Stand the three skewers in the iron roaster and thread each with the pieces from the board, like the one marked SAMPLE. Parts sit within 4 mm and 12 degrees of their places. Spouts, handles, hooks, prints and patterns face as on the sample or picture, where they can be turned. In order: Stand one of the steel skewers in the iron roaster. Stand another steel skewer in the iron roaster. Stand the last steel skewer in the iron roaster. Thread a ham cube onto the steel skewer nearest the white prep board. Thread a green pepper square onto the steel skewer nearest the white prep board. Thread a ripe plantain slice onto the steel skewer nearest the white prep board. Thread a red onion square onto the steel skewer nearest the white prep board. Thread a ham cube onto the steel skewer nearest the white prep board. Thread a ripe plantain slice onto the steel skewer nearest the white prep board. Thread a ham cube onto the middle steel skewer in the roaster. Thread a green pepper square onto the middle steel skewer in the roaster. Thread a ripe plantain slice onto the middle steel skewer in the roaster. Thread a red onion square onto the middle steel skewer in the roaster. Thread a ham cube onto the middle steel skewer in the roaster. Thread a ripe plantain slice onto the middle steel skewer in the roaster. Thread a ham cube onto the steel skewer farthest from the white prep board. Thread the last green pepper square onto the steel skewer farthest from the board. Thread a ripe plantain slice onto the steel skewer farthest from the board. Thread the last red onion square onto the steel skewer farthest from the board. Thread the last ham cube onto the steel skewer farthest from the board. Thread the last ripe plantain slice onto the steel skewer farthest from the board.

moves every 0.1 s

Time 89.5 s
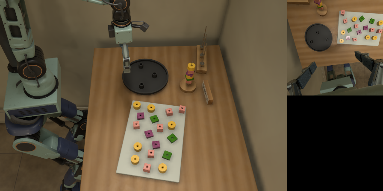C553 R484720462500600500517500401138e398631458

R500500500500500500460
R508500504500500499460
R520501511500500498460
R533502518501499497460
R542502523501498495460
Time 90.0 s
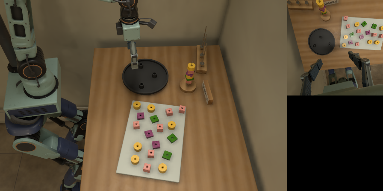C553 R494720468503600501518500402095e404632460

R547501525501498493460
R548501527502498491460
R548501526502498490460
R548501526502498490473
R549501527503498490500
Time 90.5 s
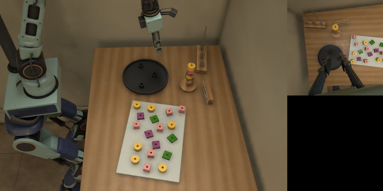C553 R520721483518598504521500402031e420636467

R549501526503498489500
R549501526502498489500
R549501527502498490500
R549502526502498491500
R550502525502498491500
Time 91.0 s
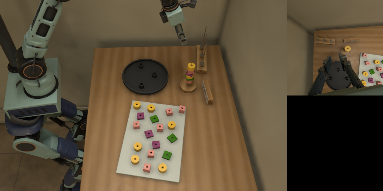C553 R546722497533594509525500403031e435644473

R546507523502498493500
R540515520501499495500
R530520513501500496500
R519520508
R509513502
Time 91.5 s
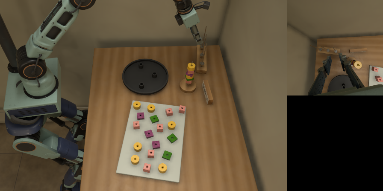C553 R562731505539592511526500404031e449655479

R504505500
hold
hold
R501502500
R505510502
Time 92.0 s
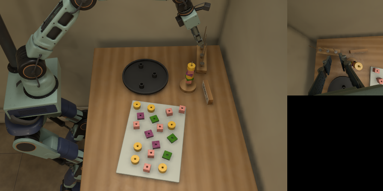C553 R563732505539591511526500404031e450656479

R511520504
R515528505
R516531504
R515527504
R512522503
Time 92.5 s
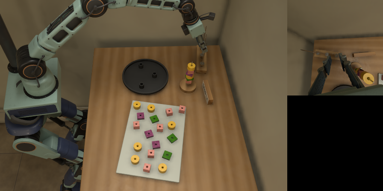C553 R570746508539591511526500404031e458665481

R509516502
R506512501
R503506501
hold
hold
R500500500500500500468
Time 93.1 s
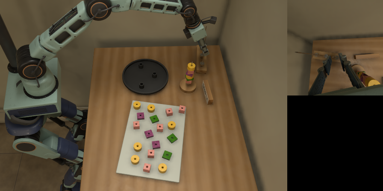C553 R573751508539591511526500404031e461669481

hold
hold
hold
hold
hold
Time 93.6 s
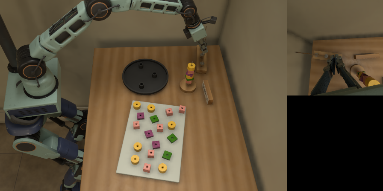C553 R573751508539591511526500404003e461669481

hold
hold
hold
hold
R500489500
R499477500
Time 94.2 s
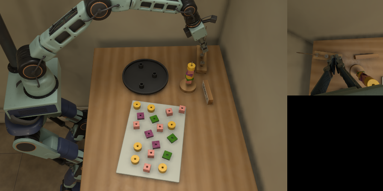C553 R573748508539591511526500404002e461669481

R492465498
R483463496
R467474492
R454490489
R448498489
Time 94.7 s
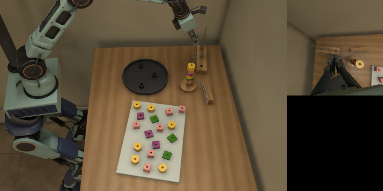C553 R557735504540591511526500404002e447654478

R447499489
R447501488
R447502487
R447502488
R449503488
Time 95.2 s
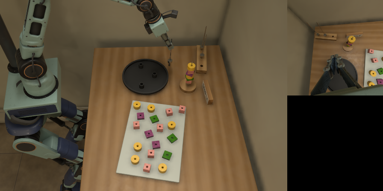C553 R528735497540591511526500403002e423638471

R454507489
R462511491
R477515495
R490516498
R497511499
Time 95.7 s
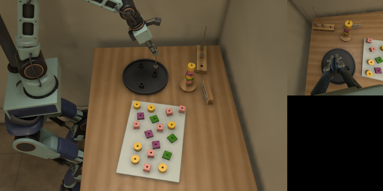C553 R514742494539591511526500403002e412634467

hold
R500500500
hold
hold
hold
R499501500
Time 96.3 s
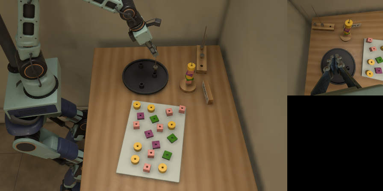C553 R514742494539591511526500403002e413634467

R498503500
R498504500
R499504500
R500505500
R500505500
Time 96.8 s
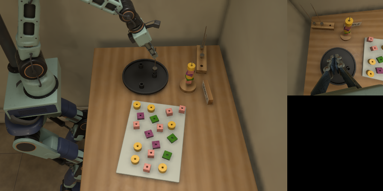C553 R514745494539591511526500403002e413634467

R500505500
R500505500
R500505500
R500505500
R500505500
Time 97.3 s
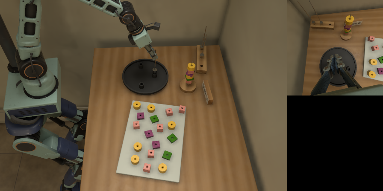C553 R514747494539591511526500403002e415634468

R500505500
R500505500
R500505500
R500505500
R500504500
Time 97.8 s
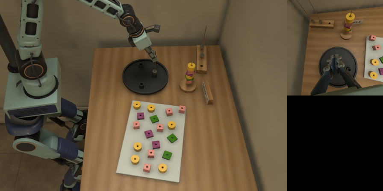C553 R514750494539591511526500403002e416635468

R500503500
hold
R500502500
hold
hold
R500500500
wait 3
R500500500500500500526
hold
hold
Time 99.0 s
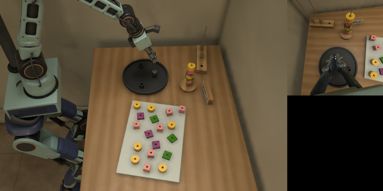C553 R514750494539591511526500403014e417635468

hold
hold
hold
R500496500
R500485500
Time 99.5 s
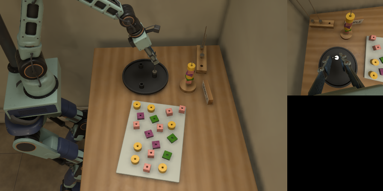C553 R514750494539591511526500403032e416635468

R500472500
R500460500
R506456503
R519462509500499500500
R532474516
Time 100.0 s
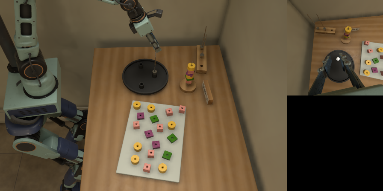C553 R517730496540591511527500404032e411633466

R541488520500499500500
R544498522500498499500
R546503522500498498500
R545504522501498498500
R545504522501497498500
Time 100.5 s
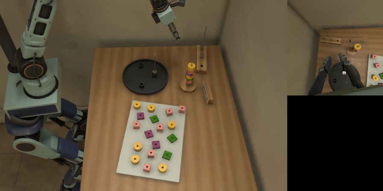C553 R540728508540591512530500404032e431642475

R546505522
R545505522500498498500
R543509521501498498500
R536516516501499498500
R530520512
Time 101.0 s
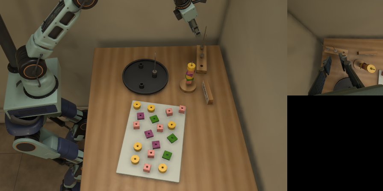C553 R563733519540590514533500406032e452659483

R520519509
R511514505
R504507501
hold
hold
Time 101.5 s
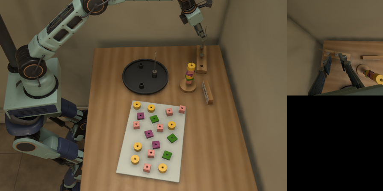C553 R569739521541590514533500406032e457666484

hold
R504509502
R509518503
R511523503
R510520502
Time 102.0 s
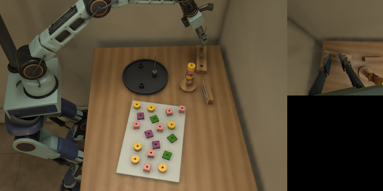C553 R572746522541590514533500406032e460670485

R508515502
R506512502
hold
R500502500
hold
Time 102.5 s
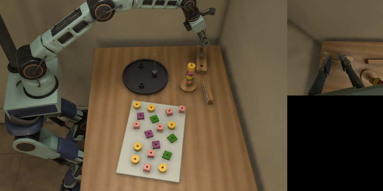C553 R574751523541590515533500406032e463674486

R500500500500499500468
hold
R500500500500500500500
hold
hold
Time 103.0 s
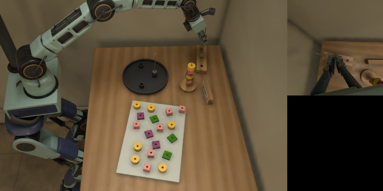C553 R574751523541590515534500406003e463674486

hold
hold
hold
hold
hold
R500490500
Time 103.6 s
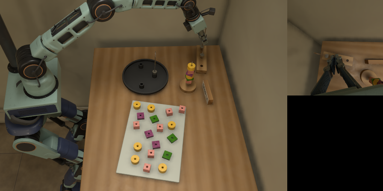C553 R574750523541590515534500406002e463674486

R499478500
R494467499
R486464497
R470473495
R456487494500499500500
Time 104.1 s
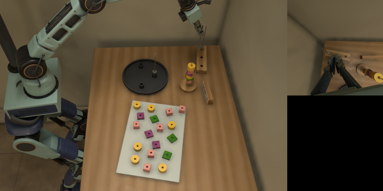C553 R565736521542590515534500406002e455663484

R450496493500498500500
R449500492499497501500
R449501491499497502500
R448501492500497502500
R449501492500497501500
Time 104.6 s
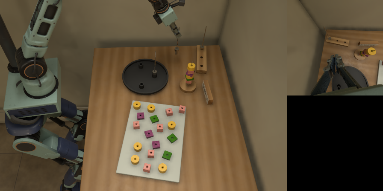C553 R537735517541589517538500408002e433643477

R449501492499497501500
R449501492499497501500
R449501492
R449502492500498502500
R451503492
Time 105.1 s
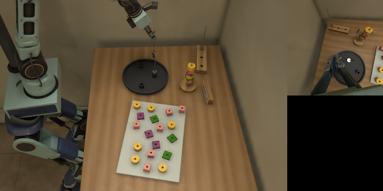C553 R510736512540590519543500410002e411634468

R457507493500499501500
R465511494
R478514496
R492514499
R499510501
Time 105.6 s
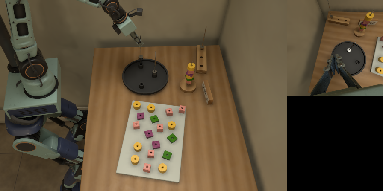C553 R497742509540590519543500410002e402631464

R500504500
hold
R500500500
hold
R500502500
R500504499
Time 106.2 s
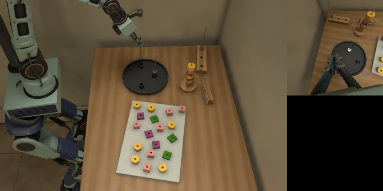C553 R497742509540590519543500410002e402632464

R500506499
R500506500
R500505500
R500505500
R500505500
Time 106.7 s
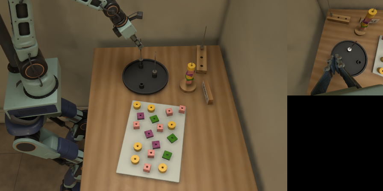C553 R497745509540590519543500410002e404632465

R500506500
R500506500
R500506500
R500505500
R500505500
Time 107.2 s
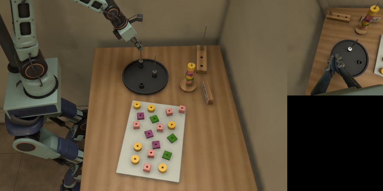C553 R497749509540590519543500410002e406632466

R500505500
R500505500
R500503500
hold
hold
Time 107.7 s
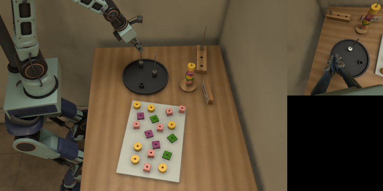C553 R497750509540590519543500410002e407632466

R500502500500500500526
hold
R500501500
hold
hold
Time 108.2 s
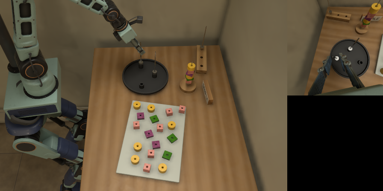C553 R497751509540590519543500410032e407632466

hold
R500493500
R500480500
R500466500
R501455500
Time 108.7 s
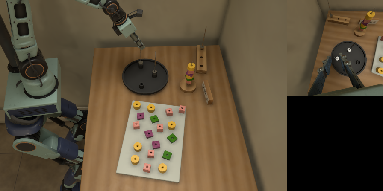C553 R497740509540590519543500410032e402632464

R511456503
R526464509
R539480513500500500500
R547493516500501498500
R550501517501501497500
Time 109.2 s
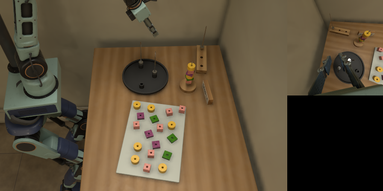C553 R515727516541589519542500409032e409633467

R549503517502501497500
R549504516502501497500
R550504517501501496500e537518521
R551505518501501496500e536520521
R549505518
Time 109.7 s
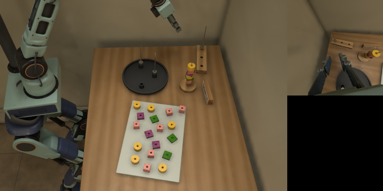C553 R541729525545587520541500409032e430642478

R550505516502501497500
R549506516502501496500
R546510516
R541517515
R532521511501500498500
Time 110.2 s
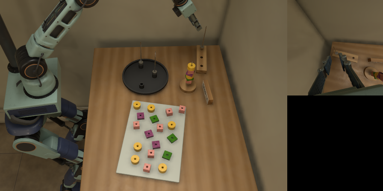C553 R565736534547586521540500408032e450659486

R520518508
R510511505
R504506502
hold
hold
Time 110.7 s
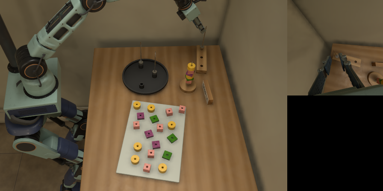C553 R569740535549585521540500408032e455665488

hold
R506509502
R511517503
R513521504
R511518504
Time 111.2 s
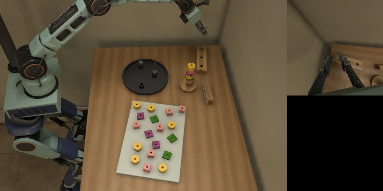C553 R573747537548585521540500408032e459670489

R509515503
R507512502
R504506501
hold
hold
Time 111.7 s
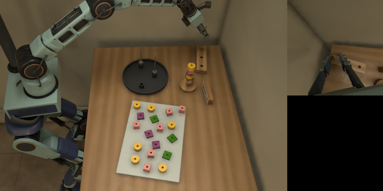C553 R576751538549585521540500408032e462675490

R500500500500500500468
hold
hold
hold
hold
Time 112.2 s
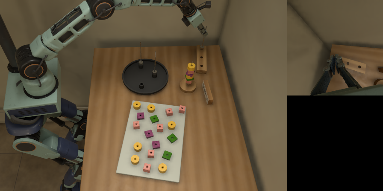C553 R576751538549585521540500408003e462675490

hold
hold
hold
hold
Re497501508
Re495502513
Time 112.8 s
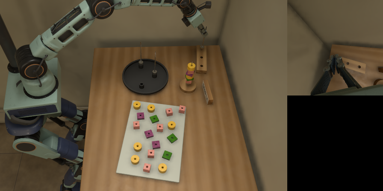C553 R576751537548585522540500408003e461675492

hold
R500498501e496502510
R500490500e495499508
R499479500
R496467493
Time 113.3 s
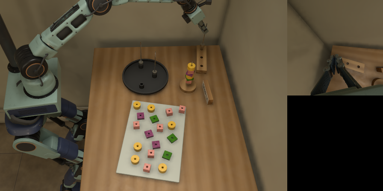C553 R576745537549585521540500408002e459675495

R491463486
R483473473500501500500
R477488461500502500500
R473497455500503501500
R472500455500503501500
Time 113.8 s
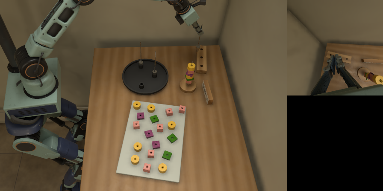C553 R565735519550584520537500407002e448657487

R471501456499503501500
R471501456499504501500
R468500459500504501500
R464500461500504501500
R460500466499504501500
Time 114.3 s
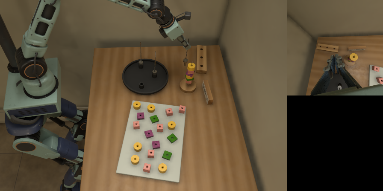C553 R548735496551584517530500405002e433643475

R458501471499504501500
R455501475500504501500
R452500478500504501500
R450500482499504501500
R450500485499504501500
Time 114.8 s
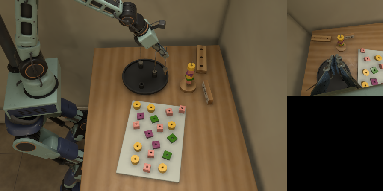C553 R522735484552584512523500403002e412633466

R450500486500503501500
R452501487500502501500
R456506488500502501500
R465510491
R479515494
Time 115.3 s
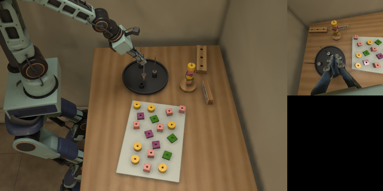C553 R499738477553584511520500402003e391630455

R491515498
R498511500
hold
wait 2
R500500500
R500502500
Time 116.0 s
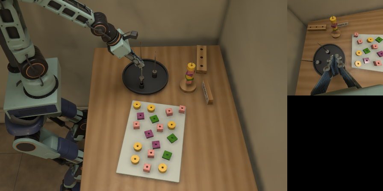C553 R498742477552585511520500402002e392630455

R500504501
R500505501
R500505501
R500505500
R500505500
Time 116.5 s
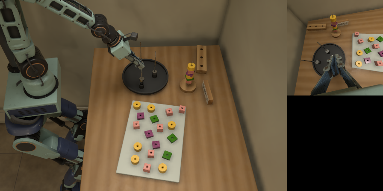C553 R498745477552585511520500402002e394630456

R500505500
R500505500
R500505500
R500505500
R500505500
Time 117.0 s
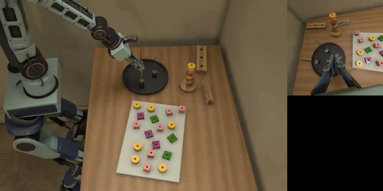C553 R498747477552585511520500402003e396631457

R500505500
R500505500
R500505500
R500505500
R500505500
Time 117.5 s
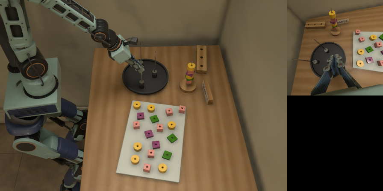C553 R498750477552585511520500402003e398631459

hold
R500503500
hold
R500500500
hold
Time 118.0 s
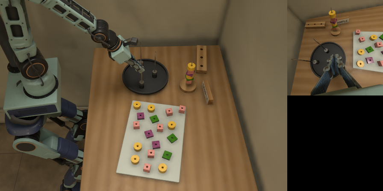C553 R498750477552585511520500402002e398631459

hold
hold
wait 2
R500500500500500500526
hold
hold
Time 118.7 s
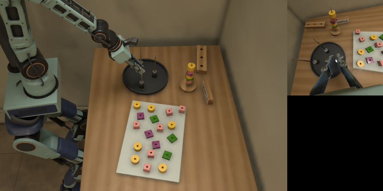C553 R498750477552585511520500402020e398631459

hold
hold
hold
hold
hold
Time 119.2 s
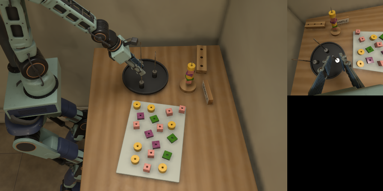C553 R498750477552585511520500402032e398631459

hold
hold
R499495500
R499482500
R500468497e478499482
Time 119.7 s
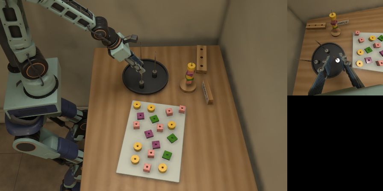C553 R498745477552585511520500402032e396630457

R500458490e472501474
R499459480500502501500
R498472469501508503500
R498486466503513504505
R499495467504516505500
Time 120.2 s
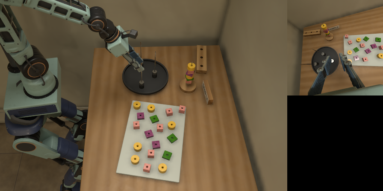C553 R497730464550587507507504400037e384631447

R498500472504517505500
R499502475503517505500
R499502477503517505500
R499503478504517506500e509499503
R498503479504518506500e511499504
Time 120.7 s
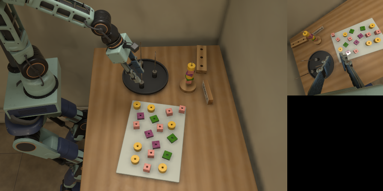C553 R496731450541591499474510404037e387631450

R499504481504517505500
R499505481504518505500
R499506481504518506500
R498506481503517506500
R499506483503517505500
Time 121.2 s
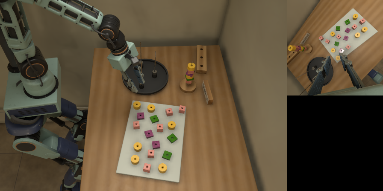C553 R496734440530595494443512419037e395631454

R499508483504517505500
R499509484504517505500
R499510484504517505500
R498511484504517506500
R499513484504517506500
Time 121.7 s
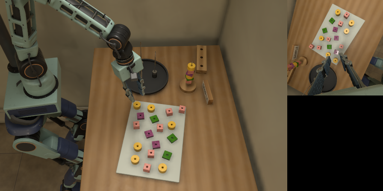C553 R495739431517598494419510443037e406632459

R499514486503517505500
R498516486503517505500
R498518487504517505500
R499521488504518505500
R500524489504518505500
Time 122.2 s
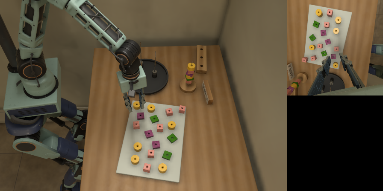C553 R495749424505600497404504473037e421636463

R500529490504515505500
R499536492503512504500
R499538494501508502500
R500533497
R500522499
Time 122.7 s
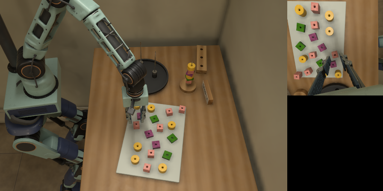C553 R495767421500600500401500489037e437644463

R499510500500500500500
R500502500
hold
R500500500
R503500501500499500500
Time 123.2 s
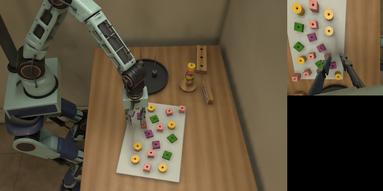C553 R494768421500600500401500489037e439645463

R511500502500496500500
R518500503500495500500
R519500503500496500500
R514500502500497500500
R507500501
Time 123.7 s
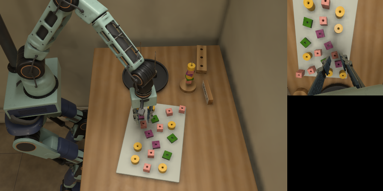C553 R503768422500600500402500482037e443647463

hold
hold
R499507501500502500500
R499514502500504500500
R499517502500504500500
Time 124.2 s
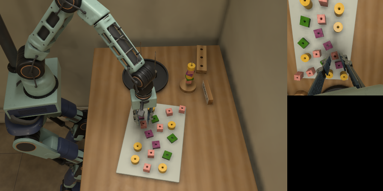C553 R502772423500600500401500485037e445649464

R500514501
R500511500
R500509500
R500505500
hold
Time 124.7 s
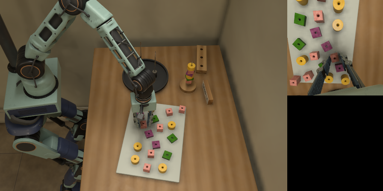C553 R502777423500600500401500486037e448651463

hold
R500500500500500500485
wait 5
R500500500500500500497
R500500500500500500497
R500500500500500500497
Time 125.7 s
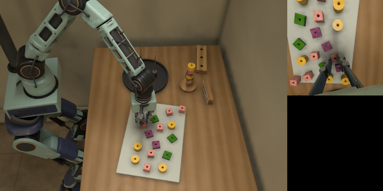C553 R502777423500600500401500486024e448651463

R500500500500500500497
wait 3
R500486500
R500471501
R499458503
R499451506
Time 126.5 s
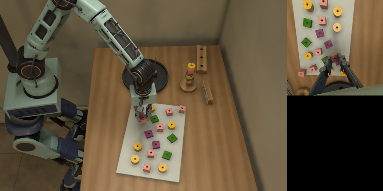C553 R502763424500600500401500486024e442646464

R499447512500501500500
R499449517500502500500e472485509
R499453524500502500500
R499458532500503501500
R498464539500503501500
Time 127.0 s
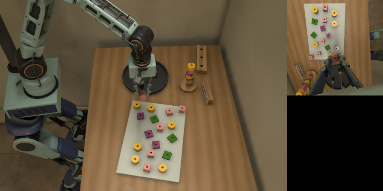C553 R501738437501600500400501490024e426638467

R498472544500503501500
R498479549500503500500
R498485551501502500500
R498492550501502501500
R498496546
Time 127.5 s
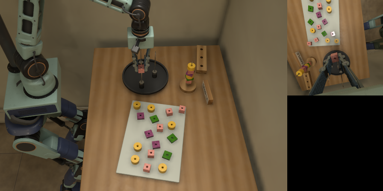C553 R500729463500600500400500495024e416635470

R499499536
R499500525
R499501512
hold
R500500500
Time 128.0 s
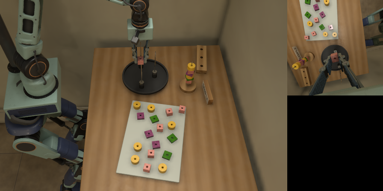C553 R499729472500600500400500495024e414635472

hold
R501500501
R501501508
R502503514
R502507516
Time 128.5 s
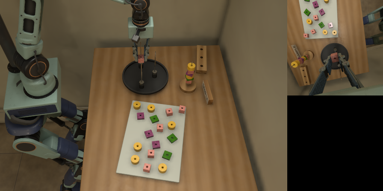C553 R500730476500600500400500495024e415635473

R502510513
R500511507
R500511502
R500511500
R500512500
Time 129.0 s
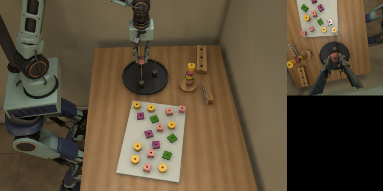C553 R500736479500600500400500495024e417636476

R500514500
R500516500
R500523500
R500528500
R500530500
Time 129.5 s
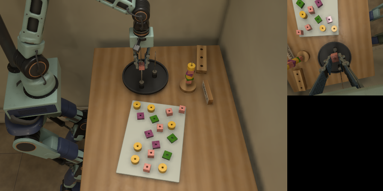C553 R500746479500600500400500495024e420638478

R499531499
R499531500
R500531500
R500531500
R499531500
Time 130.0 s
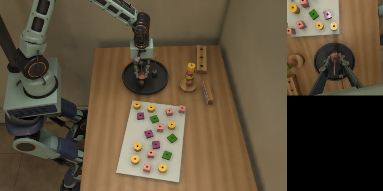C553 R500761479500600500400500495024e427642482

R500527500
R500522500
R500515500
R500509501
R500505500
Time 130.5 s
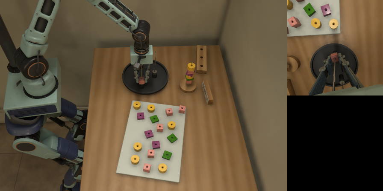C553 R500769479500600500400500495024e431644484

hold
hold
hold
R501500500
hold
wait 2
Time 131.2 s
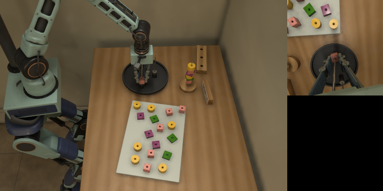C553 R500769479499600500400499495024e431644484

R500501500500500500512
hold
hold
R500500500
R500495500
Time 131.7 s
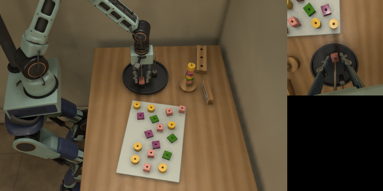C553 R500769479499600500400499495036e431644484

R500483500500500499500
R499469500
R499455500
R500447499
R500444499
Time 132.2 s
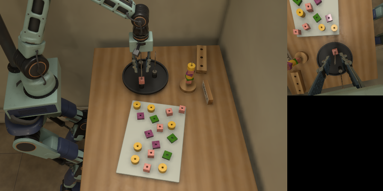C553 R500747478501600500400501495036e422639479

R502447493
R506457479
R510469463500498501506
R513484453500494501500
R515497448500492501500
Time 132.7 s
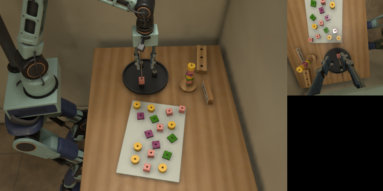C553 R505730462500600500401500489042e419636472

R516508448500491500500
R515516448499489500500
R513525453499489500500
R512534459499489499500
R509542467500490499500
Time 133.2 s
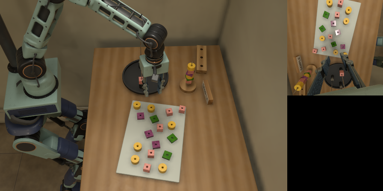C553 R513743437500600500405500470042e434642468

R507547477500492500500
R505551485499494500500
R503548492
R501537497
R500524500500500499500
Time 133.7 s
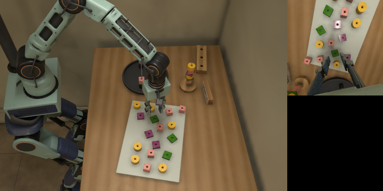C553 R514765431499600500407499463042e447651465

R500511500
hold
hold
hold
R499507501500499500500
R499515502500498500500
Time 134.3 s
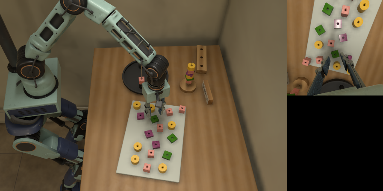C553 R514769431500600500407500463042e448652465

R500517502
R500515501e507506503
R499512499
R499509500
R500505500
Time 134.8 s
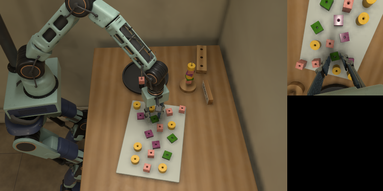C553 R514777431500600500408500462042e452655465

hold
hold
R500500500500500500484
hold
hold
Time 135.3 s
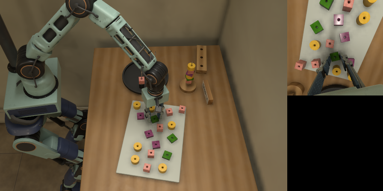C553 R514777431500600500408500462033e452655465

hold
hold
hold
R500500500500500500496
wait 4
R500487500
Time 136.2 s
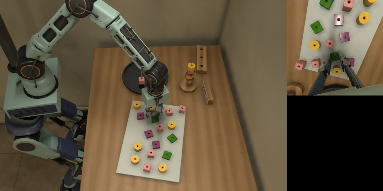C553 R514777431500600500408500462029e452655465

R500473501
R499459503
R498453505500501500500
R497450509500504500500
R495451515500506501500
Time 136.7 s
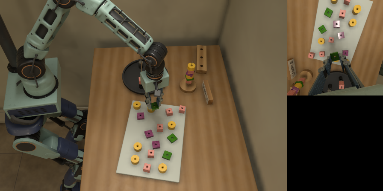C553 R513753434501600500406501465029e441646467

R493454521500509501500
R492458526500510501500
R490464533500511501500
R488471539500511500500
R486479544500511500500
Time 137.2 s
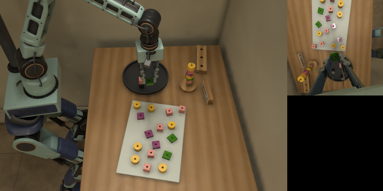C553 R507733452501600500401501484029e426638470

R486485546500510500500
R487492545501508501500
R488497540501506501500
R490499531
R493500523
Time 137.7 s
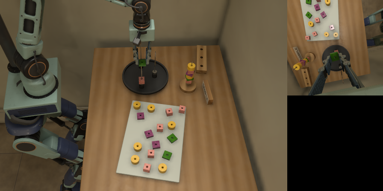C553 R500730472500600500400500495029e416635472

R497500512
hold
hold
hold
R500501505
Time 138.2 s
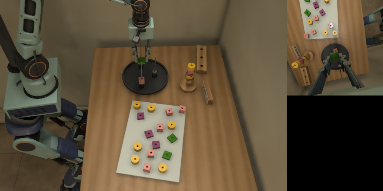C553 R500730475500600500400500495029e415635473

R500503510
R500505511
R499506508
R499508505
R500510501
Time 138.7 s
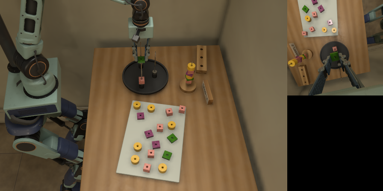C553 R500733479500600500400500495029e416635474

R501511500
R500512500
R500514500
R500517500e505503507
R500524500e507505509
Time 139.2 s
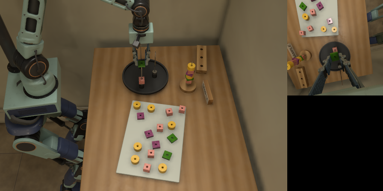C553 R500739479500600500400500495029e418637476

R500528501
R500531500
R500532500
R499532500
R499531500
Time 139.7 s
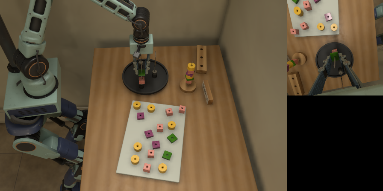C553 R500755479500600500400500495029e424640481

R500527500
R500523500
R499516500
R499510500
R500505500
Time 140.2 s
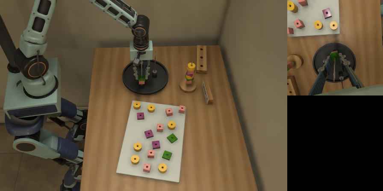C553 R500763479500600500400500495029e428642483

hold
hold
R500500500
hold
hold
hold
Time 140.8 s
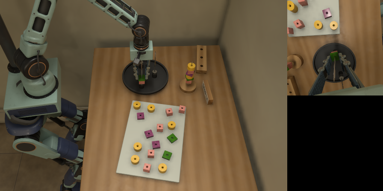C553 R500763479500600500400500495029e428642483

R501500500500500500512
hold
hold
R500501500
hold
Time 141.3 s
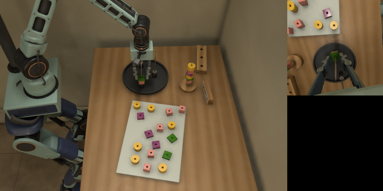C553 R500763479500600500400500495040e428642483

hold
R500495500
R500485500
R499473500
R499461500
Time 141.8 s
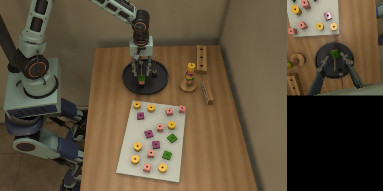C553 R500755479500600500400500495041e425640481

R500451499
R499448496
R497454488500500500503
R495465472
R493479459
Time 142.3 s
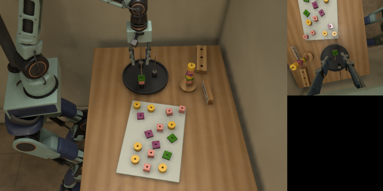C553 R498731470501600500400501495044e414635472

R491495453
R491512455
R493529464
R496541474
R498548483
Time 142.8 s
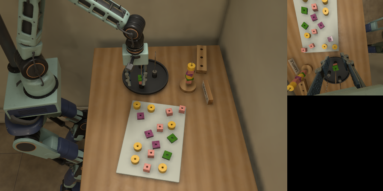C553 R495744451500600501400500495044e416635468

R499549489
R499549494
R499544497
R500534499
R500522500500500500500
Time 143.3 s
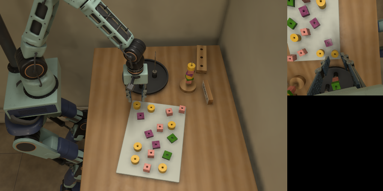C553 R494767448500600500400500495044e430641472

R500509500
hold
hold
hold
R500508501
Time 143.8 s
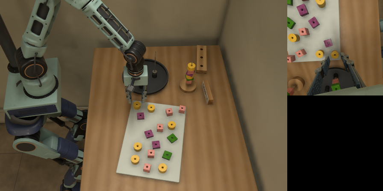C553 R495768448500600500400500495044e431641472

R501516501
R501518501
R500515500
R499512500
R500509500
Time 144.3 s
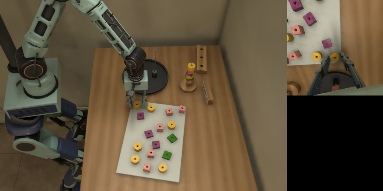C553 R495776449500600500400500495044e436644473

R500505500
hold
hold
R501500500500500500485
hold
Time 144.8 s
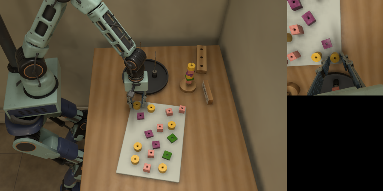C553 R495777449500600500400500495037e437645473

R500500500
hold
hold
hold
R500488500
R500474500
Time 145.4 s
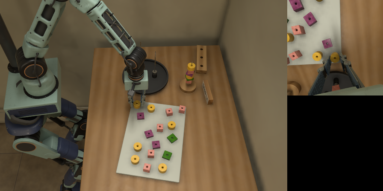C553 R495774448500600500400500495032e436644473

R500462501
R500454502
R500451505
R501451507
R503453511
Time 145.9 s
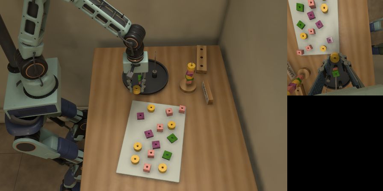C553 R495749451500600500400500495032e421637470

R504454516
R505458524
R507466531
R508477537e498501510
R508489537
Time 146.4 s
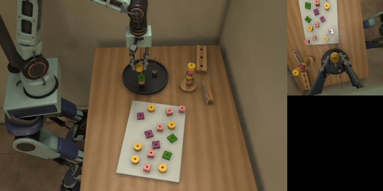C553 R498730466500600500400500495032e414634470

R507496531500500500500
R505500521
R503501511
R501501504
hold
hold
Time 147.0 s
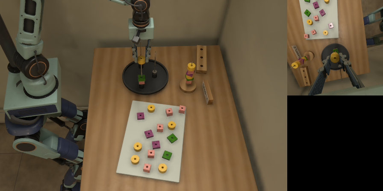C553 R500730474500600500400500495032e415635474

R500501505
R500502510
R499504511
R499506508
R500508504
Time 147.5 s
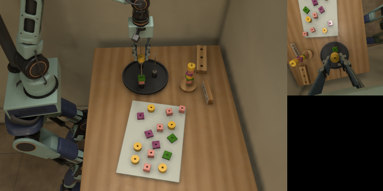C553 R500732478500600500400500495032e416636475

R500510502
R500511500
R500512500
R500515500
R500519500
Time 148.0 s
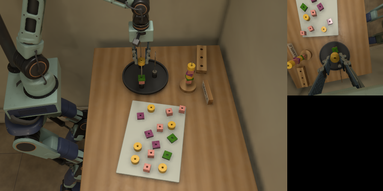C553 R500738479500600500400500495032e417637476

R500526500
R500532500
R500534500
R500535500
R500531500
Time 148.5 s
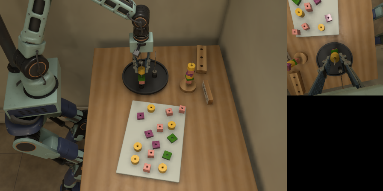C553 R500753479500600500400500495032e423640480

R499525500
R499517500
R500510500
hold
hold
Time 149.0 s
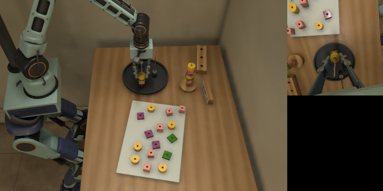C553 R500761479500600500400500495032e427642482

hold
R500500500
hold
hold
hold
R500500500500500500512
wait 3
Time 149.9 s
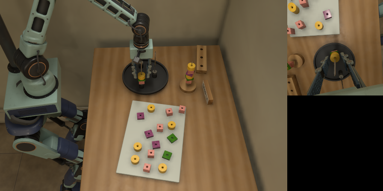C553 R500761479500600500400500495044e427642482

R500495500
R500483500
R500468500
R500455500
R500449496
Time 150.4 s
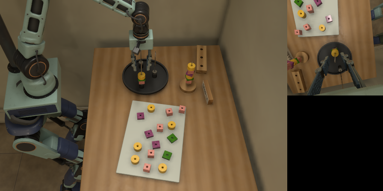C553 R500745479500600500400500495044e421638478

R499450487
R499459474500500500497
R499474458500499501497
R498490448
R499503445500498500500
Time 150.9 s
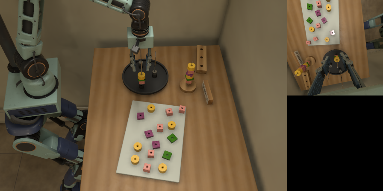C553 R500730459500600500400500494041e415635470

R498514448500498500500
R498525452499498500500
R499535459499498500500
R500543470499497500500
R500549479
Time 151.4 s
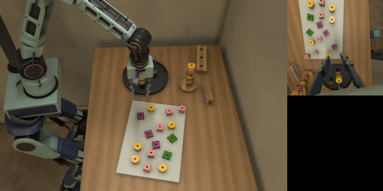C553 R499748437500600500401500489041e425638467

R500552487
R500547493500499499500
R500537497
R500524499
R500510500
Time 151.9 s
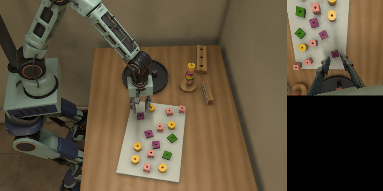C553 R499768434500600500401500488041e437644468

hold
hold
hold
R500508501500501500500
R500516502500502500500
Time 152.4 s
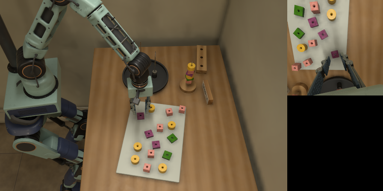C553 R499770435500600500401500489041e438645468

R500518501
R500515501
R500512501
R500510500
R500505499
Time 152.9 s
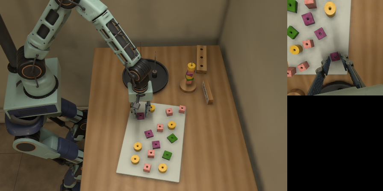C553 R499777435500600500401500490041e442648468

hold
hold
R500500501500500500484
hold
R500500500
hold
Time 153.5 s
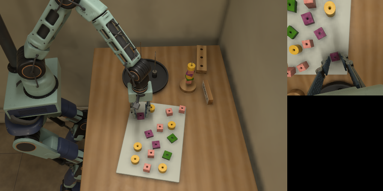C553 R499777435500600500401500490041e443648468

hold
hold
hold
hold
hold
hold
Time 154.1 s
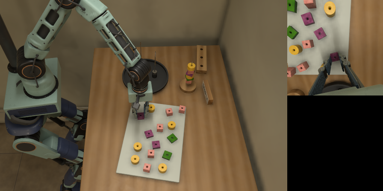C553 R499777435500600500401500490028e443648468

R500488500
R500475500e487492505
R500462502
R500456505
R500452507
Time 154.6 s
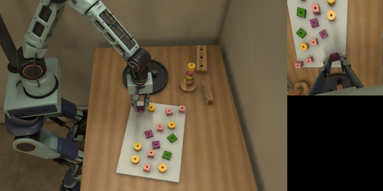C553 R499762436501600500401501490028e434642469

R500452511500501501500
R500454517500502501500
R501457522
R501462529500502500500
R502468535
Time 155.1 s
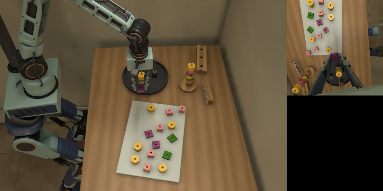C553 R499738446501600500400501492028e420636469

R502475542500502501500
R502483545
R502490544
R502496539501501500500
R501499530
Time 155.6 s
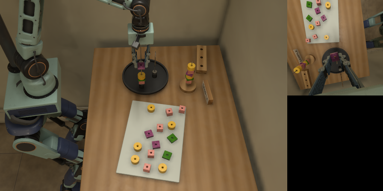C553 R500730468500600499400500495028e415635472

R501501522
R501500511
hold
R500500500
hold
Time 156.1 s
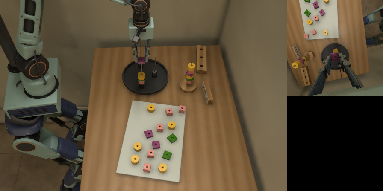C553 R500730474500600500400500495028e415635473

hold
R500501505
R499503509
R499505511
R500506509
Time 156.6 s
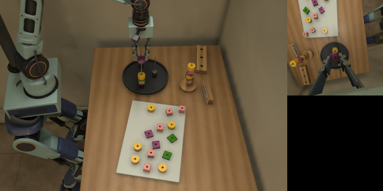C553 R500731478500600500400500495028e415636474

R500508504
R500510501
R500512500
R500513500
R500513500
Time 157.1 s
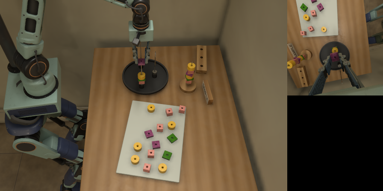C553 R500737479500600500400500495028e417636475

R500516500
R500523500
R500527500
R499530500
R499530500
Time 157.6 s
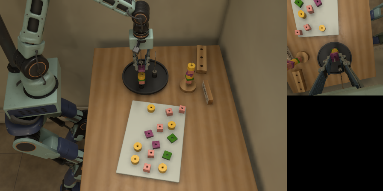C553 R500749479500600500400500495028e421638478

R500527500
R500521500
R499515500
R499510500
hold
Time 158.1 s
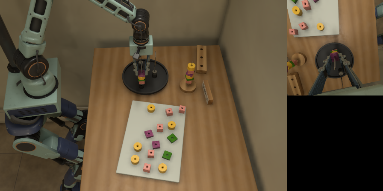C553 R500755478500600500400500495028e424640480

hold
R501500500
hold
hold
hold
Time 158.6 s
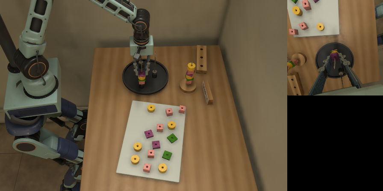C553 R500755478500600500400500495028e425640480

R500501500500500500512
hold
hold
hold
R500499500
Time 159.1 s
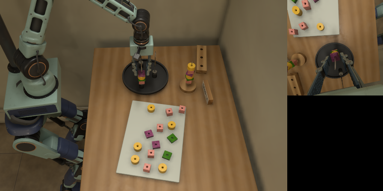C553 R500756478500600500400500495041e425640480

R499491500
R499479500
R500464500
R501452498
R508452488
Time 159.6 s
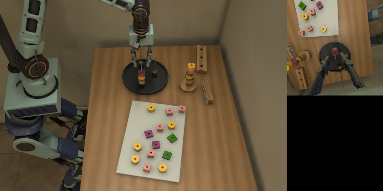C553 R500738478500600500400500495041e419637476

R517462476500499500496
R527478465500498501500
R532491458500496501500
R533503456500495500500
R532511456499495499500
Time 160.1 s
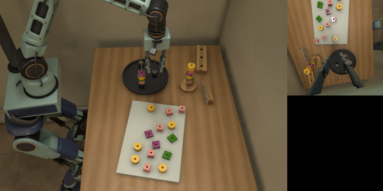C553 R516731458500600501401500489037e429641474

R531520459499494499500
R529529463500494500500
R524538469500494500500
R519545475500495499500
R512549484499496499500
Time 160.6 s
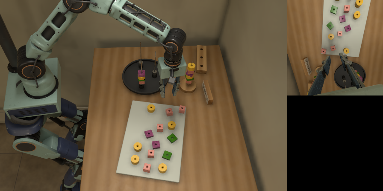C553 R529750441499600501402499479037e449653469

R508551490499497499500
R504544496
R501532499
R500518500
hold
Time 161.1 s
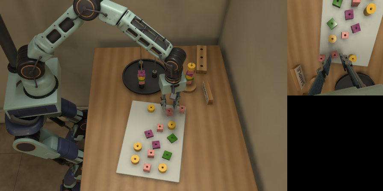C553 R530768439499600500403499477037e457660468

hold
hold
R501508501
R501516502
R501518502
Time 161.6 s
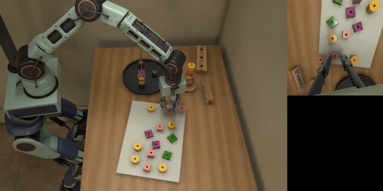C553 R531772439500600500403500477037e458661468

R500515501
R500513500
R500510500
hold
hold
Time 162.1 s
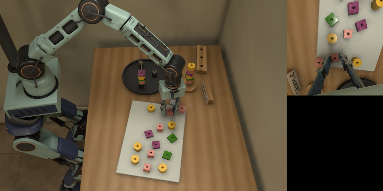C553 R531777439500600500403500477037e460664468

R500500500
R500500500500500500485
hold
hold
hold
hold
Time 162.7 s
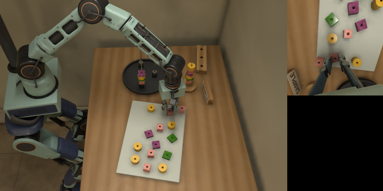C553 R531777439500600500403500477024e460664468

hold
R500500500500500500497
R500500500500500500497
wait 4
R500487500
R499473501
R498459502
R496452504500501500500e482482505
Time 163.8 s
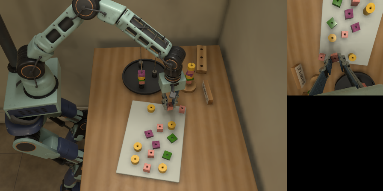C553 R530764440500600500403500477024e456659468

R493449508500502500500
R490451513500503500500
R485455517500505500500
R481459521500506501500
R476464528500506501500
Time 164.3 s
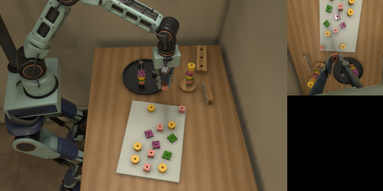C553 R522739449501600500401501485024e442648472

R473471532500506501500
R470479535500505501500
R468485537500505500500
R469492536500504500500
R472496533501503501500
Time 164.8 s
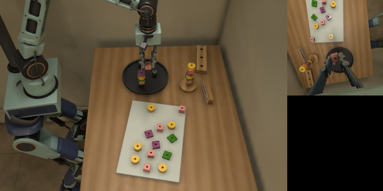C553 R505730468501600500400501494024e421637474

R479499526
R485500518
R492501509500500501500
hold
R500500500
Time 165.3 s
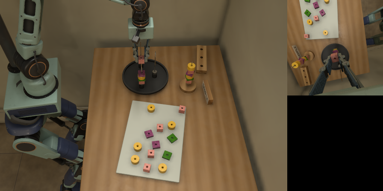C553 R500730474500600500400500495024e415635473

hold
R500500501
R500501505
R500502509
R500504510
R500506509
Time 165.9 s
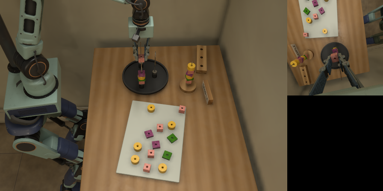C553 R500730477500600500400500495024e416635473

R500508505
R500510501
R500512500
R500513500
R500514500
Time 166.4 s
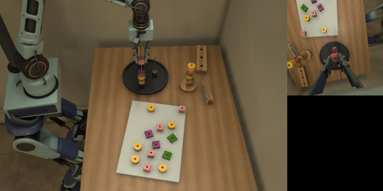C553 R500736479500600500400500495024e417636475

R500518500
R500526500
R500531500
R500530500
R500524500
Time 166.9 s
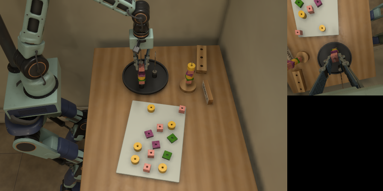C553 R500748479500600500400500495024e421638478

R499518500
R499511500
hold
hold
hold
R500500500
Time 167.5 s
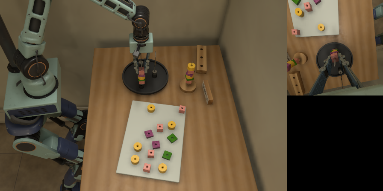C553 R500752479500600500400500495024e423639479

hold
hold
hold
R500500500500500500512
hold
hold
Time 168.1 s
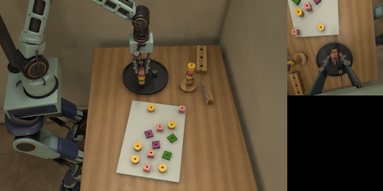C553 R500752479500600500400500495036e423639479

hold
R500496500
R500484500
R500470499
R501458496
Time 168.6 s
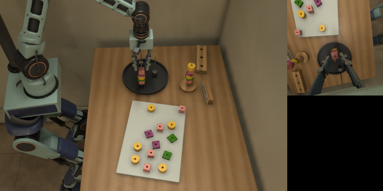C553 R500745478500600500400500495036e420638477

R503456487500500500508
R509465470
R513480457
R515496451
R515510452
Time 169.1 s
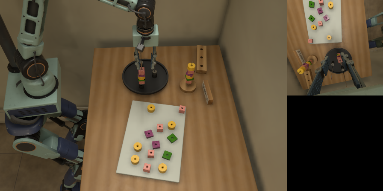C553 R505731462500600500400500495044e421637472

R513525458
R511538466
R508546477
R505551485
R503552492
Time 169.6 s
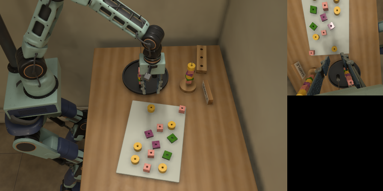C553 R511751446500600500400500495044e435644471

R501546496
R500536498
R500523500
R500510500
hold
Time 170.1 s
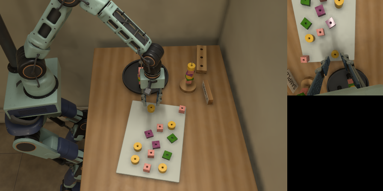C553 R511768444500600500400500495044e443649472

hold
hold
hold
R500508500
R500516500
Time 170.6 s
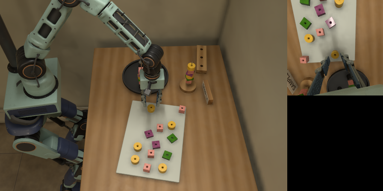C553 R511770444500600500400500495044e443649472

R500519500
R500516500
R500513501
R500510501
R500505500
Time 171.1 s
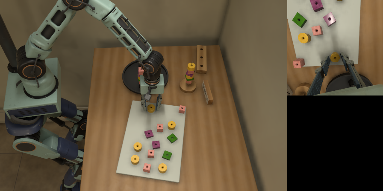C553 R511777445500600500400500495044e447652472

hold
hold
R500500500500500500485
hold
hold
hold
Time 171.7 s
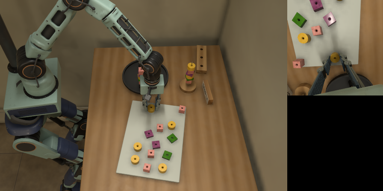C553 R511777444500600500400500495033e447652472

hold
hold
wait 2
R500487500
R500472500
R499459502
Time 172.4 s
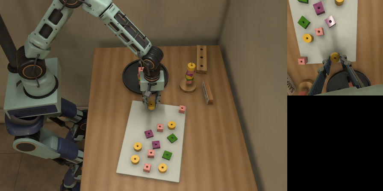C553 R511769445500600500400500495033e444650472

R499452504
R497448506
R496449510
R494451516
R492455522
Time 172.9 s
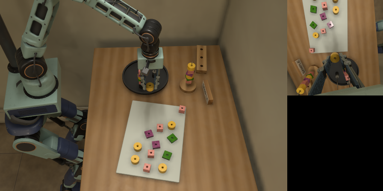C553 R509742451501600500400501495033e430641471

R490460530
R488469536
R487481540
R487490540
R489497533
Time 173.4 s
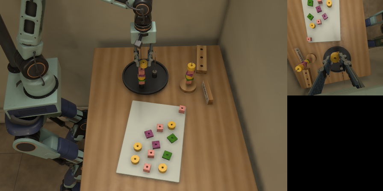C553 R502730470500600499400500495033e417636471

R492500522
R496500511
R499500504
hold
hold
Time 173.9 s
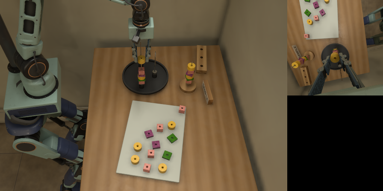C553 R500730475500600500400500495033e415635472

R500501505
R499503509
R499505510
R500507508
R500508505e502502507
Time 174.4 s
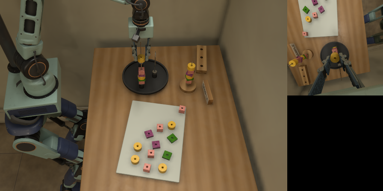C553 R500732479500600500400500495033e416635473

R500510502
R500511500
R500512499
R501515500
R500519500
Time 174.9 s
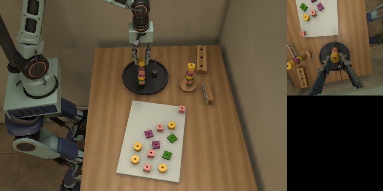C553 R500739479500600500400500495033e418637475

R500522500
R500521500
R500516500
R500510500
hold
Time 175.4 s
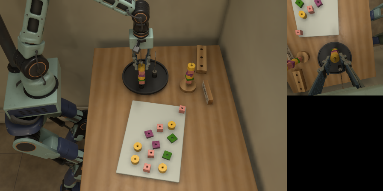C553 R500747479500600500400500495033e421638477

hold
R500502500500500500512
hold
hold
hold
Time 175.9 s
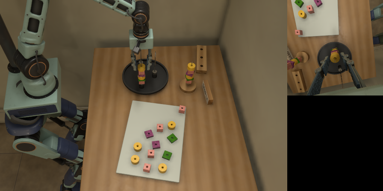C553 R500747479500600500400500495045e421638478

R500498500
R500486500
R501473498
R509464492
R519462484500501500492
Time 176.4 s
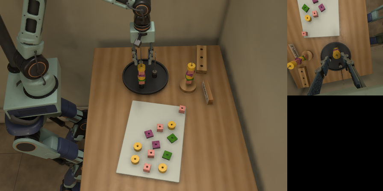C553 R503735477501600500400501495045e418637475

R530474475500502501500
R538488469500504501500
R542500467500505500500
R542505466500506500500
R541510466500507500500
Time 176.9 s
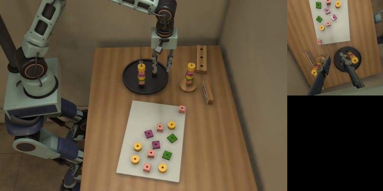C553 R524731460499600500400499504037e436645476

R540516468500508499500
R537524470500508499500
R533531473499508499500
R528538478499507499500
R523544483500506499500
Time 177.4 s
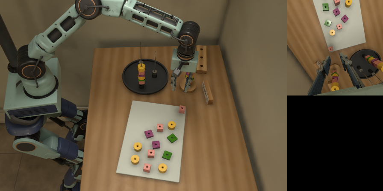C553 R542747446499600500402499518037e457662471

R516548488500504499500
R509548493500503498500
R504538497
R501526499
R500514500
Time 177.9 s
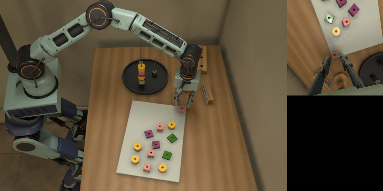C553 R545767443500600500402500522037e465671469

hold
R500500501
R500500500
R500501500
R501507500500501500500
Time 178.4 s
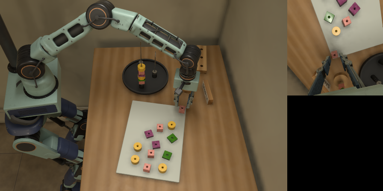C553 R545768443500600500402500522037e465671469

R502515500500502500500
R502518500
R500516500
R500513500
R500510500
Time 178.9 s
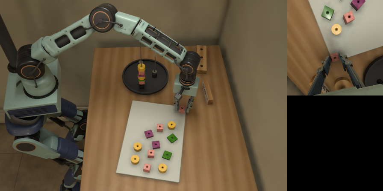C553 R546776443500600500403500523037e467675469

R500505500
hold
R500500500500500500484
hold
hold
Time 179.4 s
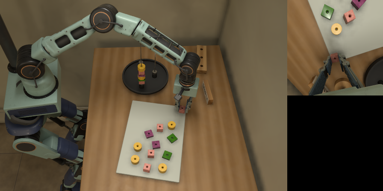C553 R546777443500600500403500523025e468675469

hold
hold
hold
R500487500500500500496
R500473501
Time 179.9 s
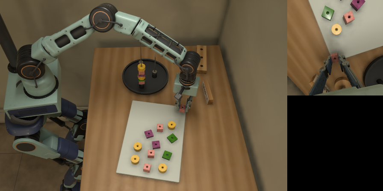C553 R546774443500600500403500523024e467675469

R498460503
R496454505
R494451508500498501500
R491451513500495501500e485482508
R488455519500494501500e482480511
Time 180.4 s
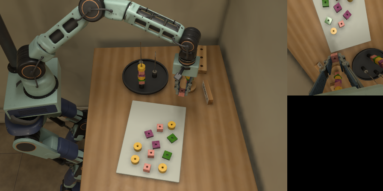C553 R542749448500600500402500519024e460664471

R485459524500493500500e479478510
R481464529500493500500
R478469534500492501500
R476476537500492501500
R475482539500492501500
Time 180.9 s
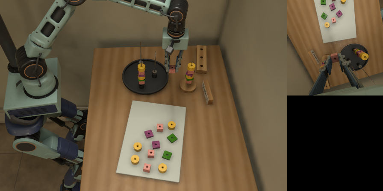C553 R531732465501600500400501505024e446652477

R475487541500493501500
R474491542500494501500
R475495540500495501500
R477498536500497500500
R483500526
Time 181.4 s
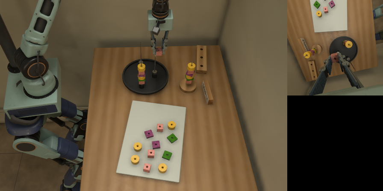C553 R517728486501600499400501495024e431644482

R488500519
R495500509
R499500503
R500500500501499501500
hold
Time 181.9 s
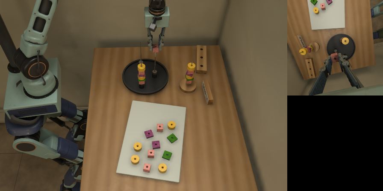C553 R515728489500600500400500495024e429643483

R500500500500500500500
hold
R500500500
R500501501
R501502506
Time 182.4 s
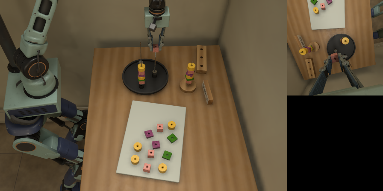C553 R515728490500600500400500495024e429643483

R501504513
R501508515
R500512512
R500512506
R500511501
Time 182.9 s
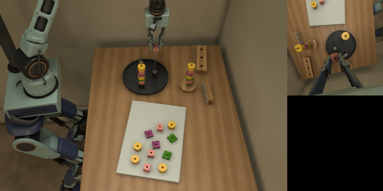C553 R515733495500600500400500495024e430644486

R500511499
R500512499
R500514500
R500517500
R500523500
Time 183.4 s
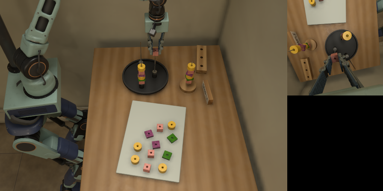C553 R515739495500600500400500495024e431645487

R500528500
R500531500
R500532501
R500532501
R499532500
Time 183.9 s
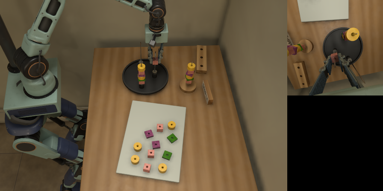C553 R516755495500600500400500495024e435649489

R500532500
R500531500
R500527501
R499523500
R500516500
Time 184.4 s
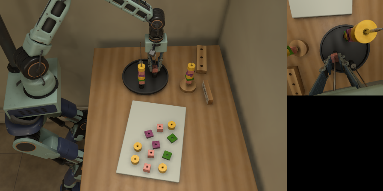C553 R515768495500600500400500495024e440653492

R500510501
hold
hold
R501500500
hold
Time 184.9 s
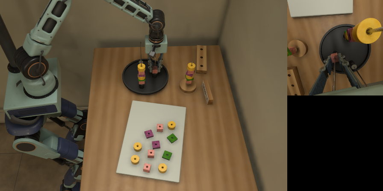C553 R516769495500600500400500495024e440653492

hold
hold
R500501500500500500512
hold
hold
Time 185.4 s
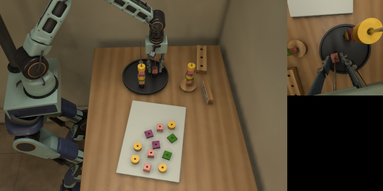C553 R516769495500600500400500495036e440654492

hold
R500499501
R500489501
R499477500
R499462500
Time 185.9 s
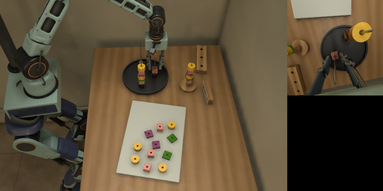C553 R515762495500600500400500495036e438652491

R500451499
R500446499
R500445498500500500500
R502451487
R505459472
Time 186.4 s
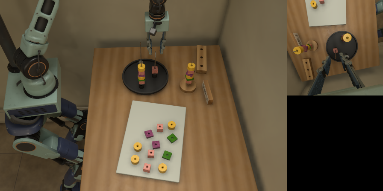C553 R516735492501600500400501495036e431645485

R508475459500497501500
R509489450500494501507
R510498446500492500500
R510501444500490500500
R510504445499489500500
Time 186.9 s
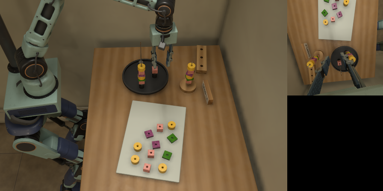C553 R522730464500600501402500481043e435644476

R510506447499488500500
R510507446499488500500
R510509446500488500500
R510512447500487499500
R509515449499487499500
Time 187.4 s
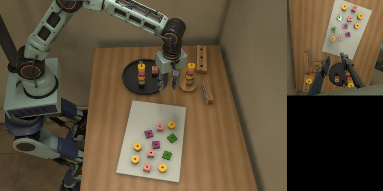C553 R527735435500600501409500459043e445649465

R509519450499488500500
R509524451500488500500
R509532456500489499500
R507537462499491499500
R506543471499494500500
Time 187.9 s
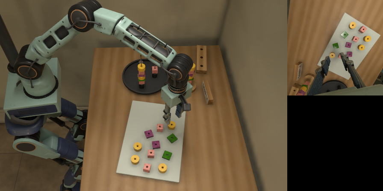C553 R532752411499600500419500442043e456659452

R505546480499496499500
R502540489e512515496
R500530496e509511500
R500516500500500500500e505505501
R500506501
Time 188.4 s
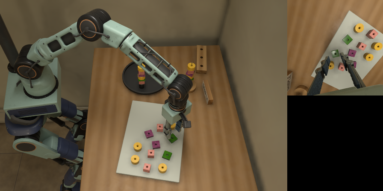C553 R533768407500600500420500439043e462666449

hold
hold
R499507500
R498515499
R499518499
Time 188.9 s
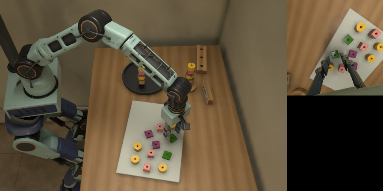C553 R532772407500600500420500440043e463667449

R500516500
R500513500
R499510500
R500505500
hold
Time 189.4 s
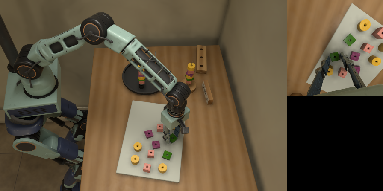C553 R532777407500600500420500440043e464669448

hold
R500500500500500500483
hold
hold
hold
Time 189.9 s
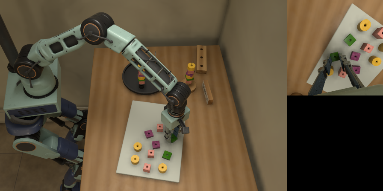C553 R532777407500600500420500440030e464670448

hold
hold
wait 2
R500487500
R499473501
R498459505
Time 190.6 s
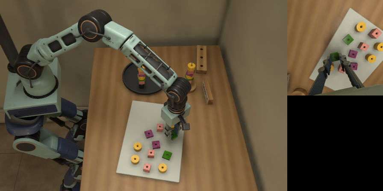C553 R532769407500600500420500440029e463667449

R498454510500502500500
R497452518500504500500
R495456524500506501500
R493461531500509501500
R493466537500510500500
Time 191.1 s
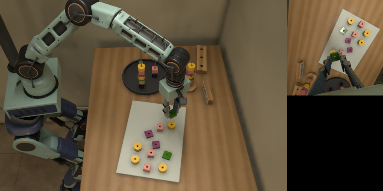C553 R530746420500600500414500449029e453656456

R492470542500511500500
R492475545501512501500
R492480547501512501500
R491484548500512501500
R491487549500513500500
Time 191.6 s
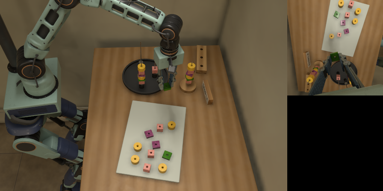C553 R525734445500600500405500470029e442647467

R491490550500513500500
R491492551501512500500
R491493551501511501500
R490495550501510501500e487498519
R490497551500508500500
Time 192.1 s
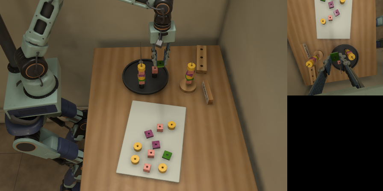C553 R519730473500600500400500490029e433644477

R491498548500506500500
R493499542501504500500
R495501532
R496501523
R498500512
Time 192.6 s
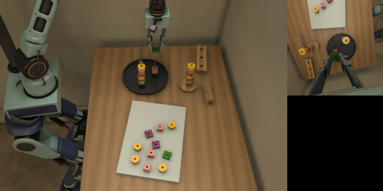C553 R516730491500600500400500495029e429643483

R499500504
hold
hold
R500501504
R501502509
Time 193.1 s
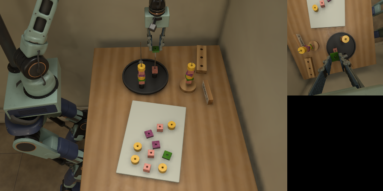C553 R515730492500600501400500495029e429643484

R501504511
R500506508
R500508504
R500510501
R500511500
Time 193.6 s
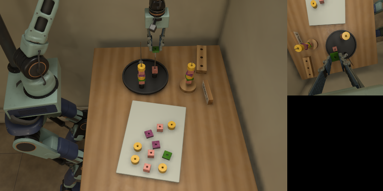C553 R516734495500600500400500495029e430644486

R500513500
R500514500
R500517500
R500524500
R500529500
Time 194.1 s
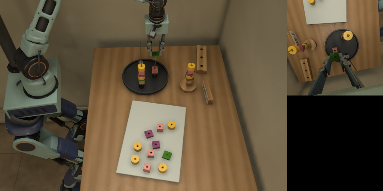C553 R516743495500600501400500495029e432646487

R500531500
R499533500
R500533501
R500532500
R500528500
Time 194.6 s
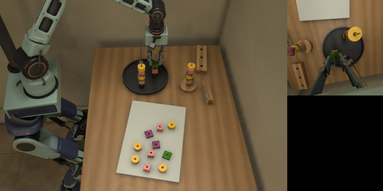C553 R516758495500600500400500495029e436649489

R499523500
R499516500
R500510500
R500506500
hold
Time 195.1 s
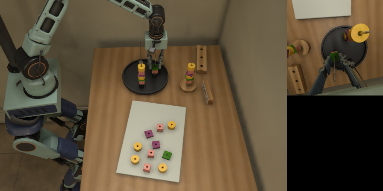C553 R516763495500600500400500495029e438651490

hold
R500500500
hold
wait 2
R501500500500500500513
hold
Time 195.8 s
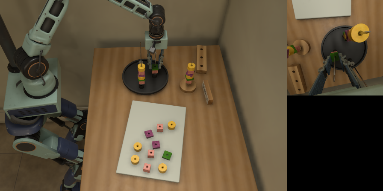C553 R516763495500600500400500495033e438651490

hold
hold
R499496500
R499485500
R499472500
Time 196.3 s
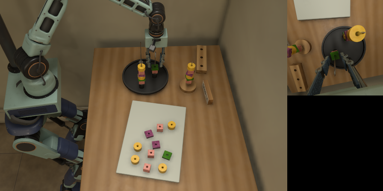C553 R515759495500600500400500495042e437650490

R500459500
R500451499
R499449495
R497453487
R494466471
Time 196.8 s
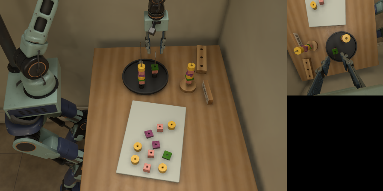C553 R515733491501600501400501495042e430644484

R491479458
R490491450
R490498449499500501503
R489502448
R489503449
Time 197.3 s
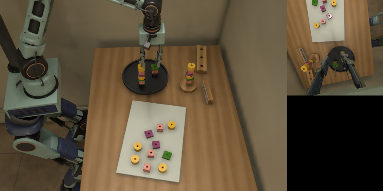C553 R509730464500600500400500495045e425639474

R490503449500500500500
R490504449
R490506449
R489508449
R490510449
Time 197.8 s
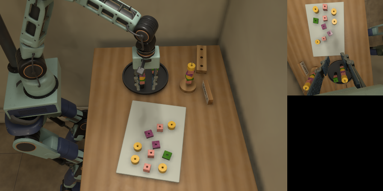C553 R504733436500600501400500495045e425638466

R490512450
R490514451
R490517451
R491522452
R492527456
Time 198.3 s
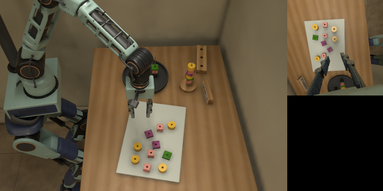C553 R499743410500600501400500495045e432641459

R492532462
R493538467
R496542476e524516490
R498541486
R498533493
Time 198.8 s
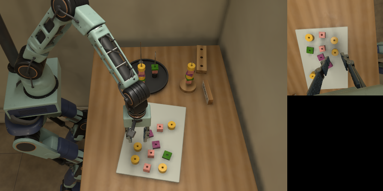C553 R497764396500600501400500495045e444649452

R499521497
R500510500
hold
hold
hold
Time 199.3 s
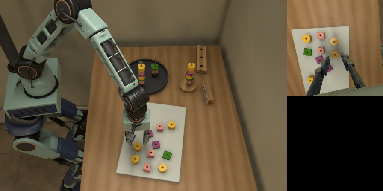C553 R497768396500600500400500495045e447650451

R500507500
R500515501
R500518501
R500516500
R500512500
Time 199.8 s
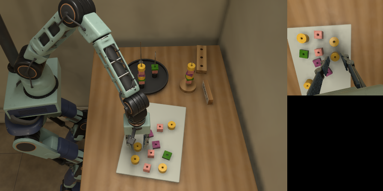C553 R497775396500600500400500495045e450653450

R500509500
R500505500
hold
hold
R500499500500500500484
hold
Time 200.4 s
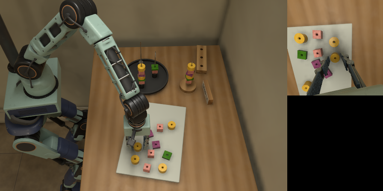C553 R497777396500600500400500495043e451654449

R500500500
hold
hold
hold
R500488501500500500496
R500474502
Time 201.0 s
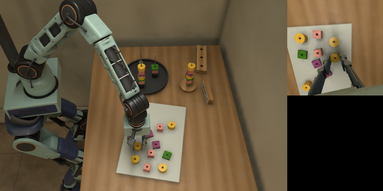C553 R497775396500600500400500495033e450653450

R501461505
R502454510
R504453519
R505457525
R507462532
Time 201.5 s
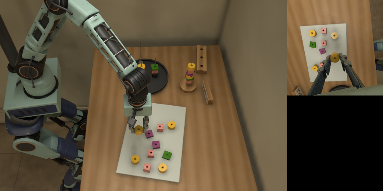C553 R498752404501600500400501495033e438644456

R508467537
R509472542
R510476545
R510481546
R510484547
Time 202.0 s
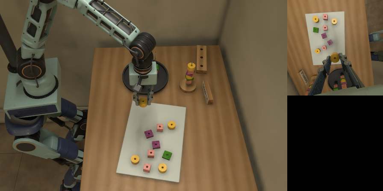C553 R503737427500600499400500495033e428639464

R510487549
R511489550
R511491549
R510493550
R511494550
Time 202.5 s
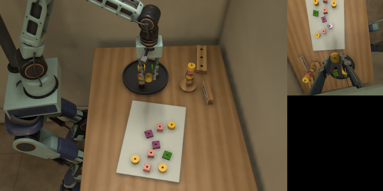C553 R508731454500600500400500495033e425638470

R511496550
R511497551
R511498549e505507519
R510499547
R509500542
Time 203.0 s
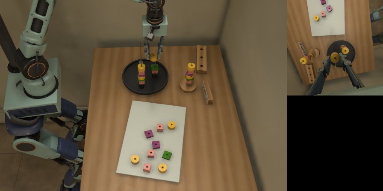C553 R513730481500600500400500495033e427641480

R507500532
R504500523
R502500512
hold
hold
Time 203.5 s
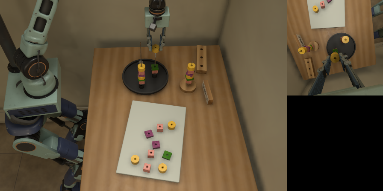C553 R515730491500600500400500495033e429643484

hold
R501501504
R501502509
R500504510
R500505508
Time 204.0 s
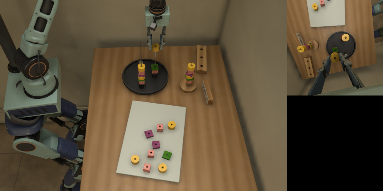C553 R516731494500600500400500495033e430644485

R500508505
R500510502
R500511500
R500512499
R500515500
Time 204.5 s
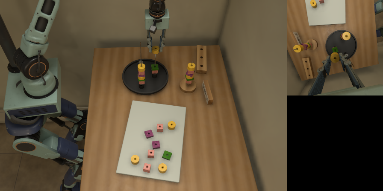C553 R516736495500600500400500495033e431645486

R500519500
R500526500
R500532501
R500534501
R500535500
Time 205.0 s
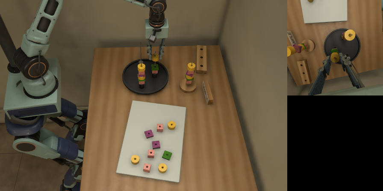C553 R516749495500600500400500495033e434648488

R500531500
R500525500
R500517500
R500510500
R500505500
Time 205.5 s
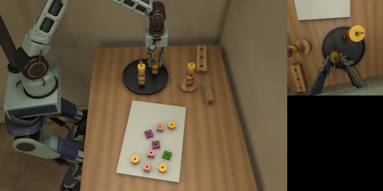C553 R516760495500600500400500495033e437650490

hold
hold
R500501500500500500512
hold
hold
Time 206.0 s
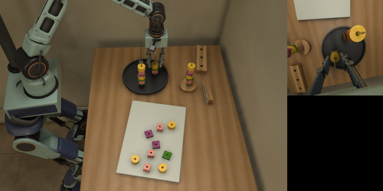C553 R516761495500600500400500495043e437651490

hold
R500498500
R500486500
R500472500
R500459499
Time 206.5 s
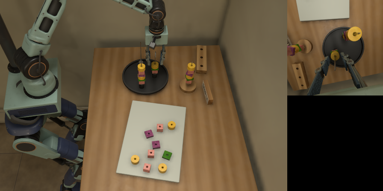C553 R516755495500600500400500495045e435649489

R500451498
R499450491
R499455480
R500469464
R500484453
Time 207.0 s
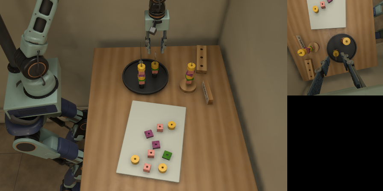C553 R516731487500600500400500495045e429643482

R499495447500499500500
R499500446500498500497
R499503446
R499504446500499500500
R499505447499498500500e508502489
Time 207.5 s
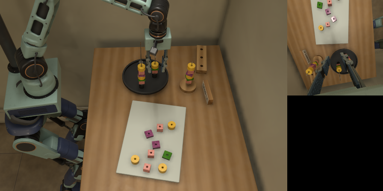C553 R515731457500600501400500493042e431641472

R499506447499498500500
R499508447499498500500
R499510447500498500500
R499513448
R499517449499499500500
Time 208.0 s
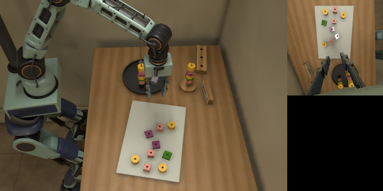C553 R515736429500600501401500489042e438644464

R500520451499498500500
R500524453
R499532458500499500500
R499538463
R500543472499499500500
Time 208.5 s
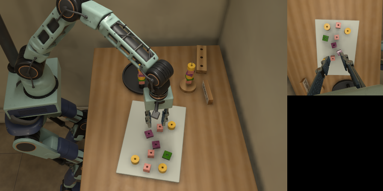C553 R515751404500600501401500487042e449652454

R500543482
R500537492
R500526497
R500513500
R500504500
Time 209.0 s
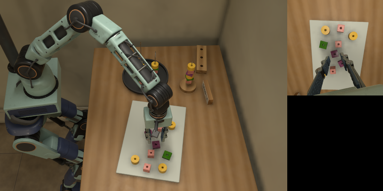C553 R515768399499600500401499486042e455658450

hold
hold
R501508501
R501515501
R501518500
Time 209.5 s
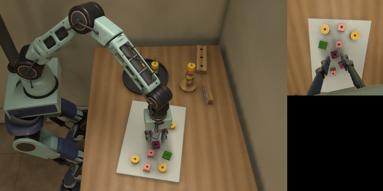C553 R515771399500600500401500486042e456660450

R500516500
R500512500
R500509500
R500505500
R500502500
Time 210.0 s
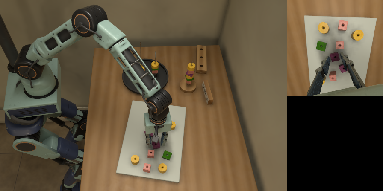C553 R516777399500600500401500486042e458662449

hold
R500500500500500499483
hold
hold
hold
hold
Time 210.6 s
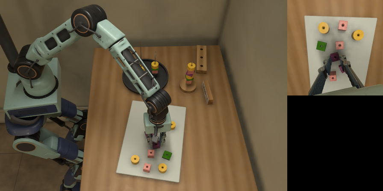C553 R515777399500600500401500486029e458662449

hold
R500500500500500500495
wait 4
R500486500
R500471502
R499458506
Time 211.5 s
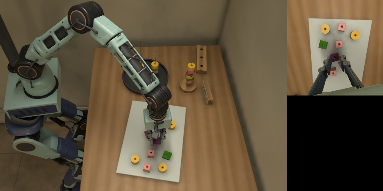C553 R515769400501600500401501486028e456659450

R499452512
R500451521500501501500e483482517
R501455529e483484520
R501461537500501501500
R500466541500502501500
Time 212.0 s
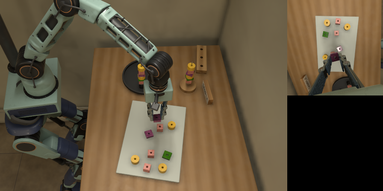C553 R515745415500600500401500488028e445649459

R500472546
R501477548501502500500
R501481550501502500500
R501485552501502500500
R501488553
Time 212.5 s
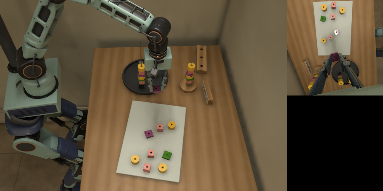C553 R515734442500600500400500491028e435643468

R501490554500502501500
R501492554
R501494554501501500500
R501496553501501500500
R501497553501502500500
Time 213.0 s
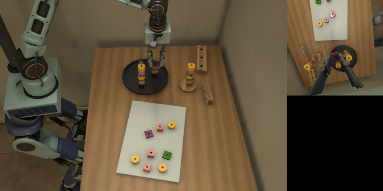C553 R515730471500600500400500494028e430642476

R501499551
R500499547
R500500536
R501500525
R501500512
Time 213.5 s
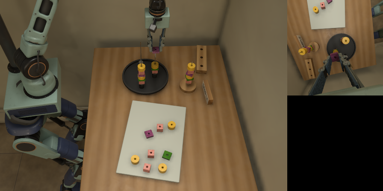C553 R515730491500600500400500495028e429643483

R500500504
hold
hold
R500501504
R500503509
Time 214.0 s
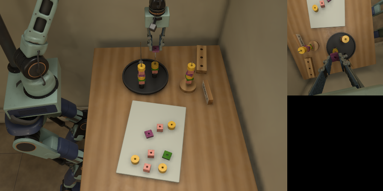C553 R515730492500600501400500495028e429643483

R501505511
R501507509
R500508504
R499510501
R500511500
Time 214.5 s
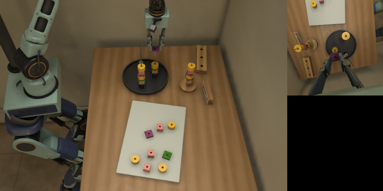C553 R515735495500600500400500495028e430644485

R500512500
R500514499e502503506
R500516500
R500523501
R500528500
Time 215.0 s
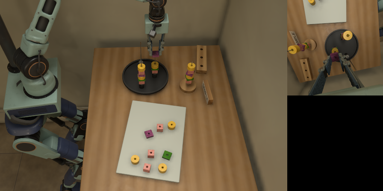C553 R516742495500600500400500495028e431646487

R500531499
R500531500
R500527500
R499522500
R500516500
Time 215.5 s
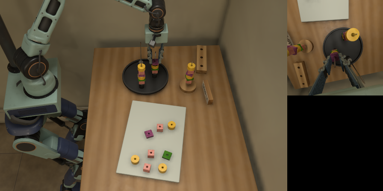C553 R516754495500600500400500495028e435649489

R500510500
R499506500
hold
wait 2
R501501500500500500500
hold
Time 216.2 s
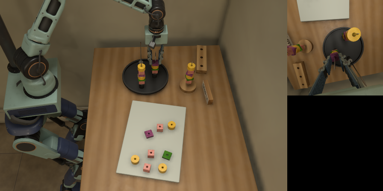C553 R516755495501600500400501495028e435649490

hold
R500501500
R500500500
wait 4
R500500500500500500512
hold
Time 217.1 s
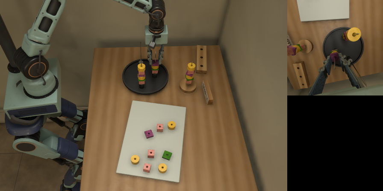C553 R516755495500600500400501495031e435649490

hold
hold
R500494500
R500484500
R499471500
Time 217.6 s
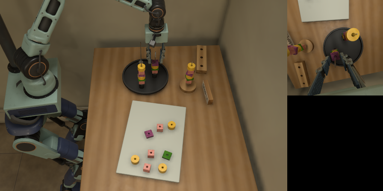C553 R516752495501600500400501495040e434648489

R499458499
R499453492
R498458478
R498471464
R498484454
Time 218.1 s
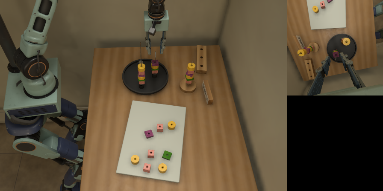C553 R515731487501600500400501495040e428642482

R497495449499501501500
R497500447
R496502448500501501496
R496502449500501500500
R497503449
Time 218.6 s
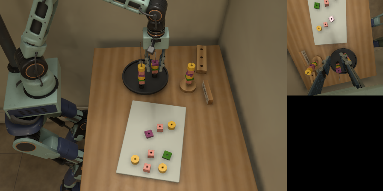C553 R514730459500600500400500497036e429640473

R497505448500501500500
R497506448
R497507448499502500500
R497508449
R497510450499501500500
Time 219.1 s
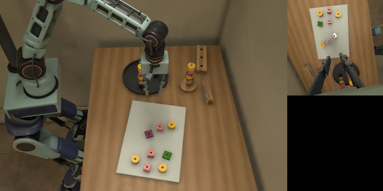C553 R512734430500600500400500499036e434642465

R497512450500501500500
R497514451500501500500
R497518452499501500500
R497522453499501500500
R497527457
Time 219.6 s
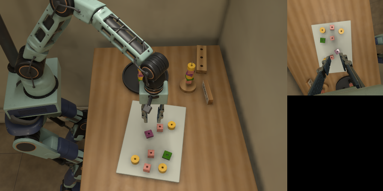C553 R511742404500600501400500501036e444648455

R498533461499501500500
R499538468e520519485
R499543477499501499500e518519488
R499539487e514515491
R499530495
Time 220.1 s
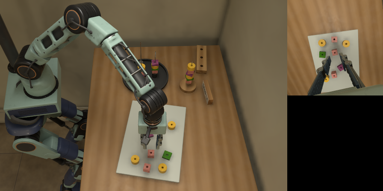C553 R510763388500600500400500502036e454658446

R500518499
R500507500500500500500
R500501500
hold
hold
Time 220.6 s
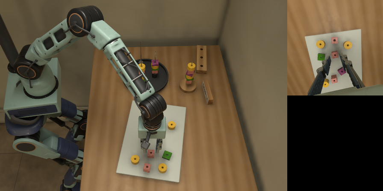C553 R510768388500600500400500502036e456660446

R500507501500502500500
R500515501500503500500
R500518501500502500500
R500516500
R500513500
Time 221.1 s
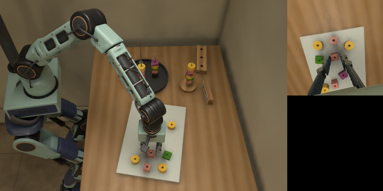C553 R510775388500600500400500505036e458662445

R501510500
hold
hold
R499500500500500500485
hold
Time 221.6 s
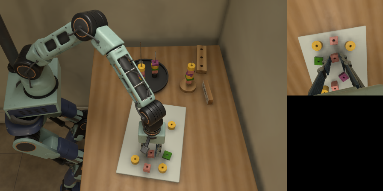C553 R510777388500600500400500505029e459663445

R500500500
hold
hold
hold
R500486501500500500496
R500472502
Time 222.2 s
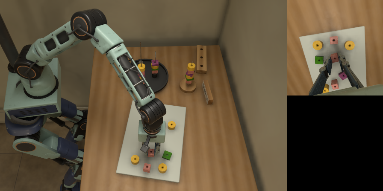C553 R510773388500600500400500505024e458662445

R500458507
R501453513
R501452522
R502457530
R502463537500499501500
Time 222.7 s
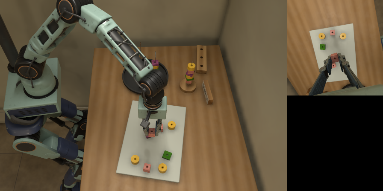C553 R511749400500600500400500505024e448652453

R502468541500498501500
R503473546500498500500
R503478548501498500500
R503482550501498500500
R504484550501498501500
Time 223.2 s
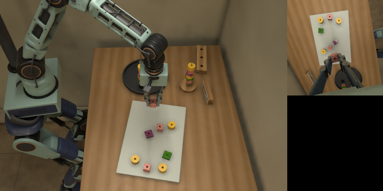C553 R512736425500600500400501501024e437644463

R504487552501498501500
R503490552500498500500e488495518
R503491553500498500500
R504493553500498500500
R504495553501498500500
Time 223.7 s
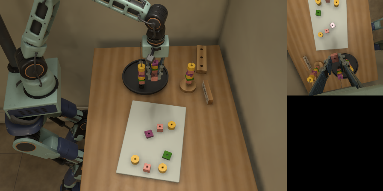C553 R514731454500600499400500497024e430641472

R503496553
R503496553501499500500
R504498553500498500500
R504499550
R503500546
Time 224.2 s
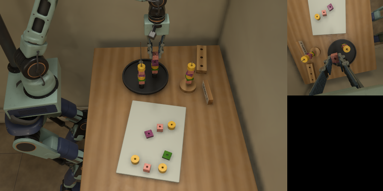C553 R515730480500600499400500495024e428642480

R502500535501500500500
R502500524
R501500512
hold
hold
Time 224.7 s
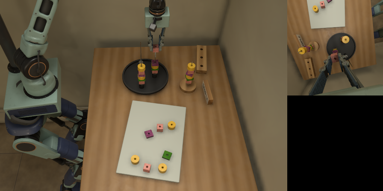C553 R515730491500600500400500495024e429643484

hold
R500500500
R500500501
R500501505
R500503509
R500505510
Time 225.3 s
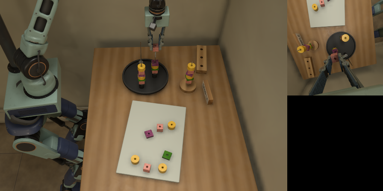C553 R515731494500600500400500495024e429644485

R501506509
R500508505
R500510501
R500511499
R500513499
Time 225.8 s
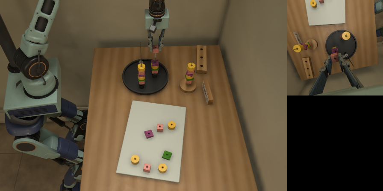C553 R515736495500600500400500495024e430645486

R500515500
R500518501
R500526501
R500531500
R500529500
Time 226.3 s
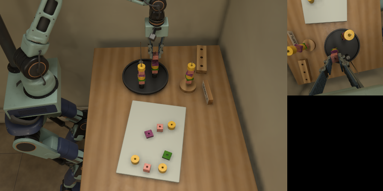C553 R515747495500600500400500495024e433647488

R500525500
R500517500
R499511500
hold
hold
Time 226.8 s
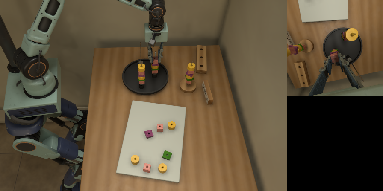C553 R515753495500600500400500495024e434648489

hold
R500500500500500500500
hold
hold
hold
R501500500500500500512
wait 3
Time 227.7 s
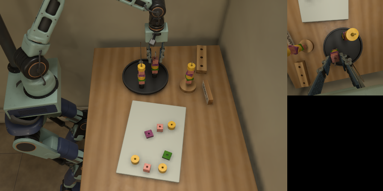C553 R516753495500600500400500495036e434648489

R500496500
R499484500
R499470499
R499457497
R497456488
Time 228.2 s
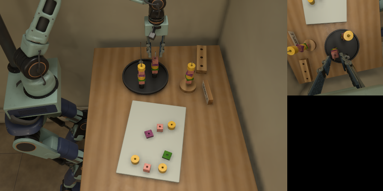C553 R515744495501600500400501495036e431645486

R494463472
R491478457500500501500
R490490450
R490498448500500501509
R490501447
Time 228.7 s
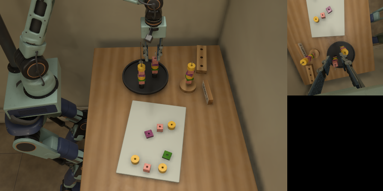C553 R511730473500600500400500495038e425640476

R490502446
R489503447
R490503449
R490504448
R490506448
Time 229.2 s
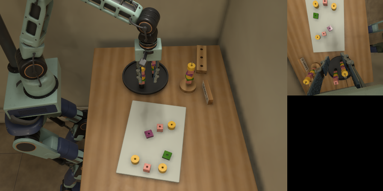C553 R506731444500600501400500495045e425638467

R490507448
R490508449
R489509448
R490511448
R490514450
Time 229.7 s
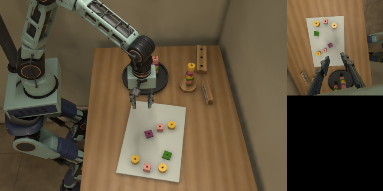C553 R501736415500600501400500495045e430640460

R491517451
R491520452
R491525453
R492530458
R493535464
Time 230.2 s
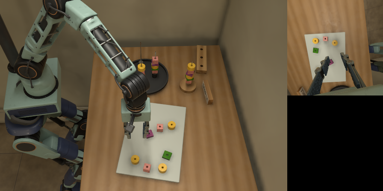C553 R496748390500600501400500495045e440646449

R495542473e521518485
R497542482e519517488
R498534492e513512493
R499522498
R500510500
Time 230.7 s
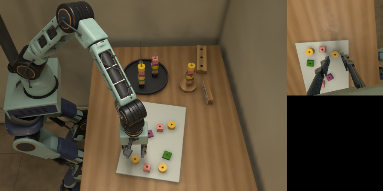C553 R494767381500600500400500495045e449654443

hold
hold
hold
hold
R499508501
R499515502
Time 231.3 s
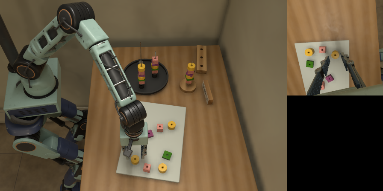C553 R494769381500600500400500495045e450654443

R500518501
R500516500
R500513500
R500509501
R500505501
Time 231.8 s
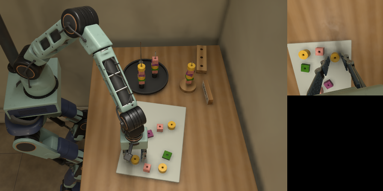C553 R494777382500600500400500495045e452657442

hold
hold
R500500500500500500485
hold
hold
hold
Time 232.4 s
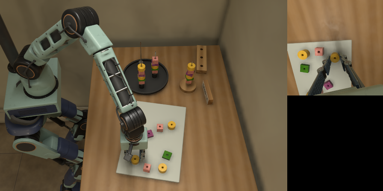C553 R494777382500600500400500495032e453657441

hold
hold
R500487500
R501473501
R501460507
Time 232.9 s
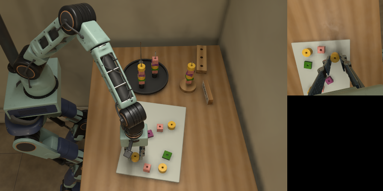C553 R495770382500600500400500495032e450655443

R502454513
R504454521
R506458528
R508463536
R508468540
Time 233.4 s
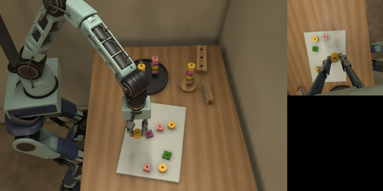C553 R497747397500600500400500495032e439645453

R508475543
R509478546
R510482548
R511484549
R510487549
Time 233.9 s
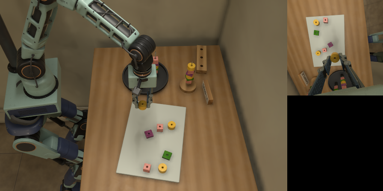C553 R502736423500600500400500495032e429639462

R510488550
R510491550
R511492551
R511494550
R511495550e500502517
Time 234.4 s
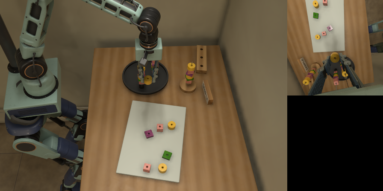C553 R508731450500600500400500495032e425638469

R511496551
R511497552
R511498551
R510499550
R510499547
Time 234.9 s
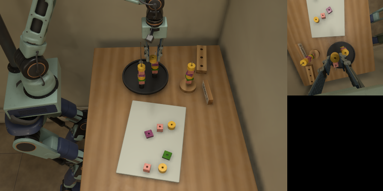C553 R513730478499600500400499495032e427641478

R509499542
R507500532
R504500523
R502500512
R501500503
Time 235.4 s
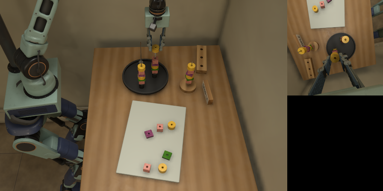C553 R515730492499600500400499495032e429644484

hold
hold
R500501504
R501503509
R501505511
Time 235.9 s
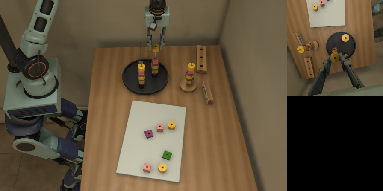C553 R516731494500600500400500495032e430644485

R501506509
R500507504
R500510501
R500512500
R500513500
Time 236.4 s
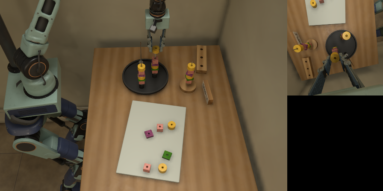C553 R516736495500600500400500495032e431645486

R499515500
R500518500
R500521500
R500522500
R500517500
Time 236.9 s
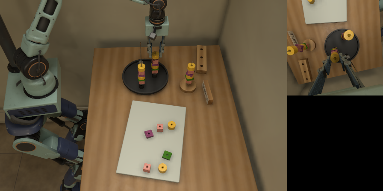C553 R516745495500600500400500495032e433646487

R500511500
hold
R500502500
hold
hold
R500500500
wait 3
R500500500500500500512
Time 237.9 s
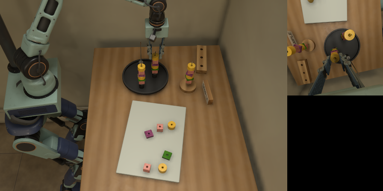C553 R516747495500600500400500495032e433647488

hold
hold
hold
R501495500
R500483500
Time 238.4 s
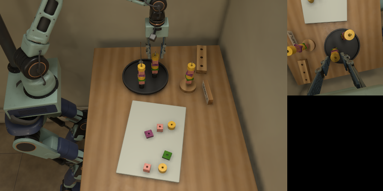C553 R516745495500600500400500495044e433647488

R499471495
R498464483
R498466470
R496479458500501500500
R495491449500502500500
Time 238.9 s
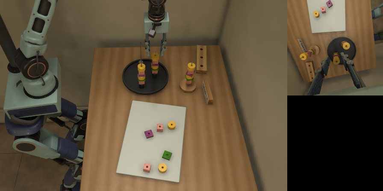C553 R515730481500600500400500496044e428642481

R495498446500503500500
R496501446500503500493
R495502448500504501500
R495502447499505501500
R495503446499505500500
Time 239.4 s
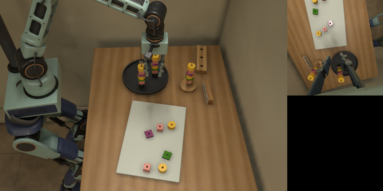C553 R512730452500600500400500503037e429640472

R495504446499505500500
R495505447500505500500
R496506448500505500500
R495506446499505500500
R495508447499505500500
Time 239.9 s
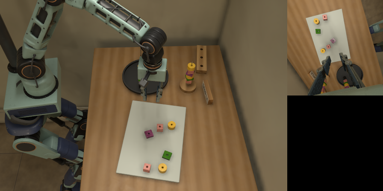C553 R510733422500600500401500513037e434642464

R495510448499505500500
R496511448500506500500
R496514448500505500500
R496517450499505499500
R496520452499505499500
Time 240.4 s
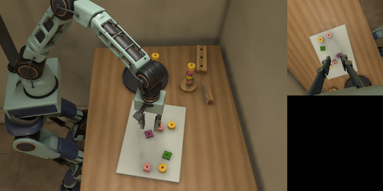C553 R508741394500600501403500523037e444648453

R496524453499504500500
R496530455499503500500
R497535463499503499500e519522479
R497540472e518522483
R499541481499501500500e515519486
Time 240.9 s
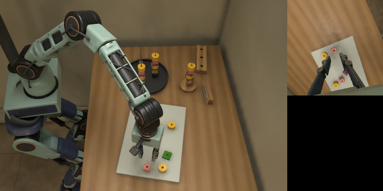C553 R506760374500600500404500528037e454660440

R500534491
R500522498
R500510500
hold
hold
hold
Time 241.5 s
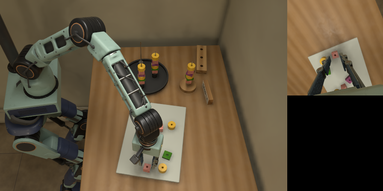C553 R507768373500600500404500528037e458664438

R500507501500498500500
R500515502500497500500
R500518501500498500500
R500515500
R500513500
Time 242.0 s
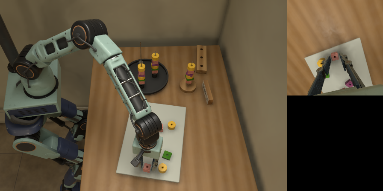C553 R506774373500600500403500525037e459666437

R500510500
R500505500
hold
hold
R500500500500500500484
hold
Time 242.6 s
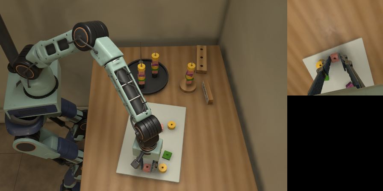C553 R506777373500600500403500525037e460667436

hold
hold
hold
hold
R500500500500500500496
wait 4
R500486501
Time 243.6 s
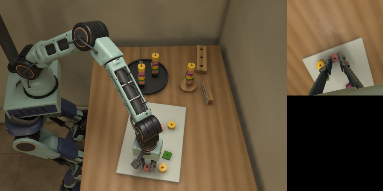C553 R506777373500600500403500525024e460667436

R500470502
R499457509
R499453517500499500500
R499453527500498500500
R497457534501498501500
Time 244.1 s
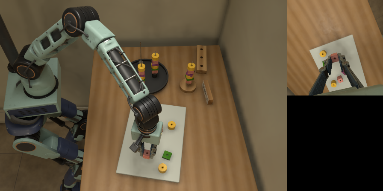C553 R506756380501600499403501524024e452656444

R498464541501497501500
R498470545500496501500
R498475548500496501500
R497478551501496500500
R497481551501496500500
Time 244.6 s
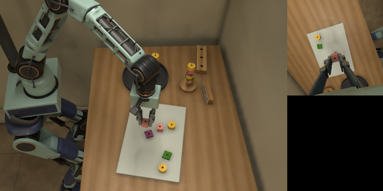C553 R505740405501600499401501517024e438644457

R497484552501496501500
R498487554501496501500
R498489554500495500500
R497490554500495500500
R497491554501495501500
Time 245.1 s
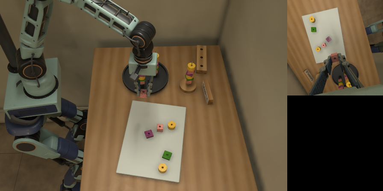C553 R502732434501600499400501509024e423637465

R498493554501495501500
R498494554501496500500
R498495555501496500500
R498496555501496500500e492499512
R498497556500496500500
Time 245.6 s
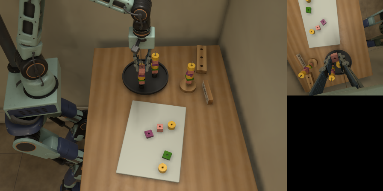C553 R501729464500600500400500501024e416635470

R497497555500496500500
R497497554501497500500
R498499554501498500500
R498500552
R498499548501499500500
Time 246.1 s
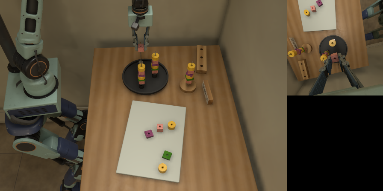C553 R499728493500600499400500496024e415636477

R498500537
R499500525
R499500513
R500500503500500500500
hold
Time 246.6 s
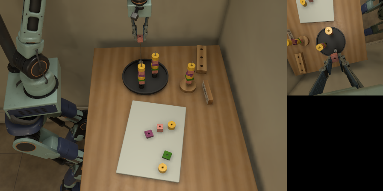C553 R498728505500600500400500495024e416637480

hold
R500502507
R501504513
R501508515
R501511512
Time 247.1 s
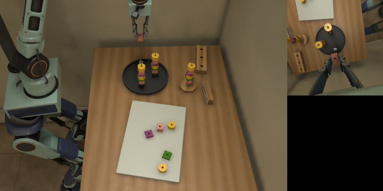C553 R498730510500600500400500495024e417638483

R500512506
R500511502
R500511500
R500512499
R500514500
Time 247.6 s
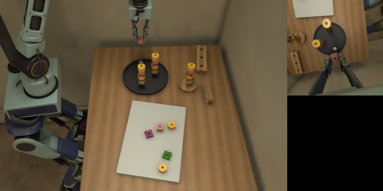C553 R499736511500600500400500495024e419639485

R500517500
R500523500
R500528500
R500530500
R499532500
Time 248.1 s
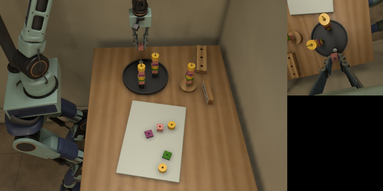C553 R499747511500600500400500495024e422641487

R499532500
R500532500
R500531500
R500531500
R500528501
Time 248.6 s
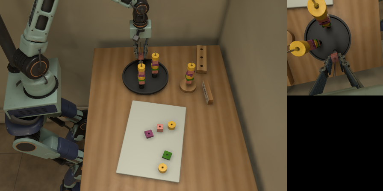C553 R499763511500600500400500495024e427645492

R500523501
R500516501
R500509501
R500505500
hold
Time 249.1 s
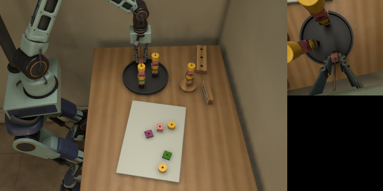C553 R499769511500600500400500495024e429647493

hold
R501501500
hold
hold
hold
R500500500
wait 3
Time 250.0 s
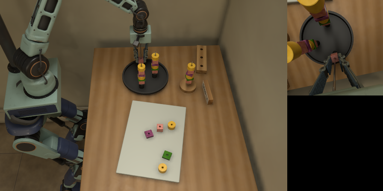C553 R499769511500600500400500495024e429647493

R500500500500500500512
hold
hold
hold
R500497500
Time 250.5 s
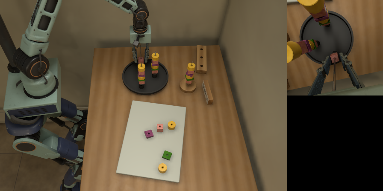C553 R499769511500600500400500495036e429647493

R500487500
R500474500
R500459500
R500449500
R499446500
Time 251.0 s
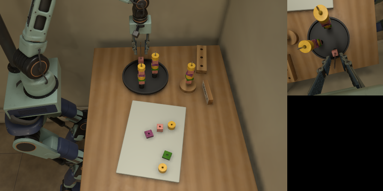C553 R499752511501600500400501495036e423642488

R500448496
R503455484
R507463469
R510478456500502501500
R511492450500503501500
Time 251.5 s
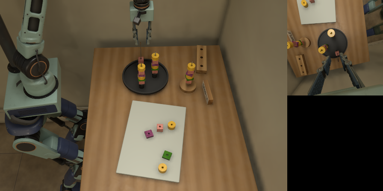C553 R501730499500600500400500496036e418638479

R511499447500504500500
R511501446500504500507
R511501447499505500500
R512503446499506500500
R511503448500506500500
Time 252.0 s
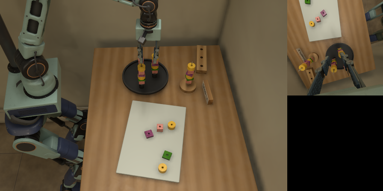C553 R508730470500600500400500505043e423638473

R511503446500506500500
R511505447499506500500
R512506447499507500500
R512507447499507500500
R511507447500507499500
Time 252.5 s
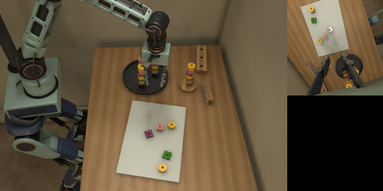C553 R514733441499600500401499517043e434642468

R511509448500507499500
R511511448499507500500
R511514448499506500500
R511516449499506499500
R511518450500506499500
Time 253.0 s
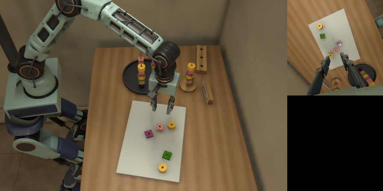C553 R521740413500600500404499529043e448651458

R510522453500505499500
R510529455499504500500
R509534460499504499500
R507540469499503499500
R504542478
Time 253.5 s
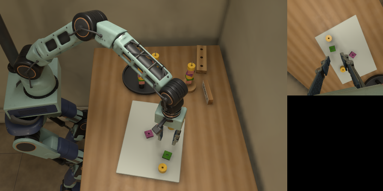C553 R526756390500600501407499537043e460665444

R503536489e512518495
R502525496
R501512501
R500504501500501500500
hold
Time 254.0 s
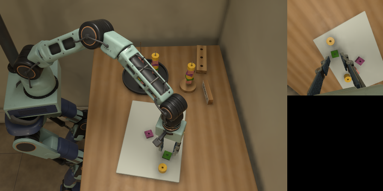C553 R527768387500600500407500537043e464671443

hold
R500507501
R500515501
R501518500
R500516500
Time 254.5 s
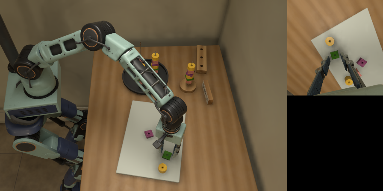C553 R527773387500600500407500538043e465673442

R500513500
R500509500
R500505500
hold
hold
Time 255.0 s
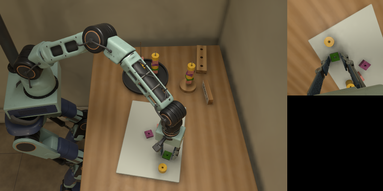C553 R527777387500600500407500538043e466674442

R500499500500500500483
hold
hold
hold
hold
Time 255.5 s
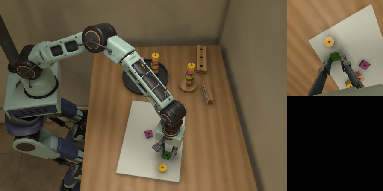C553 R527777387500600500407500538030e466674442

hold
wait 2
R500486501
R500470502
R498456509500499500500
R495452517
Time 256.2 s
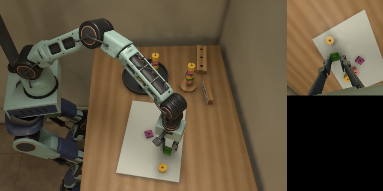C553 R527766389500600500407500537029e463669444

R493454526500498500500
R492458534500496500500
R491464541500495501500
R490470545500495501500
R490476548500494501500
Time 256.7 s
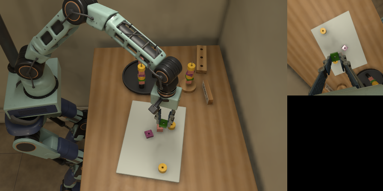C553 R522744408501600499405501531029e450653456

R489479550501493501500
R489482551501493501500
R488485552500493501500
R488488553500493500500
R489489554501493500500
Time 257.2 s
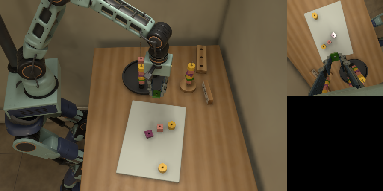C553 R515735436501600499402501518029e435643467

R489491553501493501500
R488493554500492501500
R488494555500493501500
R488494554501493500500
R488496554501494500500
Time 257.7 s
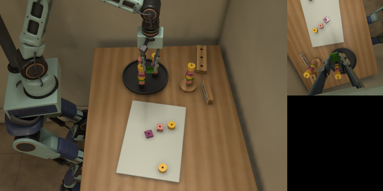C553 R508731466500600499400500504029e423638472

R488497555501494500500
R488498554500495501500
R488499554500496501500e493500514
R489499552501497500500e494500515
R490499547501498500500
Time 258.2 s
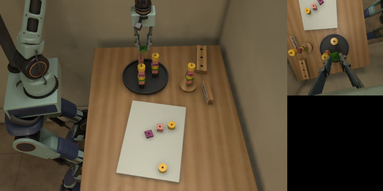C553 R501730495500600499400500496029e418637479

R492500536
R495500525
R497500513
hold
hold
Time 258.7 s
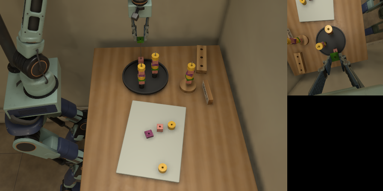C553 R498730507500600500400500495029e417638482

hold
R501501505
R501502509
R500505511
R500507509
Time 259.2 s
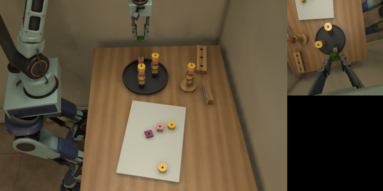C553 R499731510500600500400500495029e418638483

R500508505
R500510501
R500511499
R500512499
R500514500
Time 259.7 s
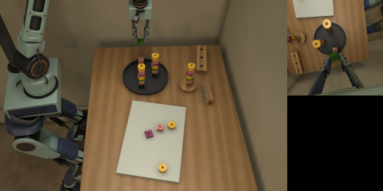C553 R499736511500600500400500495029e419639485

R500517501
R500524500
R500529500
R500531500
R500533500
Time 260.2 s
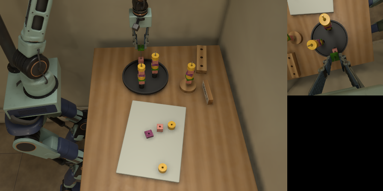C553 R499747511500600500400500495029e422641487

R500532500
R500532500
R500528500
R500523500
R500516500
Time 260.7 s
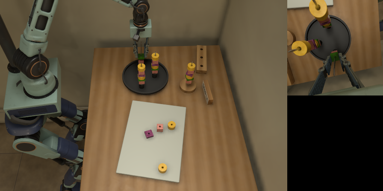C553 R499761511500600500400500495029e426645491

R500510500
hold
R500504500
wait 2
R501500500
hold
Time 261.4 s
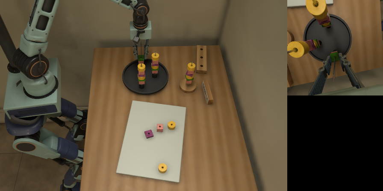C553 R499763511500600500400500495029e427645492

hold
hold
R500501500500500500513
hold
hold
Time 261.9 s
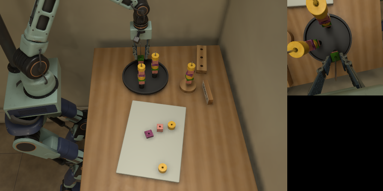C553 R499763511500600500400500495042e427646492

hold
R500495500
R500483500
R499470500
R499457500
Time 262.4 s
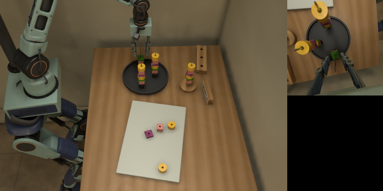C553 R499756511500600500400500495042e425643490

R501448498
R502448493
R506455484
R512467468500502500500
R516482455500504500500
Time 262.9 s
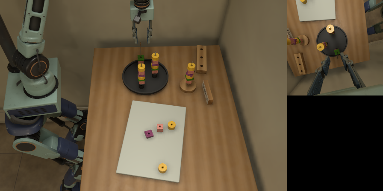C553 R502731504501600500400501496042e419638482

R518494450500505501500
R519500449500507501503
R520503448500508500500
R518504448499509500500
R518505448499510500500
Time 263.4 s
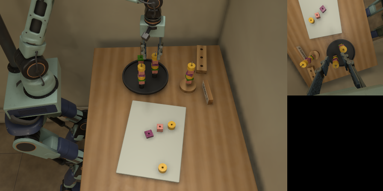C553 R512731476500600500400500509045e427640477

R519507449500510500500
R519508449500510499500
R518511450499511499500
R518514451499511499500
R518517452499510500500
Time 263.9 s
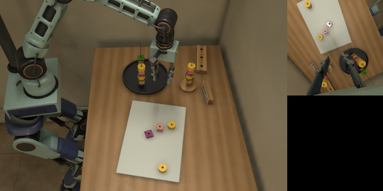C553 R522736448500600500404500529045e440646471

R517521453500509500500
R516527456500509499500
R515533460499508499500
R513539467499506499500
R509544477500504499500
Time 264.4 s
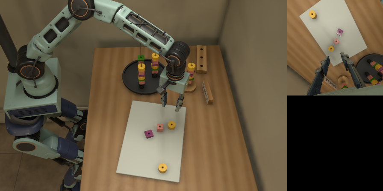C553 R531752426499600500410499543045e455658463

R506543486500503499500
R503536494
R501524498
R500510500
hold
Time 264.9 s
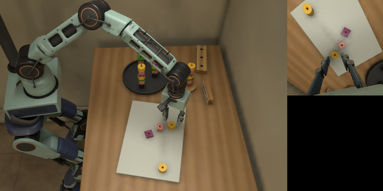C553 R533768422500600500411500546045e461665461

hold
hold
R500508501
R501515501
R501518501
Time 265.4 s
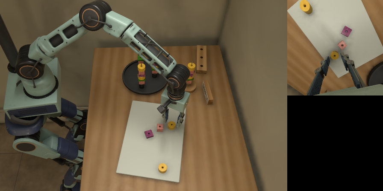C553 R533772422500600500411500546045e462666461

R501516500
R500513500
R500509500
R500505500
hold
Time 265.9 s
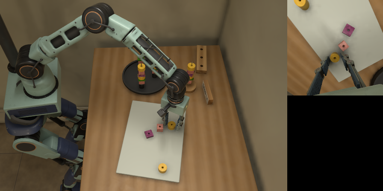C553 R533777422500600500411500546045e464668461

hold
R500500500500500500484
hold
hold
hold
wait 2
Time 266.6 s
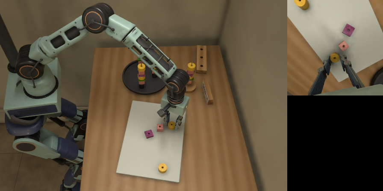C553 R533777422500600500411500546033e464668461

R499486500e497496504
R499471501
R498458506500499500500
R495452511
R492450520500496501500
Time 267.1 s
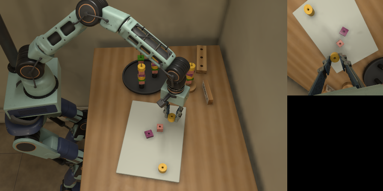C553 R532761424501600500411500545032e458661463

R489455527500494501500
R487462533500492500500
R485466538500491500500
R484471543500490501500
R483476546500490501500
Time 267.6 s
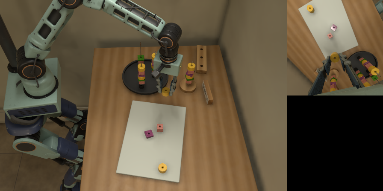C553 R524740443501600500405501531032e443648471

R482482548500490501500
R481484548500489501500
R481488549501489501500
R481490549501489500500
R481492550500490500500
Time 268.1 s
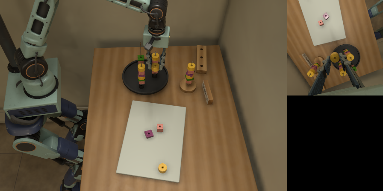C553 R514732469501600500401501511032e428641476

R481494551500491501500
R481496551501491501500
R480497550501492501500
R481498547500495500500
R484499543500497500500
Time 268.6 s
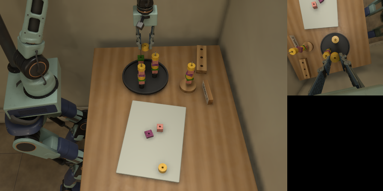C553 R503730496500600500400500496032e419638479

R487500534
R491500523
R496500511
R499500503
hold
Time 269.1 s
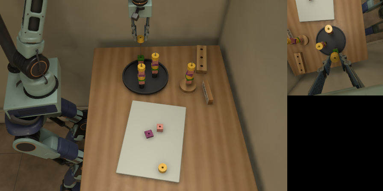C553 R499730507500600500400500495032e417638481

hold
R500501505
R500502510
R500504511
R500506509
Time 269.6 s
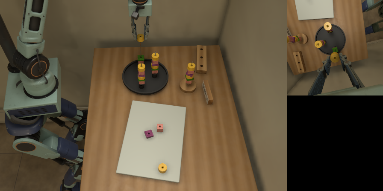C553 R499731510500600500400500495032e418638483

R500508505
R500510501
R500511499
R500512499
R500515500
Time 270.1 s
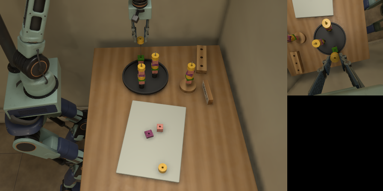C553 R498736511500600500400500495032e419639484

R500519500
R500526500
R500532500
R500534500e509507512
R500535500
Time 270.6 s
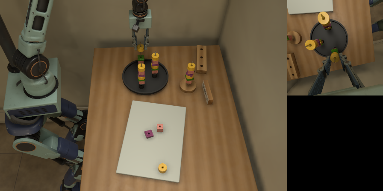C553 R499748511500600500400500495032e422642488

R500531501
R500525500
R500517500
R500510500
hold
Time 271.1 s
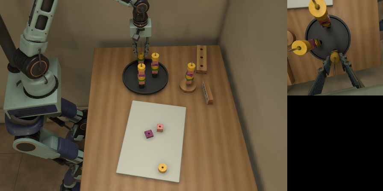C553 R499760511500600500400500496032e426644491

hold
hold
R500502500500499500513
hold
hold
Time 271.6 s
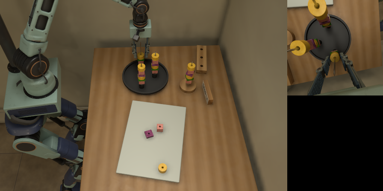C553 R499761511500600500400500495045e426645491

hold
hold
hold
R500493500
R500480500
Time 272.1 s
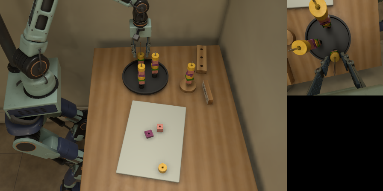C553 R499759511500600500400500495046e426644491

R500466500
R500454500
R500450496
R500452489
R502460476500502501500
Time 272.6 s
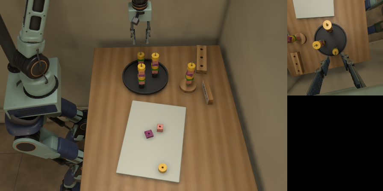C553 R499734508501600500400501495046e419639484

R504475461500505501500
R505489451500509500500
R504497448500513500500
R504501449500515500496
R505502451499517500500
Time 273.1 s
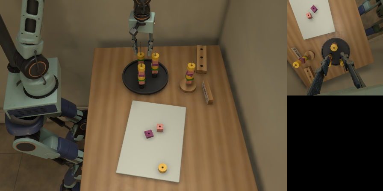C553 R502730482501600501401500517042e417636475

R504502454499518501500
R503503457500518501500
R504505458500518500500
R504505460499518500500
R503505461499518500500
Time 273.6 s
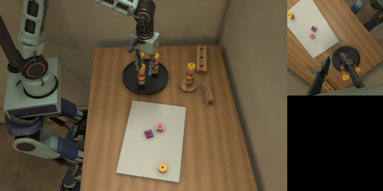C553 R504732459500600500413499549042e420636472

R503506462499517500500
R503508461500518500500
R504509462500518500500
R504511462499517500500
R504513460499518499500
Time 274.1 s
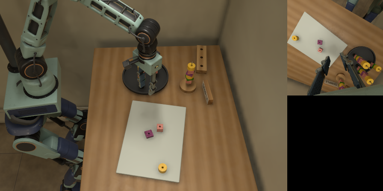C553 R506737438499600500434499575042e428639470

R503517460500518499500e521511498
R503521459500518500500e525514496
R504526461499516500500
R504533462499515500500
R503539468500513500500
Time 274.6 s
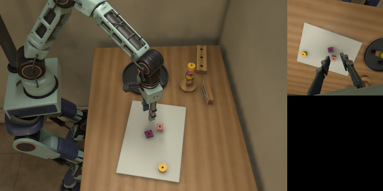C553 R508751416499600500460499592042e442647466

R502543478500508499500
R501540487499504499500
R500531495
R500519499
R500508500
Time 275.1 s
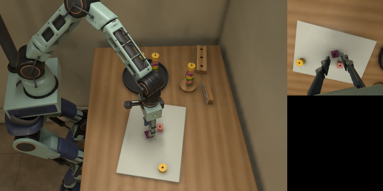C553 R508768411500600500465500594042e452655463

hold
hold
hold
hold
R500508501500501500500
R501516501
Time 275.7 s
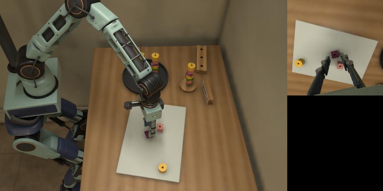C553 R508770412500600500466500594042e452655463

R501518500
R501515499
R500512500
R500509501
R500505500
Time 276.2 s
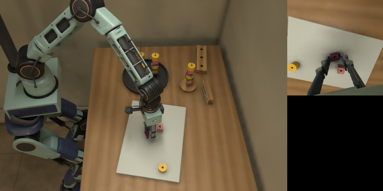C553 R509777412500600500466500594042e456658462

hold
hold
R500500500500500500484
hold
hold
hold
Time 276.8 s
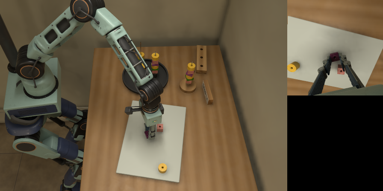C553 R509777411500600500466500594030e456659462

hold
hold
R499500500500500500496
hold
R500500500
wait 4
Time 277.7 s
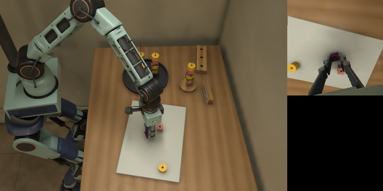C553 R509777411500600500466500594028e456659462

R500486501
R500471502
R499459506500499500500
R498453512500497500500
R498452521500492500500
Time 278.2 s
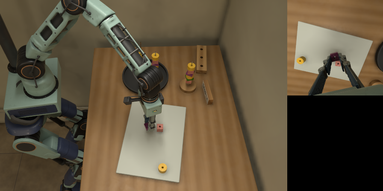C553 R508761414501600500464500593028e447651465

R497456528500487501500
R497463533500483501500
R497470536500482501500
R496476538501482501500
R497481537501482501500
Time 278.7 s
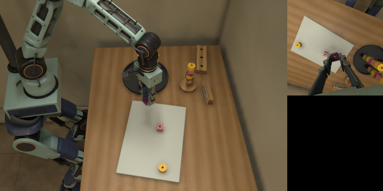C553 R506742432500600500438500579028e432642469

R497484537500481500500
R497486537500482500500
R496489536501482500500
R497491536501482501500
R497492537500482500500
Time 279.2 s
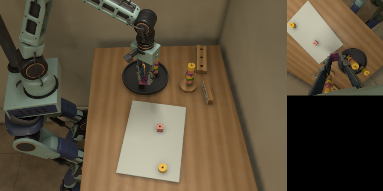C553 R504735452500600500415500553028e423637471

R497492538500482500500
R496493538500482500500
R497495539500482500500
R496496543501482500500
R496496545501482501500
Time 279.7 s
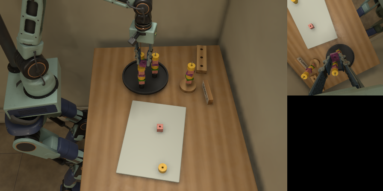C553 R502731474500600500402501521028e417636473

R495496548500483501500
R495498551500484500500
R496499550501488500500
R496499545501493500500
R497500535
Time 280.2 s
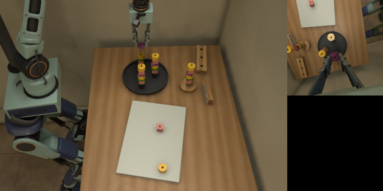C553 R499730500500600500400500496028e417637479

R497500525
R499500512501500500500
R500500504
R500500500
hold
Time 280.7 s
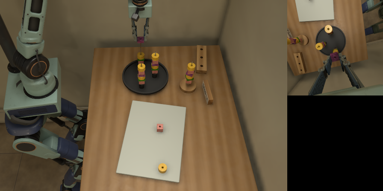C553 R499730507500600500400500495028e417638481

R500500500
R500501505
R500503509
R500505511
R500506509
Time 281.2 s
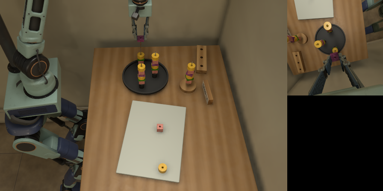C553 R498732510500600500400500495028e418638482

R500508505
R500510501
R500511499
R500512499e501502506
R500513500
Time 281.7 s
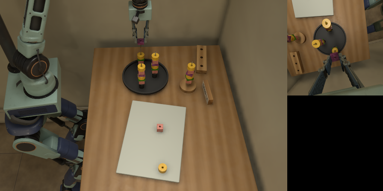C553 R499737511500600500400500495028e419639484

R500517501
R500524500
R500528500
R499530500
R499530500
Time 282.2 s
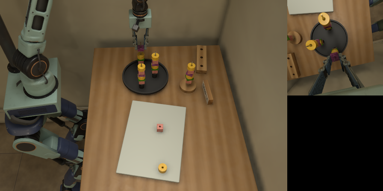C553 R498748511500600500400500495028e422641487

R500527500
R500522500
R500516500
R499510500
R499506500
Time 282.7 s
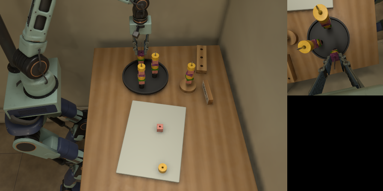C553 R499756511500600500400500495028e424643490

hold
hold
R501500500500500500500
hold
hold
hold
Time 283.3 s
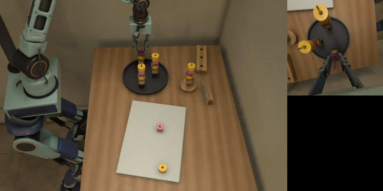C553 R499756511500600500400500495028e424643489

R500501500500500500512
hold
hold
hold
R500499500
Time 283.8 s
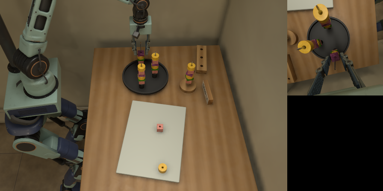C553 R499756511500600500400500495041e424643490

R499492500
R499481500
R499467500
R500455499
R502453489
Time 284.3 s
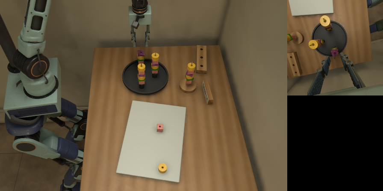C553 R499740511501600501400501495041e420640486

R505459476
R508474463
R511487453499501501496
R512496449
R512500448500501500500
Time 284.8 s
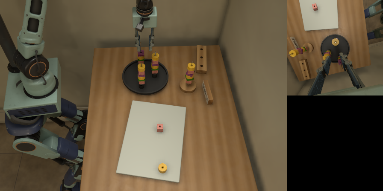C553 R504730488500600500400500496037e419637478

R511502448500502500500
R511504448
R511506451500502500500
R511506450
R511508449499502500500
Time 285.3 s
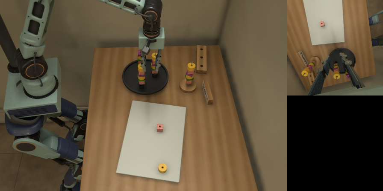C553 R510732460500600501400500499037e425639472

R511510450499503500500
R511513451
R511515452499502499500
R511520453500502499500
R510524455500502499500
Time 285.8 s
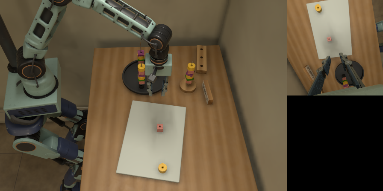C553 R517741434500600501400500504037e437644466

R509530458499502500500
R508535464
R507541473
R505543481500501499500
R502539490
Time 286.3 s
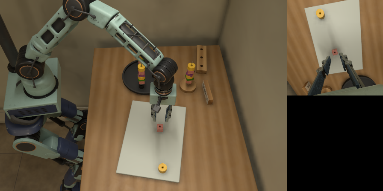C553 R520762418499600501400499506037e451654459

R501529496
R500516499
R500506500
R500500501
hold
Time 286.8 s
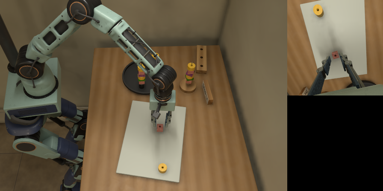C553 R520768418500600500400500506037e454657459

hold
hold
R499508501500498500500
R499515502500496500500e505505503
R499518502
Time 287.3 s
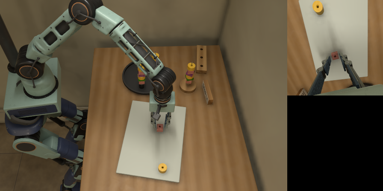C553 R520772419500600500400500503037e455658459

R500516501500499500500
R500513500
R500510500
hold
hold
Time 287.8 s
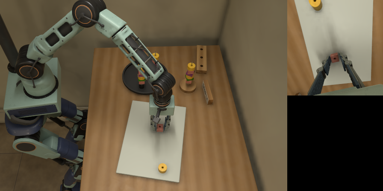C553 R520777419500600500400500502037e457660459

R500500500500500500485
R500500500
hold
hold
hold
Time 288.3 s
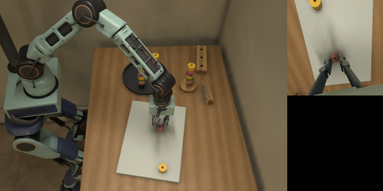C553 R520777419500600500400500502024e457660459

hold
R500500500500500500497
R500500500500500500497
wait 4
R500486500
R500471501
R498458506
R497453512
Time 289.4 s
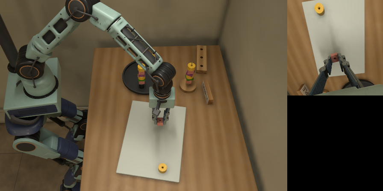C553 R520764421500600500400500502024e453655460

R495452520
R493456527500499500500
R492462534
R491466540500499501500
R490472544500498501500
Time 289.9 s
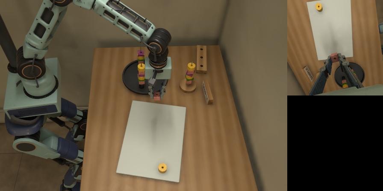C553 R515742438501600500400501500024e438645467

R489477546
R489481548500499501500
R489484550500499500500
R488488551501498500500
R488490551
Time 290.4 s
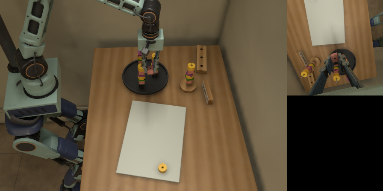C553 R509733465501600500400501498024e425638472

R489493552500499501500
R488495553500498501500
R488496552
R488496551501499500500
R490498549
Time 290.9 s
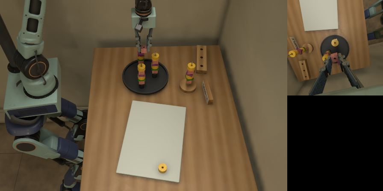C553 R502730493500600500400500495024e418637477

R490499545
R492500534
R494500524
R498500512
hold
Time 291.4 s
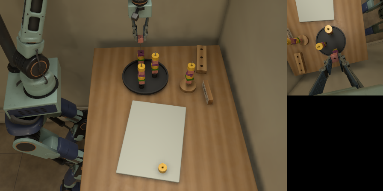C553 R499730507500600500400500495024e417638481

hold
hold
R500501505
R500503510
R500505511
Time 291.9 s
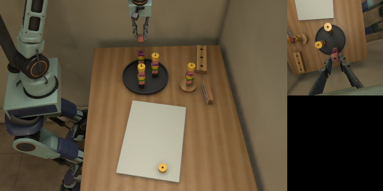C553 R499731510500600500400500495024e418638482

R500507508
R500509504
R500510501
R500511500
R500512500
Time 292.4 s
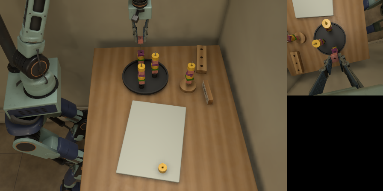C553 R498736511500600500400500495024e419639484

R500515500
R500518500e503504507
R500526500e505505509
R500531500e507506509
R500530499
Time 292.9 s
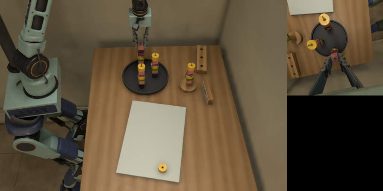C553 R499747511500600500400500495024e421641487

R500525500
R499518500
R499511500
R500506500
hold
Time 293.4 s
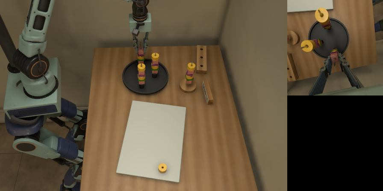C553 R499753511500600500400500495024e423642489

hold
R500500500
hold
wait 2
R500500500500500500512
hold
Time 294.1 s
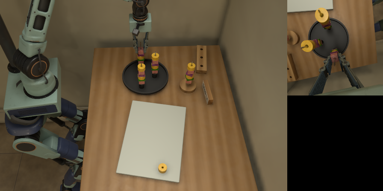C553 R499753511500600500400500495029e423642489

hold
hold
R500496500
R500485500
R500471499
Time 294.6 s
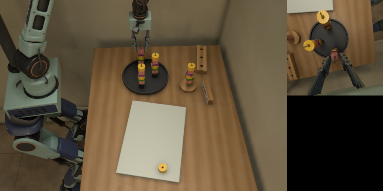C553 R499748511500600500400500495036e422642488

R500458496
R501455488
R504464472
R507477457
R508489449
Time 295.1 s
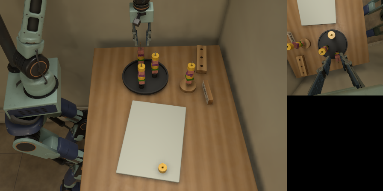C553 R501730497500600500400500495036e417637480

R508497448
R508501447
R509502447499500500508
R509502447
R508502447
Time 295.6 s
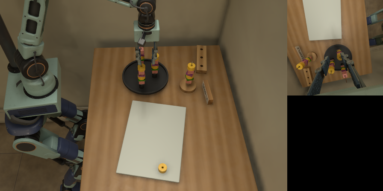C553 R506730468500600500400500495044e420637473

R508502447
R508503447
R508504448
R508505447
R509505448
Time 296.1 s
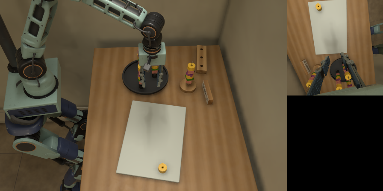C553 R511732439500600500400500495044e429639467

R508506448
R508508449
R508509448
R509510448
R508511448
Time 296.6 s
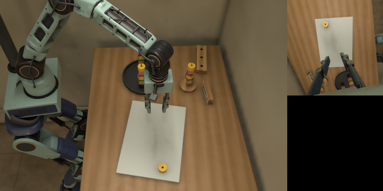C553 R516737411500600500400500495044e442646458

R508514448
R508516449
R508519452
R508523453
R507528456
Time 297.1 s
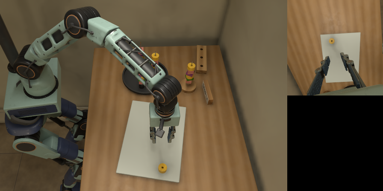C553 R520747384500600500400500495044e454659443

R506534461
R505539471e516527481
R504540480
R502533490
R501521497
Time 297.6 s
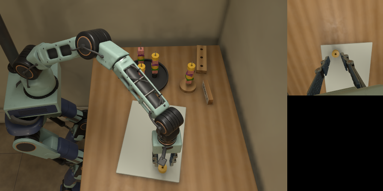C553 R522766373500600500400500495044e462672433

R500510500
R500503500500500500500
hold
hold
R498508501
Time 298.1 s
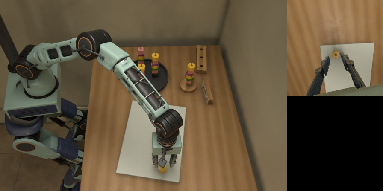C553 R522768372500600500400500495044e463673432

R497515502
R498518502
R500516500
R500513500
R500509500
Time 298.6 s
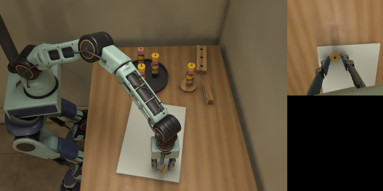C553 R521776373500600500400500495044e464675432

R500505500
hold
hold
R500500500500500500485
hold
hold
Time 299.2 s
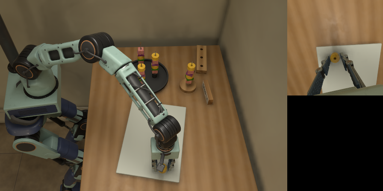C553 R521777373500600500400500495037e464676432

hold
hold
hold
R500485501
R499470503
R498457510
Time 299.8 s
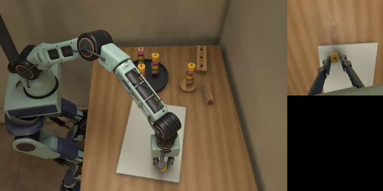C553 R521771373500600500400500495033e463673433

R497453518
R496453528
R494459536
R493466543
R492472547
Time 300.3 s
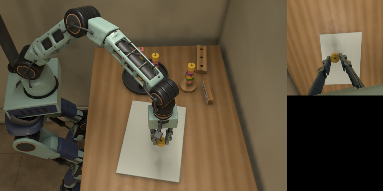C553 R519748390501600500400501495033e453657445

R492476550
R492479551
R492483552e479482528
R492486552
R492488554
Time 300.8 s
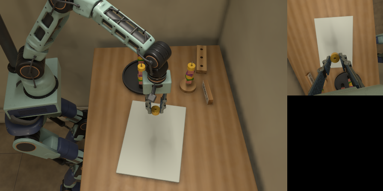C553 R514737418501600500400501495033e440645461

R491489554
R492491554
R492492555
R492493554
R492494555
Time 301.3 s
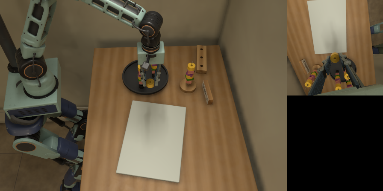C553 R509732447500600500400500495033e426639469

R492495555
R492497554
R492497555
R491497556
R491498556
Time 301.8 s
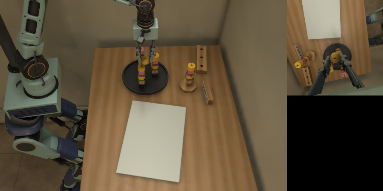C553 R504730477500600500400500495033e419637474

R492499554
R492499551
R493500547
R494500538
R496500526
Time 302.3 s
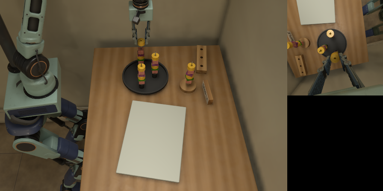C553 R499730503500600499400500495033e417638480

R498500513
R499500504
hold
hold
hold
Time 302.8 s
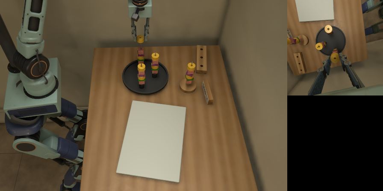C553 R499730507500600500400500495033e417638481

R500501504
R500503509
R501505511
R501506509
R500508504
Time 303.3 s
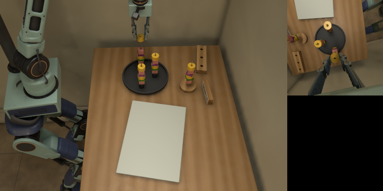C553 R499732510500600500400500495033e418639483

R500509501
R500511500
R500513500
R500515500
R500518500
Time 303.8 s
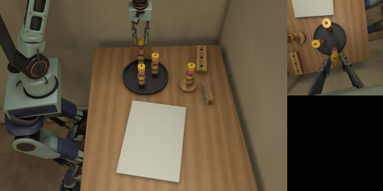C553 R499738511500600500400500495033e419640485

R500522500e504504508
R500522500
R500516500
R499511500
hold
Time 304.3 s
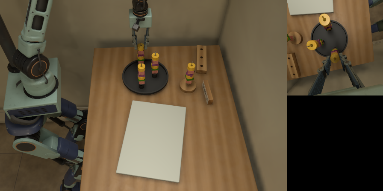C553 R499747511500600500400500495033e421641487

hold
R500502500
hold
R500500500
hold
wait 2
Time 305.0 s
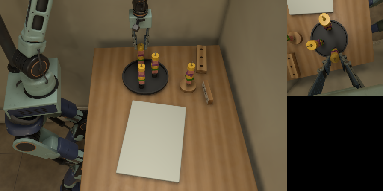C553 R499747511500600500400500495033e421641487

R500500500500500500515
hold
hold
hold
hold
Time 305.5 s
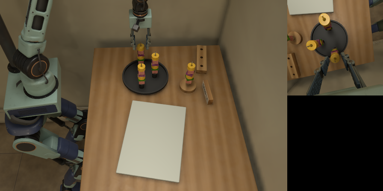C553 R499747511500600500400500495048e421641487

R500490500
R500476500
R500462500
R499453500
R489453495
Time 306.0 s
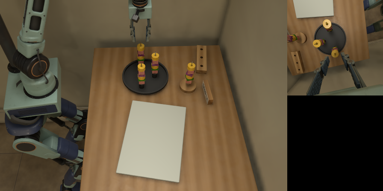C553 R499732511500600500400500495048e418639484

R476460488
R464471482
R457482479
R460491481
R470495486
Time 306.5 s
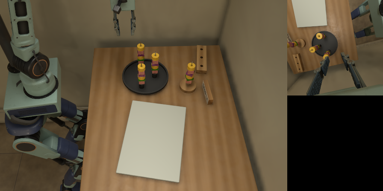C553 R481717502501600501400501495048e401631466

R483498492
hold
hold
hold
hold
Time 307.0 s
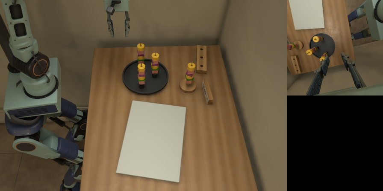C553 R476717500500600500400500495048e398631462

hold
hold
hold
hold
hold
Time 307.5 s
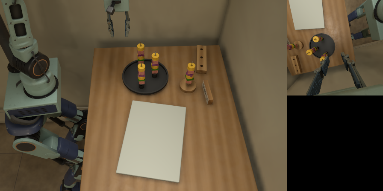C553 R476717500500600500400500495048e398631462

hold
hold
hold
hold
hold
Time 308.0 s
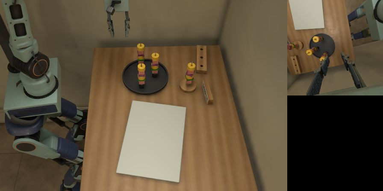C553 R476717500500600500400500495048e398631462

done
